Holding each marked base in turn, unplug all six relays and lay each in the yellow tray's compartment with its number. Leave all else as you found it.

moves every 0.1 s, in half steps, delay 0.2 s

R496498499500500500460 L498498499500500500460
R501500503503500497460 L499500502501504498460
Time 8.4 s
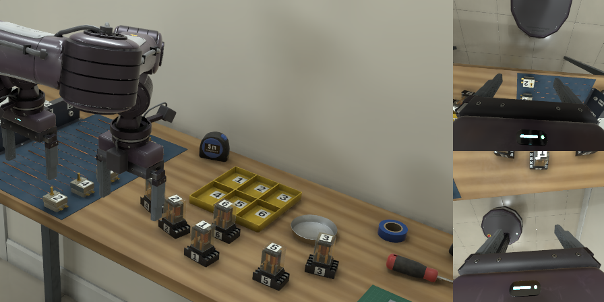C527 R465675537500600500582500443110e462584468 L408687588500600500418500557110e323660574

R510504509506500494460 L501502503503508497460
R519510519511500487500 L505506506504516495500
R530516531517498480463e493536487 L512508510507524492500
R539520542523498474500e485550483 L515512513507530490462
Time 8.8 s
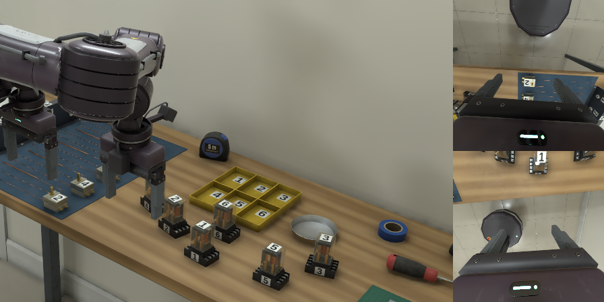C527 R467677540505600504582498443083e461587467 L410688589502600502422501563101e322660574

R544522545524498470500e479562479 L516512516508534488500
R546522548526498470500e472568476 L516510516510534488500
R545522550526498470500e470560474 L517508514512534489500
R546522548526500470500e473544479 L517506514512534489500
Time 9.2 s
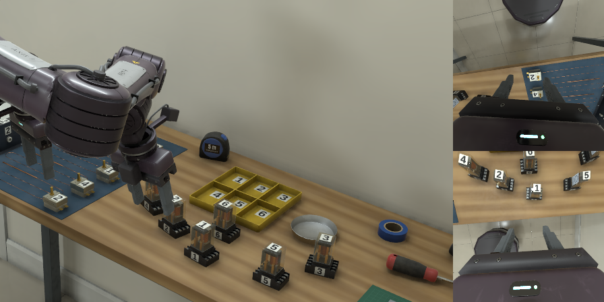C527 R477682550525594522582491443060e457600462 L414691592511599507440501580063e321660575

R548520549527500469500e476536484 L517504514512534489500
R546518548527498469500 L518504516514534490500
R546518546526498470500 L518502516514534490500
R544518545522498476500 L517500514514534490500
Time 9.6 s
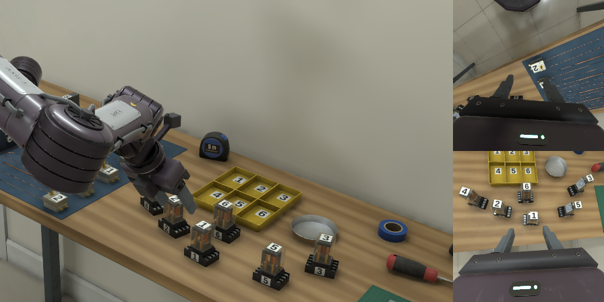C527 R488687560545581539580484442060e452609459 L418692595521597512463497593063e319660577

R542520545519498487500 L517500514515534492500
R536522545515496505500 L517498514517534493500
R530524543508496521500 L517498514517534493500
R523520534504496526500 L514498515517532493500
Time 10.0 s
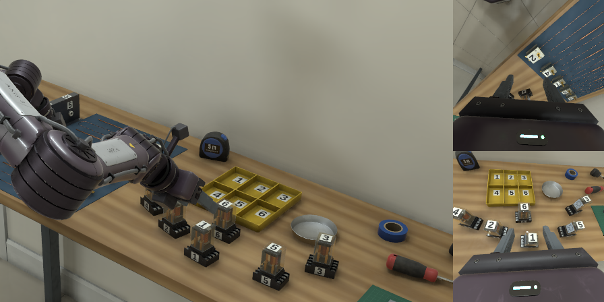C527 R499693571548572550580488441060e449620462 L423692599532593517492485599063e318660581

R514512523502496520500 L515498513517532493500
R505506512501498511500 L513496512519532491500
R499500504501500504500 L513496512521532492500
L513496512521532494500
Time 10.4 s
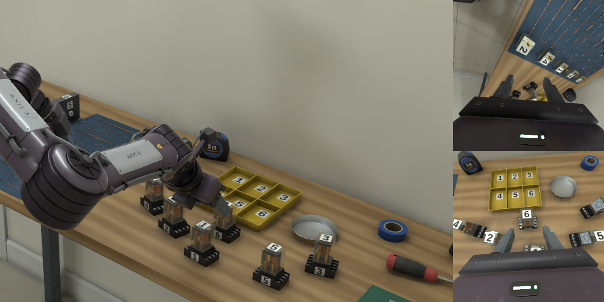C527 R502696576538577552581499442060e449626469 L427692602542588520515471595063e315659588

L513496512520530496500
L513496512521530494500
L513496512521530494500
L512496510523530495500
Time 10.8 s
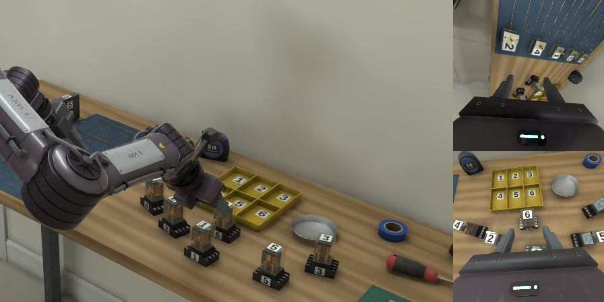C527 R502696576538577552581500442060e449626469 L430691605551583523535455582063e314656599

L510496509525530495500
L510496509525530495500
L510496509524528497500
L509496511524528497500
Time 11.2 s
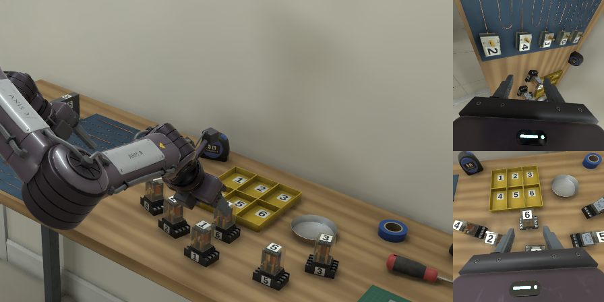C527 R502696576538577552581500442060e449626469 L433691607558577525549442565063e313650610

L510496509526528496500
L508496509526526496500
L506496508526526496500
L506496508528526496500
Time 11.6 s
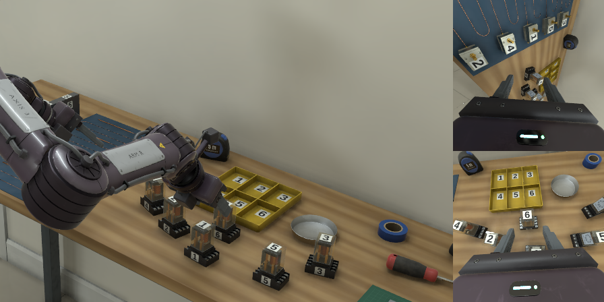C527 R502696576538577552581500442060e449626469 L436690609566570527558430541063e313643619

L506496508528526496500
L506496508528526496500
L506496508528524498500
L504496508530522499500
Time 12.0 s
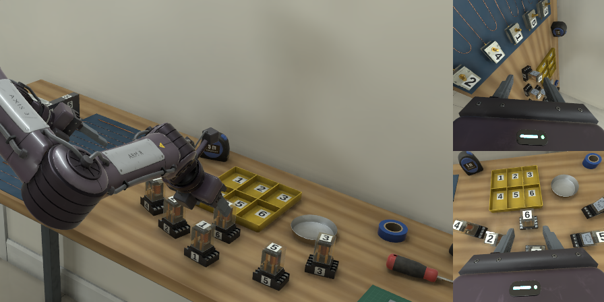C527 R502696576538577552581500442060e449626469 L438690611573562528562422512063e314636625

L503496505530522497500
L503496505530522497500
L503496505530522497500
L503494505530522497500
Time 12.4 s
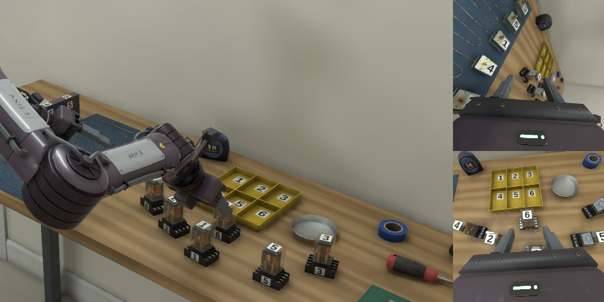C527 R502696576538577552581500442060e449626469 L439689613579555528560422483063e316631629

L501494504533520496500
L501496504533520496500
L501496503532520498500
L499496502532518498500
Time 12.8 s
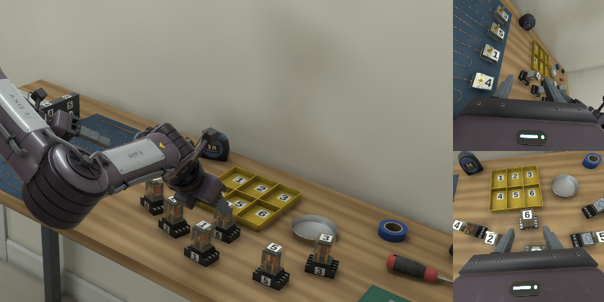C527 R502696576538577552581500442060e449626469 L440689614585546527553428455063e318627632

L497496501533518496500
L497494503533518496500
L497496503535516496500
L497496503535516496500
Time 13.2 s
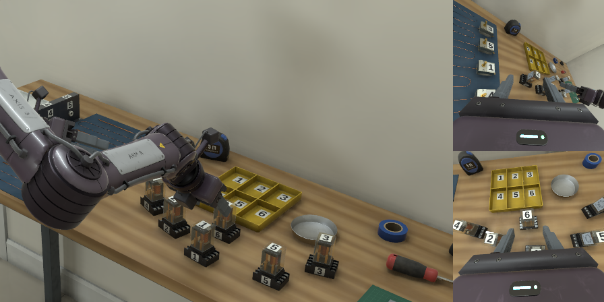C527 R502696576538577552581500442060e449626469 L440688615589537525543442431063e321624633

L496496501533516496500
L496496501533514496500
L494498500535514496500e504510493
L492500499537514497500e493520489
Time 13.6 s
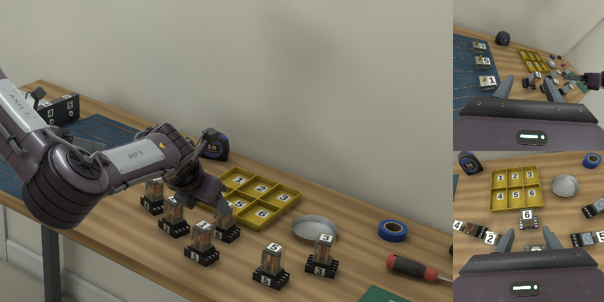C527 R502696576538577552581500442060e449626469 L440687615593527523533461414063e324623633

L490502499535512496500e491522489
L490504499533512496500e495520490
L492504499533510496500e495520490
L494502500526508496500e497516491
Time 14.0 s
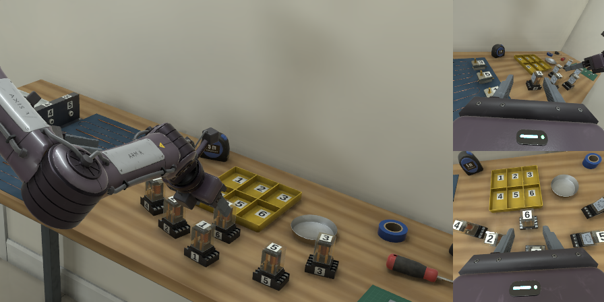C527 R502696576538577552581500442060e449626469 L439688615596519520522486404063e322627631

L494500498518506497500
L494500498509504499500
L496498499503502499500
hold
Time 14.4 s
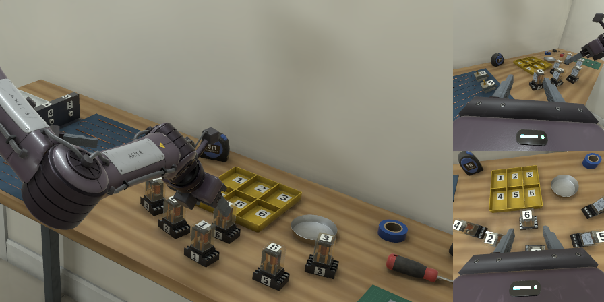C527 R502696576538577552581500442060e449626469 L438689615597514517518500402063e321629630

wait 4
R496496499 L496498499
R494494498
hold
R499498497 L496498499
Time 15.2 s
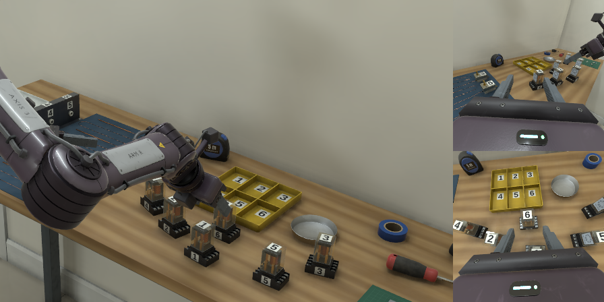C527 R502696576538576552581500442060e449626469 L438689615598514517517500402063e321629630

hold
hold
R496496499 L497496501
Re505504504 Le499502504
Re506508502 Le498506506
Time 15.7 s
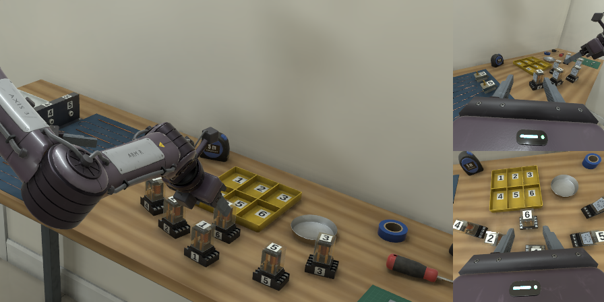C527 R502696576538577552581500442060e449626469 L438688615597514517517500402063e321628630

Re506514502 L496498499e498510508
Re506516500 Le497510510
Re508518501 Le496512511
Re508520501 L498496499e496514513
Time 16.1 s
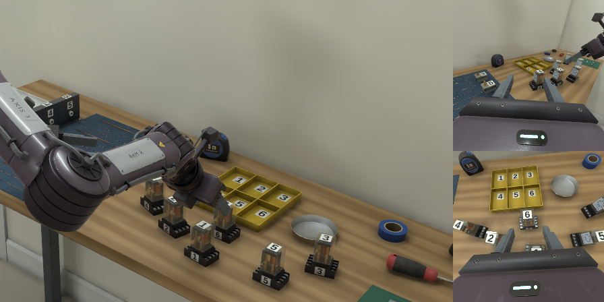C527 R502696576538577552581500442060e451628468 L438688615597514517517500402063e320630632

Re508522501 Le494516513
R498496499e508524501 Le494516513
Re508526501 Le494516513
R498496499e508526501 Le494518513
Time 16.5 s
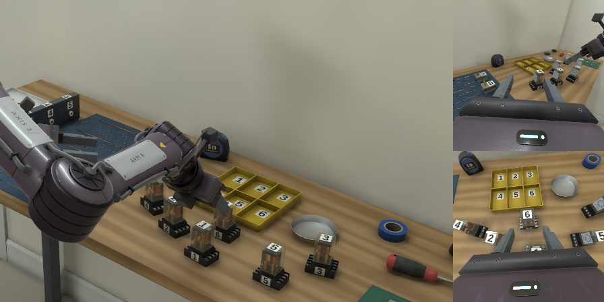C527 R502696576538576552581499442060e452632467 L438688615597514517518500402063e318633635

Re510526503 Le492518512
Re510526503 Le493518510
Re508526502 Le493518510
Re508526502 Le494518511
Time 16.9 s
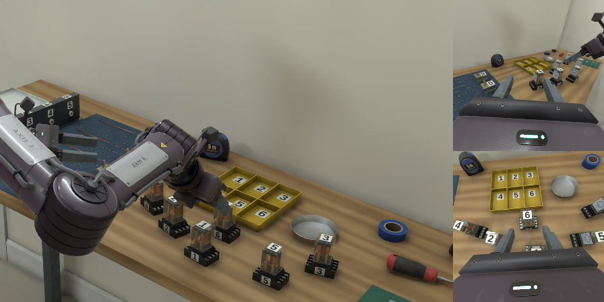C527 R502696576538577552581500442060e454637466 L438688615597514517518500402063e316637637

Re509528505 Le494518511
R496498499e509530505 Le493520510
Re509526505 L498498499e493518508
Re507522504 Le496514505
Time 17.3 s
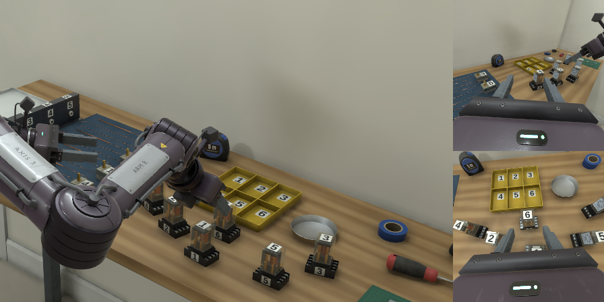C527 R502696576538576552581499442060e456642466 L438688615597514517517500402063e314641640

Re505518506 Le497512503
R497500497e505516506 L496500499e497510503
Re505512504 Le499508502
R498500499
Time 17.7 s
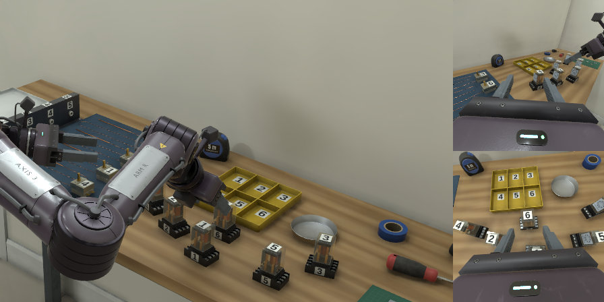C527 R502696576538577552581499442060e457646467 L438688615598514517517500402063e313644641

hold
hold
hold
R502512507
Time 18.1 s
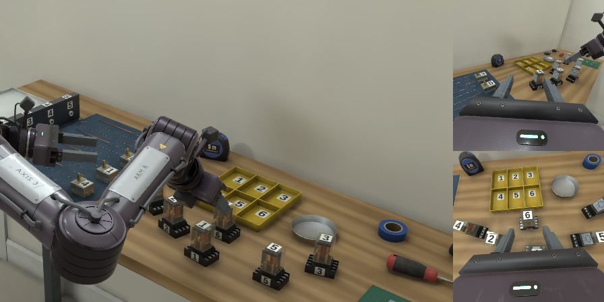C527 R502696576538576552581500442060e457647467 L438688615597514517517500402063e313644641

R511528518499498502500 L498500499
R519540527
R519544531502500501460
R513534525502500501460
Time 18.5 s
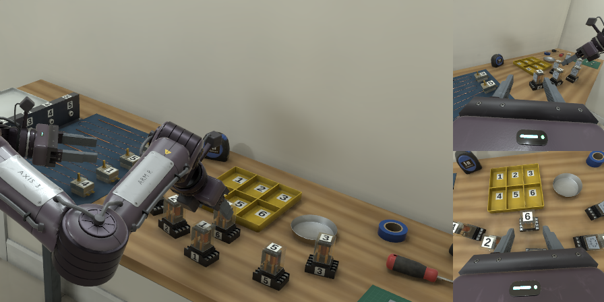C527 R505702580536577552582500443060e458652471 L438688615597514517517500402063e313644641

R507516513501500498460
R501504503
R496500499500500500460
R496498499500500500461
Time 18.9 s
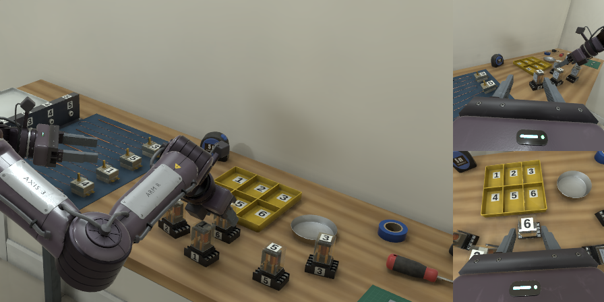C527 R507707584537577553582500443039e457656475 L438688615597514517517500402063e313644641

hold
hold
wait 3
R493480502500496500500
R487458507500492500500
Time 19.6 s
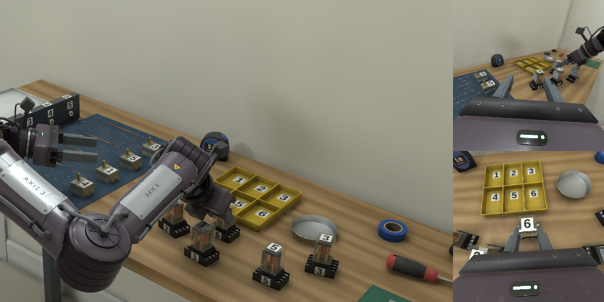C527 R507707584537577553582500443034e457657475 L438688615597514517517500402063e313645641

R474428515500480500500
R459410523500470500500
R451408529500466500500
R443422534500464500500
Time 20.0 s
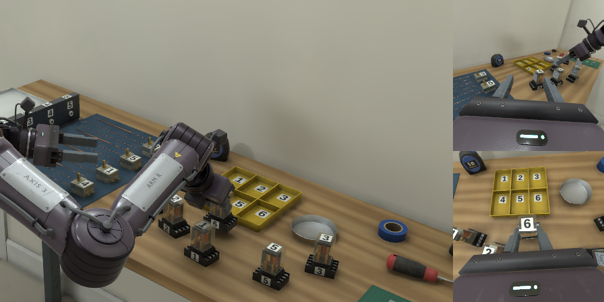C527 R502693587529577557589500455034e460653477 L438688615597514517517500402063e313645641

R424450547502464501500
R409478557502464501500e513504544
R401492561500464500500e515496545
R401494561500466500500e513498550
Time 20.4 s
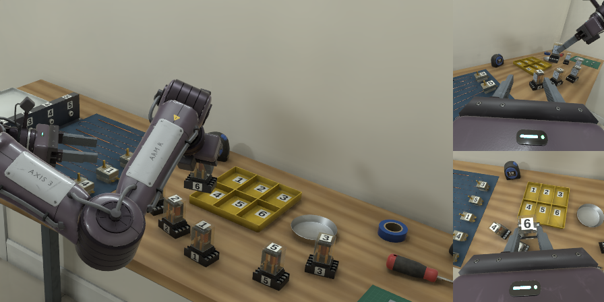C527 R486682597512577563598501481034e463653485 L438689615597514517517500402063e313645641

R399494560502464501500e512498556
R402496557502466501500e508502561
R418496547500472500500e506500554
R439496535500478500500e505496544
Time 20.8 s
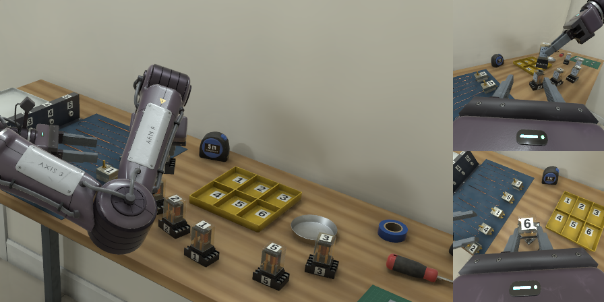C527 R468682610496577564600501505034e466652497 L438689615597514517518500402063e313645641

R465496518e503496524
R489498503500496500500e499500508
R499496497
hold
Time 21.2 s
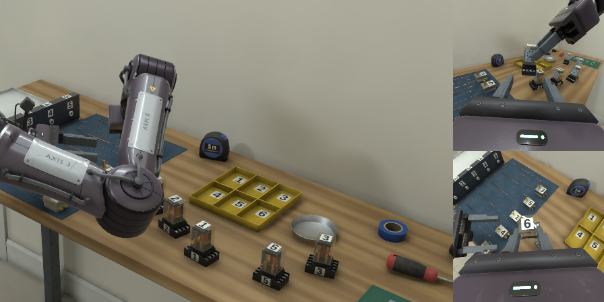C527 R457682616488577563598501518034e467651503 L438688615597514517517500402063e313645641

hold
L512500502
L530504505
R498498499503500499500 L554508509
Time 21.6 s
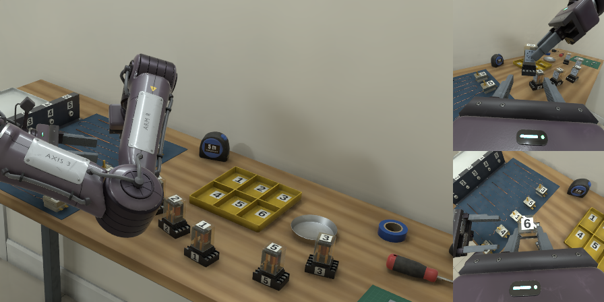C527 R457682616488577563598501518034e467651503 L439689615598514517517500402063e314645641

L570510510500498500500
L570508510
L558508508499498502460
L538504506500500500460
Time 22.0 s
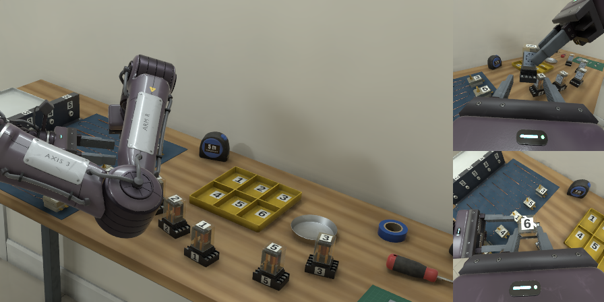C527 R457682616488576563598500518034e467651502 L454691617597514518518500402063e325648638

L518500504500500500460
hold
L497498501500500500460
L499498496500500500460
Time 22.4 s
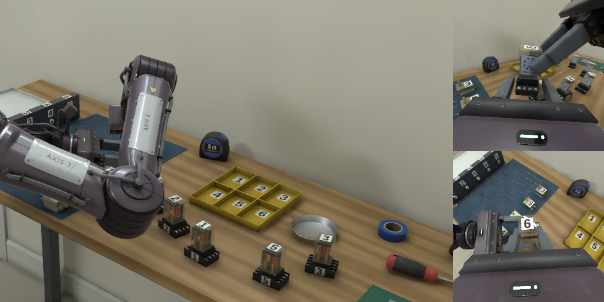C527 R457682616488577563598500518034e467651502 L460692619597515519519500402040e329649636

hold
L497498497
hold
hold
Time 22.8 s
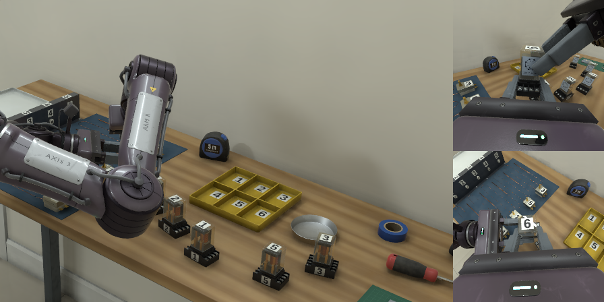C527 R457682616488577563598500518034e467651502 L460692619597515519519500402039e329649636

R496494501500500500500
R496476501492500499500
R496460499490500499500
R497458495508500502500
R496468492523500507500
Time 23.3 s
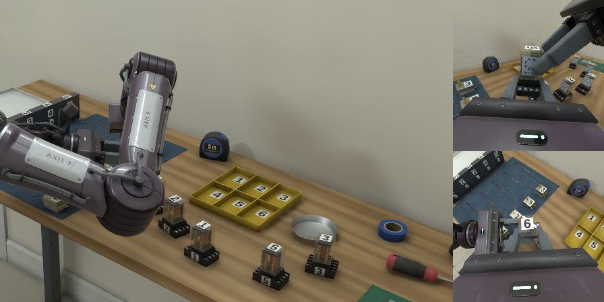C527 R458680616489579560598500518034e467649507 L460690618597514518519498402040e329648636

R497474495508500502500
R495474503488500498500
R494476505501500503500
R496476499521500507500
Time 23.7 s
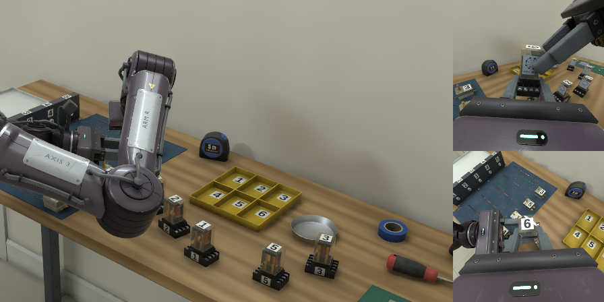C527 R458678615489578561598500518034e467649506 L460688617598512518518499402039e329648636

R497472495508498502500 L496522501
R496470499488498498500
R495474503502500501500
R494476498522500505500
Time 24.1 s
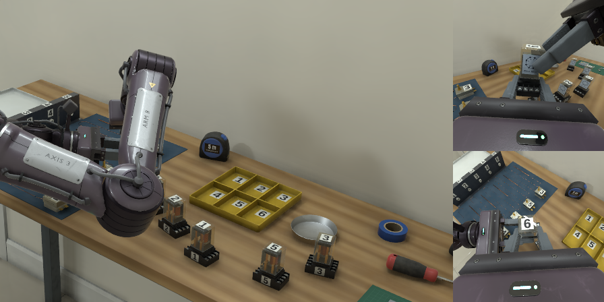C527 R458677615489578561598500518034e468649507 L460688617598512518518499402039e329648636

R495472496510500503500
R494470500487498500500
R495472503501498503500
R496476499523500505500
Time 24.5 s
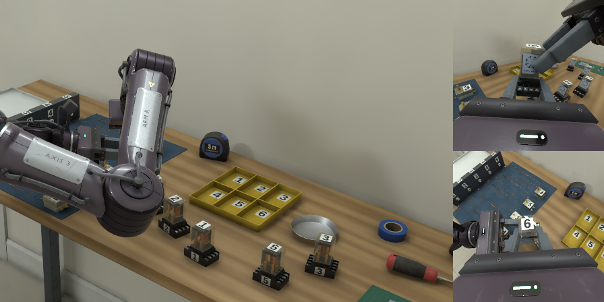C527 R458677615489580559598500518034e468649507 L460688617598511518518499402039e329648636

R495472494510500503500
R494468500486498498500
R494472506494498500500
R495478503511500504500
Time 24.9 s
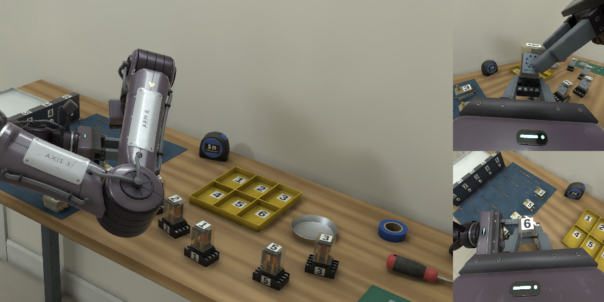C527 R458676615490580559598500518034e468649507 L460688617598512518518499402039e329648636

R499498491
R499498491504500501500
hold
hold
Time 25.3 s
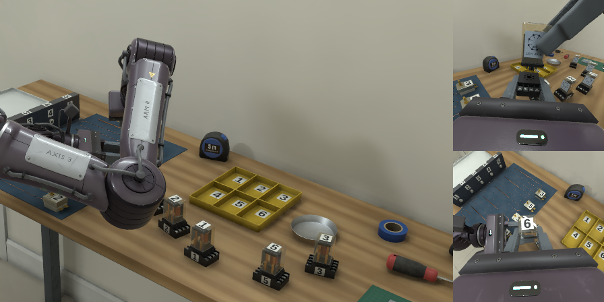C527 R458674615488577563598500518034e468649504 L460692618597515519519500402039e329649636

R502494494499498497500
R507490485499496496500e507480492
R516494482498488487500e511468487
R526502483496478478500e511462493
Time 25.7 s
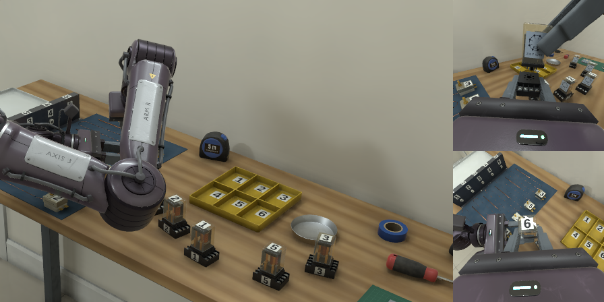C527 R458673614488577563598499519034e468647502 L460692619597515519519500402039e329649636

R531510489496474474500e509462499
R532514491494474471500e506472502
R532514493494476471500e503486509
R532516491494476471500e501494509
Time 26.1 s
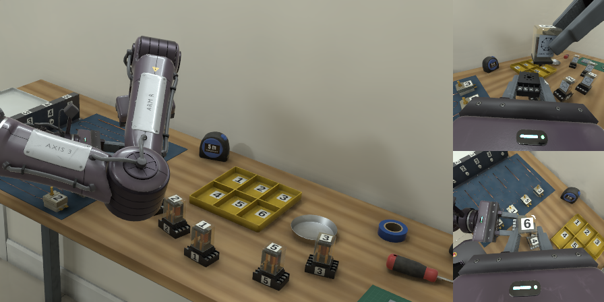C527 R464675611491581559592484535034e470639500 L460692618597515519519500402039e329649636

R532516491494474473500
R532514491494474473500
R532514493496474472500
R532514493496476472500
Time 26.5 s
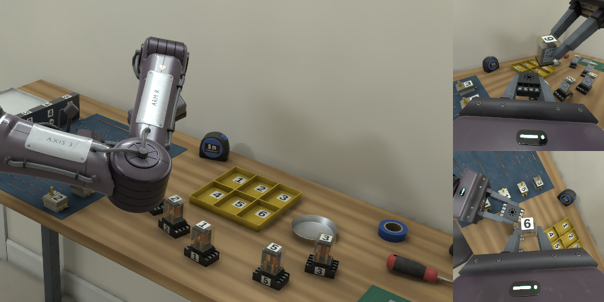C527 R473679609499585553576466556034e470638501 L460692618597515519519500402039e329649636

R533514494494476473500
R533514494494474473500
R532514493494474471500
R533512494494476471500
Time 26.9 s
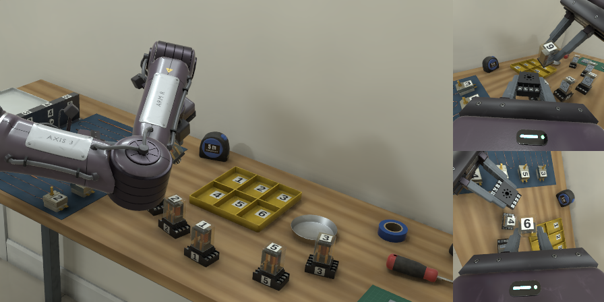C527 R481683608506586550555455571034e471637502 L460692618597515519519500402039e329649636

R532512493496474472500
R532512493496474472500
R533514494494474473500
R533512494494476473500
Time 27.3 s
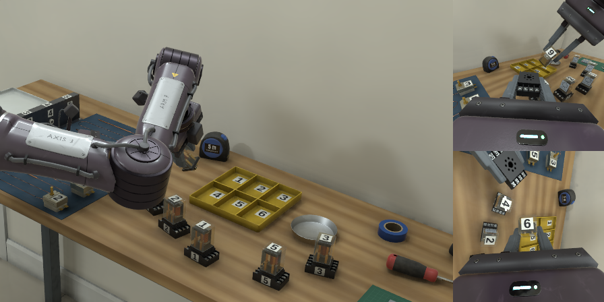C527 R488686607514586549532449580034e471637500 L460692618597515519519500402039e329649636

R531512495496476474500
R532512493496474472500
R533512494494474471500
R533512494494474471500
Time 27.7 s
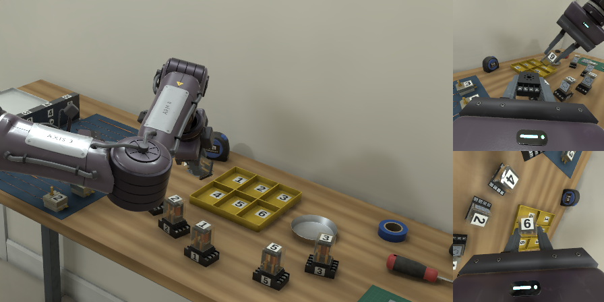C527 R496690606523585548505449586034e470637498 L460692618597515519519500402039e329649636

R531512495494474473500
R531512495494474473500
R533512494496474472500
R533512494496474472500
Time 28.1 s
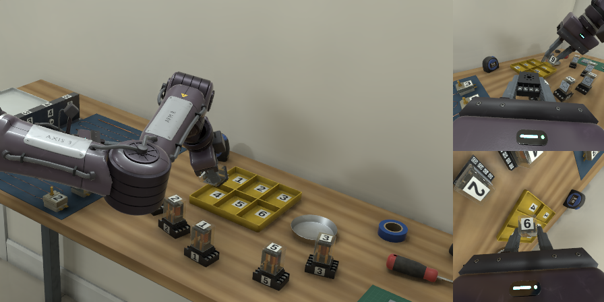C527 R505693605531581550474457586034e470637496 L460692618597515519519500402039e329649636

R531510495496474472500
R531510495494476473500
R531512495494476473500
R530512497496474472500
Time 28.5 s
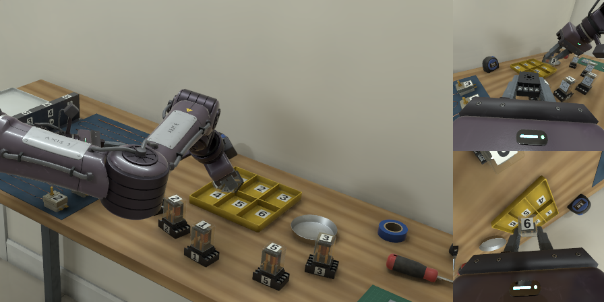C527 R513697603538576554449469580034e470637493 L460692618597515519519500402039e329649636

R531510495496474472500
R531510495494474471500
R530510497494474473500
R528510496495476475500
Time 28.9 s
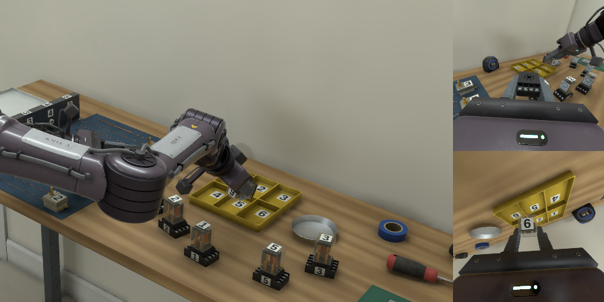C527 R520699603542570558431483570034e469637490 L460692618597515519519500402039e329649636

R520506496498480480500
R514504496498488485500
R505498497499494491500
R498496499
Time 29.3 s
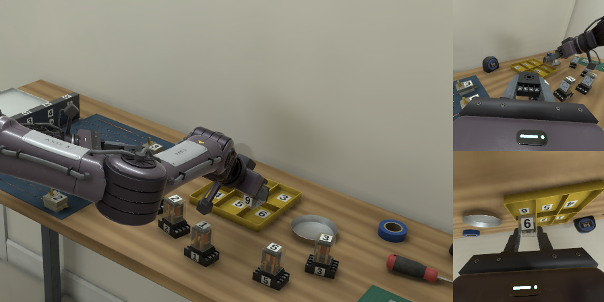C527 R526702602543565563418499558034e469638489 L460692618597515519519500402039e329649636

hold
hold
R498512499
R498526499
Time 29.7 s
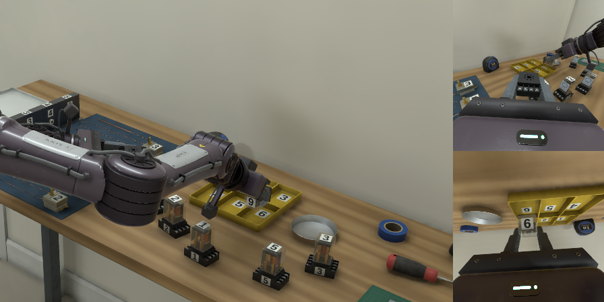C527 R526702602543564563418500557034e469638489 L460692618597515519519500402039e329649636

R497536497
R497538497500500500514
R499526497
R498512499
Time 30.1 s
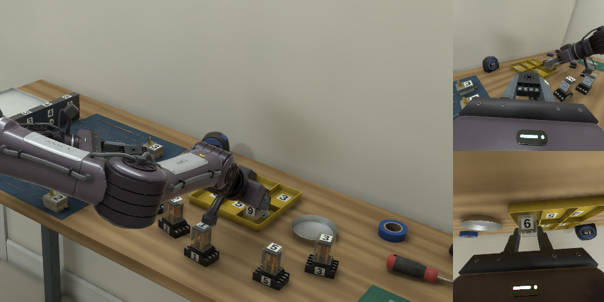C527 R526711602543565563418500557034e469640491 L460692618597515519519500402039e329649636

hold
hold
hold
hold
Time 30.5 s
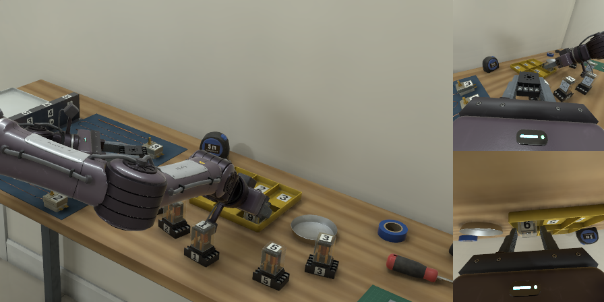C527 R527712602543565563418500557048e469641491 L460692618597515519519500402039e329649636

hold
R496484499
R494468498502502501534
R494452500503510505500
R490448499502518513500
R485454502504524520500
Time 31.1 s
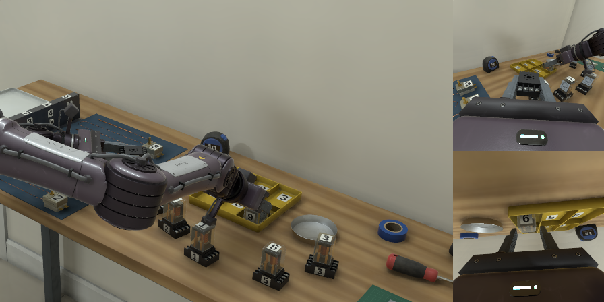C527 R526705602544565561421496561052e469639490 L460692618597515519519500402039e329649636

R480466502504528522500
R472474504504530522500
R467480504505530523500
R463484505505530523500
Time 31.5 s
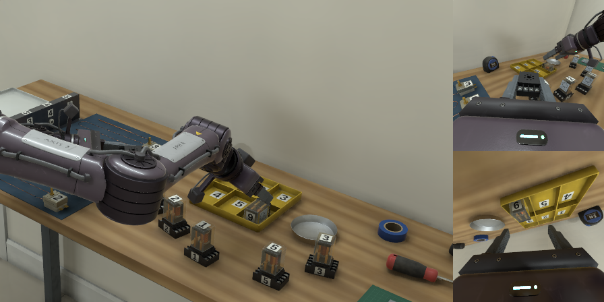C527 R522698602545570555435484574082e469638491 L460692618597515519519500402039e329649636

R463486505504530522500
R460488506503530524500
R460490506505530525500
R458490506505530523500
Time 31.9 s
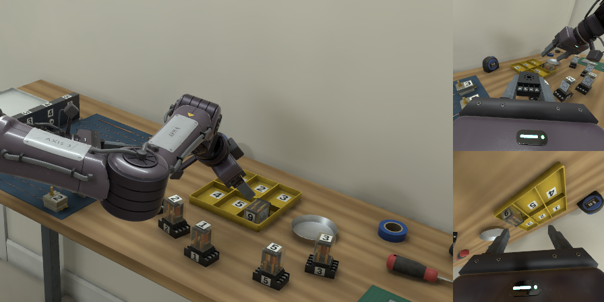C527 R513695604544577547461469587082e470639496 L460692618597515519519500402039e329649636

R459490504504530522500
R460488506504530522500
R458488508505530525500
R458490506505530525500
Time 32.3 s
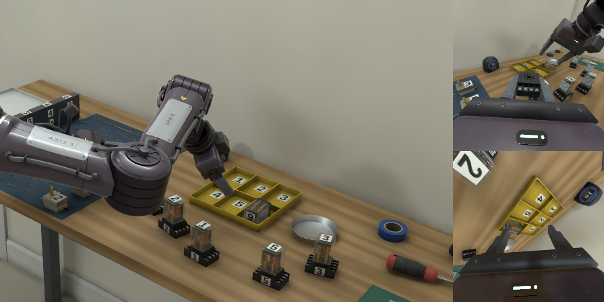C527 R506694605541582541485462591082e470640502 L460692618597515519519500402039e329649636

R461490504504530522500e501494538
R458488506504530522500e501490536
R456488507505530525500e501488532
R456490507505530525500e501478530
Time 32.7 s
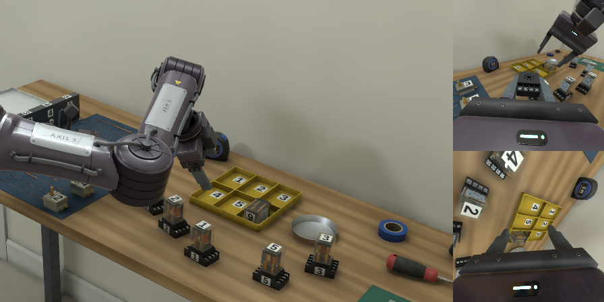C527 R496691607533588535517458589082e470639509 L460692618597515519519500402039e329649636

R458488508505530523500e502470526
R458488506504530522500e502472521
R458488506503530524500e500470525
R458488508505530525500e500472519
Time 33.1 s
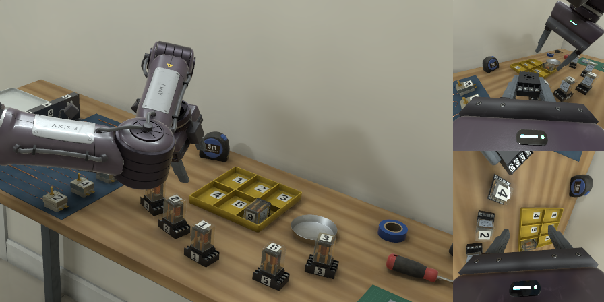C527 R487689609525592532544460580082e471633513 L460692618597515519519500402039e329649636

R458488508505530523500e500476515
R456488507505530523500e500474515
R458488508505528525500e500472515
R458486508503528524500e498472514 Le502500501
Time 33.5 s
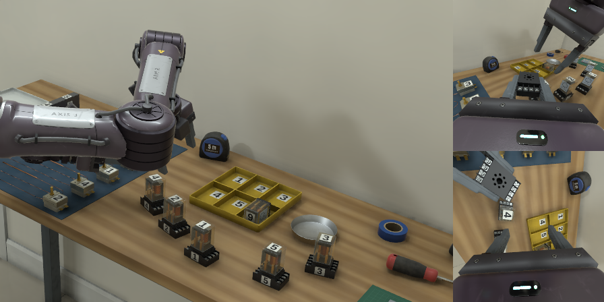C527 R479688610516594531566466568082e471627516 L460692618597515519519500402039e329649636

R457486510504530522500e498472512 Le504498499
R455488509505530523500e498474508
R458486508505530523500e498476506
R458486508505530523500e497474503
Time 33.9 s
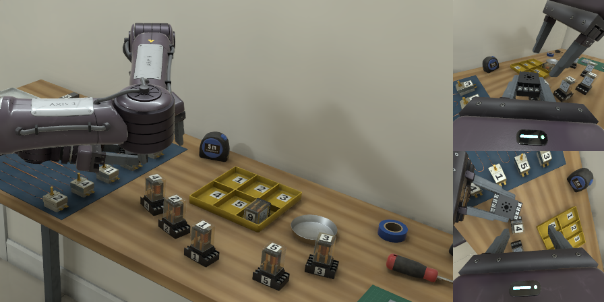C527 R470685613507595532584478549082e471621517 L460692618597515519519500402039e329648636

R458486508505530525500e497482501
R460488508504528522500e499500504
R463488509504526520500
R469492505503518516500
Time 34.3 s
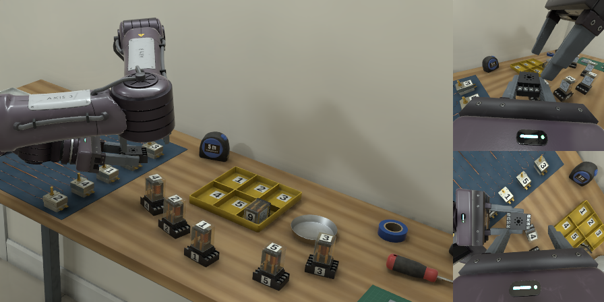C527 R461682615497594535597494525082e470617517 L460692618597515519519500402039e329649636

R480492502503512511500
hold
R496498501
hold
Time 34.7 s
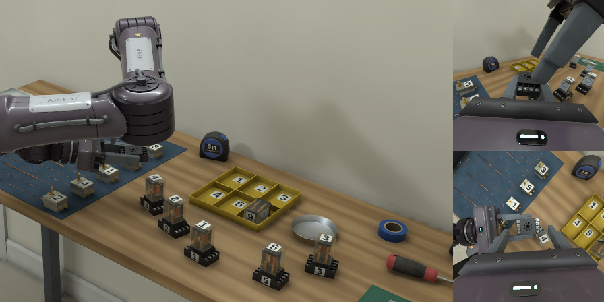C527 R458681616493593537598501517082e471618517 L460692618597515519519500402039e329649636

hold
R497510503
R495524509
R494538513
R493542515501500498460
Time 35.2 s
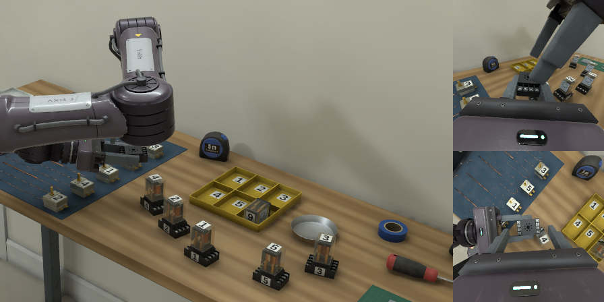C527 R458684617493593537598501518082e471620518 L460692618597515519519500402039e329649636

R494534511501500498460
R496518505501500498460
R496506501
hold
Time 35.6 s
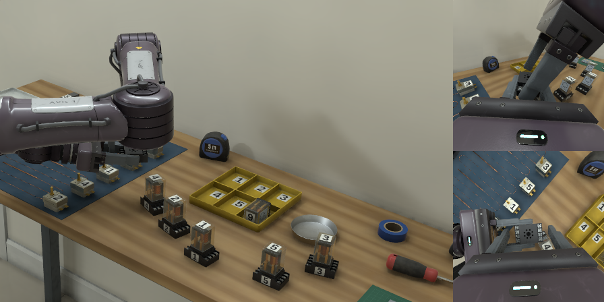C527 R457691619494593537598500518082e470623520 L460692618597515519519500402039e329649636

R498498499500500500460
R498498499500500500490
R498498499500500500490
R498498499500500500490
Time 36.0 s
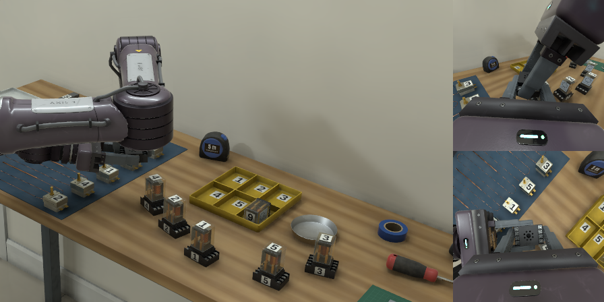C527 R457692619494593537598500518059e470623520 L460692618597515519519500402039e329649636

hold
hold
hold
hold
L496498499501500498524
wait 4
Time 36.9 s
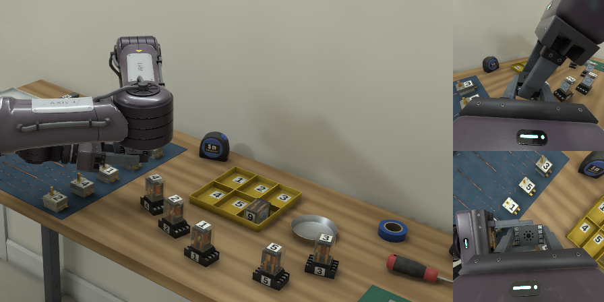C527 R457692619494593537598499518059e470623520 L460692618597515519519500402039e329649636

hold
hold
hold
L484496497
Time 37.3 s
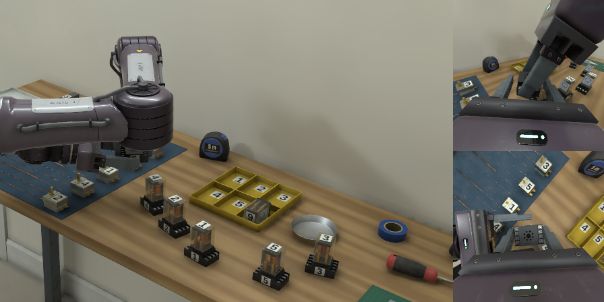C527 R457692619494593537598500518059e470623520 L460692618597514519519500402063e329649636

L464492493
R507498492500504500500 L437488488
R525498481500510500500 L411486482e441482519
R551498464500518500500 L413486483
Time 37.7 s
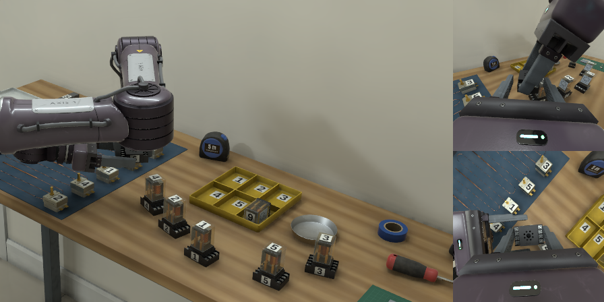C527 R457692619494593537598500517059e470623520 L455691617597514519519500402063e324648638

R576498451500528500500 L437488486
R590500440500534500500 L465494491
R595500440500534500500 L486496498
R595500440500534500500e500500454
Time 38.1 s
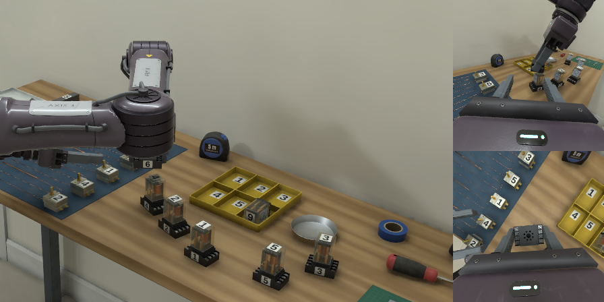C527 R473692609501593538600500497059e472623509 L438689614597514519519500402063e314645641

R593498439499534497500e501496458 L498498499
R587506444499534497500e498500468
R577526449500534500500e499508477
R564550457500534500500
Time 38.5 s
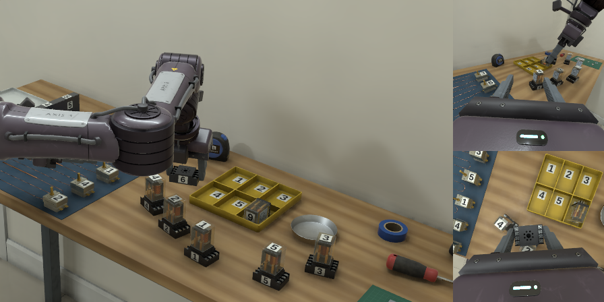C527 R492692597510593536597500474059e471623498 L438688614597514519519500402063e314645641

R550576468501534498500
R538586474501530498500
R525576481500524500500
R514552488500516500517
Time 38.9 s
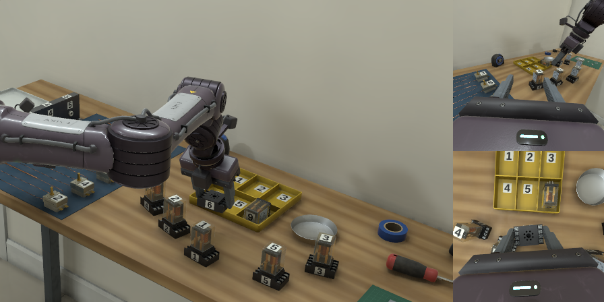C527 R507709588519593532586500448059e471628496 L438688614597514519519500402063e314645641

R504526495
R499508497
hold
hold
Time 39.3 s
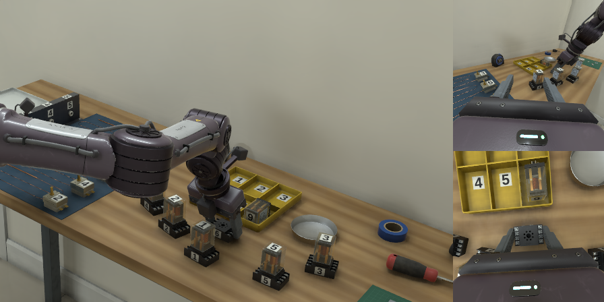C527 R509717586522593530582500442076e471631497 L438688614597514519519500402063e314645641

hold
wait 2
R498482499 L499498497500496500500
R499464496501500498484 L502498492500488500500
R502444486503500497500 L504498487500480500500
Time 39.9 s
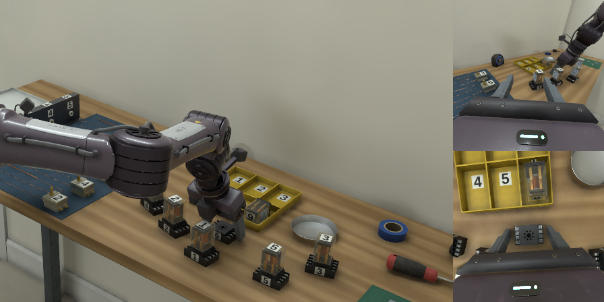C527 R509715586522593530582500442076e471630497 L438688614597514520520500402063e314646641

R507432471508500496500 L507498483501472498500
R516434450511498493500 L509500480501466498500
R524448432513498492500 L509500478500462500500
R530466417516498490500 L509500478502462501500
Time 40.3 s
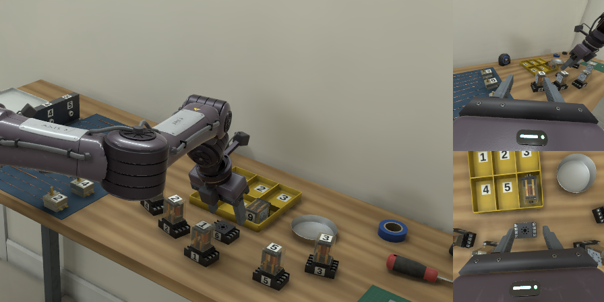C527 R511702579525590535582500443060e469627486 L440689611591514539539500408063e325654635

R532482405514496490500 L508498475501466498500
R534490400514496490500 L509496471499476497500e540580420
R533490401516498490500 L502498488500480500500e480618412
R529488408513498492500e452496434 L491502508502486501500e470586436
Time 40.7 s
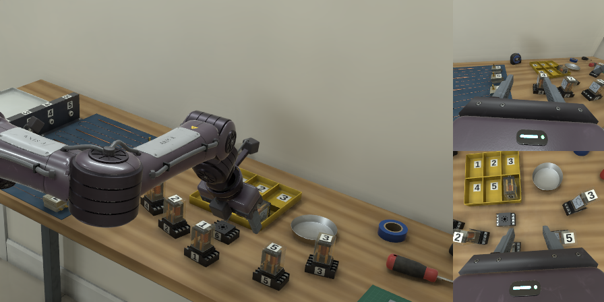C527 R519698559531584545583500445060e460625464 L443688605580514559559499419063e340666621

R526490418511498493500 Le484534472
R521494440508498494500
R515498461506500495500 L497500501
R506496481
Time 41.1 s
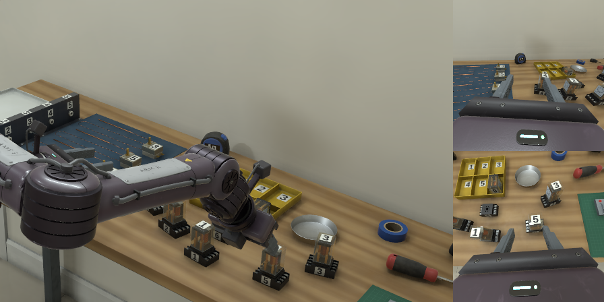C527 R525696540535577553584500446060e450624452 L442689606576514564564500423063e335678612

hold
hold
hold
R503512509
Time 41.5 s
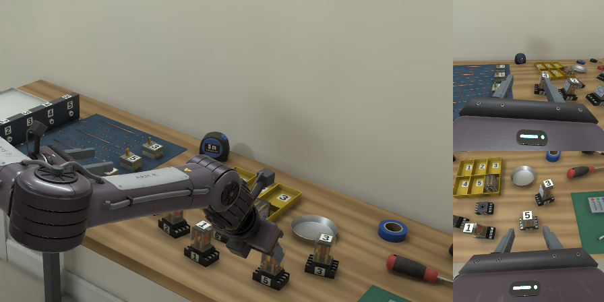C527 R526696539535577554584500446060e448623451 L442689606576514563564500423063e335678612

R511526518
R517540526
R518544529500500500460
R512532523500500500460
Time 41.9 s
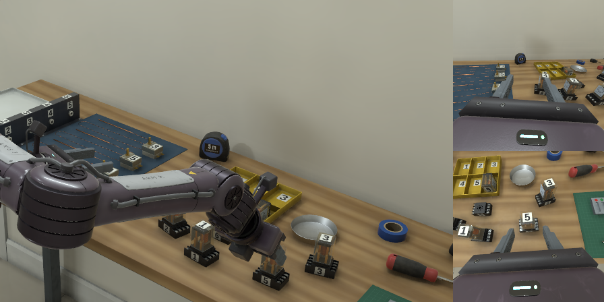C527 R529703543535577554584500446060e453624455 L442689606576514563564500423063e335678612

R507516513502500501460
R501504503500500500460
R496500499500500500460
R496498499
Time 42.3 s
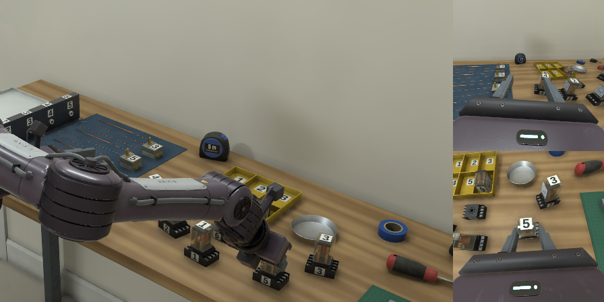C527 R531707546535577554584500446035e456625459 L442689606576513563564500423063e335678612

hold
L498498499500498500500
hold
hold
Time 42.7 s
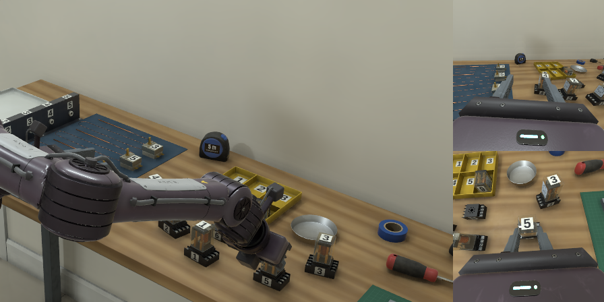C527 R531707546534577554584501446034e456625459 L442689606576514564565500424063e335678612

hold
R495486503
R492470506501496498500
R483444515501486498500
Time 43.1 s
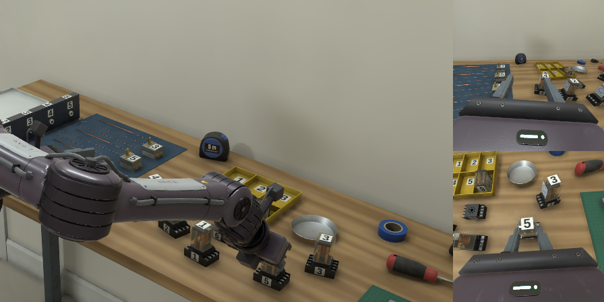C527 R531706546534577554584501446034e456625459 L442689606576514564565500424063e336678612

R471422524500474500500
R463412532500466500500
R455416542500464500500
R443436555500464500500
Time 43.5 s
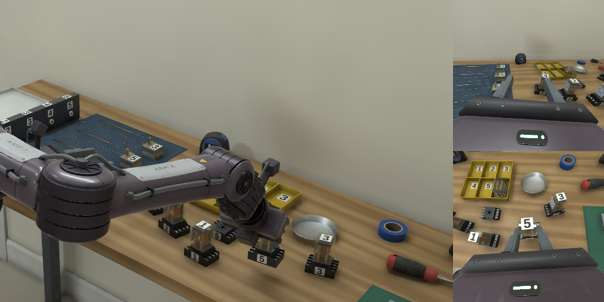C527 R524689552523577560593500464034e455624458 L442689606576514564565500424063e336678612

R431460566500464500500
R422480574502464501500
R417492577502464501500
R415496578501464498500
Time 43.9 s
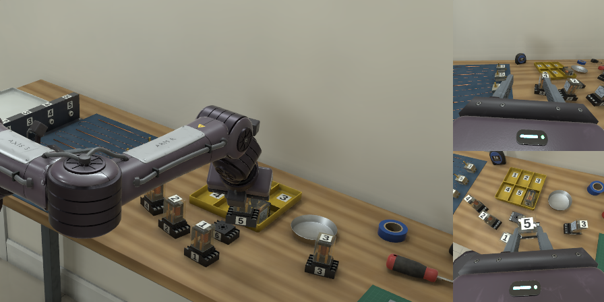C527 R509682567505577564600500491034e458624462 L442689606576514564565500424063e336678612

R415496578500464500500
R415496578500464500500
R416496578500464500500e526498563
R415496576500464500500e526494569
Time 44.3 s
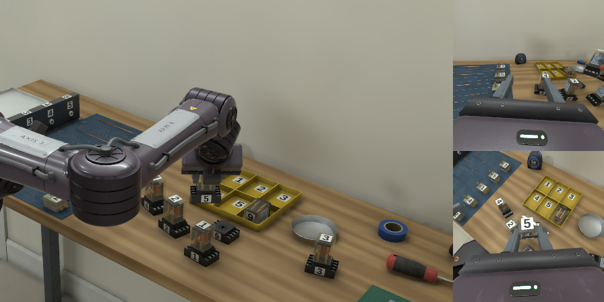C527 R493682583490577563599500516034e464625473 L442689606576514564565500424063e336678612

R417494577503466499500
R416498574502466501500
R418496575500464500500
R420494573500466500500
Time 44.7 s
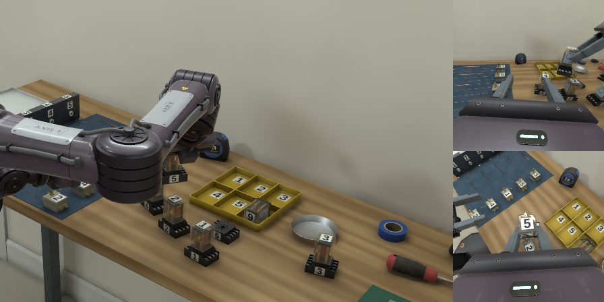C527 R475682600473576559591500542034e470624488 L442689606576514564565500424063e336678612

R425496566500470500500
R441496548502476501500e502494566
R463496530502484501500e501488544 L496498499
R481496513e499494523
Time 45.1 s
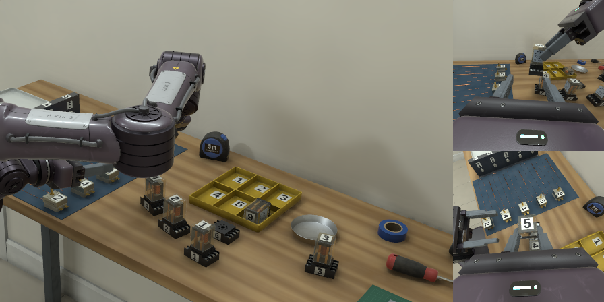C527 R460682615460577550579500562034e472624506 L442689606575514564565500424063e336678612

R493496502501498498500e501504511
Re500504506
hold
hold
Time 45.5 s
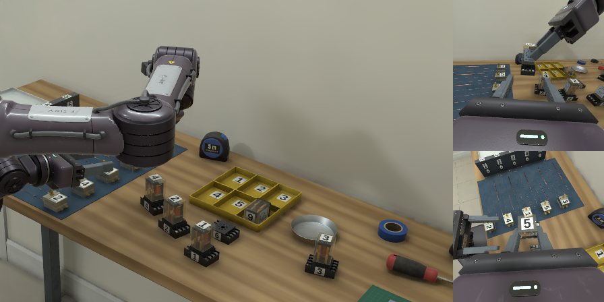C527 R458681617459577549576500565034e472623508 L442689606576514564565500424063e336678612

hold
L510500509
L522502522
L541504536
L552508548
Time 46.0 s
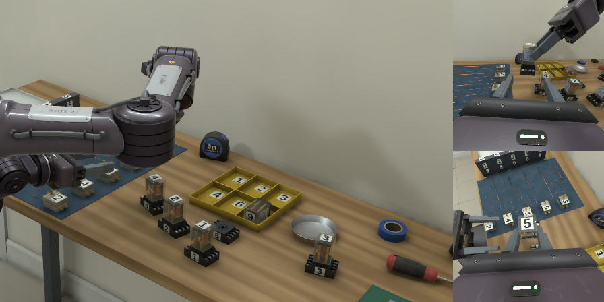C527 R458681617459577549576500565034e472623508 L445689608575514564565500424063e336677612

L552508548
L544506539500502500460
L530502526500502500460
L515500513500500500460
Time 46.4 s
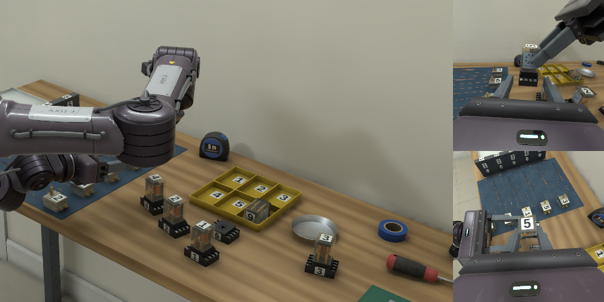C527 R458682617459577549576500565034e472623508 L456691618575514564565500424063e338676612

hold
L498498499
L496498501500500500460
L499498497500502500490
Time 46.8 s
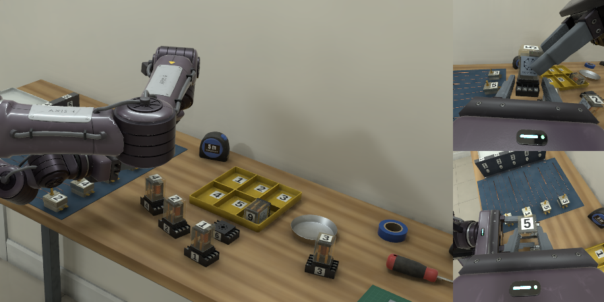C527 R458682617459577549576500564034e472623508 L459692620575514564565501424040e339675612

L499498497500502500490
L497498497500500500490
hold
hold
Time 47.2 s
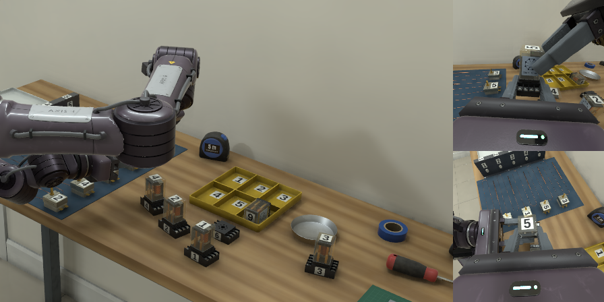C527 R458682617459577549577500564034e472623508 L459692620575514564565500424039e339675612

hold
hold
R496488499496500499500
R496468499492500493500
R499456497499500497500
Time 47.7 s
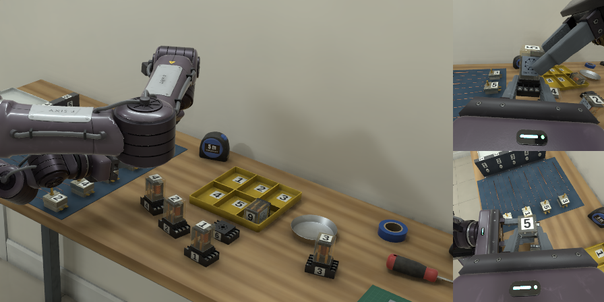C527 R458681617460578548577500564034e472623509 L459691620576514564565499424039e339676612

R502462494515498513500 L495508503
R501472496513498512500
R497474501495498496500
hold
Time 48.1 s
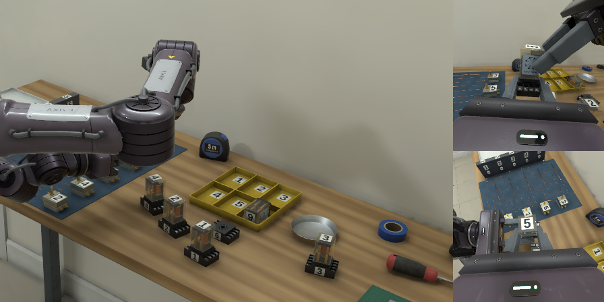C527 R459678616459577549577500564034e472623507 L460689619576511564564500423039e340675612

R496476501513498511500
R499476496515498513500 L492522504
R499472497497498497500
hold
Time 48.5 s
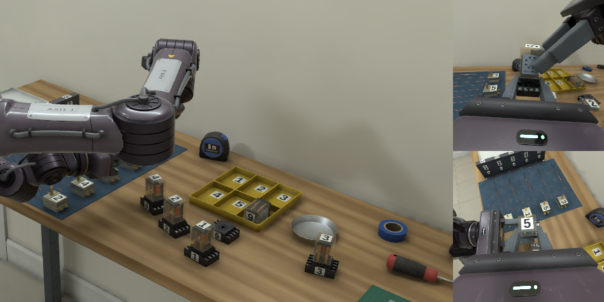C527 R459678616459577549577500564034e472623507 L460689619576511564564500423039e340675612

R497476501512498510500 L491522510
hold
R498472499497498497500
R496472501
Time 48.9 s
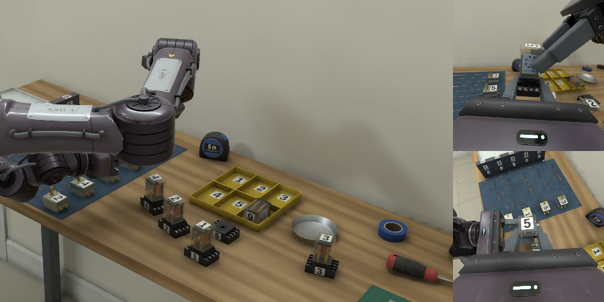C527 R459678616459577549577500564034e472623507 L460689620576511564564500423039e340675612

R498476499512498510500
hold
R499472497497498497500
R495472503490498491500
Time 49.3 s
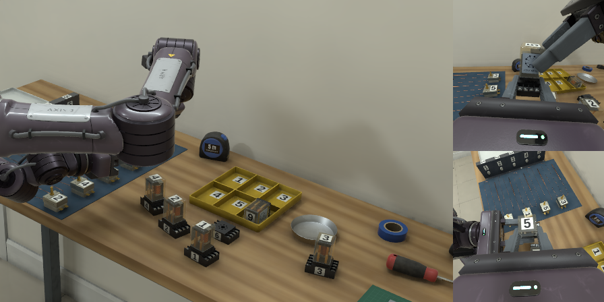C527 R459678616459577549577500564034e472623507 L460689619576511564564500423039e340675612

R495476503503498503500
R499478497510498509500
R502476494508498507500
L496516501499500504500
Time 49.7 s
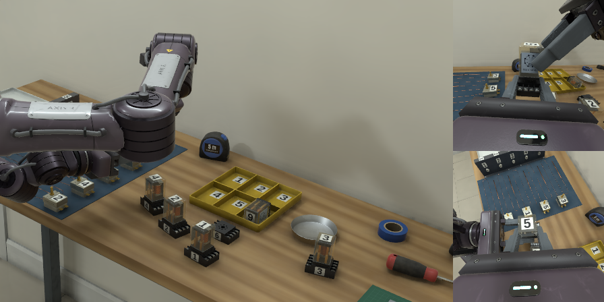C527 R458677617460578548577500564034e472622509 L459690620576512564565500424039e339675612

hold
hold
R501498496
R509494490499498496500
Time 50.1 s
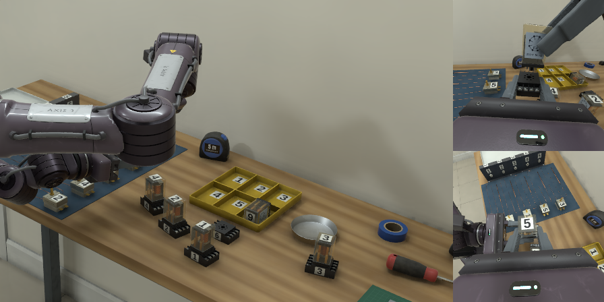C527 R459674616458576549576500565034e472622508 L459692620576514564564500424039e339676612

R519494487500490487500 L498496499
R525500487501482477500
R528510490503478471500
R531516495503478471500
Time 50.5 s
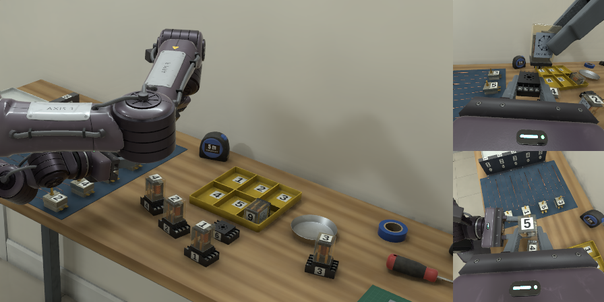C527 R464674614463581546569490572034e472620508 L459692620576514564565500424039e339675612

R531518495501476471500
R529516494501476469500
R529516494501478469500
R529516494501478469500
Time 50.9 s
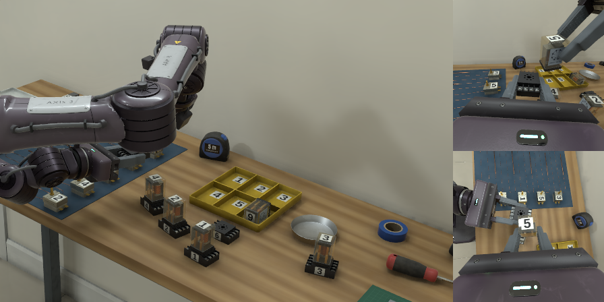C527 R472679613475588541551476583034e471617511 L459692620576514564565500424039e339675612

R530516497501476469500
R530516497503476470500
R530514497503476470500
R531514495501476469500
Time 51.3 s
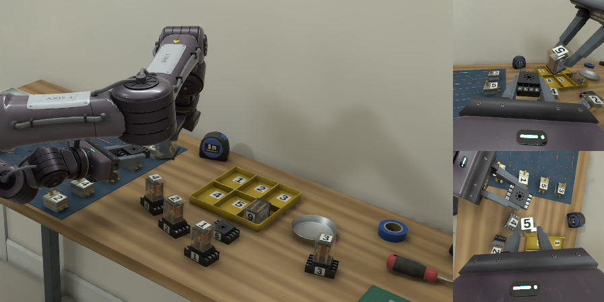C527 R478682612487591539531467589034e471616512 L459692620576514564565500424039e339675612

R531514495501478469500
R530514497503478471500
R530514497503476471500
R530514497503476470500e499492496
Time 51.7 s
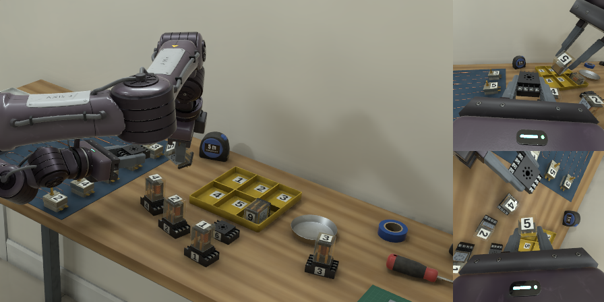C527 R487687611502592539503461592034e471616511 L459692620576514564565500424039e339675612

R530514497501478469500e499494496
R530510497501478469500
R530512497503476470500
R530512497503476470500
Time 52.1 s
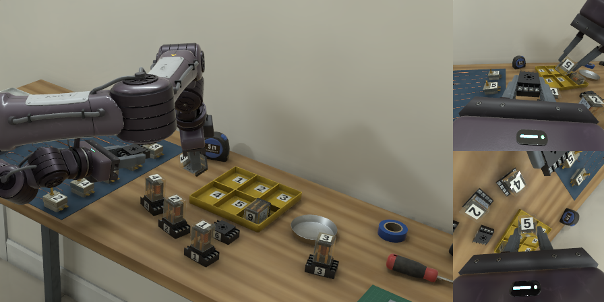C527 R494690611517589542477462590034e471615509 L459692620576514564565500424039e339676612

R530512499501478471500
R530512499501478471500
R530512499503476470500
R528512498503476470500
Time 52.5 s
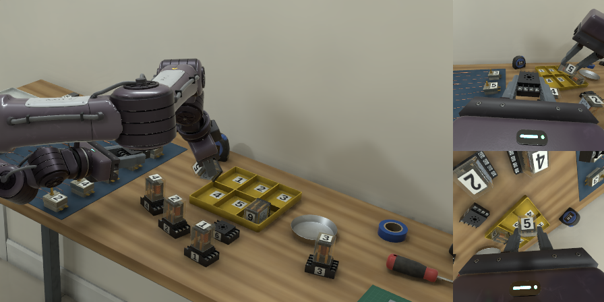C527 R502694611528584547453470583034e471616507 L459692620576514564565500424039e339676612

R528512498503476470500
R528512498503476470500
R525512500503476470500
R523514499503478471500
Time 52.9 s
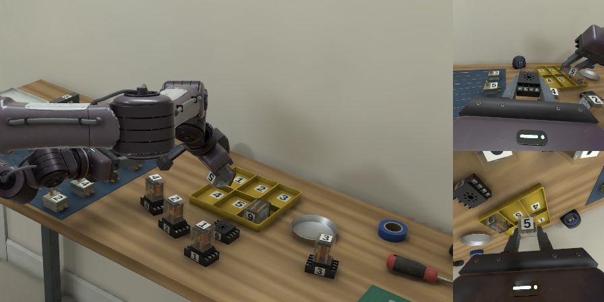C527 R508697610536576553435480573034e472619502 L459692620576514564565500424039e339676612

R519518500501478471500
R515516500502480473500
R509514499502484480500
R503508499502490486500
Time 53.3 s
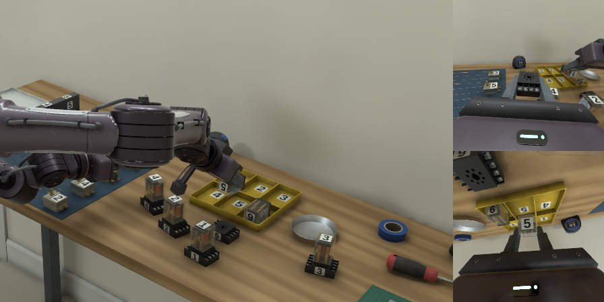C527 R513701611542567561421495561034e472621500 L459692620576514564565500424039e339676612

R498502499
hold
hold
R498510499500498500500
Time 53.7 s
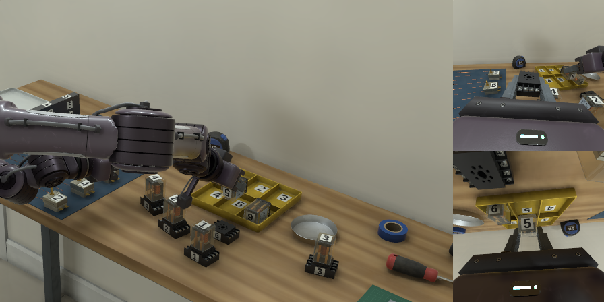C527 R514702611544564563418500557034e472622499 L459692620576514564565500424039e339676612

R500524500
R498536499498498499500
R498538499498498499514
R498526499
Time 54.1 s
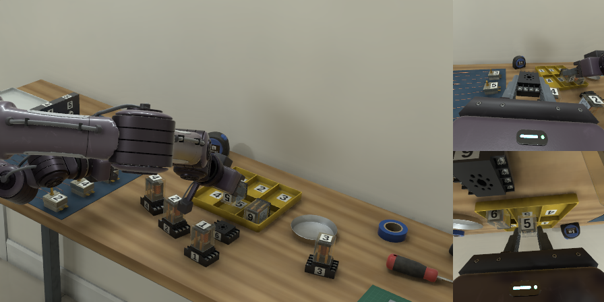C527 R514709611543565563417500556034e472624501 L459692620576514564565500424039e339676612

R498512499
hold
hold
hold
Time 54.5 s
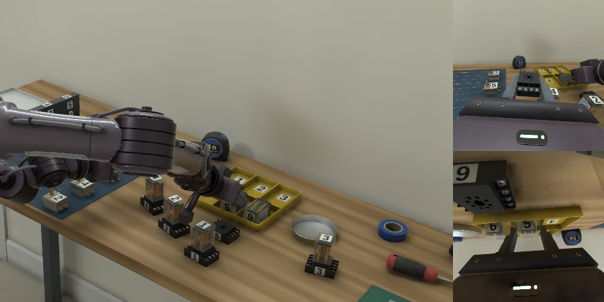C527 R514712611542565563417500556048e472626503 L459692620576514564565500424039e339676612

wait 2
R498478499
R496460499500500500534
R492452499499510508500
R486452498498520518500
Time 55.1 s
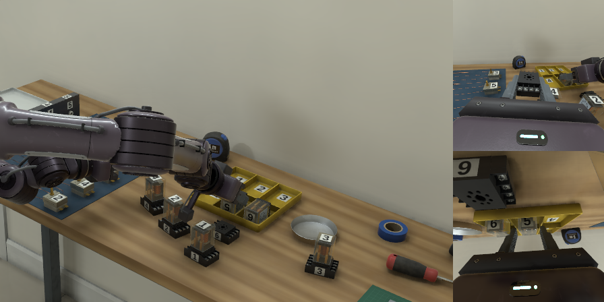C527 R514707611543565563418499557048e472624501 L459692620576514564565500424039e339676612

R484458499498526525500
R479468500498528525500
R472476502498528525500
R468482501498528527500
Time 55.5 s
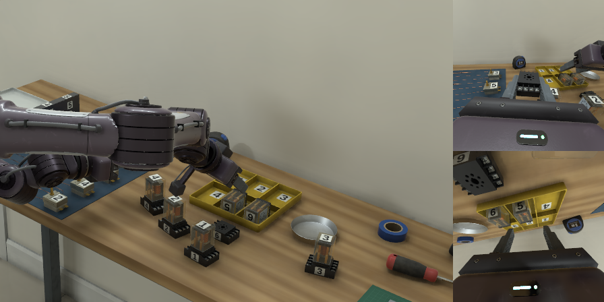C527 R511699611542572555429487570077e472621502 L459692620576514564565500424039e339676612

R464484501498530527500
R462486501497530524500
R461488503497528524500
R461488503498528527500
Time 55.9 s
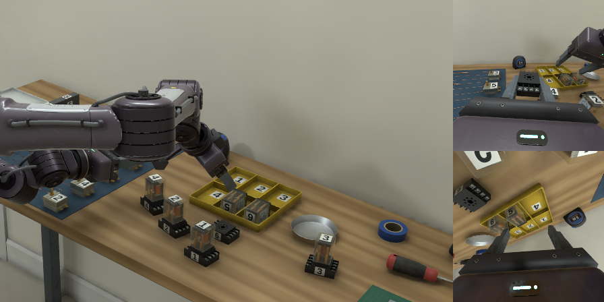C527 R504696611538581545451476584082e472619507 L459692620576514564565500424039e339676612

R460488500498528527500
R462488501498528525500
R461488503498528525500
R459486504498528527500
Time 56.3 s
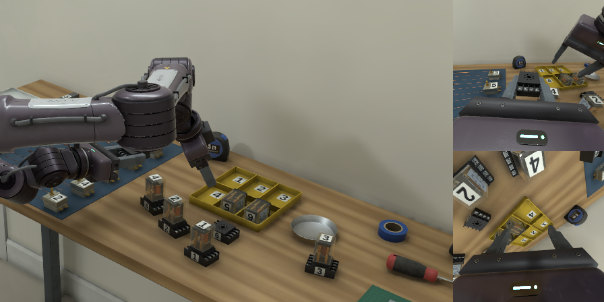C527 R495694612529589536479469593082e471618513 L459692620576514564565500424039e339676612

R460486502496528526500
R460486502497528524500
R459486504498528525500
R460486502498528525500
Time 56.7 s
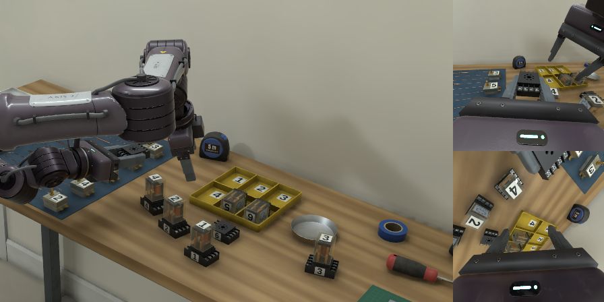C527 R487691612519593530502469595082e470618518 L459692620576514564565500424039e339676612

R460486502498528527500e494494525
R459486504498528527500e493482521
R459486504498528525500e493482521
R459486504498526525500e494480513
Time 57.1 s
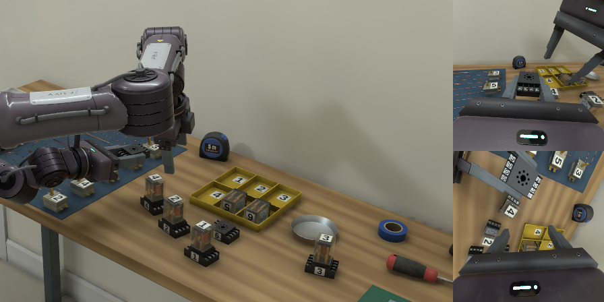C527 R479689613506596526529473592082e469616522 L459692620576514564565500424039e339676612

R459484504498528525500
R459484504498528525500
R459486504498528527500e497496510
R459486504498528527500e498494508
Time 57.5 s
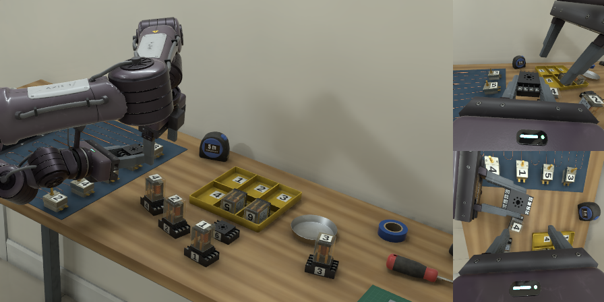C527 R470686614493596525553482583082e469614523 L459692620576514564565500424039e339676612

R458482506498526525500e499500504
R461486504498526525500
R470488503498522520500
R479490502500514515500
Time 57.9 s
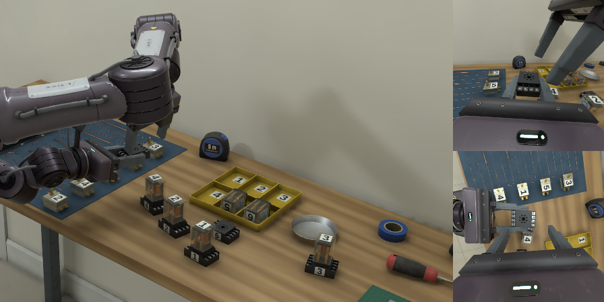C527 R461682616479594527573497568082e469613523 L459692620576514564565500424039e339676612

R487494500500506506500
R494496500
R496498501500500500500
hold
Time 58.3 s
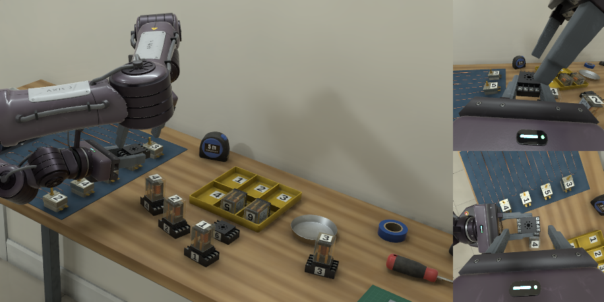C527 R459681616476593528576500565082e469614522 L459692620576514564565500424039e339676612

hold
hold
R493512502
R490526505
R486536510501502498500
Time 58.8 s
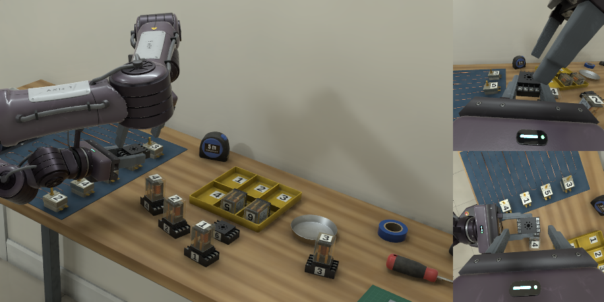C527 R459684617476593528576500565082e469615523 L459692620576514564565500424039e339676612

R486540512501502498460
R489534509502500501460
R492520504502500501460
hold
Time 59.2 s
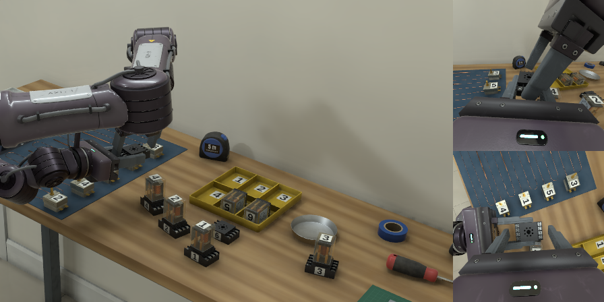C527 R457691619476593529577500564082e469619525 L459692620576514564565500424039e339676612

hold
R498498499500500500460
R498498499500500500460
R498498499498500499490
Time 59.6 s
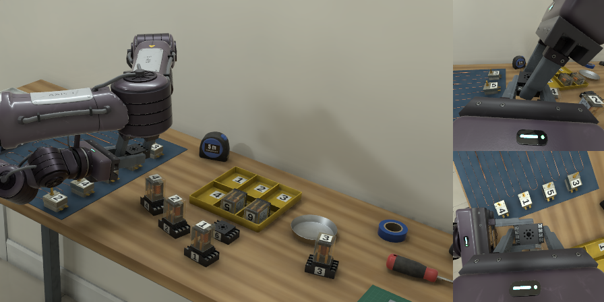C527 R456692619476593529577500564059e469619525 L459692620576514564565500424039e339676612

R496498499498500499490
R496498499500500500490
hold
hold
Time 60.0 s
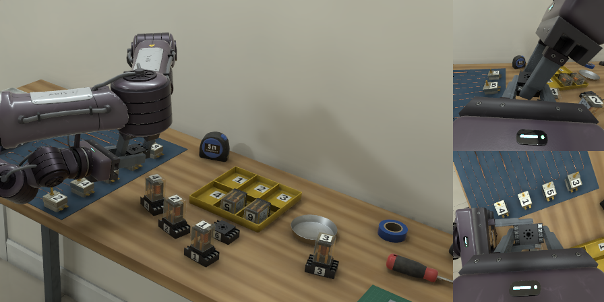C527 R456692619476593529577500564059e469619525 L459692620576514564565500424039e339676612

L496498499500500500524
hold
hold
hold
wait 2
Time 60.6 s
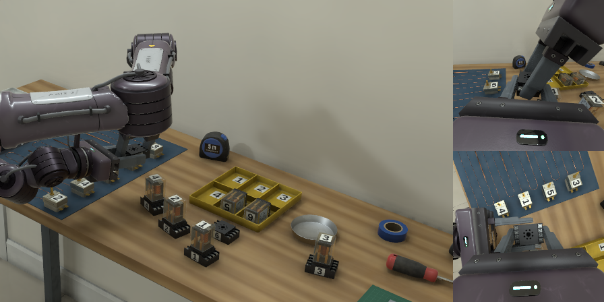C527 R456692619476593529577500564059e469619525 L459692620576514564565500424058e339676612

hold
hold
L491496495
L480494483
R502498492501502498500 L462492467
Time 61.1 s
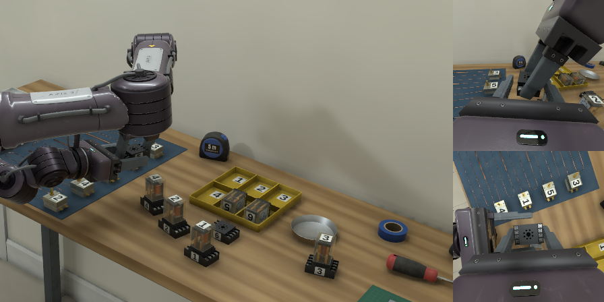C527 R456692619476593529577500564059e469619525 L458691620576514564565500424063e339676612

R514498481501504498500 L442488452
R534498467500512500500 L437486447
R552498447499526502500 L444488451
R569498434500534500500e512504428 L458492466
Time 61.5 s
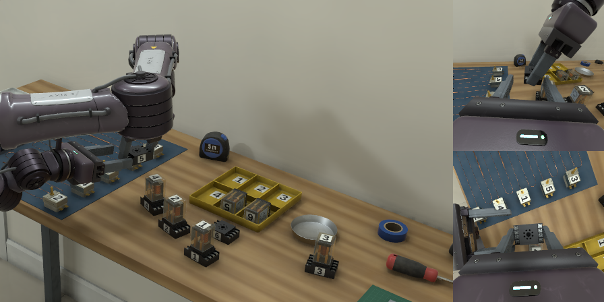C527 R461692616478593530580499561059e470620521 L448690611576514564564500423063e336677613

R577498428500534500500e506500427 L477494480e494510492
R578500426500534500500e503502430 L488496492e494512492
R578500426500534500500
R580496427500534500500
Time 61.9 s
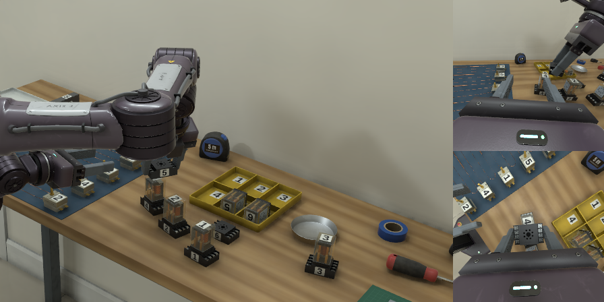C527 R480692598487593536594500534059e472620503 L442689606576514564564500424063e335679611

R580498425498534499500
R578498424498534499500
R578498424500534500500
R578498424501534498500
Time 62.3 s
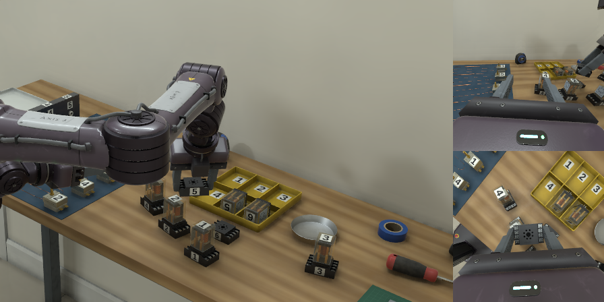C527 R496692583495593537599500512059e470622489 L442689606576514564565500424063e335679611

R578498424501534498500
R578502426500534500500
R577504428500536500500
R569518434501536498500
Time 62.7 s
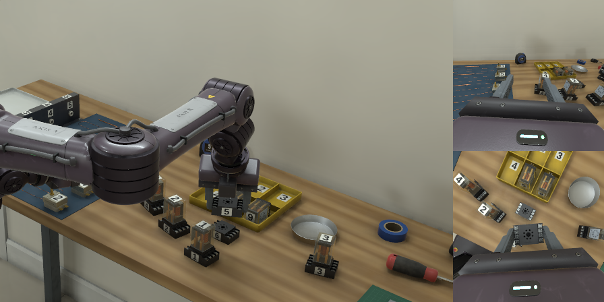C527 R514693566505593537599500486059e467623479 L442689606576514564565500424063e335679611

R559540441499534497500
R549562452498534499500
R539578464500534500500
R527576473501528498500e504508508
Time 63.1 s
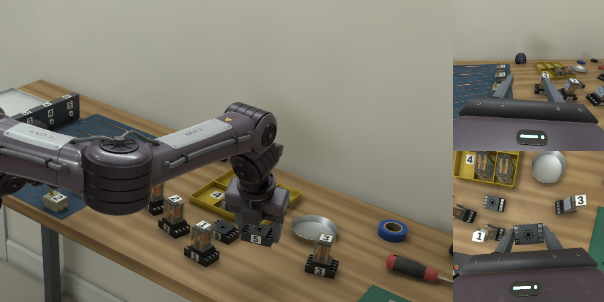C527 R528702553515593534591500460059e466625476 L442689606576514564565500424063e335679611

R517560480501520498500e505504510
R507536490501510498517
R499520496
R498508499500500500500
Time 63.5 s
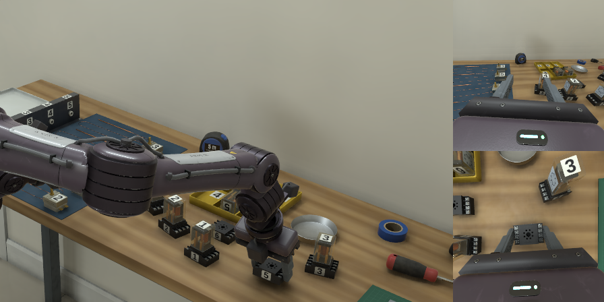C527 R533716548521593532584500446059e466627477 L442689606576514564565500424063e335679611

hold
hold
R496496499
hold
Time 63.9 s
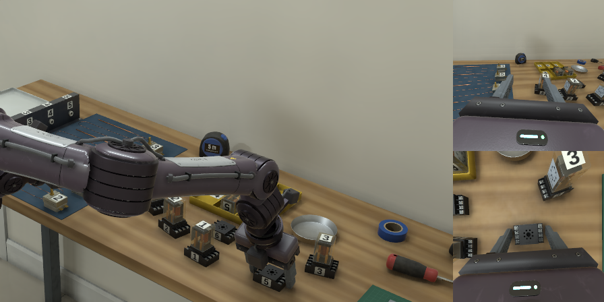C527 R533717548521593531584500446076e467627478 L442689606576514564565500424063e335679611

hold
hold
R503472499
R511446499503498497484
R532440499513488493500 L497498501
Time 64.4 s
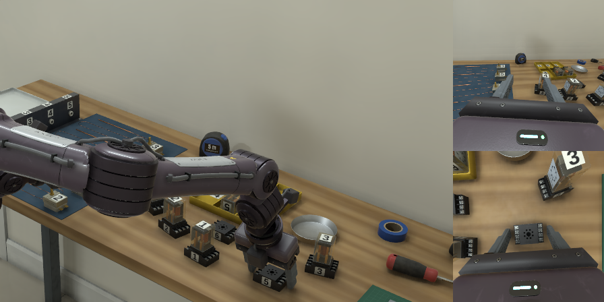C527 R533715548521593532584500446076e466626477 L442689606576514564565500424063e335679611

R552444500522480490500
R567448500527478488500
R567454500527478488500
R556460501524480489500
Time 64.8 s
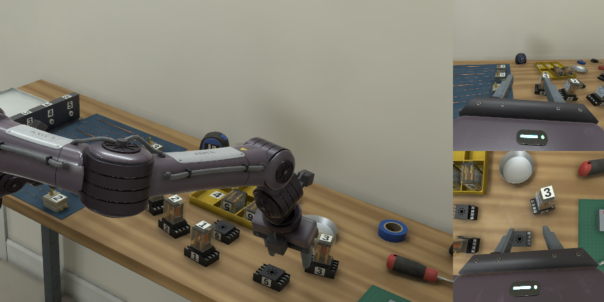C527 R546702548522584550591501459060e466626476 L442689606576514564565500424063e335679611

R544466501518484491500 L496498499
R523478501511490493500
R504490501
hold
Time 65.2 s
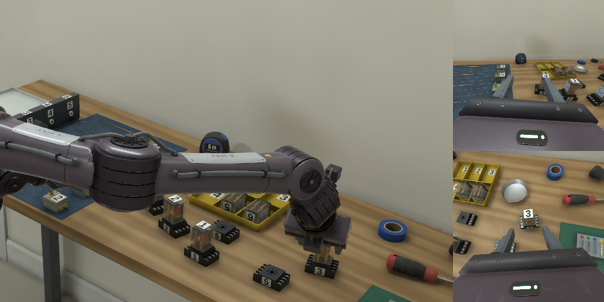C527 R554696548520577561595500468060e468626481 L442689606576514564565500424063e335679611

hold
R501510511
R505526525
R508540536499500502500
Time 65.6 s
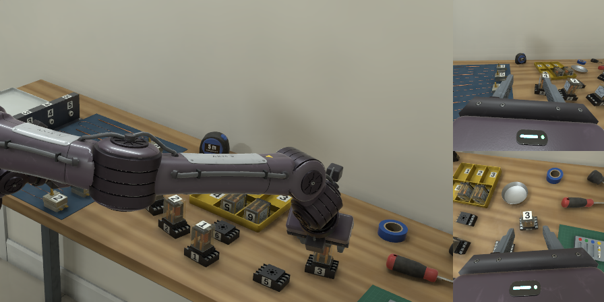C527 R555697549521576561595500468060e468627482 L442689606576514564565500424063e335679611

R511542539497500501460
R507532532498500499460
R501516517500500500460
hold
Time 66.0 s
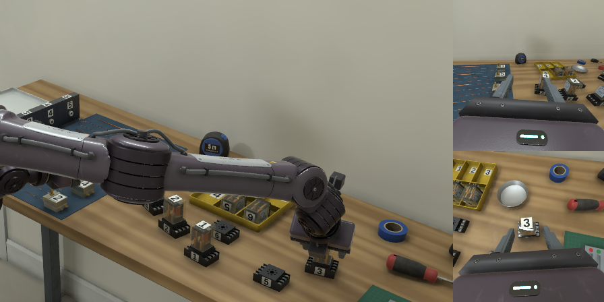C527 R558706557520577561595500469060e471631494 L442689606576514564565500424063e335679611

R494498498500500500460
R496496499501500498465
hold
hold
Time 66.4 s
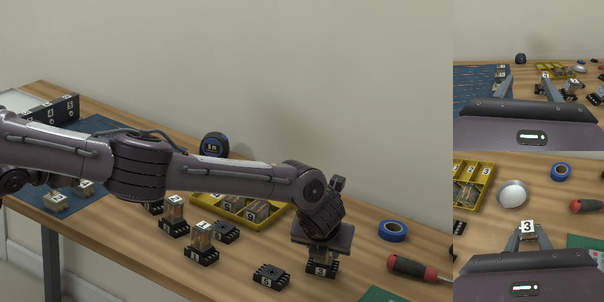C527 R558707558520577561595500469034e471631495 L442689606576514564565500424063e335679611

R496498501500500500500
hold
hold
R491482501500498500500
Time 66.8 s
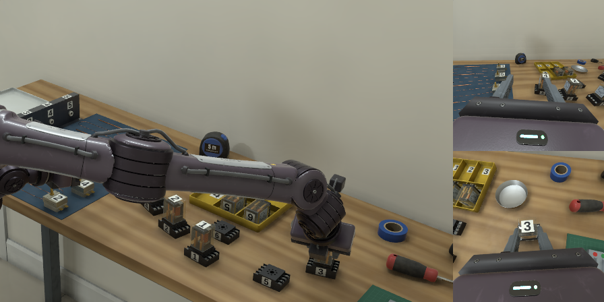C527 R558707558520577561595500469034e471631495 L442689606576514564565500424063e335679611

R483466507500494500500
R462450520500486500500
R437446533500478500500
R416458547500474500500e495476475
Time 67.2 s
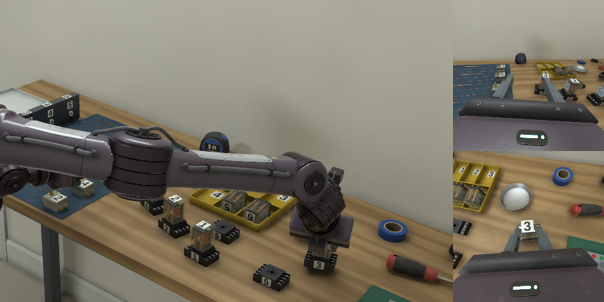C527 R553699561515577562597500476034e471628492 L442689606576514564565500424063e335679611

R403474555500472500500
R400480559502472501500
R400482557502474501500
R400480557502472501500
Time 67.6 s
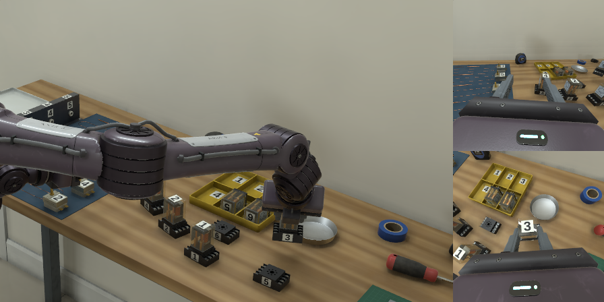C527 R535695572504577564600500494034e469624485 L442689606576514564565500424063e335679611

R401480555500472500500
R402480557500472500500
R400482557500472500500
R400480557502472501500e505490523
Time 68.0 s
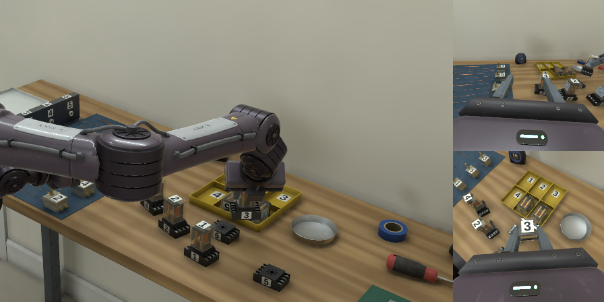C527 R514691585490577563599500515034e469624485 L442689606576514564565500424063e335679611

R401482555499474502500e509488530
R401480555500474500500e506492535
R401482555500472500500e510494541
R403480555502472501500e506496548
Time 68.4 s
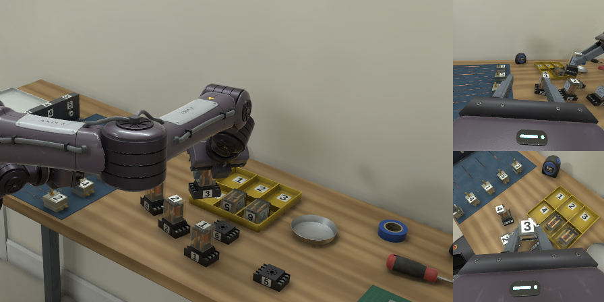C527 R492687598477577560594500535034e470622490 L442689606576514564565500424063e335679611

R401480555502472501500e505490552
R401482555500474500500
R406480552500474500500
R424484541500480500500
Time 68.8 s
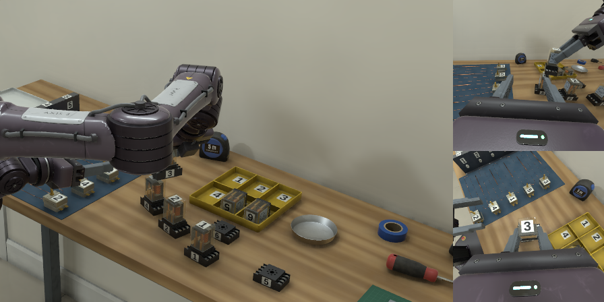C527 R471684610465577554584500554034e472620501 L442689606576514564565500424063e335679611

R445490529500486500500
R469494513502492501500
R489496503
hold
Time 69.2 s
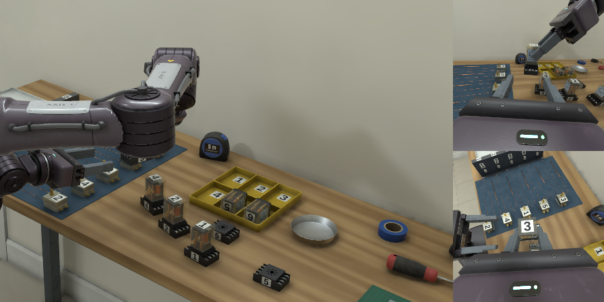C527 R458682618459577549577500564034e472619509 L442689606576514564565500424063e335679611

hold
hold
L509500511
L524504524500502500500
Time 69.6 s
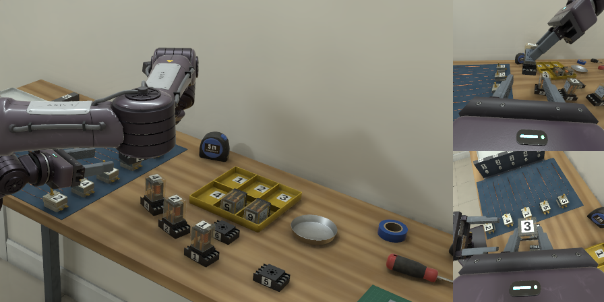C527 R459682618459576550577500564034e472620508 L443689606576514564565500424063e335679611

L540506538
L552508548
L554508548
L546508542500502500460
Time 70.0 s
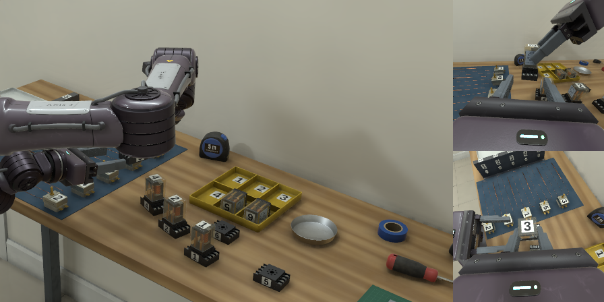C527 R459682618459576550577500564034e472620508 L451690614576514564564500423063e336677613

L530504526500502500460
L515500513498502499460
L505496506
L497498501
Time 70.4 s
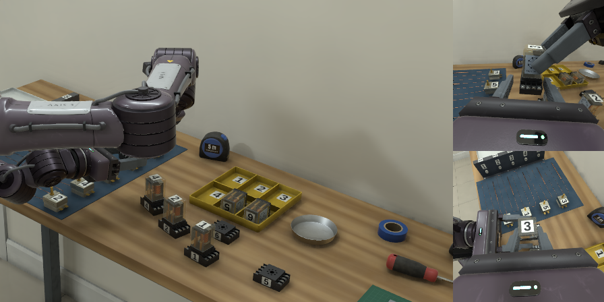C527 R459682618459576550577500564034e472620508 L459692621576514563564500423063e338676612

hold
L497498497500500500460
L496498499500500500460
L495498503500500500490
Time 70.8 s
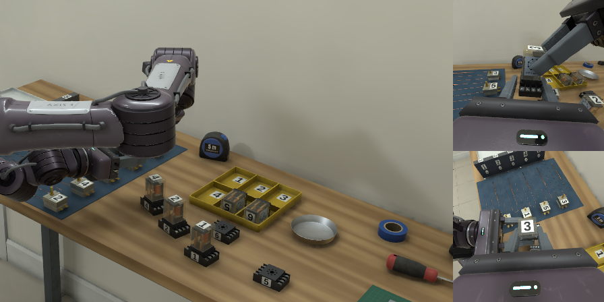C527 R458681618459576550577500564034e472620508 L460692621577515563563500423040e338676612

L495498503501500498490
L495498503501500498490
hold
hold
hold
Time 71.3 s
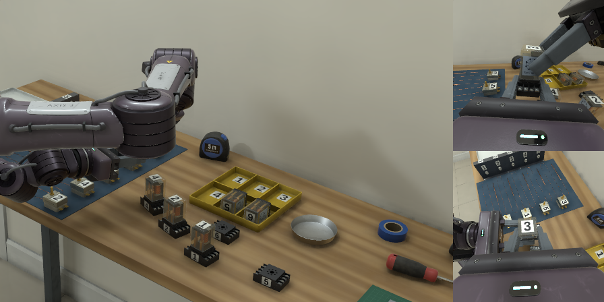C527 R458682618459576550577500564034e472620508 L460692621577514563563500423040e338676612

hold
R501486496495498496500
R501468496488498492500
R502458492495500496500
R505464491512498510500
hold
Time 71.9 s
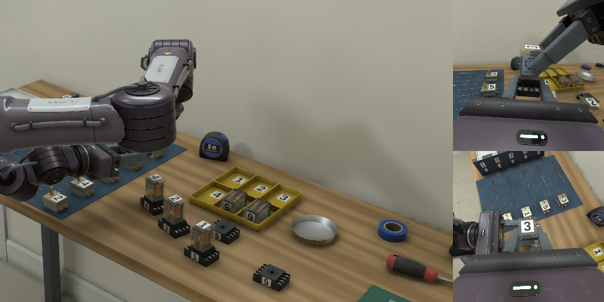C527 R458679618461579547578500563034e471618510 L460689620577512562563498422040e338676612

R501476498494498494500
R497474501492498493500
R501476498510498507500 L488522513498498506500
R504476495
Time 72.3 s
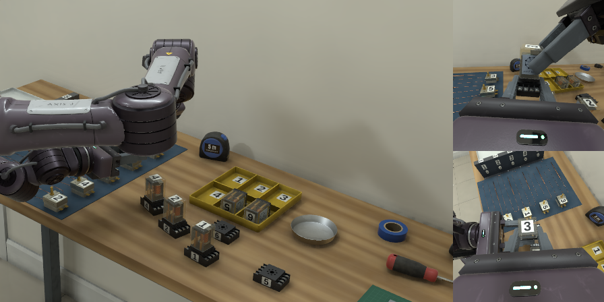C527 R458678617460578548578500563034e471618509 L460689620577512562563498422040e338676612

R501472496494498494500
R500470500492498493500
R501474498510498507500 L488522513
hold
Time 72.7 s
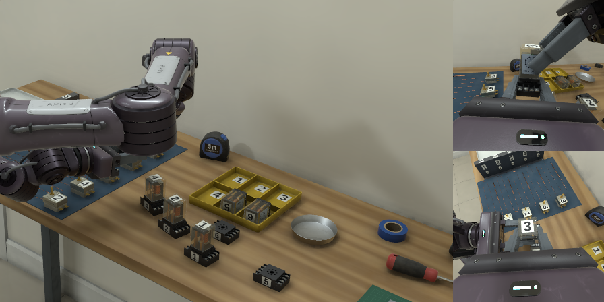C527 R459678617461579547578500563034e471618509 L461689620577512562563499422040e339676612

R501472496494498494500
R500472500492496493500
R501476498510498509500
R504476495512498510500
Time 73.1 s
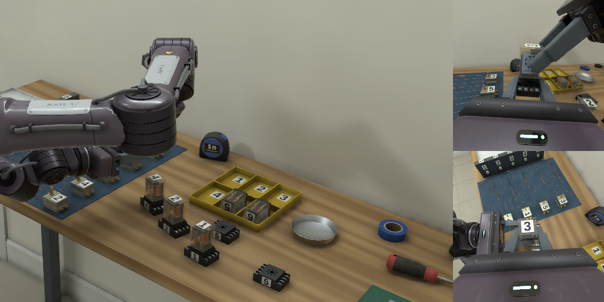C527 R459678617461579547577500563034e471618509 L460689620577512563563499422040e339676612

R501470496494498494500
R499470502488498490500
R500474500500498500500
R504476495508498507500
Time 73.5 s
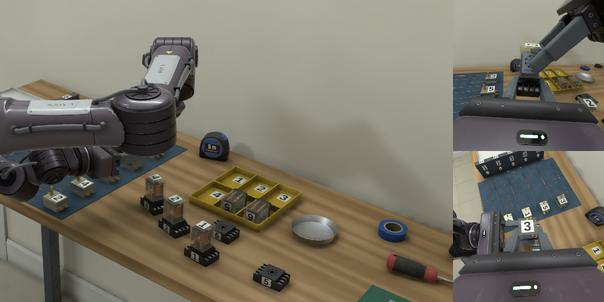C527 R459677617461580547578501563034e471618510 L461688620577512562563499422040e339676612

hold
hold
R501474498
hold
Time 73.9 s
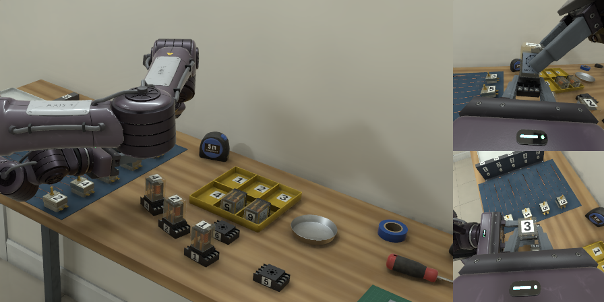C527 R459678617459577549578501563034e472619508 L461689619577512562563499422039e339676612

R500474500499498497500
R500472500492498493500
R501474498499498497500
R504476493515498511500
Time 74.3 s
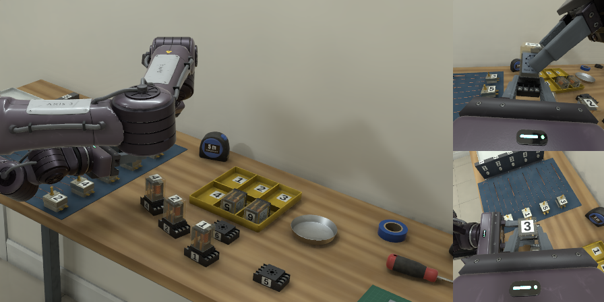C527 R459677617461580546578501563034e471618510 L460689620577512562563499422039e339676612

R507474492513498511500
R503474497494498494500
R496486501485498487500
R493490502499500497500
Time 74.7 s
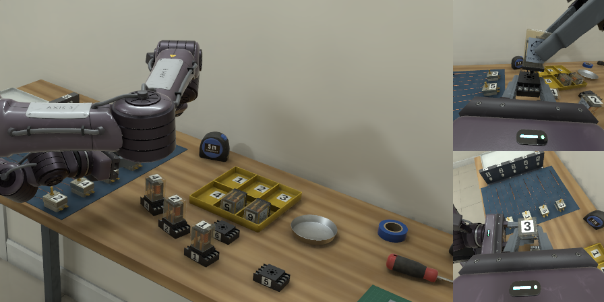C527 R460674616459577549577501564034e471618508 L460692621577514563563500423039e338676612

R499492496506500506500
R502494494
hold
hold
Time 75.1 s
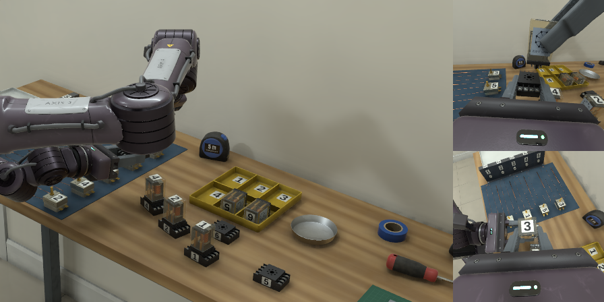C527 R460673616458577549577501564034e471618508 L460692621576514563563500423039e338676612

hold
R504494495501500498500
R514490490501498496500
R526496489502490488500
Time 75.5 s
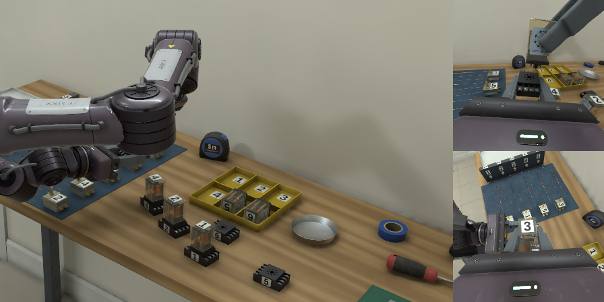C527 R460673616459577549577500564034e471618508 L459692621576514563563500423039e338676612

R534504492501480477500
R539510497501478471500
R542518501501478469500
R544520501501476469500
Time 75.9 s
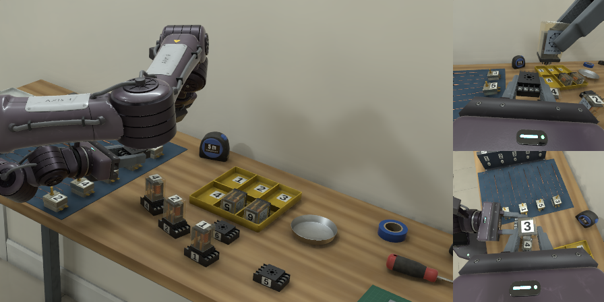C527 R468674615465582545567489573034e471615510 L460692621576514563563500423039e338676612

R542518501501476469500
R542516501503476470500
R544518501503476470500
R544518501501478469500
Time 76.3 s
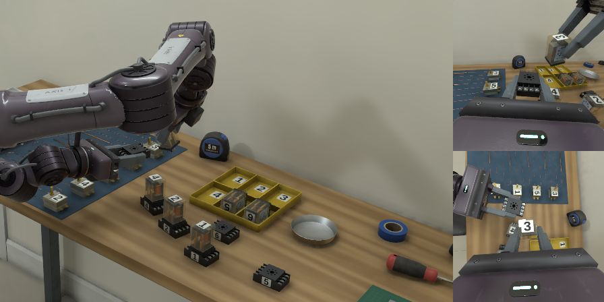C527 R478679615476588541548474584034e470612515 L460692621576514563563500423039e338676612

R544518501501478469500e494486519
R544516501503476471500
R543516503503476470500
R543518503501476469500
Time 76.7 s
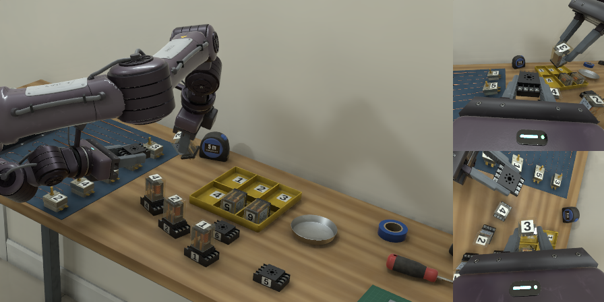C527 R489683616490592539525465590034e469609518 L460692621576514563563500423039e338676612

R544516501501476469500
R544514501503478470500
R543516503503478470500
R543516503503476471500
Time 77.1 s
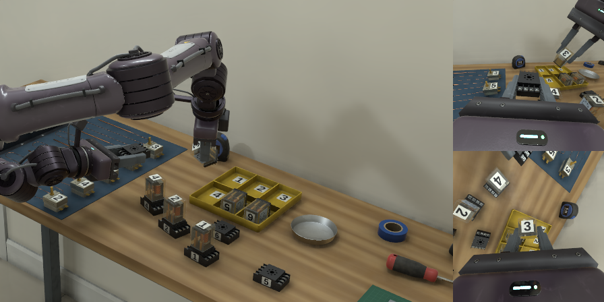C527 R499687616504592539499461592034e469609520 L460692621576514563563500423039e338676612

R543514503503476471500
R543514503503478470500
R543514503501478469500
R542514505501476469500
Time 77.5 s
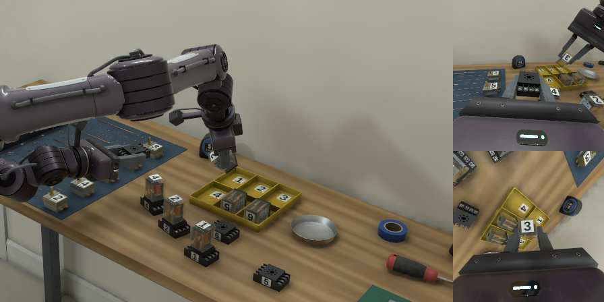C527 R510691617517589543474463589034e469610520 L460692621576514563563500423039e338676612

R542514505503476470500
R543514503503476470500e504524499
R541512503503476470500
R541512504503476470500
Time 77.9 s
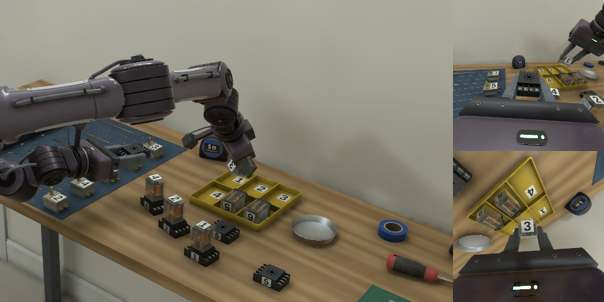C527 R520695618529583548449471581034e470613520 L460692621576514563563500423039e338676612

R541512504503478470500e504532501
R541512504503478471500
R541514503503476471500
R538510506503476470500e501532509
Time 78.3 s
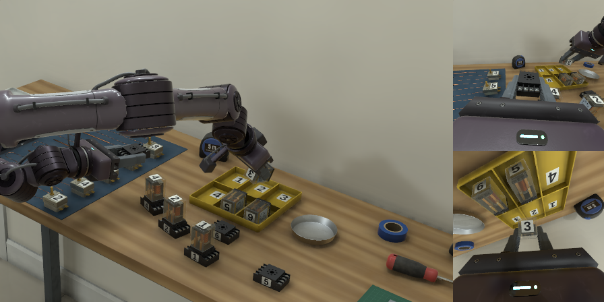C527 R531699620538573556428485568034e470619519 L460692621576514563563500423039e338676612

R534510505503480471500e500532506
R527506502502484480500
R515502500500488487500
R504500499500496494500
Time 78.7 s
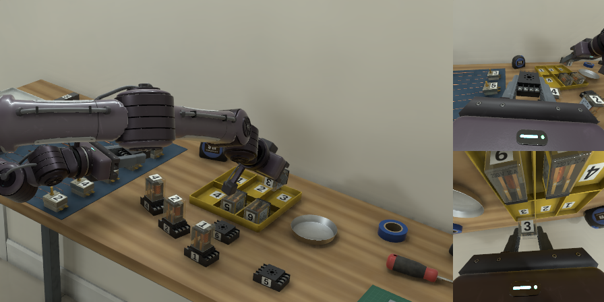C527 R538702621542566562418497558034e471624519 L460692621576514563563500423039e338676612

hold
hold
hold
R498510499
R498524499501500498500
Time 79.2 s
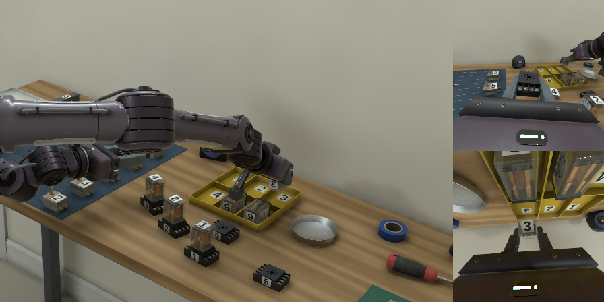C527 R539702621543565563417500556034e470624519 L460692621576514563563500423039e338676612

R496534499501502498500
R497538497501502498514
R496526499
R497512497
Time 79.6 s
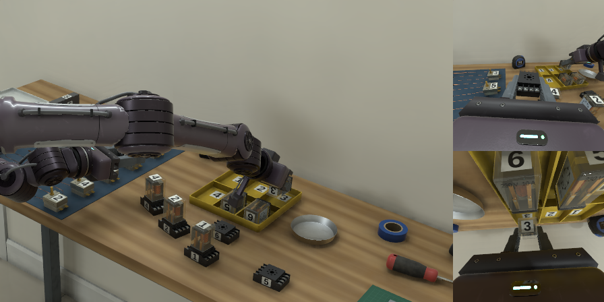C527 R540710621544564563418500557034e470629522 L460692621576514563563500423039e338676612

hold
R496498499
hold
hold
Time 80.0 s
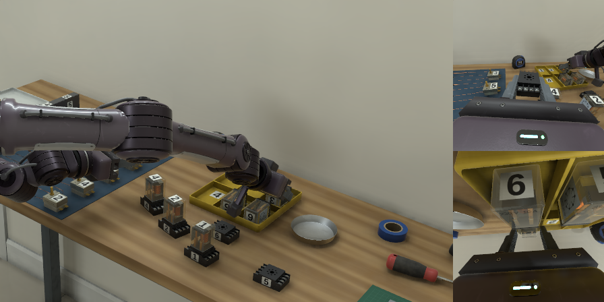C527 R540712621544564563418500557048e470630522 L460692621576514563563500423039e338676612

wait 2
R494480498
R494460498501502503534
R490446497501510509500
R483444495499520516500
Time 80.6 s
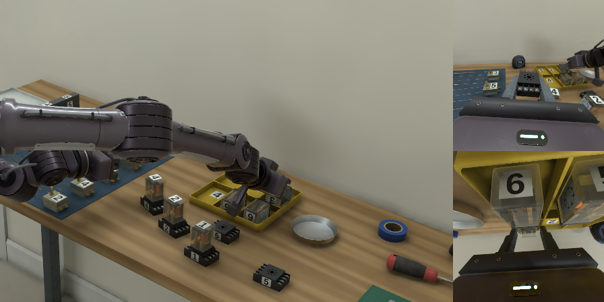C527 R539708621544564563418500557048e470628521 L460692621576514563563500423039e338676612

R472452495497526522500
R464466495498528527500
R456478494498528527500
R450484493498528527500
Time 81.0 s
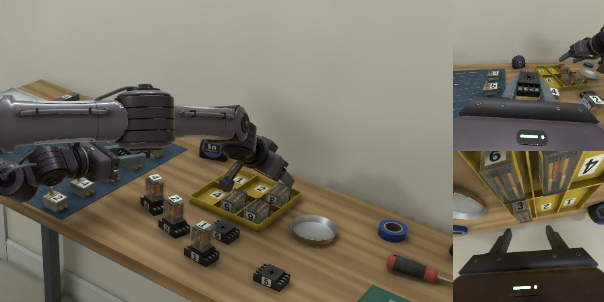C527 R535699620544570556429490569082e471621519 L460692621576514563563500423039e338676612

R445486495498528527500
R445488495498528525500
R443488495498526525500
R445488493498528527500
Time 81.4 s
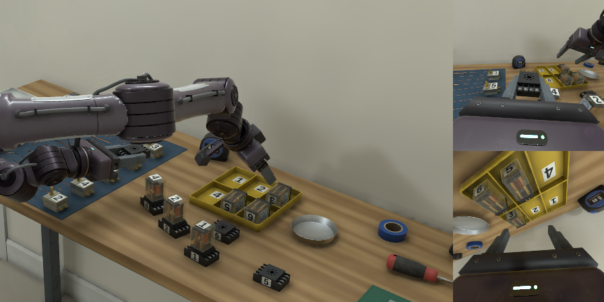C527 R524696619540579546449477583082e470619519 L460692621576514563563500423039e338676612

R445488495498528527500e494490525
R443488495496528526500
R443488495496528526500
R443488495498528527500
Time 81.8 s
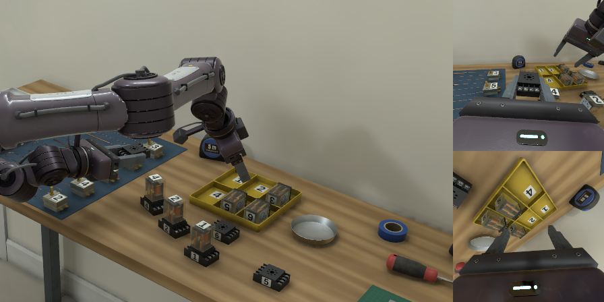C527 R513694618532587538473470592082e469617522 L460692621576514563563500423039e338676612

R443488495498526525500
R443488495498526525500
R443488495498528527500
R443488495498528527500
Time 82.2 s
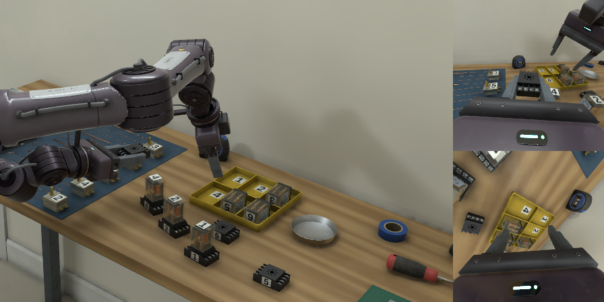C527 R501691617522593531499469595082e469616524 L460692621576514563563500423039e338676612

R442486496498528527500
R442486496498528527500
R442486496498528525500e496486507
R442486496498528525500e495478509
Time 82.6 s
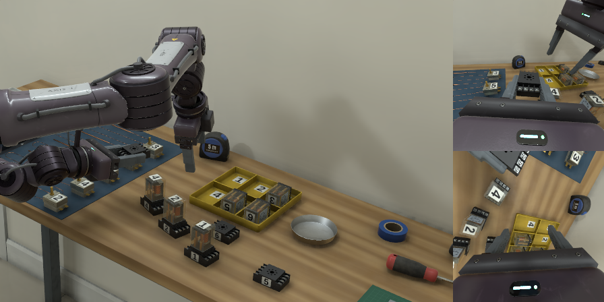C527 R488689616508596527526472592082e469617526 L460692621576514563563500423039e338676612

R442484496498526527500e496482505
R442486496498526527500e499496504
R444484497498528527500e500502500
R442486496498528527500e500492494
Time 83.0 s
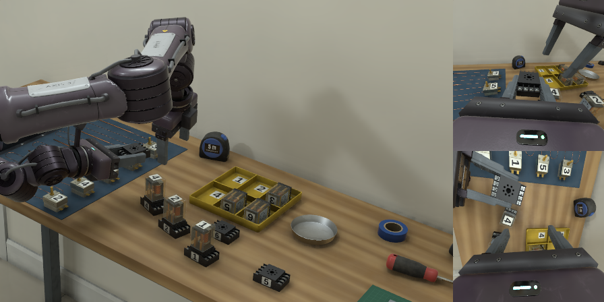C527 R476686616495597525550481584082e468613525 L459692621576514563563500423039e338676612

R444484497498528525500
R446484498498526525500
R456488499500520519500
R471492499500512513500
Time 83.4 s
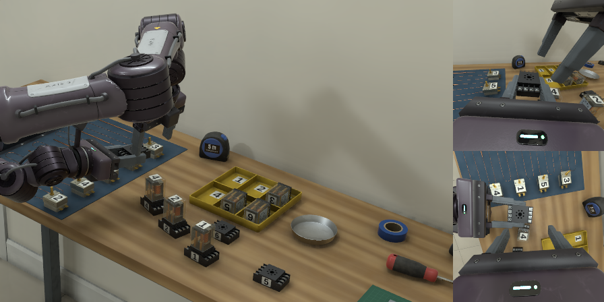C527 R464683616482595527570493571082e469613523 L460692621576514563563500423039e338676612

R484496499499506508500
hold
hold
hold
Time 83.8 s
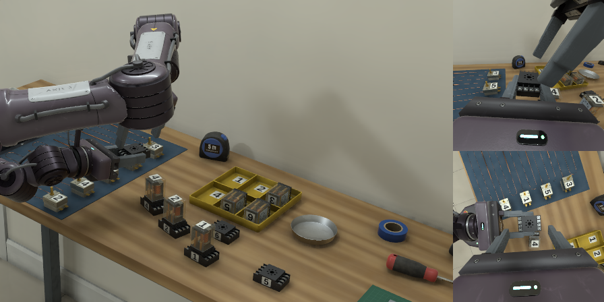C527 R459682616476593529576500565082e469614522 L460692621576514563563500423039e338676612

R494510505501500498500
R491524510501502498500
R487536515
R488540519500502500460
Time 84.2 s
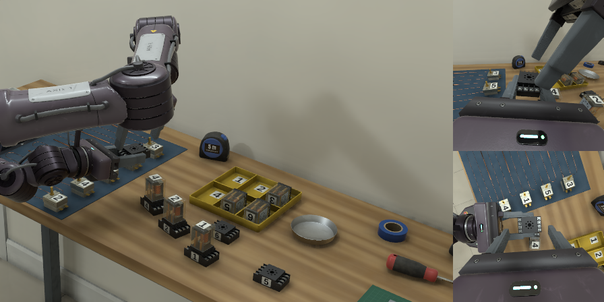C527 R458686617476593529577500564082e469615522 L460692621576514563563500423039e338676612

R489532513500502500460
R494518506501502498460
R495506503
R496500499500500500460
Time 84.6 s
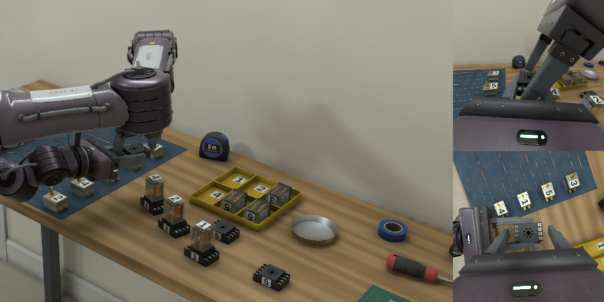C527 R457692620477593529577499563078e469619525 L460692621576514563563500423039e338676612

R496498499500500500460
R498498499500500500490
R498498499500500500490
R498498499500500500490
hold
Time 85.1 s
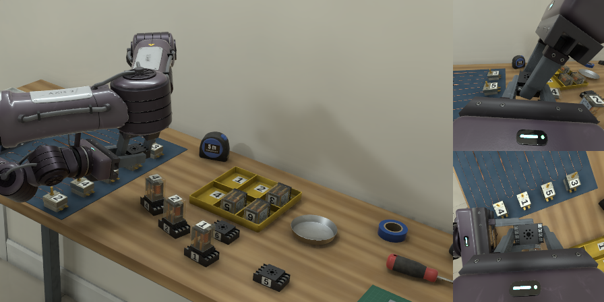C527 R457692620477593529577500563059e469619526 L460692621576515563563500423039e338676612

hold
hold
hold
L496498499501500498524
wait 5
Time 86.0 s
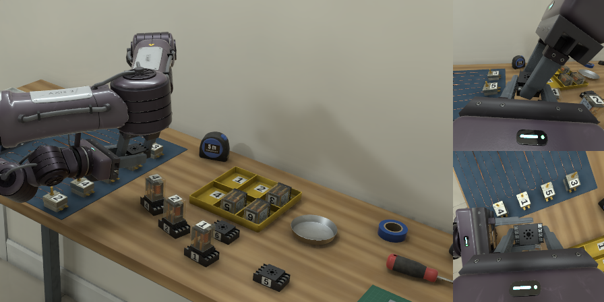C527 R457692620477593529577500563059e469619526 L460692621577514563563500423064e338676612

L488496492
L473492479
R506498494500502500500 L453488462
R522502484500506500500 L433486445
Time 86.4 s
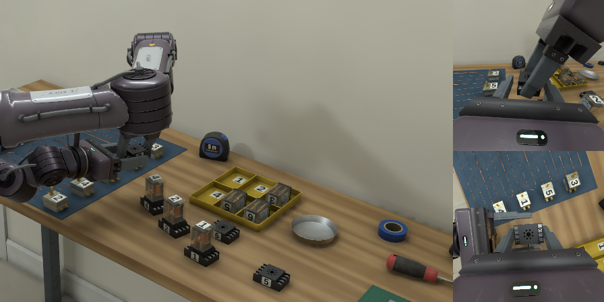C527 R457692620477593529577500563059e469619526 L458692620577514563563500423063e337676613

R548506469500514500500 L431486445
R575510456501522498500e512502456 L447488456
R590512449500526500500 L467494473
R593514445500526500500 L485498489
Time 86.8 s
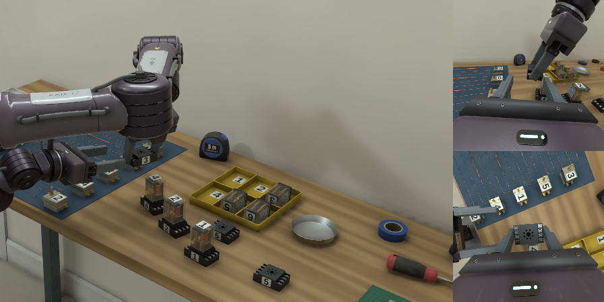C527 R465693615479593531582500557059e470619519 L445689609577514562563500422063e334678613

R593514445500526500500
R592512447501526498500
R593512445501526498500 L496498499500500500500
R593512443500526500500 L496496499
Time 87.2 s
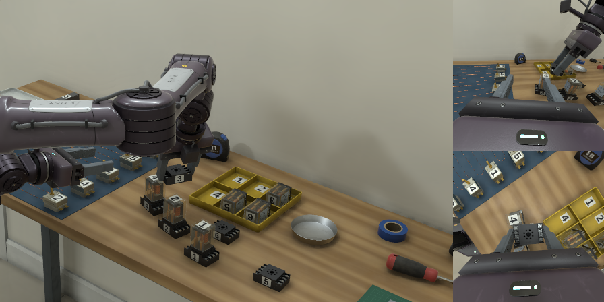C527 R486697603485593535592500539059e472621508 L442689607577514563563500423063e333678612

R593512445500526500500e500502485
R593512445500526500500e500500494
R593512445501526498500e499504497
R593512445501526498500
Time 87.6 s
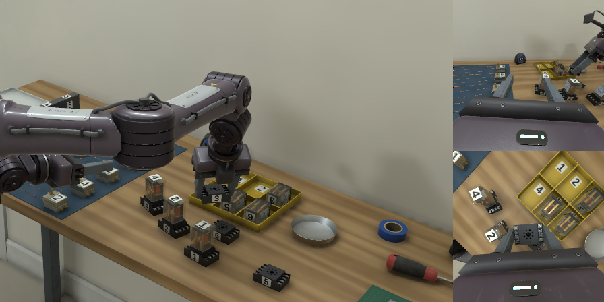C527 R510700589493593537598500518059e472622503 L442689607577514563563500423063e333679613

R593514445501526498500
R593512445500526500500
R593512443498526499500
R591514445498526499500e494514573
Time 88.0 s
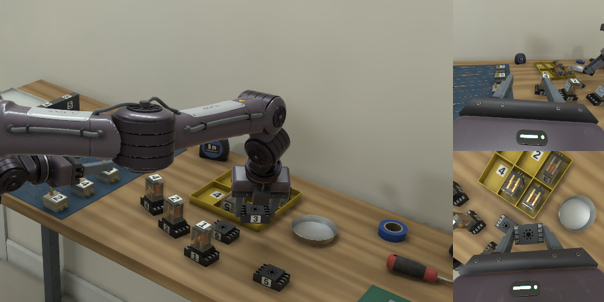C527 R529704578500592538600500500059e472624506 L442689607577514563563500423063e333678613

R586520447501526498500e487530588
R582520453501526496500e481550586
R567524460501522498500e483562555
R544530474499516497500e486562517
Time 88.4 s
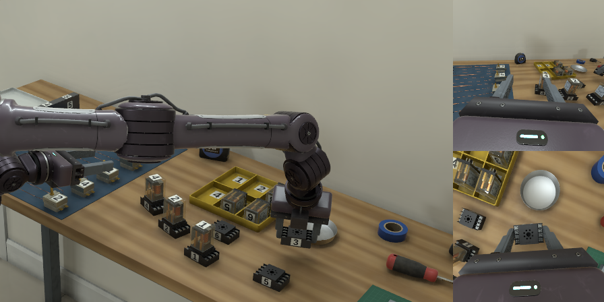C527 R552709565508593537597500478059e470630522 L442689607577514563563500423063e333679613

R520538483499512497517e490556499
R502528492e496532492
R492514498502502501500e499514491 Le505496504
hold
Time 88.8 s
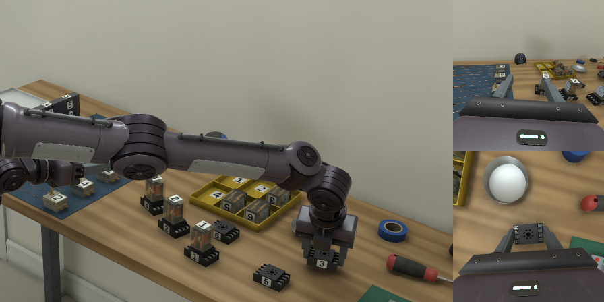C527 R560715561512593535595499470059e468640524 L442688607577514563563500423063e333679613

hold
hold
hold
hold
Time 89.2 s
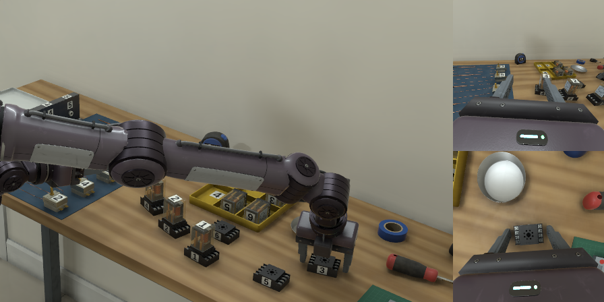C527 R560717561512593536595500469076e468641523 L442689607577514563563500423063e334678613

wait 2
R490480497e509470492 L497498497500500500520
R487464496501498498484e514444481 L497500495500498500500
R472454495504488499500e515442473 L495498494
R454458498506476502500e511452466 L495498494
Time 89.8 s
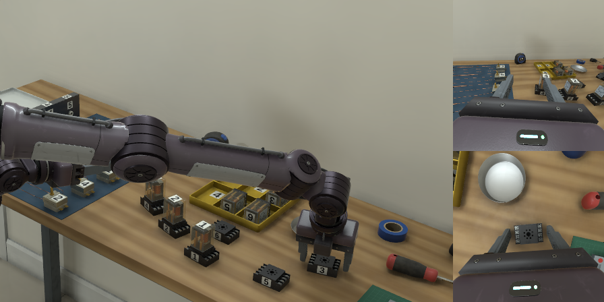C527 R559713561511592537596500471076e470634521 L442689607576514563564500423063e334678612

R444468497508466502500e508464461
R436478497510462503500e504478459 L498498499
R436482497509464505500e501486469
R436484497509464505500e501494477
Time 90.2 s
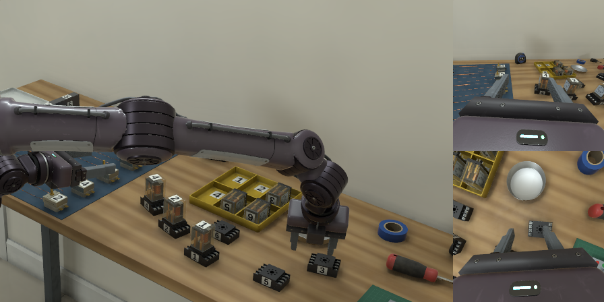C527 R547706560500590544600502496060e472624510 L442689606576514563564500423083e335678612

R437484495511462504500e502502482
R437482495511462504500
R437484495509464505500
R439484493509464505500e503494499
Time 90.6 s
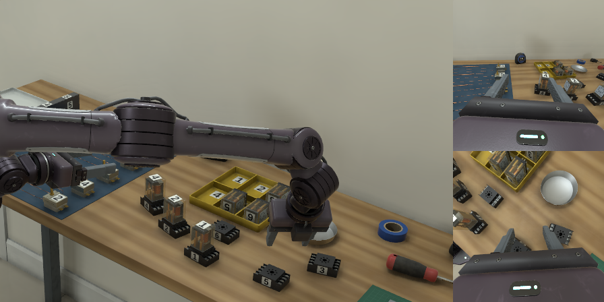C527 R534703560484586549597504525060e472621502 L442689606576514563564500423083e335678612

R439484493510462503500e501500504
R437482495510462503500e503498505
R437482493510464503500e498500508
R437482493510464503500
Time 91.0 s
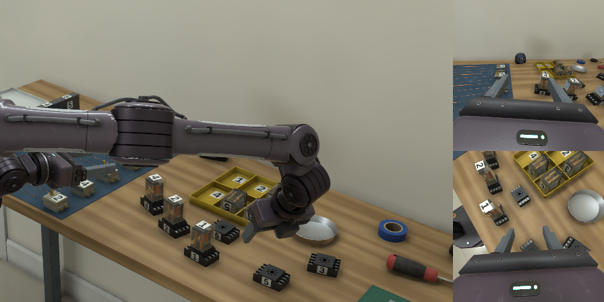C527 R521700559468582548586503552060e471620499 L442689606576514563564500423083e335678612

R439484493510464503500
R441484494509464505500
R454488494507472504500
R468490496504482501500
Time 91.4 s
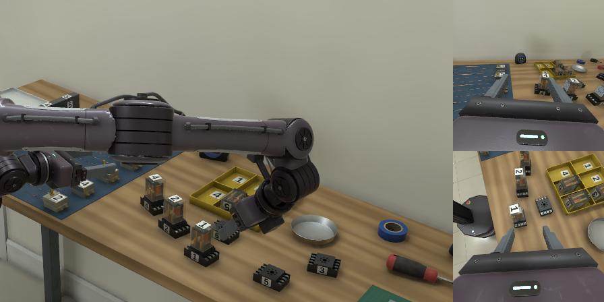C527 R509697558454578543569500573060e471617499 L442689606576514563564500423083e335678612

R480494496502492501500
hold
hold
R496498499500500500500
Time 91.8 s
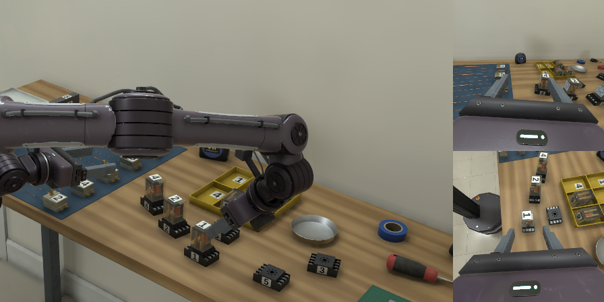C527 R506696557451577542565499576060e471616499 L442689606576514563564500423083e335678612

R494500500
R485512508
R477524514
R467538519500498500500
R462544521500498500460
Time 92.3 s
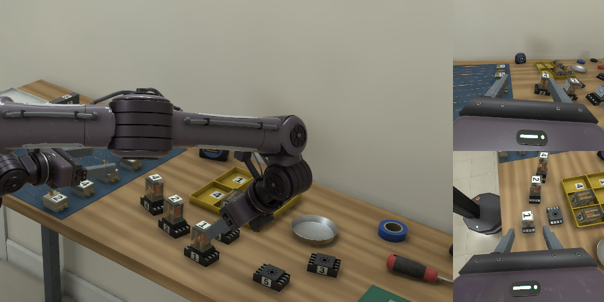C527 R505698558451577542565499576060e471618498 L442689606576514563564500423083e335678612

R470532516500500500460
R482516509500502500460
R491504503
R496500501500500500460
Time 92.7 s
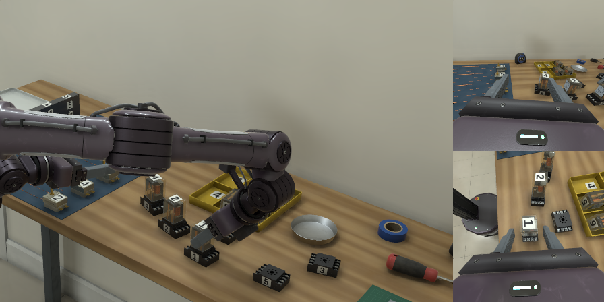C527 R499706562451577541564500577058e471622495 L442689606576514563564500423083e335678612

R498498499500500500464
hold
hold
R496498499
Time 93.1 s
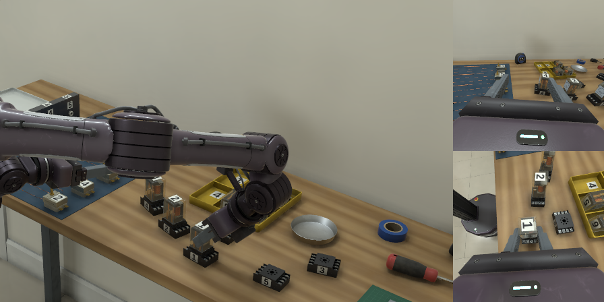C527 R498707563451577541564500576034e471622495 L442689606576514563564500423083e335678612

hold
hold
R492482504
R489462509
R481432519500502500500
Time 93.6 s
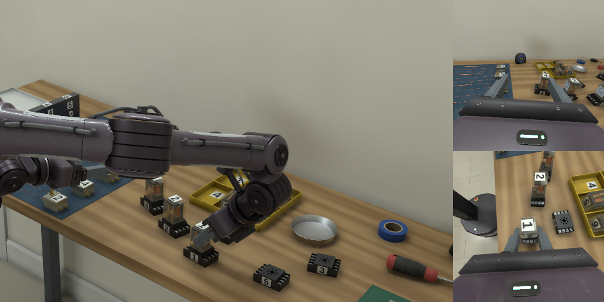C527 R498706563451577541565500576034e471622494 L442689606576514563564500423083e335678612

R474410530500506500500
R466408540500506500500
R460420548500506500500
R449450563500506500500e499488502
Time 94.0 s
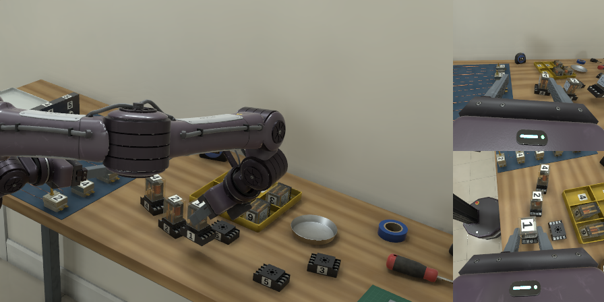C527 R494691568452577543567500574034e470618490 L442689606576514563564500423083e335678612

R438478577501506503500e503494511
R432490583502506501500
R431496585500506500500
R431496587500508500500
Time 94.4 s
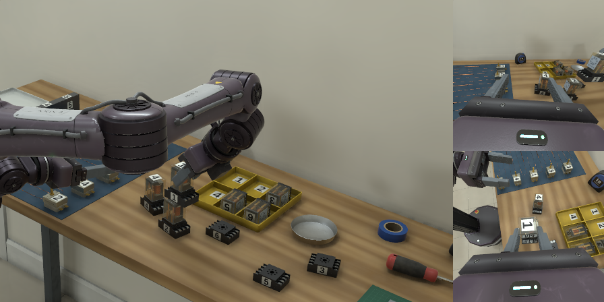C527 R483682583454577545570501571034e470616491 L442689606576514564564500423083e335678612

R431496587502508501500
R429496587502506501500
R432496583502506501500e503500556
R445498569502506501500e498496552
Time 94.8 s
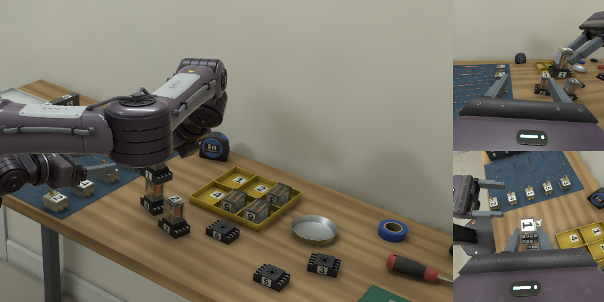C527 R466682605457577547574501567034e471618500 L442689606576514563564500423083e335678612

R459498550
R478496524501502498500
R492496506
hold
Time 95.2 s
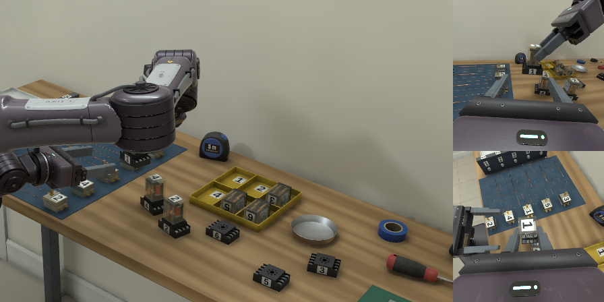C527 R458682617458577549576500565034e471617508 L442689606576514563564500423083e335678612

hold
hold
hold
hold
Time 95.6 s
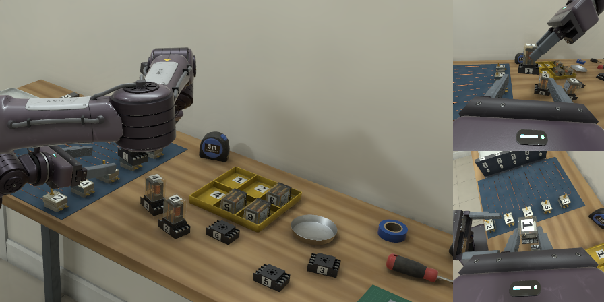C527 R458682617459577549576500565034e471617508 L442689606576514563564500423083e335678612

R498500499
hold
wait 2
L508500509
L522504522
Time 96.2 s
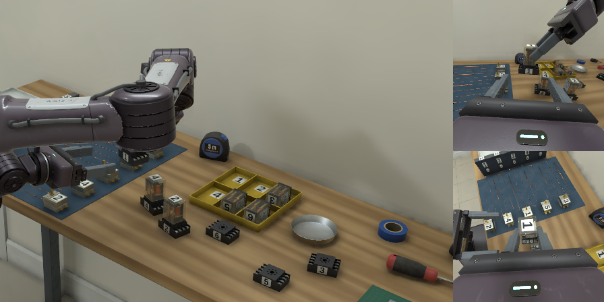C527 R458682617459577549576500565034e471617508 L442689606576514563564500423083e335678612

L539508537499498497500
L553510546
L553510546
L544508539500500500460
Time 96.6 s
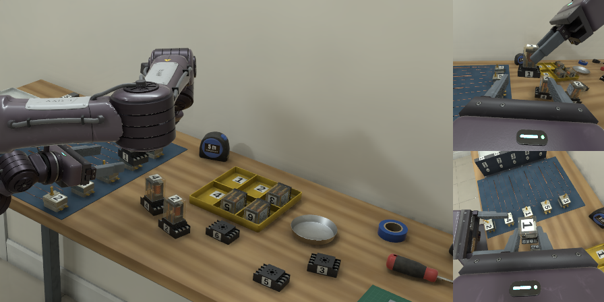C527 R458682617459577549576500565034e471617508 L451691614575514564565499424083e337677612

L528504525500500500460
R496496499 L512500514498502499460
L503498505
L498498499500500500460
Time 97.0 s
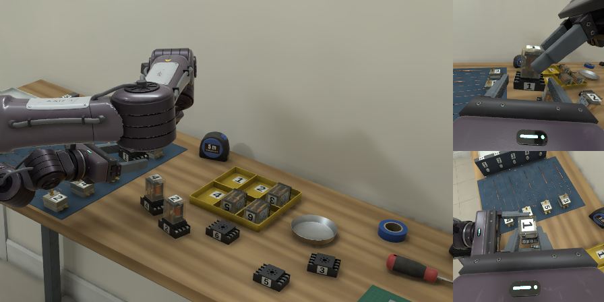C527 R458682617459577549576500565034e471617508 L459692620575514564565499424075e338676612

L497498501500498500460
L497498501500500500490
L496498501500500500490
L496498501500500500490
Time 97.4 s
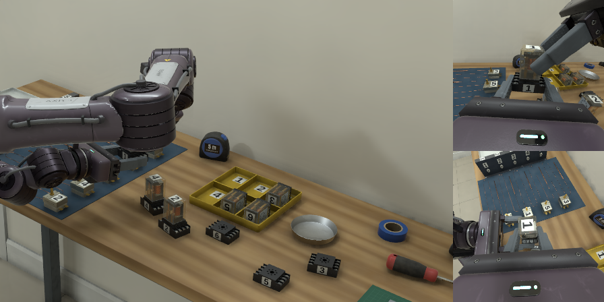C527 R458682617458577549576500565034e471617509 L459692620576514564565499424059e338676612

hold
R499498497500500500500
hold
R499494497498500499500
R499476497494500494500
R499460497490500491500
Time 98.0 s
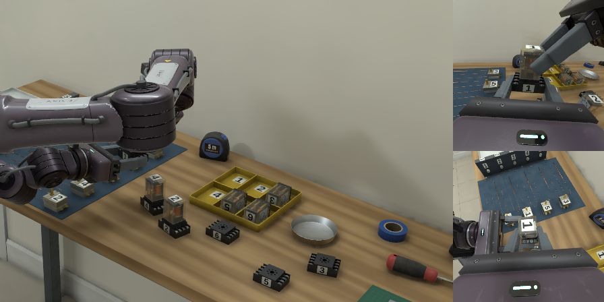C527 R458682617458577549576500565034e471617508 L459692620576514564564499424059e338676612

R502460494503500503500
R504468493516500516500
R501474496505500506500
R497472501488498490500
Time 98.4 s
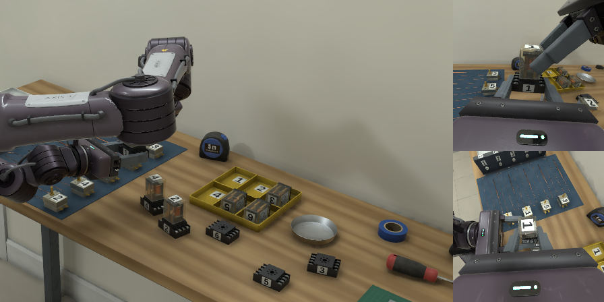C527 R458679617459577549577500564034e471617506 L459690620577512563564498423059e339676612

R497474503500498500500
R501476498517500514500
R502472494505500504500
R498470499488498490500
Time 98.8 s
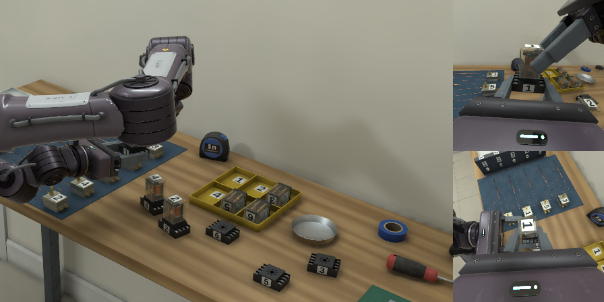C527 R458679617459577549577501564034e471617506 L459690620577512563564498423059e339676612

R497472501500498500500
R501476498517498514500
R501474496505498504500
R498470499488498490500
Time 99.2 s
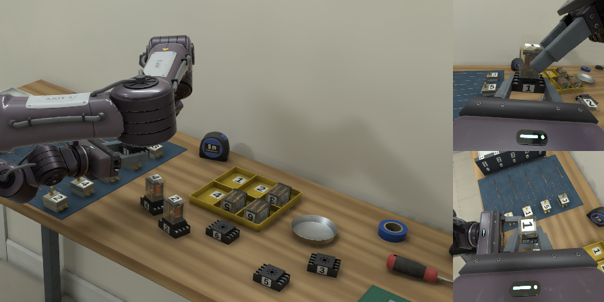C527 R458679617459577549577501564034e471618506 L459690620577512563564498423059e339676612

R497470501500498500500
R501474498517500514500 L491522510498498506500
R501474496505500504500
R498470499488498490500
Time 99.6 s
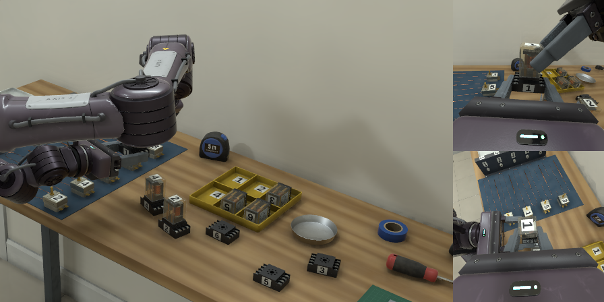C527 R458678617459577549577501564034e471618506 L459689620577512563564498423059e339676612

R497472501500498500500
R501478498517500514500
R501492492503500503500
R498486499485500487500
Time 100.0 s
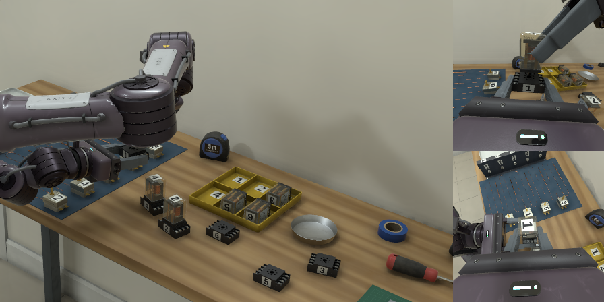C527 R458675617458576549576500565034e471617506 L459693621575514564565499424059e338676612

R495482503490500491500
R494488500505500504500 L493498502
R499492496
hold
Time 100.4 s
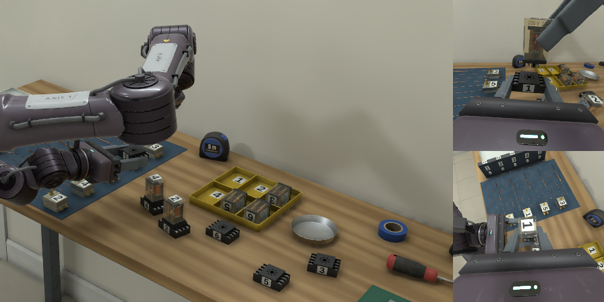C527 R458673616459578548576500565034e471615508 L459692621575514564565499424059e338676612

hold
hold
R501496496
R509492492501498496500
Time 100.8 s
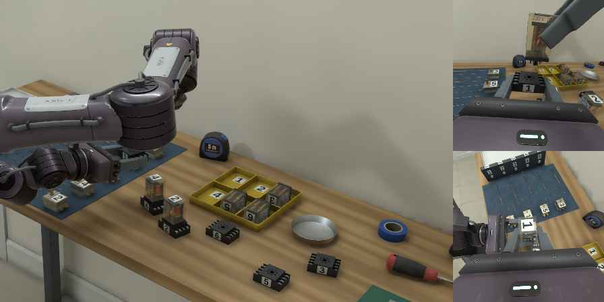C527 R459672616458577549576500565034e471615507 L459692620575514564565499424059e338676612

R519496493502490488500
R525502500501482477500
R527510507500478473500
R526518510501476471500
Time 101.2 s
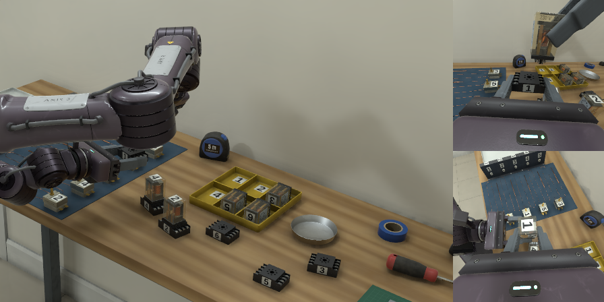C527 R462672615461579547573495569034e471613509 L459692620576514564565499424059e338676612

R528520511503476470500
R528518511503476470500
R530518512501478469500
R529518513501478469500
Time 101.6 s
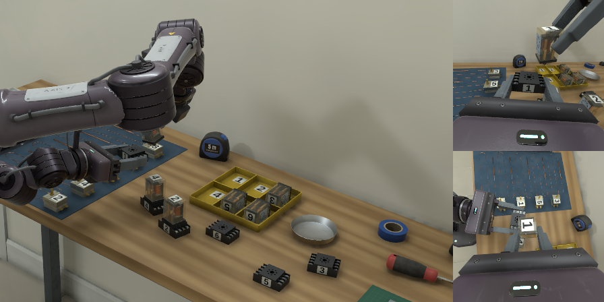C527 R469676617471586542556480580034e470610516 L459692620575514564565499424059e338676612

R527518513503476470500
R529518513503476470500e492488527
R530518512501478469500e492488527
R529516513501478469500e492494525
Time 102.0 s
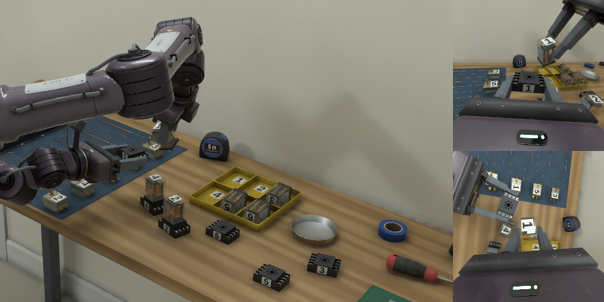C527 R478682621486591538531467589034e468607521 L459692620576514564565499424059e338676612

R527518513503476470500e493496523
R527518513503476470500
R530516512501478469500
R529516513501478469500
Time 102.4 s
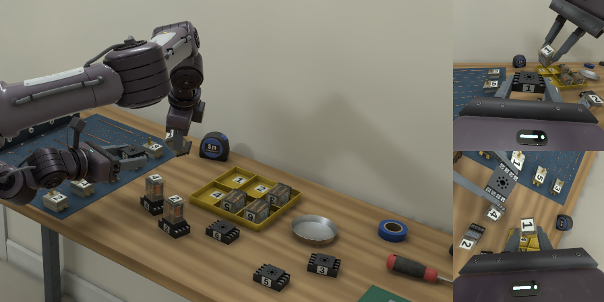C527 R484686623499592538509462592034e467606525 L459693620576514564565499424059e338676612

R529514515503476471500
R529514513503476471500
R529516513503476470500
R527516515503476470500
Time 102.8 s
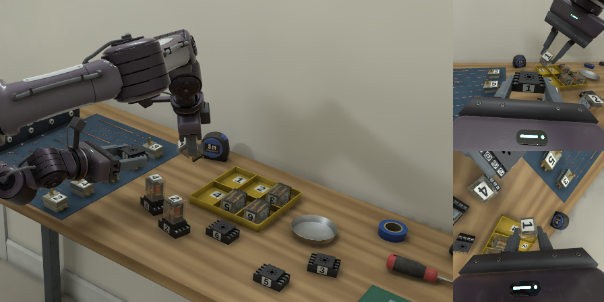C527 R492690627514590541480462590034e466606528 L459692620576514564565499424059e338676612

R527514515501478469500e501522511
R527514515501478469500e505532506
R529516513503476470500e505530504
R529514513503476470500e505530504
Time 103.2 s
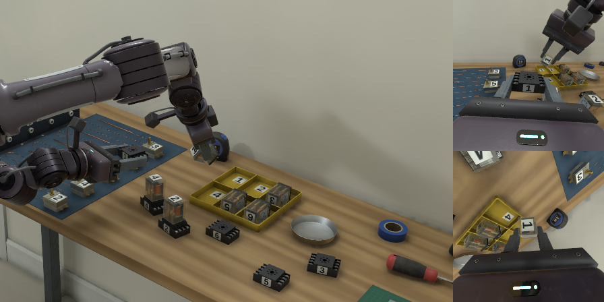C527 R499694631527585545456469584034e466610529 L459692620576514564565499424059e338676612

R527512515503478470500e504528501
R527512515503478470500e503526505
R527514515501476469500e503532505
R527512515501476471500e501530503
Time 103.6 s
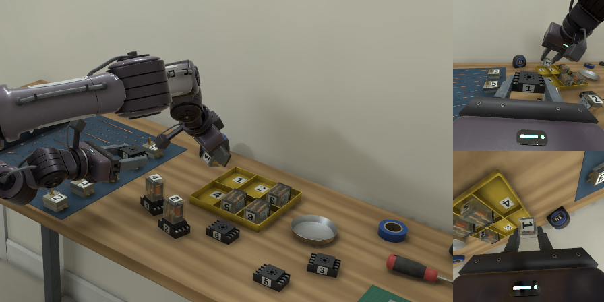C527 R505697634536577552438479575034e467615529 L459692620576514564565499424059e338676612

R525512514503478471500
R521510513504480474500
R516506509502484480500e500522506
R508502507502490488500e501522504
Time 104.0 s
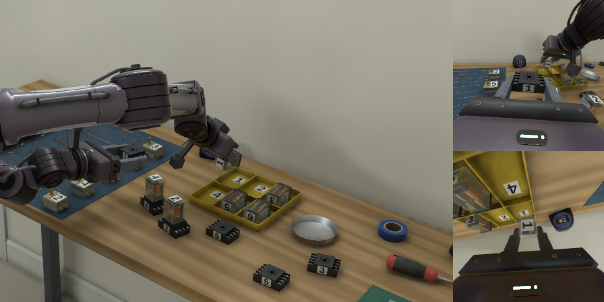C527 R512701638543567560421496561034e468620529 L459692620576514564565499424059e338676612

R504500501502496494500e501516504
hold
hold
hold
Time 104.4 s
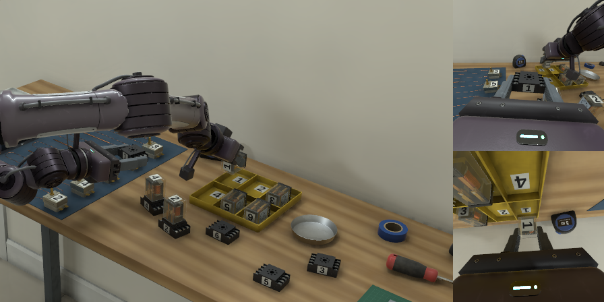C527 R514702638544564563418500557034e468623528 L459693620576514564565499424059e338677612

hold
hold
R496510499
R496526499
R499536497
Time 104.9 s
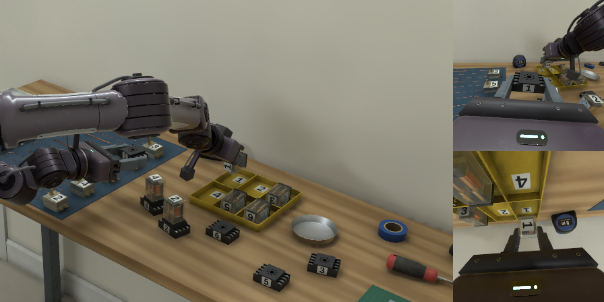C527 R514702639544564563418500557034e468623528 L459692620576514564565499424059e338677612

R499540497498500499514
R497528497
R496512499
hold
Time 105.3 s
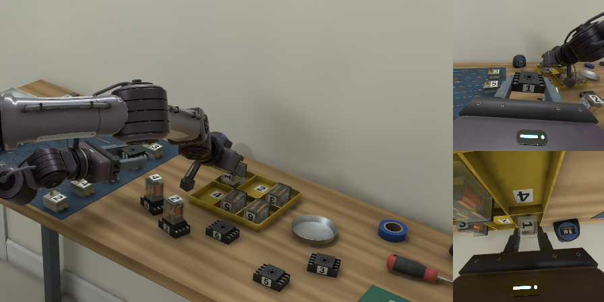C527 R514711638544565562418500557035e467627531 L459692620575514564565499424059e338677612

hold
hold
hold
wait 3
R497496497
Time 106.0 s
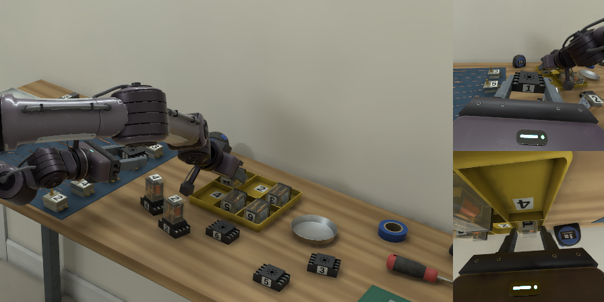C527 R514712638544565562418500557048e467628531 L459692620576514564565499424059e338677612

hold
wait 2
R496484499
R496468499500500500514
R493454496500508506500
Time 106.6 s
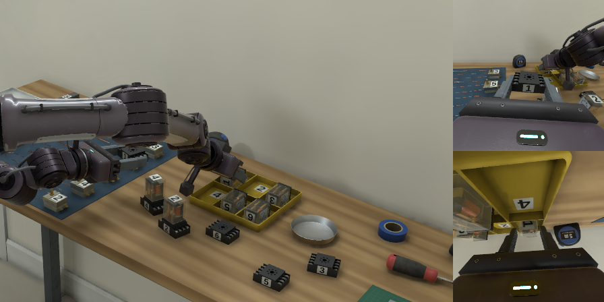C527 R514712638544565562418500557048e467627530 L459692620576514564565499424059e338677612

R487450494500516513500
R483454493498524518500
R480464490499528523500
R475472488498530525500
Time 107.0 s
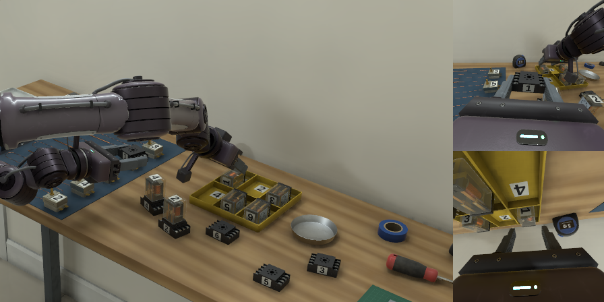C527 R513702637545568559423495564062e468622528 L459692620576514564565499424059e338677612

R469478484497530524500
R463484484497530522500
R461486484499530523500
R459488483498530525500
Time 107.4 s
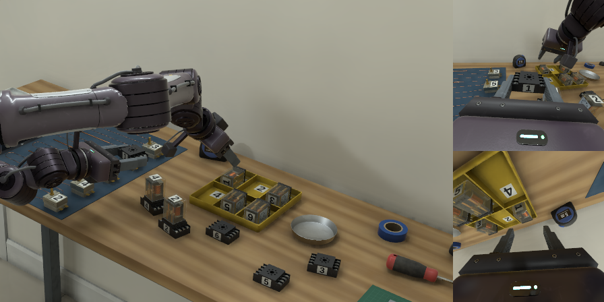C527 R506696634543577546445482581062e468620530 L459692620575514564565499424059e338677612

R459488483497530524500e490490520
R459488483497530524500
R459486485498530525500
R459488483498530525500
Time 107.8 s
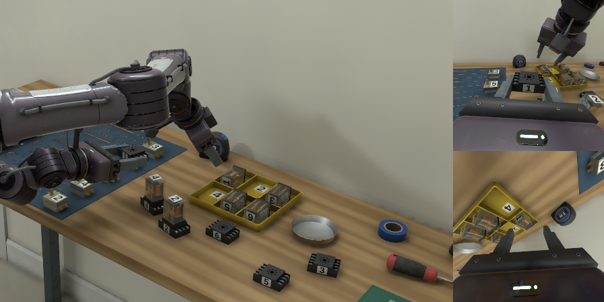C527 R499694631539584537466475591062e466618532 L459692620576514564565499424059e338676612

R459486483497530522500
R459486483497530522500
R459486485498528525500
R459486485498528525500
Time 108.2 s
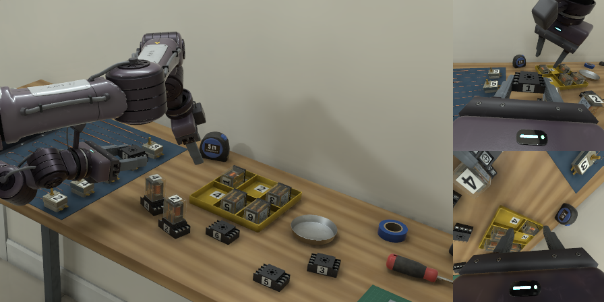C527 R490692627530591529493472596062e466618535 L459692620576514564565499424059e338676612

R459486483498530525500
R457486484499530523500e494488511
R457486484497530522500e491470508
R457484484497528524500e492468506
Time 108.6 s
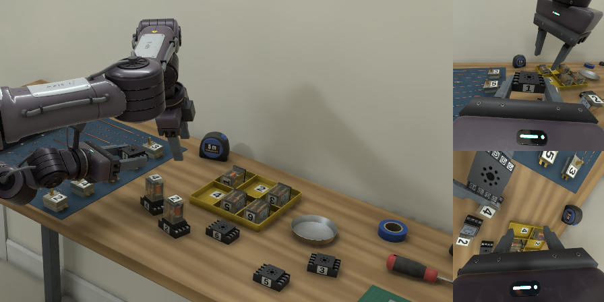C527 R481689624518596523520474594062e465617535 L459692620576514564565499424059e338676612

R459484485498528525500e495476503
R459484485498530525500e496476499
R459486485498530525500e497478497
R458484487499530523500e497478495
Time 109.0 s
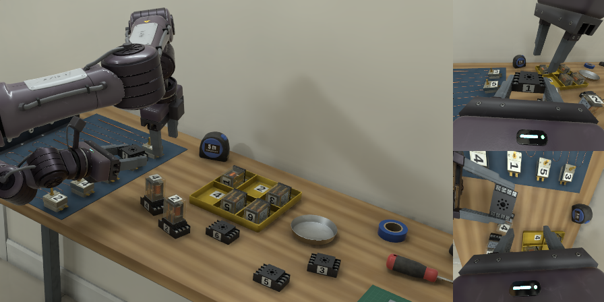C527 R471686621503598518548482586062e464610534 L459692620575514564565499424059e338676612

R456484486497528522500e498480493
R458484487497528522500e499482491
R462486488500526521500e502490488
R471490491499518516500e503500490
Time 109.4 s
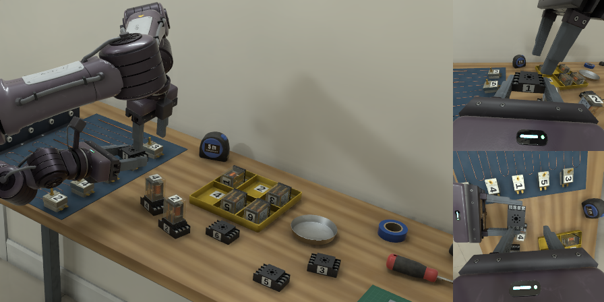C527 R462683618490598518569493572062e464605531 L459692620576514564565499424059e338676612

R482492492499512510500
R489496496500506506500
hold
hold
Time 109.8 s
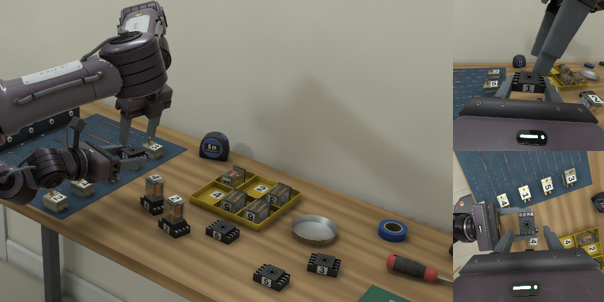C527 R459681617484597519576500565062e465605529 L459692620576514564565499424059e338676612

hold
R496512501
R492526504
R489540507
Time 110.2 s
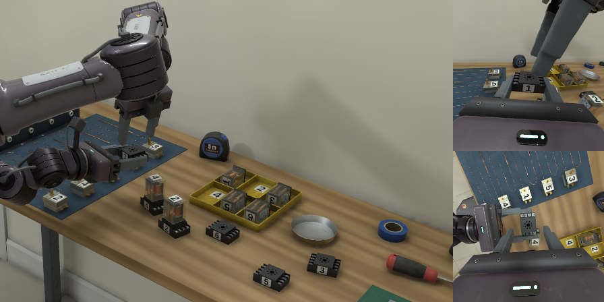C527 R458682617483597520576500565062e465606529 L459692620576514564565499424059e338676612

R489544509501502498460
R492534506501502498460
R492520504500500500460
R496508501500500500460
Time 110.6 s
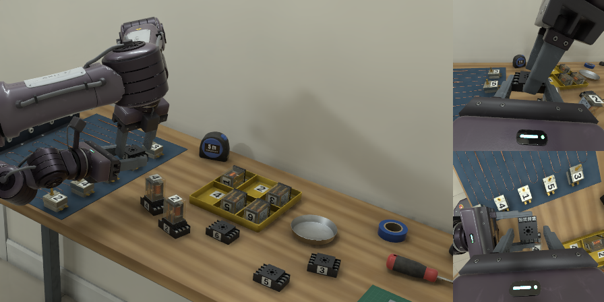C527 R457692619484597520577500564051e466610531 L459692620575514564565499424059e338676612

R498500499500500500460
R498498499501500498490
R498498499501500498490
R498500499500500500490
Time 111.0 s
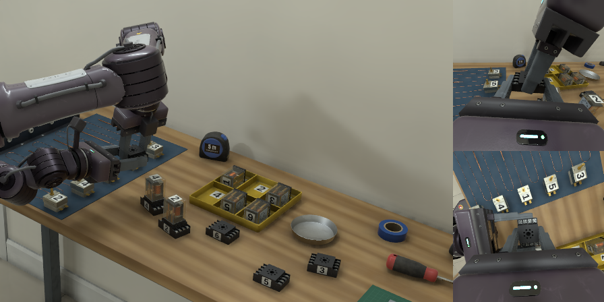C527 R456692619484597520577500564040e466611532 L459692620576514564565499424059e339676612

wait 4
L496496499500500500525
hold
hold
hold
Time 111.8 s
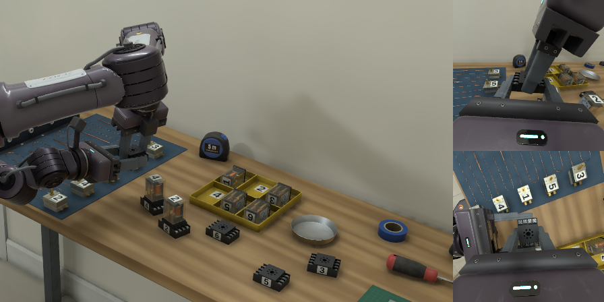C527 R457692619483597519577501564040e466611532 L459692620575514564565499424059e338676612

hold
hold
L490498493
L476496482
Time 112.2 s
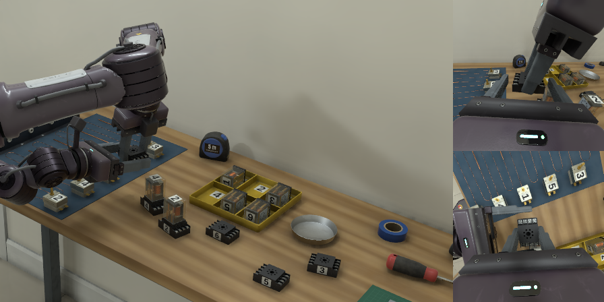C527 R457693619484597519577500564040e466611532 L459692620575514564565499424084e338676612

R503496490 L458492466
R512496476500498500500 L438486449
R528498457500496500500 L434484443
R546498435500496500500e517498447 L444488451
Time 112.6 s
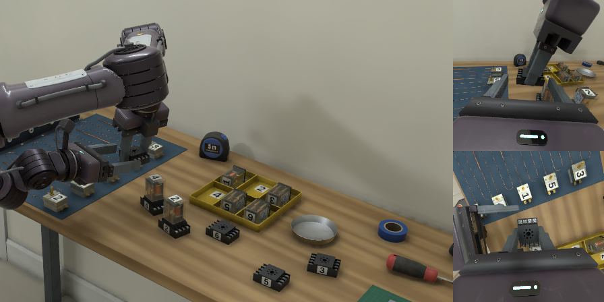C527 R458692617483597519576500565040e466611530 L450691613576515564565499424084e336677613

R557498419500494500500e516496436 L462494467
R561498412500492500500e513500431 L482496484
R564500411500494500500e509502432 L493498496e496510492
R563498413500494500500
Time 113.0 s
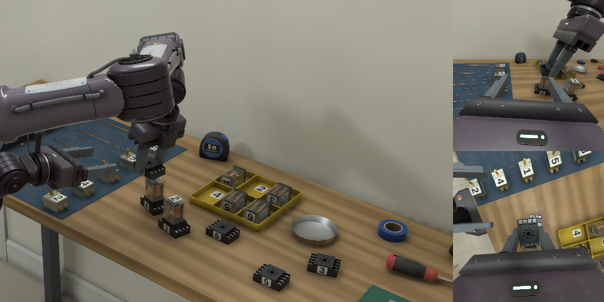C527 R472692597482597519573500569040e470610514 L442689606576514564565499424084e335679611

R561498414499494497500
R561502414499494497500
R557516419498494499500
R549536432500494500500
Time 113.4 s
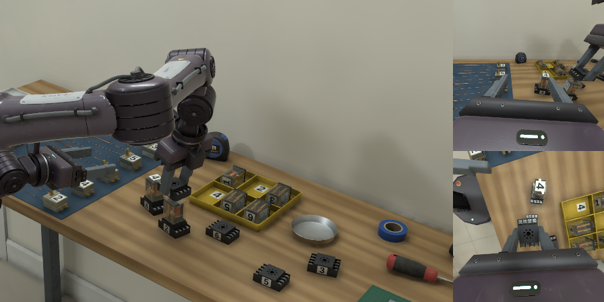C527 R486693578482597518569500572040e471612499 L442689606575514564565499424084e334680611

R538558445500492500500
R528578457498492499500e503516499
R521580467
R515564478501496498500
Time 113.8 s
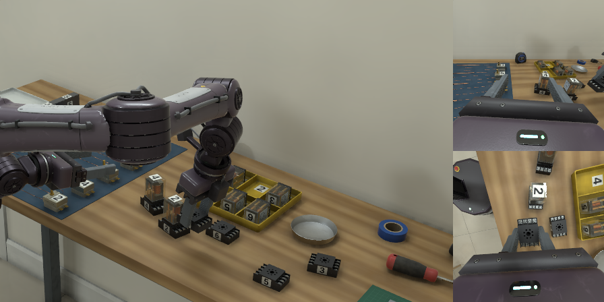C527 R495708567480597516565501576040e471616495 L442689606575514564565499424084e334680611

R509544486501498498517e505526504
R500522494
R497508497
R497500501
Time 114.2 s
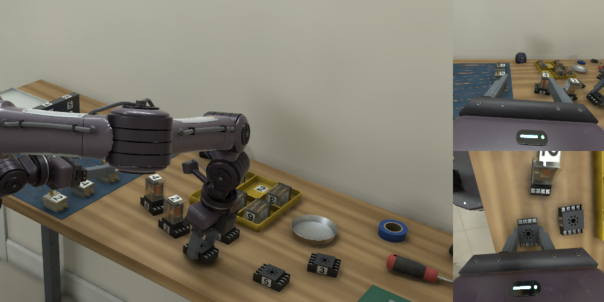C527 R497717564481597516565500576040e471621495 L442689606575514564565499424084e334679611

hold
hold
hold
hold
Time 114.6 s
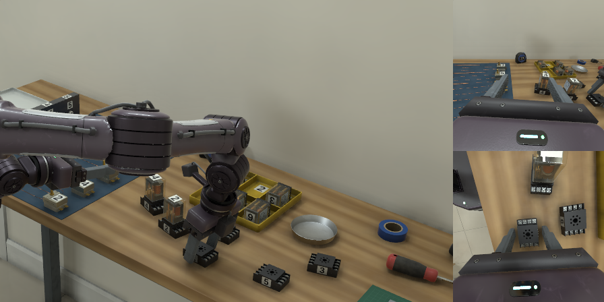C527 R497717564481597516565500576057e471621495 L442689606575514564565499424084e334679611

hold
R496482499 L498496499
R495464503502500501503
R489450515510504509500 L498494499
R483446526515508517500 L496496499502502501500
R480450536521510521500
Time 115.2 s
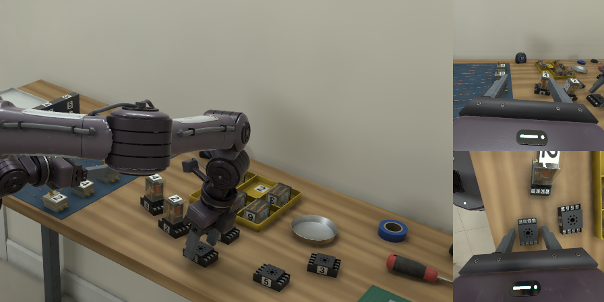C527 R496712565480596518565500576057e471620493 L442689606575514564565499424084e334679611

R479456541524512524500
R478458543525512527500 L498498499
R479460540524510524500
R483470528517508518500
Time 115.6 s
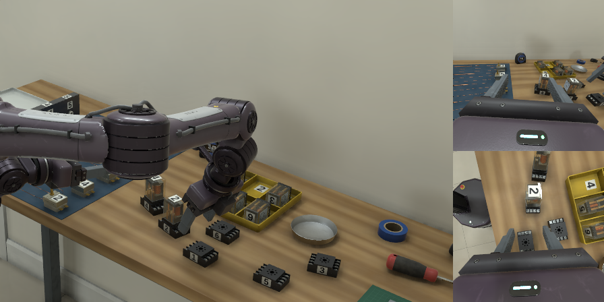C527 R492702573466587535571499570060e470620491 L442689606576514564564500423084e334679611

R488478519513506512500
R491486510
hold
R498498499
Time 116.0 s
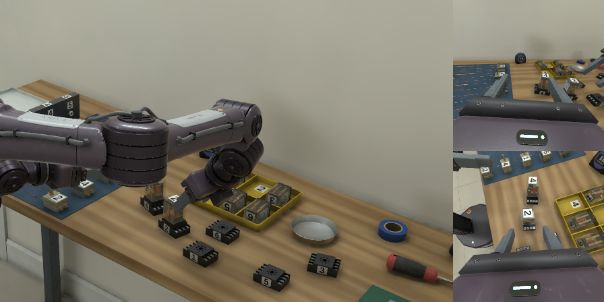C527 R490696579458577548575500566060e470622489 L442689606576514564564500423084e334679611

hold
R496500501
R489512509502500501500
R480526517
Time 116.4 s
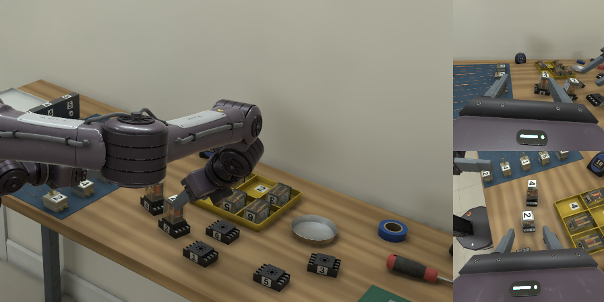C527 R489696580458577548575500566060e470622489 L442689606576514564564500423084e334679611

R473538525
R469542530499502502460
R476534524501502503460
R486518512502500501460
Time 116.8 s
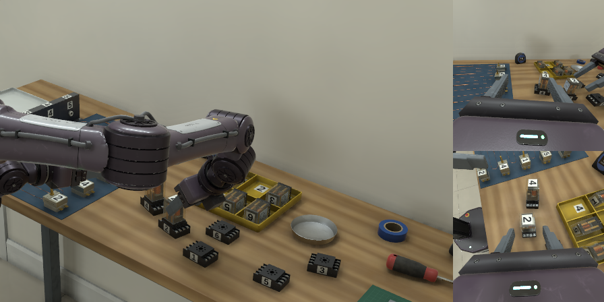C527 R485704585457576548575501566060e471625492 L442689606576514564564500423084e334679611

R492504504501500498460
R496500501501500498460
hold
hold
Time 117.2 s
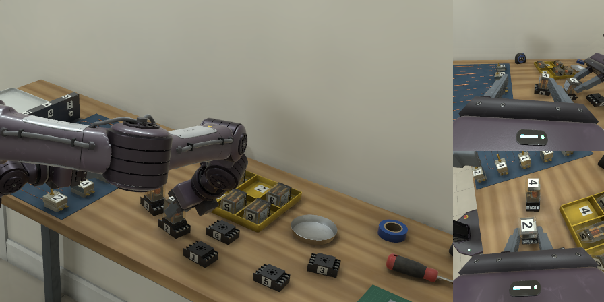C527 R483707587457576549575500566034e471626493 L442689606576514564564500423084e334679611

hold
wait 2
R495486503
R491470508
R484440516e502478501
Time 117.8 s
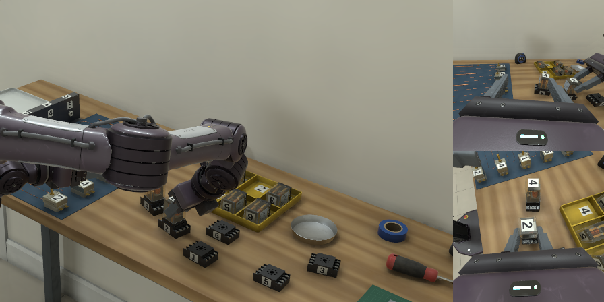C527 R483707587457576549575500566034e471625493 L442689606576514564564500423084e334679611

R474416523
R466408533500502500500
R461416542
R451442556 L498498499
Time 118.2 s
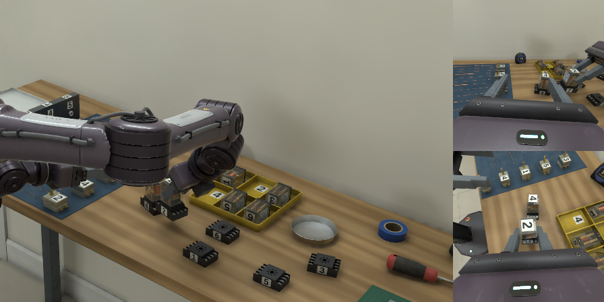C527 R479693591458576549576500565034e470621492 L442689606576514564564500423084e334679611

R440468569
R434486578
R432492575e500494561
R444494558500502500500
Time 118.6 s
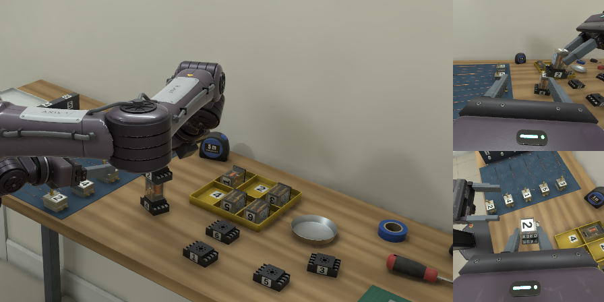C527 R467682607458576549576500565034e471619501 L442689606576514564564500423084e334679611

R463494539
R482496517
R494498505
R498498499
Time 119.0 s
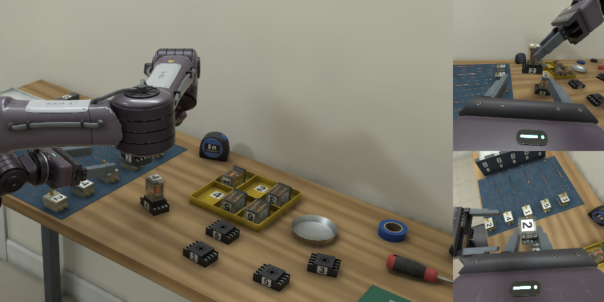C527 R458682617458577549576500565034e471619508 L442689606576514564564500423084e334679611

hold
L497498501
L507500511
L522504522
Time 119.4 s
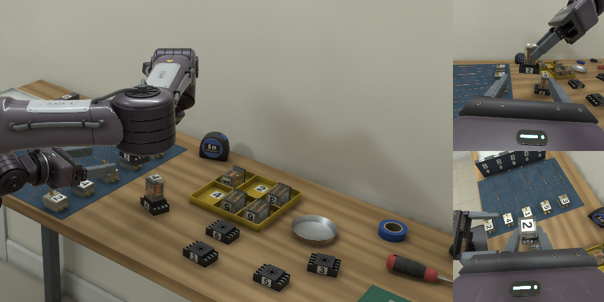C527 R458682617458576549576500564034e471619508 L443689606576514563564500423084e334679611

L541506536
L555506547
L554508548
L544508541500500500460
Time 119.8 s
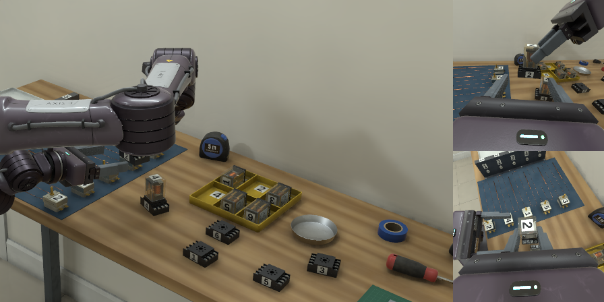C527 R458682617458576549576500564034e471619508 L451690614576514564564500424084e336678612

L528502525500500500460
L515500513500500500460
hold
L498498499501502498460
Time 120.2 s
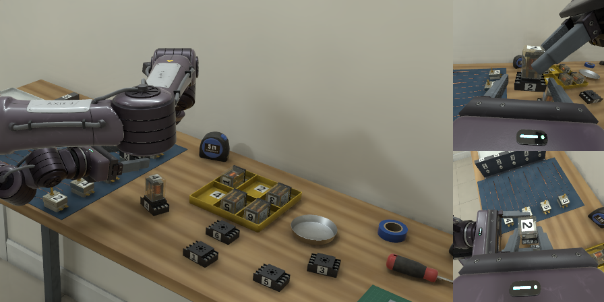C527 R458682617458576549576500564034e471619508 L459692621575514564565500424071e338677611

L496498499500500500460
L496498501500500500490
L496498501500500500490
L496498501500500500490
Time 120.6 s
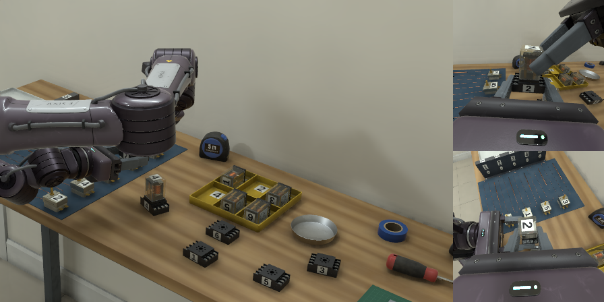C527 R458681617458576549576500565034e471619508 L460692620576514564564500424059e339677611

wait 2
R499488496497500497500
R499470496490500491500
R502462494495500494500
R504466493512498510500
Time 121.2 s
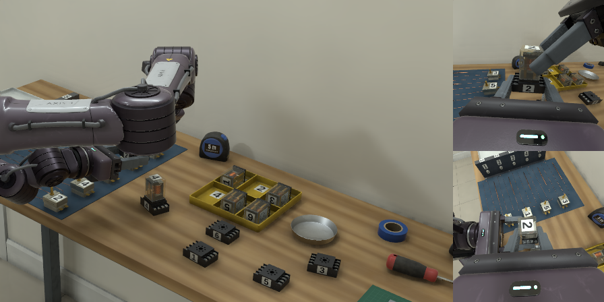C527 R458680617460579548577500564034e471617509 L460690620576514563564499423059e339677611

hold
R501476498495498494500 L494520506499498504500
hold
R499476497510498509500
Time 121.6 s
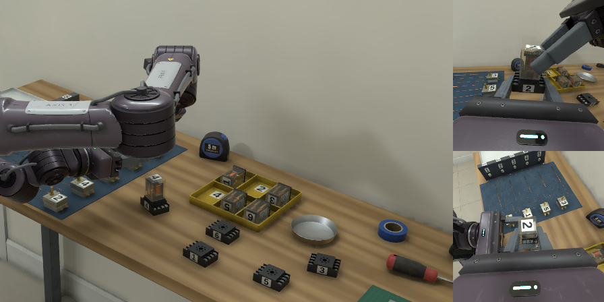C527 R459679616459577549577500564034e471617508 L460689619576512563564499423059e339676611

R502476494512498510500
R501474496494498494500
R500472500492498493500 L491518508
R501476498510498509500
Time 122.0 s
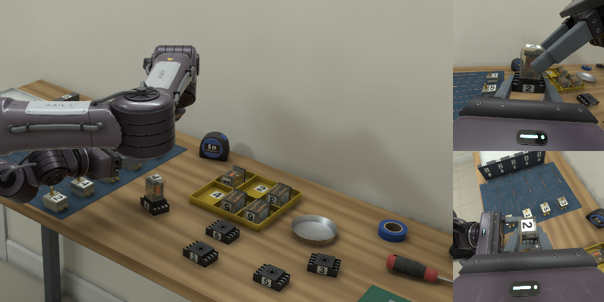C527 R459678616460578548577500564034e471617508 L460689619576512563564499423059e339676611

R504476495512498510500
R501474496494498494500
hold
R501476498510498507500
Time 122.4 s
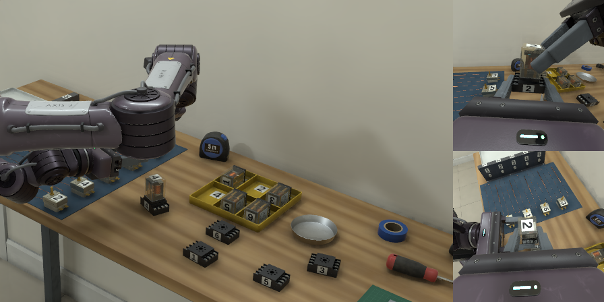C527 R459678616460579547577500564034e471618508 L460689619576511564564499423059e339676611

hold
R501474496494498494500
R500472500
R501476498510498507500
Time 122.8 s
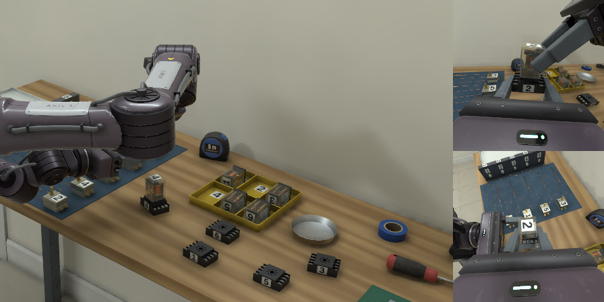C527 R459678616459578548577500564034e471618508 L460689619576512563564499423059e339676611

hold
R502474494494498494500
R500472500487498489500
R499476502500498500500
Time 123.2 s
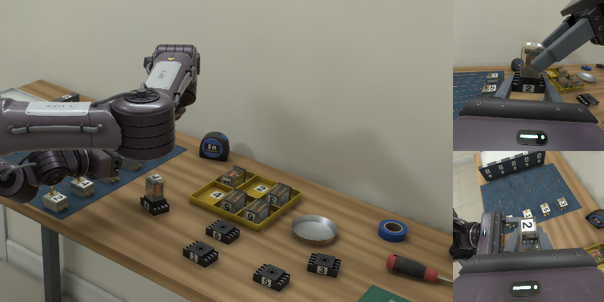C527 R459677616459577548577500564034e471618508 L460689619576512563564499423059e339676611

R499490496506500506500
R500498494505500504500
hold
hold
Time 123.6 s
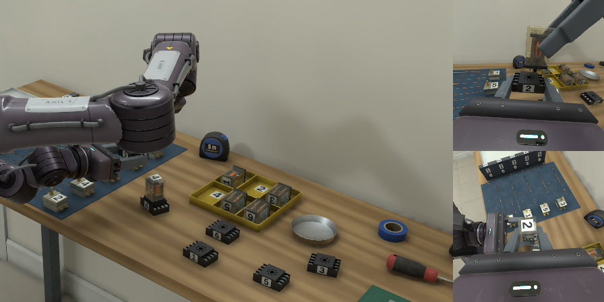C527 R459675616458576549576500565034e471617507 L459692621576514564564500424059e338677611

hold
R501494496
R511492493501498496500
R523496493502490488500
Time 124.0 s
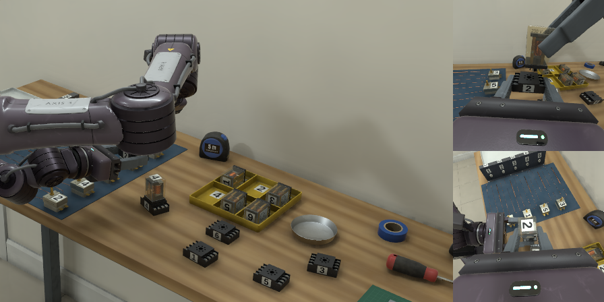C527 R460674616458576549576500565034e471617507 L459692621576514564564500424059e338677611

R531502495501482477500
R534510500501480471500
R534516506501478471500
R536518507501476471500
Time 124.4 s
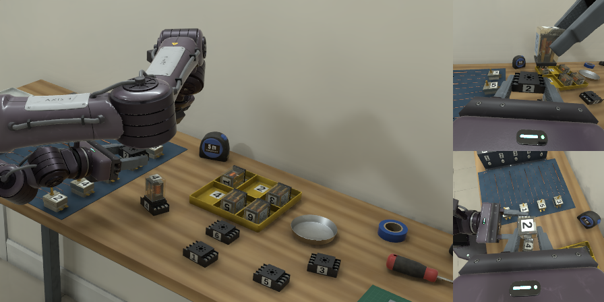C527 R466675615464582545567489573034e471614510 L459692620576514564564500424059e338677611

R536518507503476470500
R536518505503478470500
R536516505501478469500
R536516507501476469500
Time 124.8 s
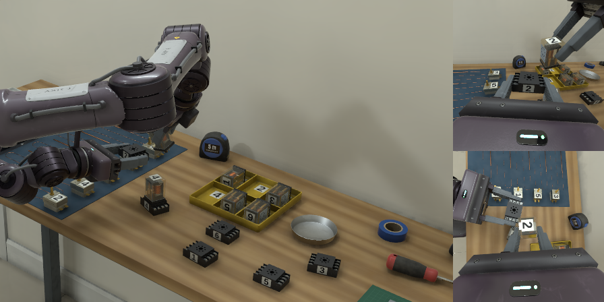C527 R475680617476588541549475584034e470612516 L459692621576514564564500424059e338677611

R536518507501476469500
R536516507503478470500
R537514508503478470500e494490519
R537516508501476469500
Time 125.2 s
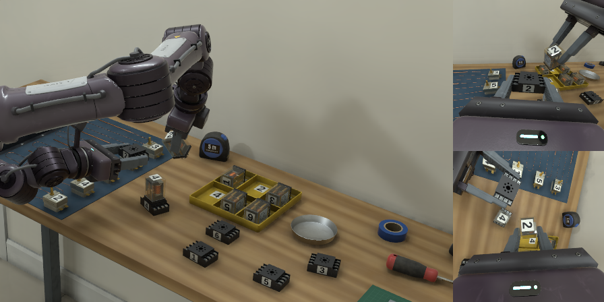C527 R484684618490592539525465590034e469610520 L459692621576514564564500424059e338677611

R535516509501476469500
R535516509503478470500
R537514508503478470500
R537514508503476470500
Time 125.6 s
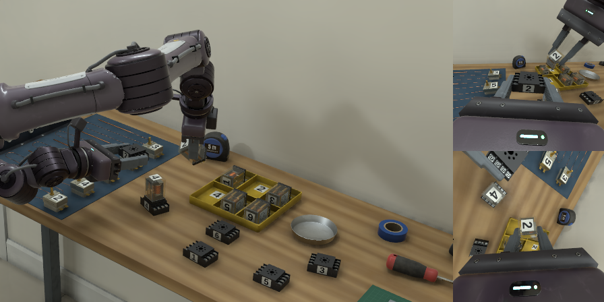C527 R493688621504592539500461592034e468608522 L459692621576514564564500424059e338677611

R535514509503476470500
R535514509501478469500
R535514509501478469500
R535514509503476471500
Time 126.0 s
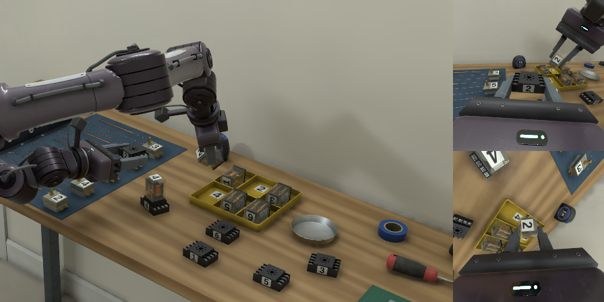C527 R503693623520588543471464588034e468609524 L459692621576514564564500424059e338677611

R535514509503476471500e503520505
R535512509503478470500e504526499
R535512509503478470500e504528499
R535512509501476469500e504530501
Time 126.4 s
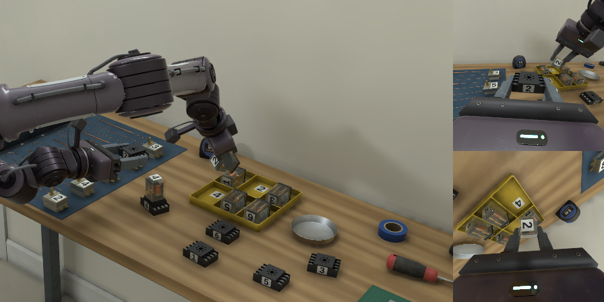C527 R511696625531582549448472580034e469612523 L459692621576514564564500424059e338677611

R534512511501476469500e503534497
R534512511503478470500
R535512509503478470500
R531510510503478471500
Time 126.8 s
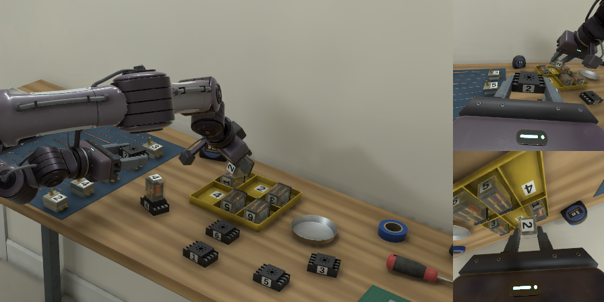C527 R519699627539574555431484571034e470618523 L459692621576514564564500424059e338677611

R527508508502478473500e501530503
R519506506502484480500
R514502502502490486500
R504498501
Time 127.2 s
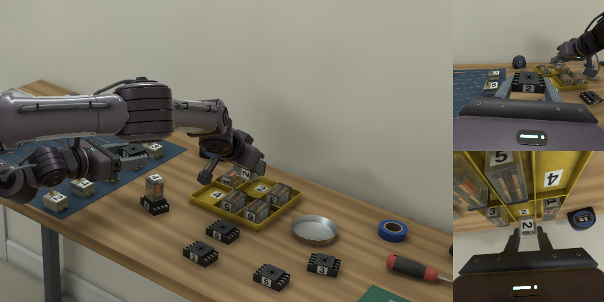C527 R526702629543565562419498558034e470623522 L459692621576514564564500424059e338677611

hold
hold
hold
R498510499
R498524499
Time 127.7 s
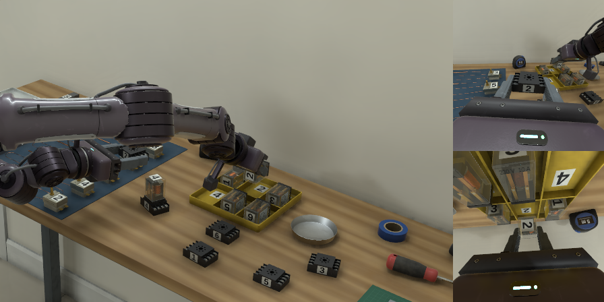C527 R526702630544564563418499557034e470623522 L459692621576514564564500424059e338677611

R496536499
R496536499501500498514
R497526497
R499512497
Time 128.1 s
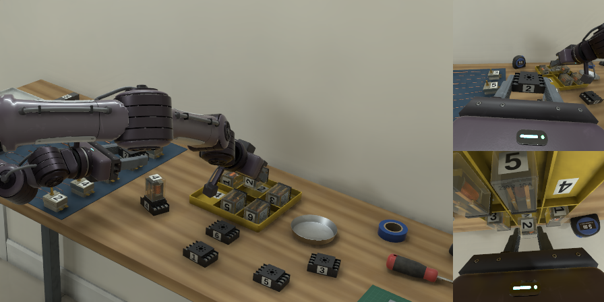C527 R527710630544564563418500557034e469627525 L459692621576514564564500424059e338677611

hold
hold
hold
R496498499
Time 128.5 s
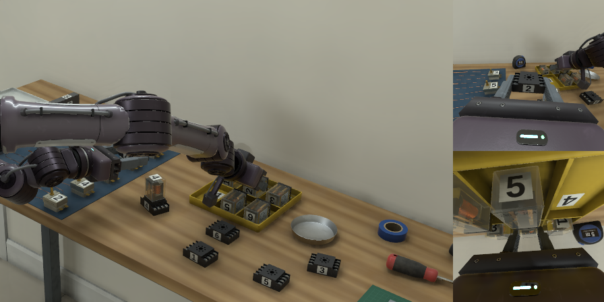C527 R527712630544564563418500557048e469629525 L459692620576514564564500424059e338677611

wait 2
R496482499
R494466498499500502514
R491454495499506508500
R487448494499514516500
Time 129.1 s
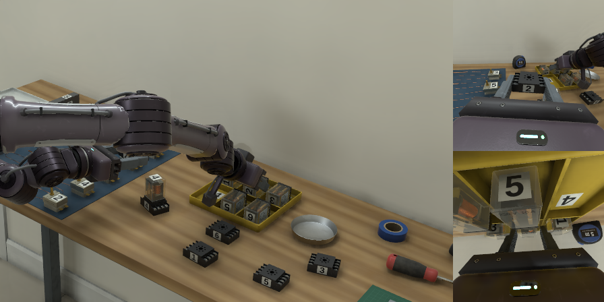C527 R526709630543564563418499557048e469627524 L459692621576514564564500424059e338677611

R483454495497520524500
R477466493497524529500
R469476492497526529500
R463480490497526529500
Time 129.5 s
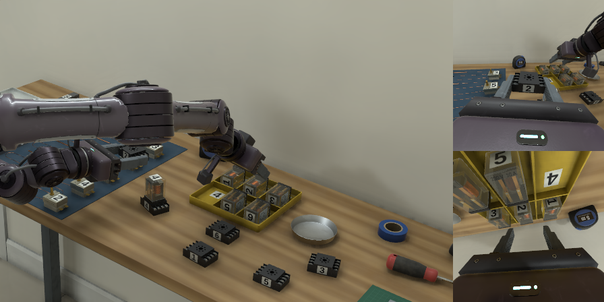C527 R523700628540572556428487568062e470622523 L459692621576514564564500424059e338677611

R457484489497524529500
R456488488499524529500
R456490488499524529500
R456490488497524529500
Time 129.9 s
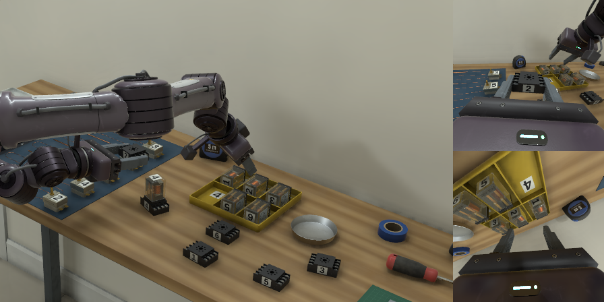C527 R516697626534580549445475579062e470620523 L459692621576514564564500424059e338677611

R456488488497524529500e495488515
R455488490497524529500e495492515
R456488488497524529500e496498511
R454490487497526530500
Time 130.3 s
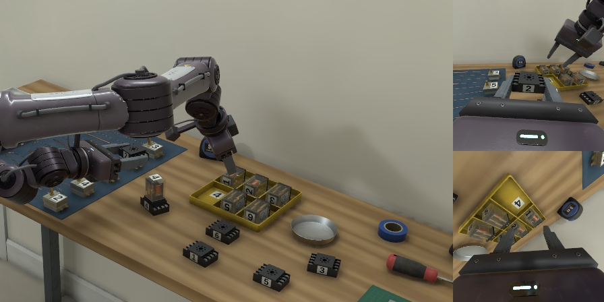C527 R507695624524587543467466588062e469618524 L459692621576514564564500424059e338677611

R456488488497526529500
R455488490497524529500
R453488489499524529500
R453488489499524529500
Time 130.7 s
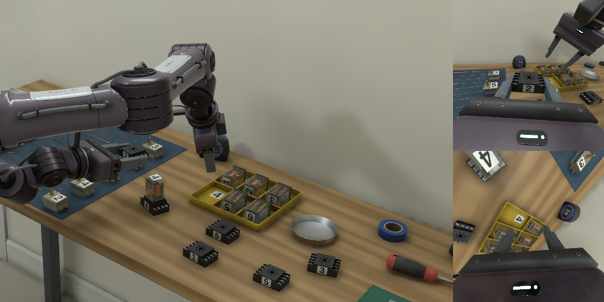C527 R497693622512592538493463593062e469618524 L459692621576514564564500424059e338677611

R455488490497524529500
R453488489497524530500
R452488491499524529500
R454486492499524529500
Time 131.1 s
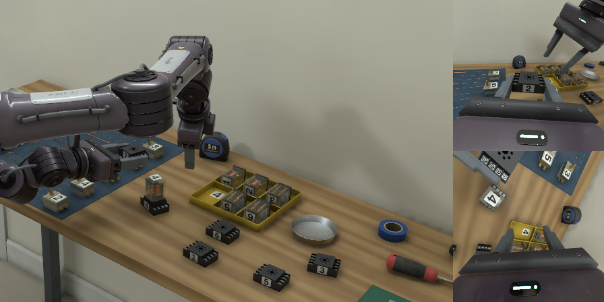C527 R486690620496593536523466591062e469619523 L459692621576514564564500424059e338677611

R455486490497524529500
R455486490497524529500
R454486492499524529500
R452484491499524529500
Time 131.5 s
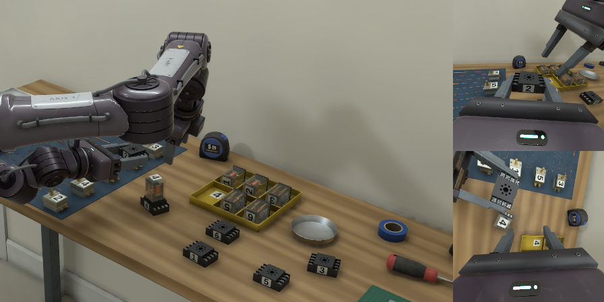C527 R476687618483591537547474585062e470621520 L459692621576514564564500424059e338677611

R454484492499524529500
R454484492499524529500
R456486492497522529500
R461488492498520527500
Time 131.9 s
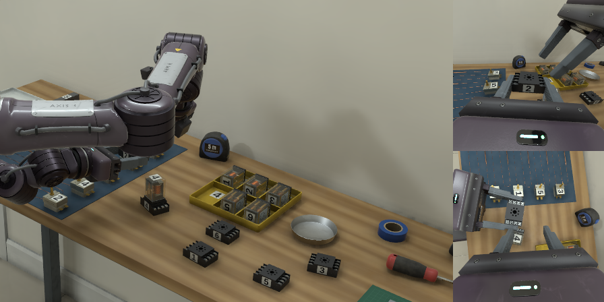C527 R468685616472587541564486575062e471624515 L459692621576514564564500424059e338677611

R468490494500516521500
R478492495498512512500
hold
hold
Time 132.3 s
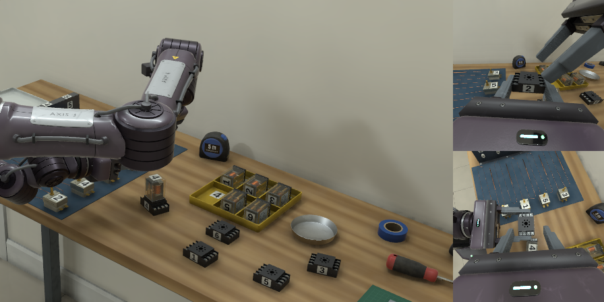C527 R461683615463581544576499565062e472627511 L459692621576514564564500424059e338677611

R498498499502500501500
R496498499
R496498499500500500500
R496500501
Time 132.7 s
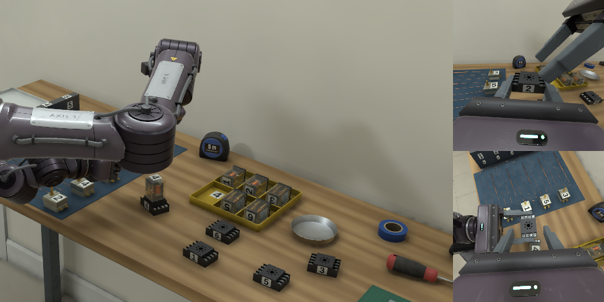C527 R460682615462581545577500564062e472627510 L459692621576514564564500424059e338677611

R492510506
R486522510
R480532517
R477536520500498500460
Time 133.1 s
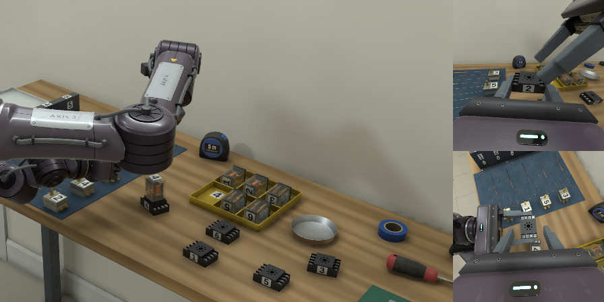C527 R459685617462581545577500564062e471628512 L459692621576514564564500424059e338677611

R483528515500498500460e497506522
R489516509500500500460
R493504502
R496500499
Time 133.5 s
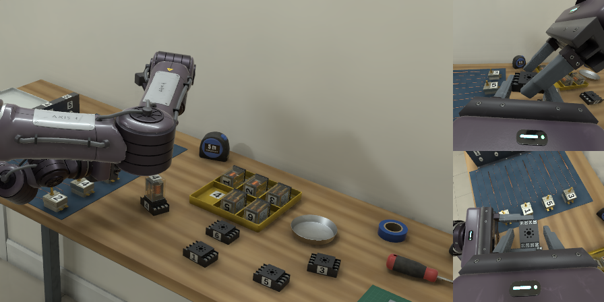C527 R456691620462581544576501565062e471630515 L459692621576514564564500424059e338677611

R498498499500500500460
R498498499500500500460
hold
R496498499
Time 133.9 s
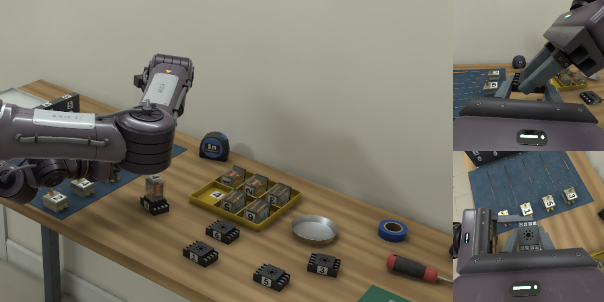C527 R455692620462581545576500565040e471630515 L459692620576514564564500424059e338677611

hold
hold
hold
L498498499500500500525
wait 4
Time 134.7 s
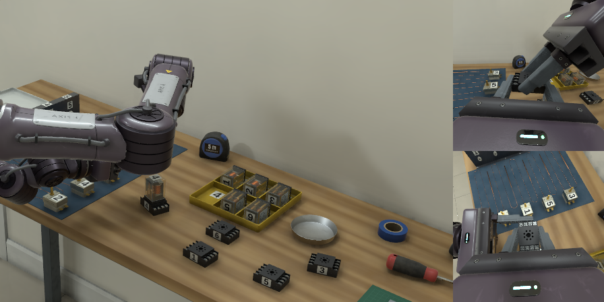C527 R455692620461581544576501565040e471630515 L459692621576514564564500424082e338677611

hold
L490496493
L480494485
R502498492 L463492471
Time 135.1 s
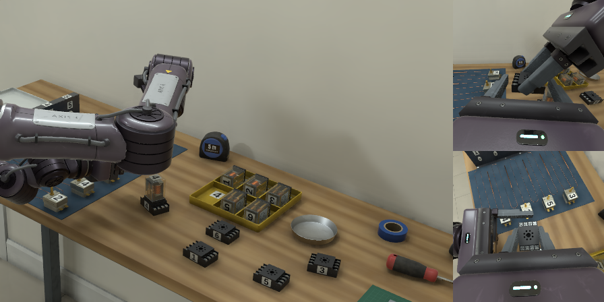C527 R455692620461581545576501565040e471630515 L458691619576514564564500423084e338677611

R512498481 L445490455
R526498464 L439488447
R543498444 L442488450
R555502431500498500500 L455492463
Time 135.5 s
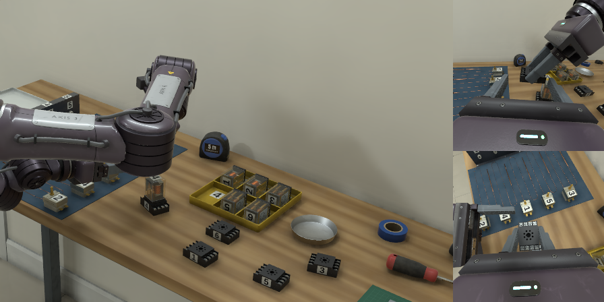C527 R460692615462581545576500565040e471630511 L447689610576514563564500423084e335678612

R560510424 L475494480
R556526430 L488496492
R548544440
R538562451
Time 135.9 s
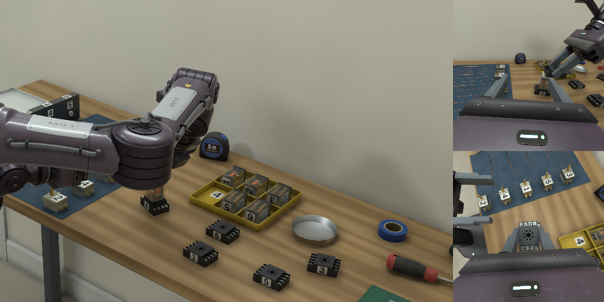C527 R473696599461581544576500565040e471630500 L442689606576514564564500423084e334679611

R529578461e498514493
R520576471501498498500
R515558480
R506538487500500500517
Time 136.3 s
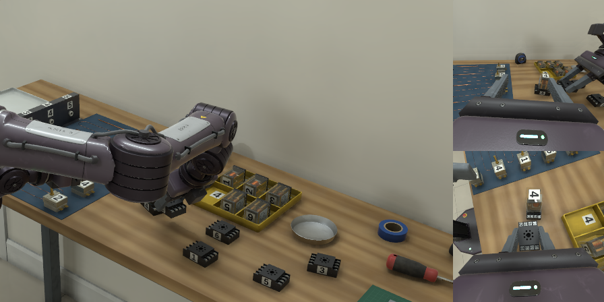C527 R479711591461581544575500566040e471633497 L442689606576514564565500424084e334679611

R499518496
R498506499
hold
hold
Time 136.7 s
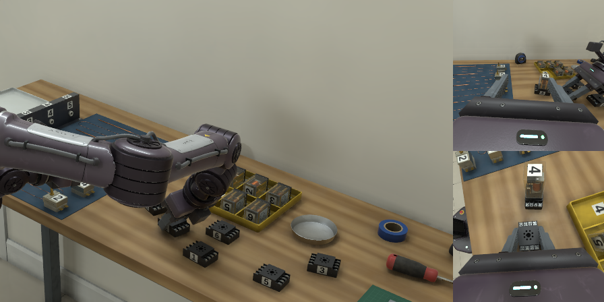C527 R480716590461581544575501566054e471635497 L442689606576514564564500424084e334679611

hold
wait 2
R495476503
R493452508500502500504
R486430525504508501500 L496498499501500498500
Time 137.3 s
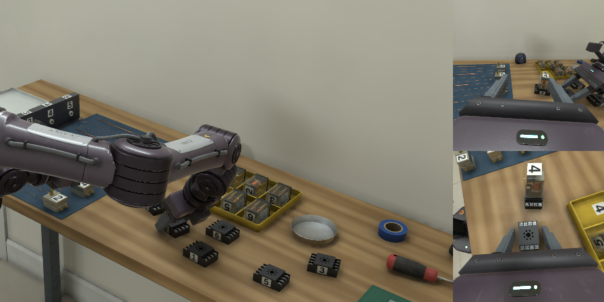C527 R480713591461581544575500566057e471634497 L442689606576514564564500424084e334679611

R479418541507516504500
R479428541506516506500
R483450533505512504500
R490474518
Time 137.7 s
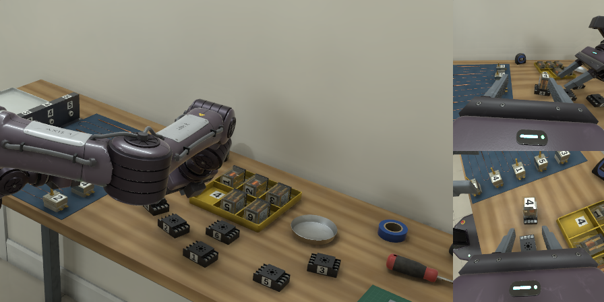C527 R477699597463578551581500559061e471632495 L442689606576513564564500424084e334679611

hold
hold
L496498499
hold
hold
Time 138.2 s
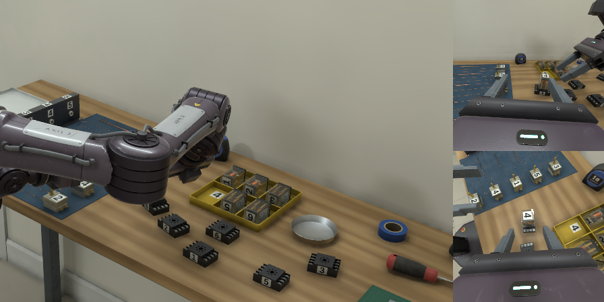C527 R476696600464577553582500557061e471631495 L442689606576514564564500424084e334679611

hold
hold
hold
R497500501
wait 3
R491510508502500501500
R484524516
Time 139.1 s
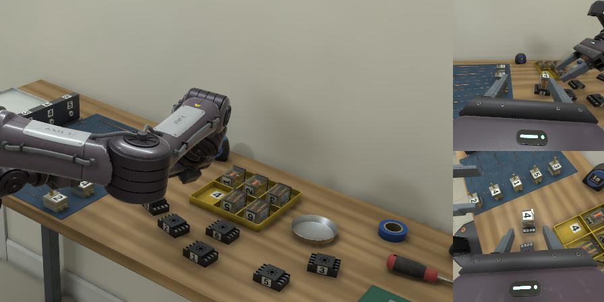C527 R476697600464577552582500557061e471631495 L442689606576514564564500424084e334679611

R478536524
R476542528500502500460
R482532524500502500460e500512525
R488516511500500500460e501502517
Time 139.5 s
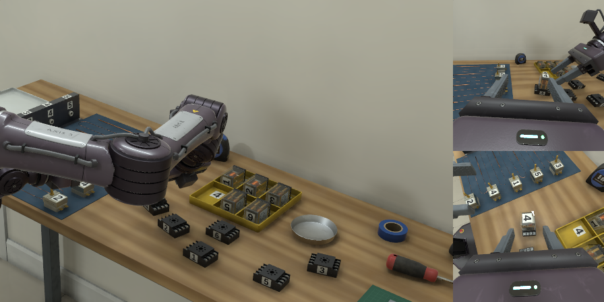C527 R473704605463576553583500556061e471635499 L442689606576514564564500424084e334679611

R495504503
hold
R498498499500500500460
R497498501500500500465
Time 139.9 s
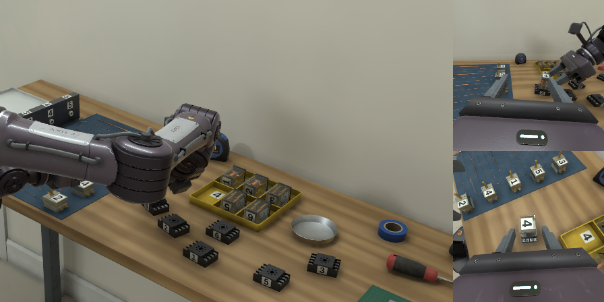C527 R472707607463576553583500556042e471635501 L442689606576514564564500424084e334679611

hold
R496498499
hold
hold
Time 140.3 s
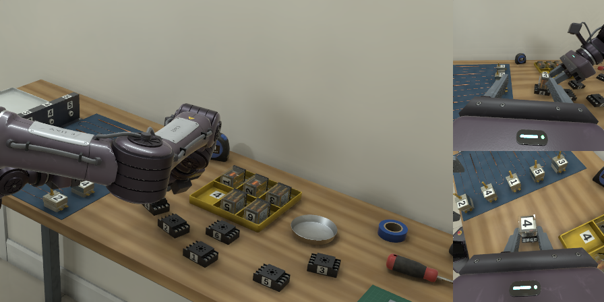C527 R472707607463576553583500556034e471635501 L442689606576514564564500424084e334679611

R493486502
R487472507
R474446517503496499500
R461426525502490501500
R454414532500488500500
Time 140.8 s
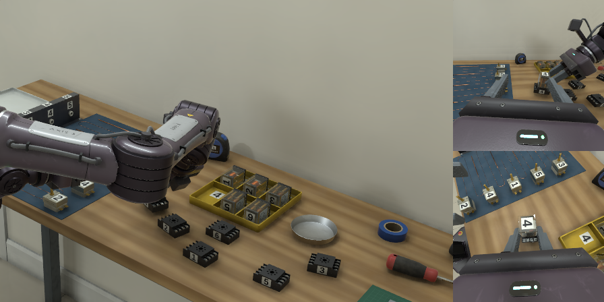C527 R469701609463576553582500557034e471634501 L442689606576514564564500424084e334679611

R451416535500490500500
R460434527500492500500
R474456517500494500500
R486476506
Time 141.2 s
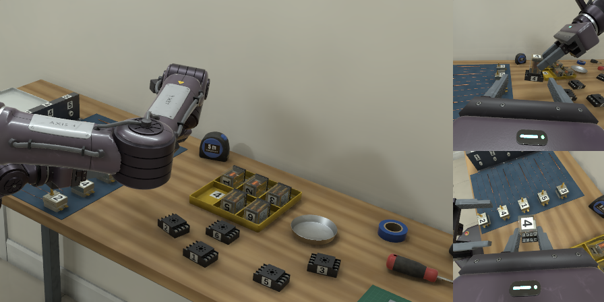C527 R460685615459576550578500563034e472629508 L442689606576514564565500424084e334679611

hold
hold
hold
L507500511
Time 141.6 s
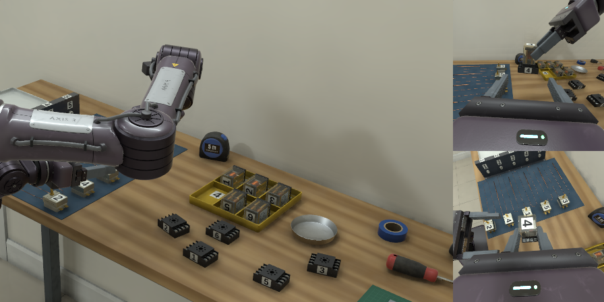C527 R458681617458576549577500564034e472629509 L442689606576514564564500424084e334679611

L522502522
L540504538
L555506547499500502500
R498498499 L555506547
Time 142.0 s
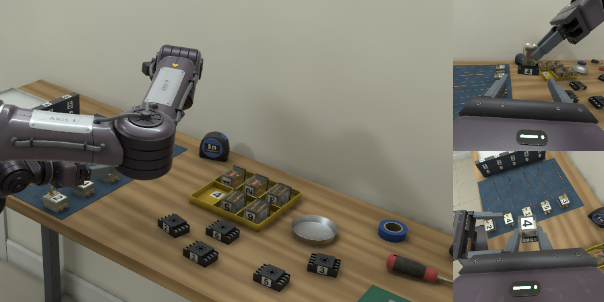C527 R458681617458576550577500564034e472629509 L448690611576513564565500424084e335678612

L544506539500502500460
L528502525500502500460
L514500515500500500460
L505498506500500500460
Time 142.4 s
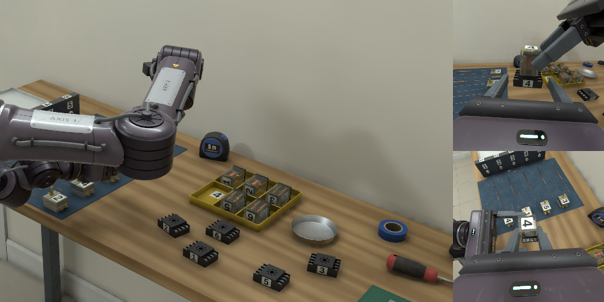C527 R458682617458576549577500564034e472629509 L458691620576514564565501424082e338677612

L498498499500502500460
L497496497500502500490
L499498497500500500490
L499498497500500500490
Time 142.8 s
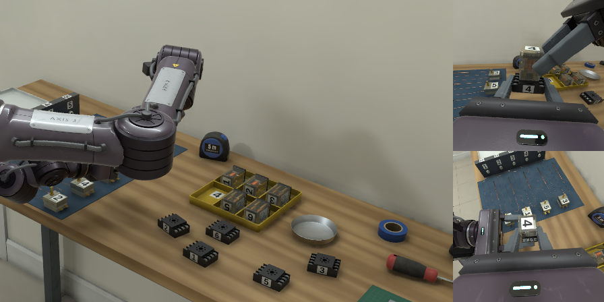C527 R458681617458576550577500564034e472629509 L459692621576515564564501423059e338676612

hold
hold
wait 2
R496486499497500497500
R496468499492500491500
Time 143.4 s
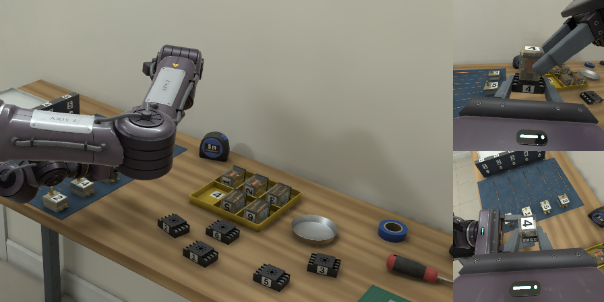C527 R459681617458576549577500564034e472629509 L459692620575515564565500424059e338677611

R499460497499498497500
R502464494515498513500
R502470494513498512500
R497474501495498496500
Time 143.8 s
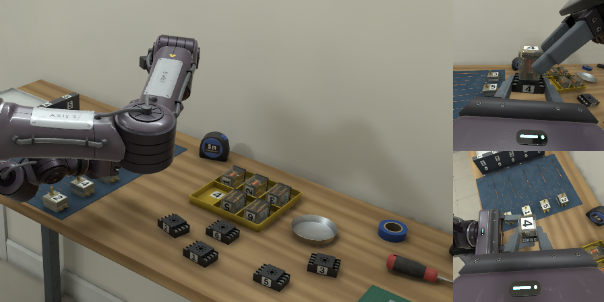C527 R459679616460578548577500564034e472628508 L460689620576513564564499423059e339676611

R494474505494498494500
R497476501513498511500
R501476496515498513500
R499472497495498496500 L496520501
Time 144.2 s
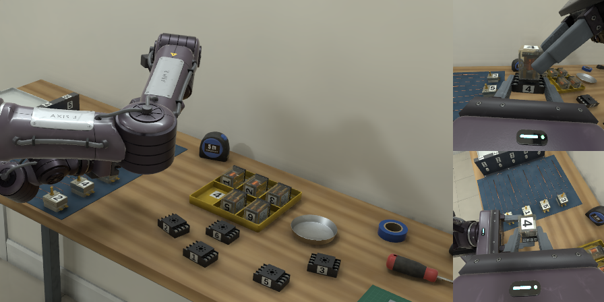C527 R459678616461579548577500564034e472628508 L460689620576512564564499423059e339676612

R497472501494498494500
R497476501513498511500
R501476496515498513500
R499472497495498496500
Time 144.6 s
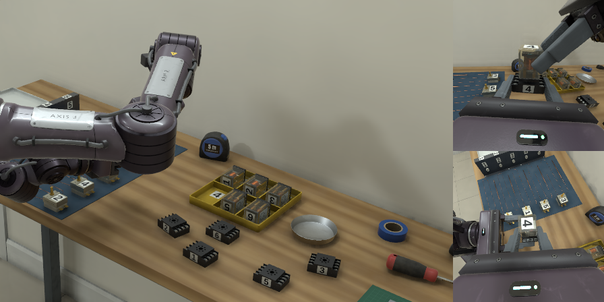C527 R459678616460578548577500564034e472628508 L460688620576512564564499423059e339676612

R497472501494498494500
R498476499513498511500
R501478496515498511500
R498474499495498494500
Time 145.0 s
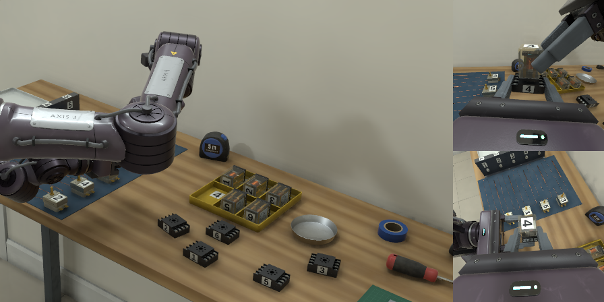C527 R459678616459577549577500564034e472628508 L460688620576512563564499423059e339676612

R497472501494498494500
R500476500513498511500
R502476494518498516500
R502476494505498504500
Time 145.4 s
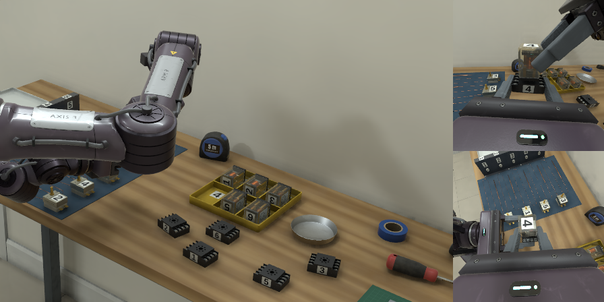C527 R459677616460578548577500564034e472628508 L460688620576512564564499423059e339676612

R497496495492500493500
hold
hold
R499500497
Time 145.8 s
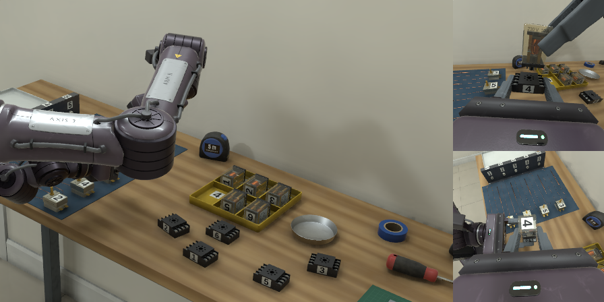C527 R459674616458576550576500565034e472627508 L459692620576515564564501423059e338676611

hold
R502488492
R512468483
R520462477499496496500
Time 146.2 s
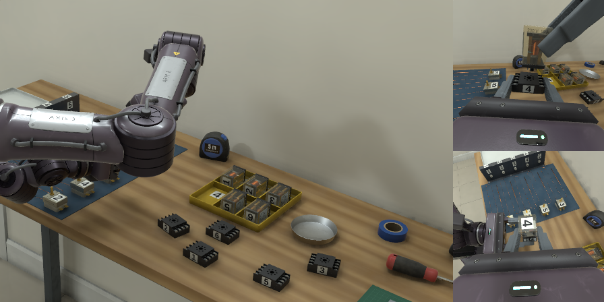C527 R460673615458576550576500565034e472627508 L459692620576515564564501423059e338677611

R524470476500490487500
R523490486500484479500e501472509
R520510496502480473500e499472516 Le503496505
R518518502503478471500e498484518
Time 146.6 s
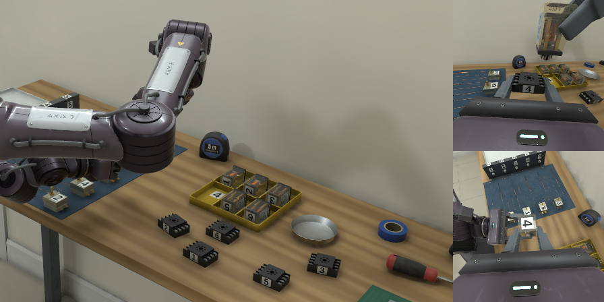C527 R465668611462580547571493570034e472622507 L459692620576515564564501423059e338677611

R518522502501478469500e498488520
R520522502501476469500
R518522502501476469500
R518522502501478469500
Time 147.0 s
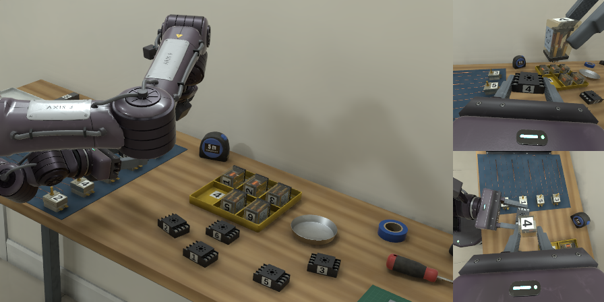C527 R470672612471586543557480580034e471619510 L459691620576515564564501423059e339676612

R520520502503476470500
R520520502503476470500
R520520504501478469500
R518520504501478471500
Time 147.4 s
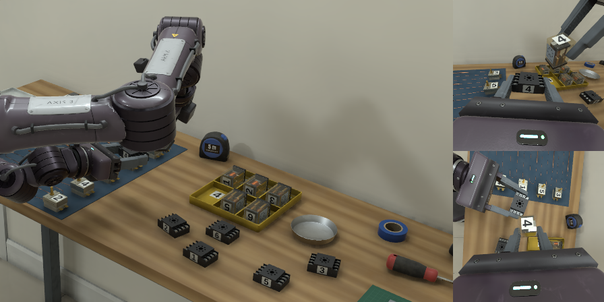C527 R475678612486591539532466589034e471618512 L459692620576515564564501423059e339676612

R518520504503476471500
R520520502503476470500
R522518503503478470500
R520518504501478469500
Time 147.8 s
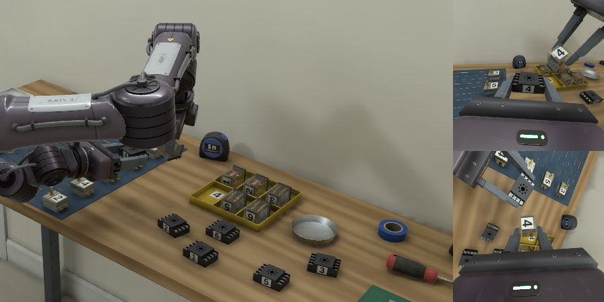C527 R480683613498592539510461592034e471618512 L459692620576515564564501423059e339676612

R520518504501476469500
R520520504503476470500
R520518504503478471500
R520518504501478471500
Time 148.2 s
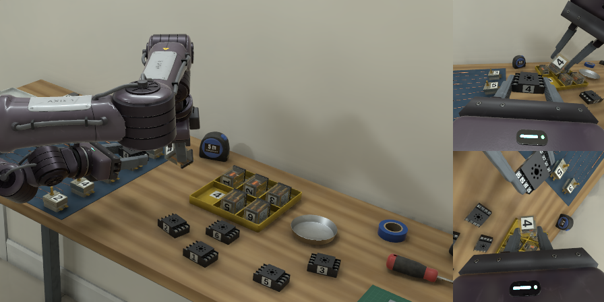C527 R485687614513590541484461591034e471619512 L459692620576515564564501423059e339676612

R517518505501476469500
R517518505503476470500
R520516504503476470500
R520516504503476470500
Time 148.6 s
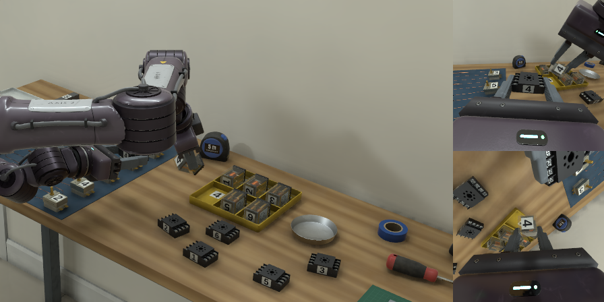C527 R490692616525586545459467585034e472620510 L459692620576515564564501423059e339676612

R519516506503478470500
R517516505503478470500
R517516505501476469500
R517516505501476471500
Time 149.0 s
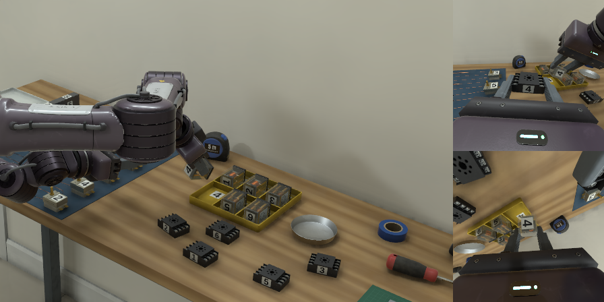C527 R495697617535578552438477575034e472623507 L459692620576515564564501423059e339676612

R517516505503476471500
R515512505502480473500
R511508504503484478500
R505506504502488486500
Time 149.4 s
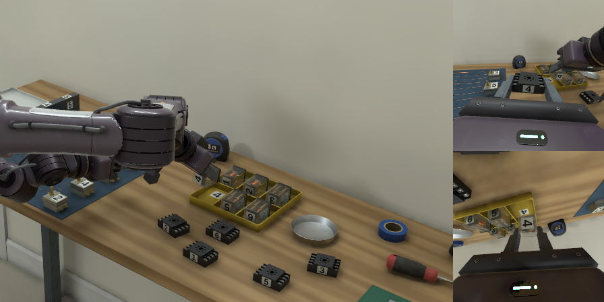C527 R499701618541569560422493562034e472625505 L459692620576515564564501423059e338676612

R502502501
R498496499501500498500
hold
hold
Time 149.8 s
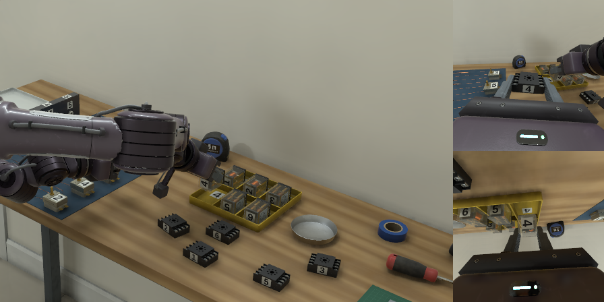C527 R501702619543565563418499557034e472626504 L459692620576515564564501423059e338676612

R497510501
R497526501501498498500
R497536501
R500538500500500500514
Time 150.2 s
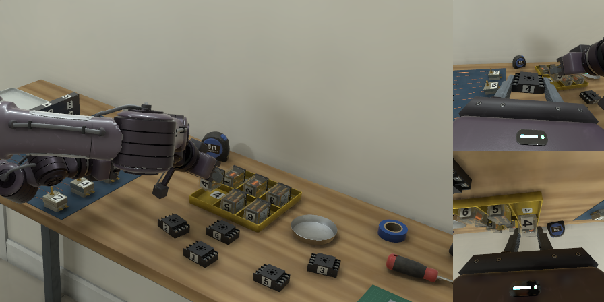C527 R501704619543564563418499557034e472627506 L459691620576515564564501423059e338676612

R500528500500500500500
R497512501
R496502499
hold
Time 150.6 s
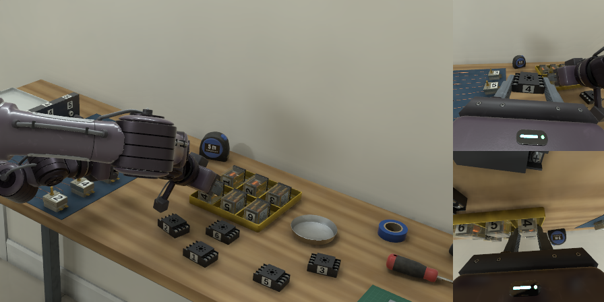C527 R501712620543564563417500556041e472629508 L459692620576515564564501423059e339676612

hold
hold
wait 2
R498482499
R496468499500502500514
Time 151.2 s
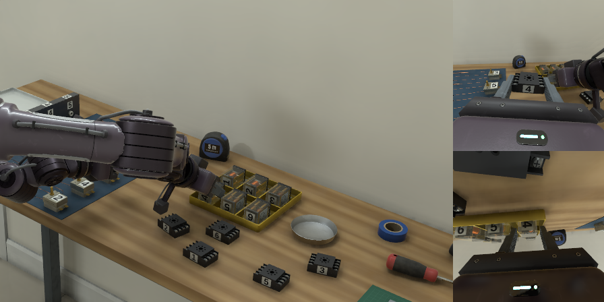C527 R501712619543564563417500556048e472629508 L459692620576515564564501423059e339676612

R492458498500508506500e502480501
R490456499498516514500
R488460498498524520500
R486468498499530523500
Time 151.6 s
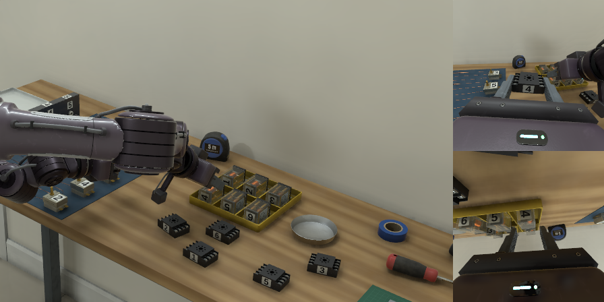C527 R500704619544567560421496562048e472626507 L459692620576515564564501423059e339676612

R483476495497530522500
R478478495497530524500
R474480496498530525500
R472484495499530523500
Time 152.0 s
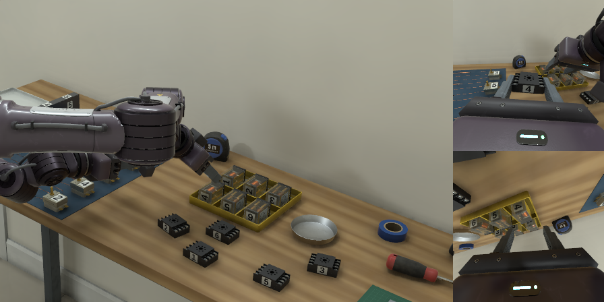C527 R497698618543575550439484578062e472624511 L459691620576515564564501423059e339676612

R470486497497530522500
R470486497497530524500
R468486496498530525500
R468486496498530525500
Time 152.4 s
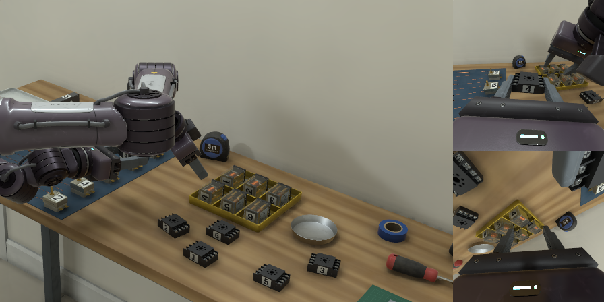C527 R491695618539583539463475589062e471623517 L459692620576515564564501423059e339676612

R468486496498530525500
R468486496497530522500
R467486498497530522500
R467486498498530525500e492482527
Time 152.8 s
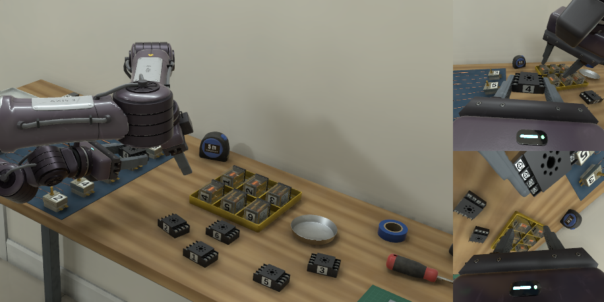C527 R484692617530591529493472596062e470622523 L459692620576515564564501423059e339676612

R466486495498528525500e491468522
R466484495499528523500e491468522
R465486497497530522500e489468522
R467484498498530525500e489468522
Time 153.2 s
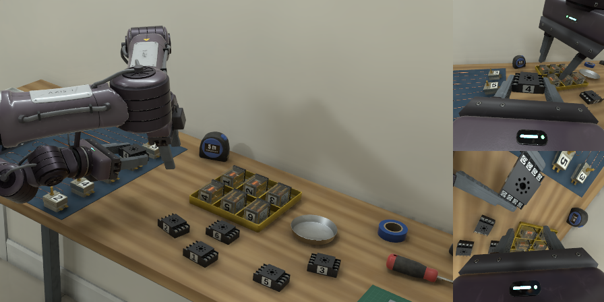C527 R477690617520595524516473595062e468617527 L459692620576515564564501424059e339676612

R467484498498530525500e489470513
R467484498498528525500e490472512
R465484497497528522500e490476512
R465484497497530522500e493484510
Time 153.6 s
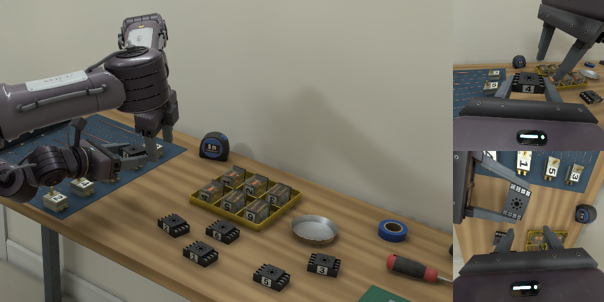C527 R470687616505598519545480587062e466609530 L459692620576515564564501423059e339676612

R465484499498530525500e494486506
R466484500498528525500e497492503
R467484498499528523500e499500502
R471486499500526521500
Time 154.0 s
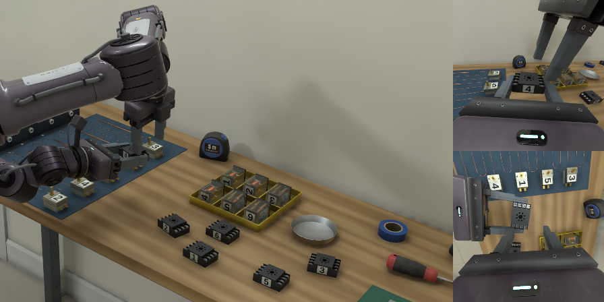C527 R463683617491598519567492574062e465606530 L459691620576515564564501423059e339676612

R477488501499520516500
R484492499499512510500
R490496499499506504500
R494498498499502502500
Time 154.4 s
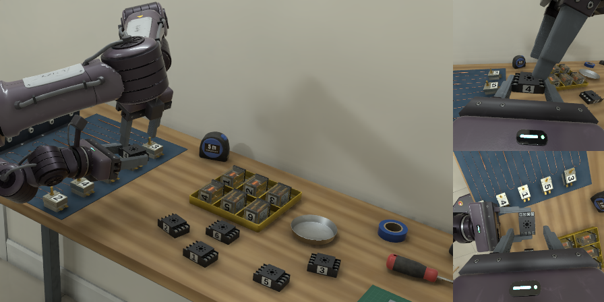C527 R459681617484597520576500565062e466607529 L459692620576515564564501423059e339676612

hold
hold
R496512501
R492526504
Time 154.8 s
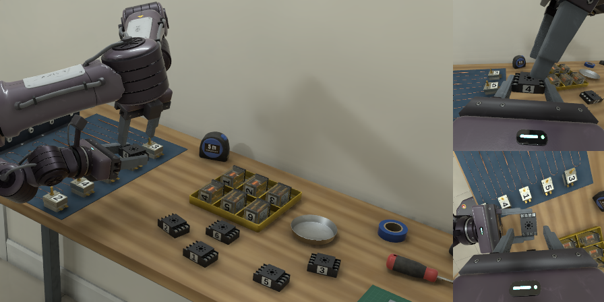C527 R458682617483597520577500564062e466607529 L459691620576515564564501423059e339676612

R491538508
R491544510501500498460
R492534506501500498460
R492518504502500501460
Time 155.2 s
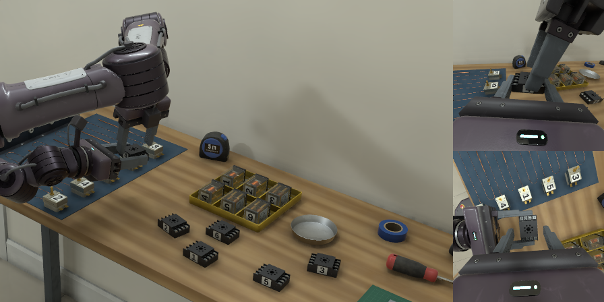C527 R457690618484597520577500564062e466611531 L459692620576515564564501423059e339676612

R496506501
R496502499500500500460
R498498499501500498460
hold
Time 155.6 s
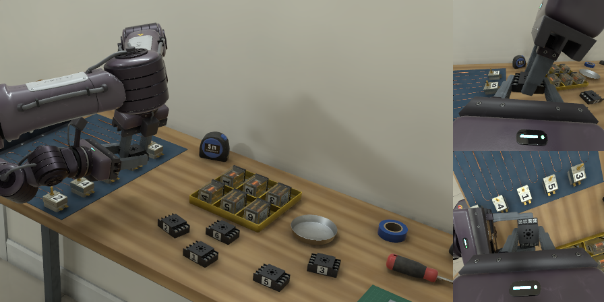C527 R457692619483597520577500564040e466612531 L459692620576515564564501423059e339676612

hold
hold
hold
L496498499500500500525
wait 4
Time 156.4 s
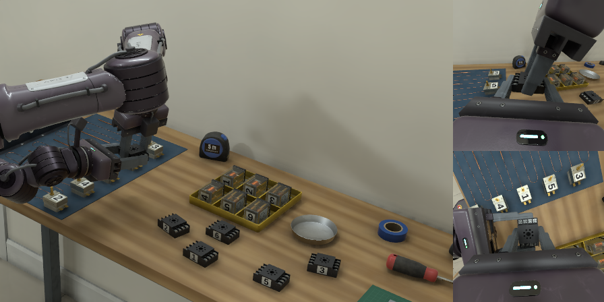C527 R457692619484597520577499564040e466612531 L459692620576514564564501423065e339676612

R496498499
L485496489
L465490472
R504510493 L443486455
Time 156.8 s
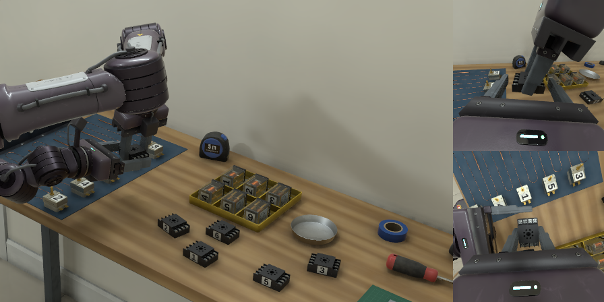C527 R457692619484597520577499564040e466612531 L457691619576515564564501423084e338676612

R518530483500504500500 L429484440
R536554472500508500500 L434488443
R549570463500510500500 L457492463e492514487
R549578465500510500500 L478494483e492512487
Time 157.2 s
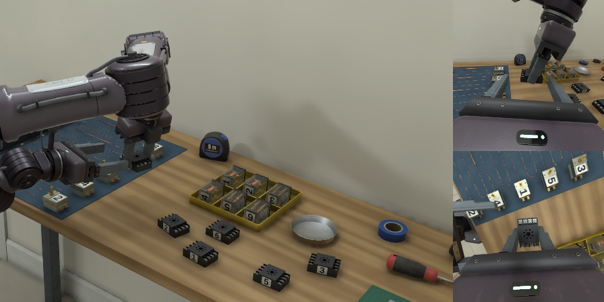C527 R463701614484597521579499561040e468616528 L444689607576515563564500423084e336677613

R536576472500510500500 L490498493
R522558482501508498517
R507532492
R499512497
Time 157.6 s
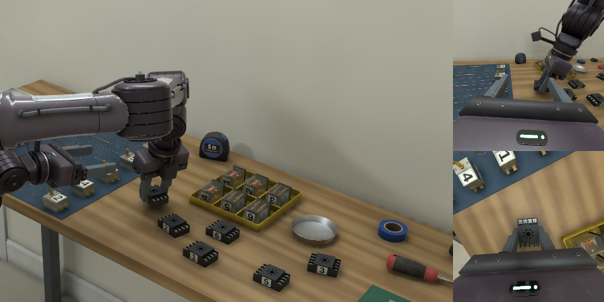C527 R470716609485597522583500557040e469623525 L442688606576515564564501423084e334679611

hold
hold
L498498499
hold
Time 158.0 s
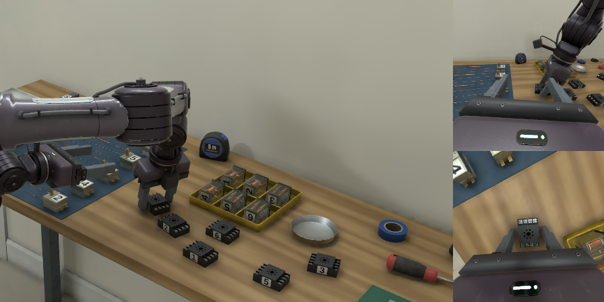C527 R470717609486597522583499556057e469624524 L442688606576515564564501424084e334679611

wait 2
R498482499500500500524
R499462497
R499436496e500468494
R500416494
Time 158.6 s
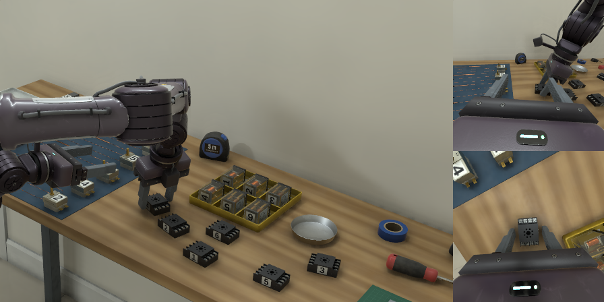C527 R471712609486597522583499556057e469622524 L442688606576515564564501424084e334679611

R501408492
R503412490
R502432492
R501456496
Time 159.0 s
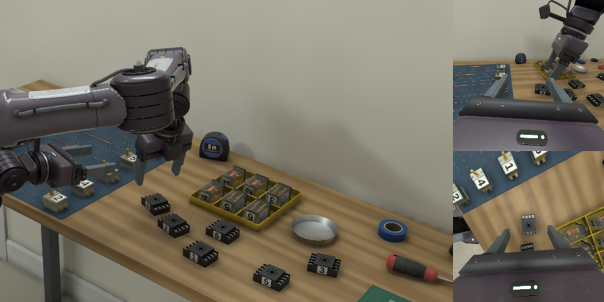C527 R472693607486597522583499556081e470614519 L442688606576514564564501424084e335679611

R499478497
hold
hold
hold
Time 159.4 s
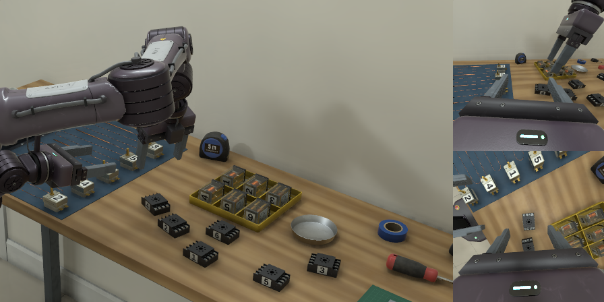C527 R472689607486597522583499556081e469612519 L442688606576515564564501424084e335679611

hold
hold
hold
hold
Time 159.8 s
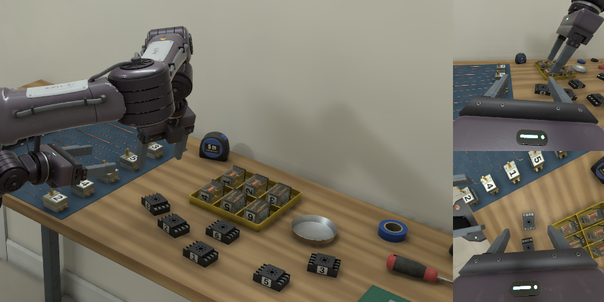C527 R472689607486597522583499556081e469612519 L442688606576515564564501424084e335679611

hold
hold
hold
hold
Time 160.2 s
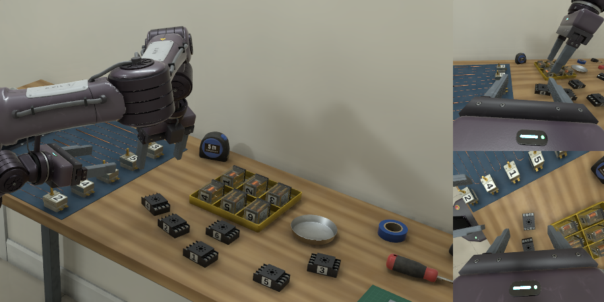C527 R472689607486597522583499556081e469612519 L442688606576515564564501424084e335679611

done
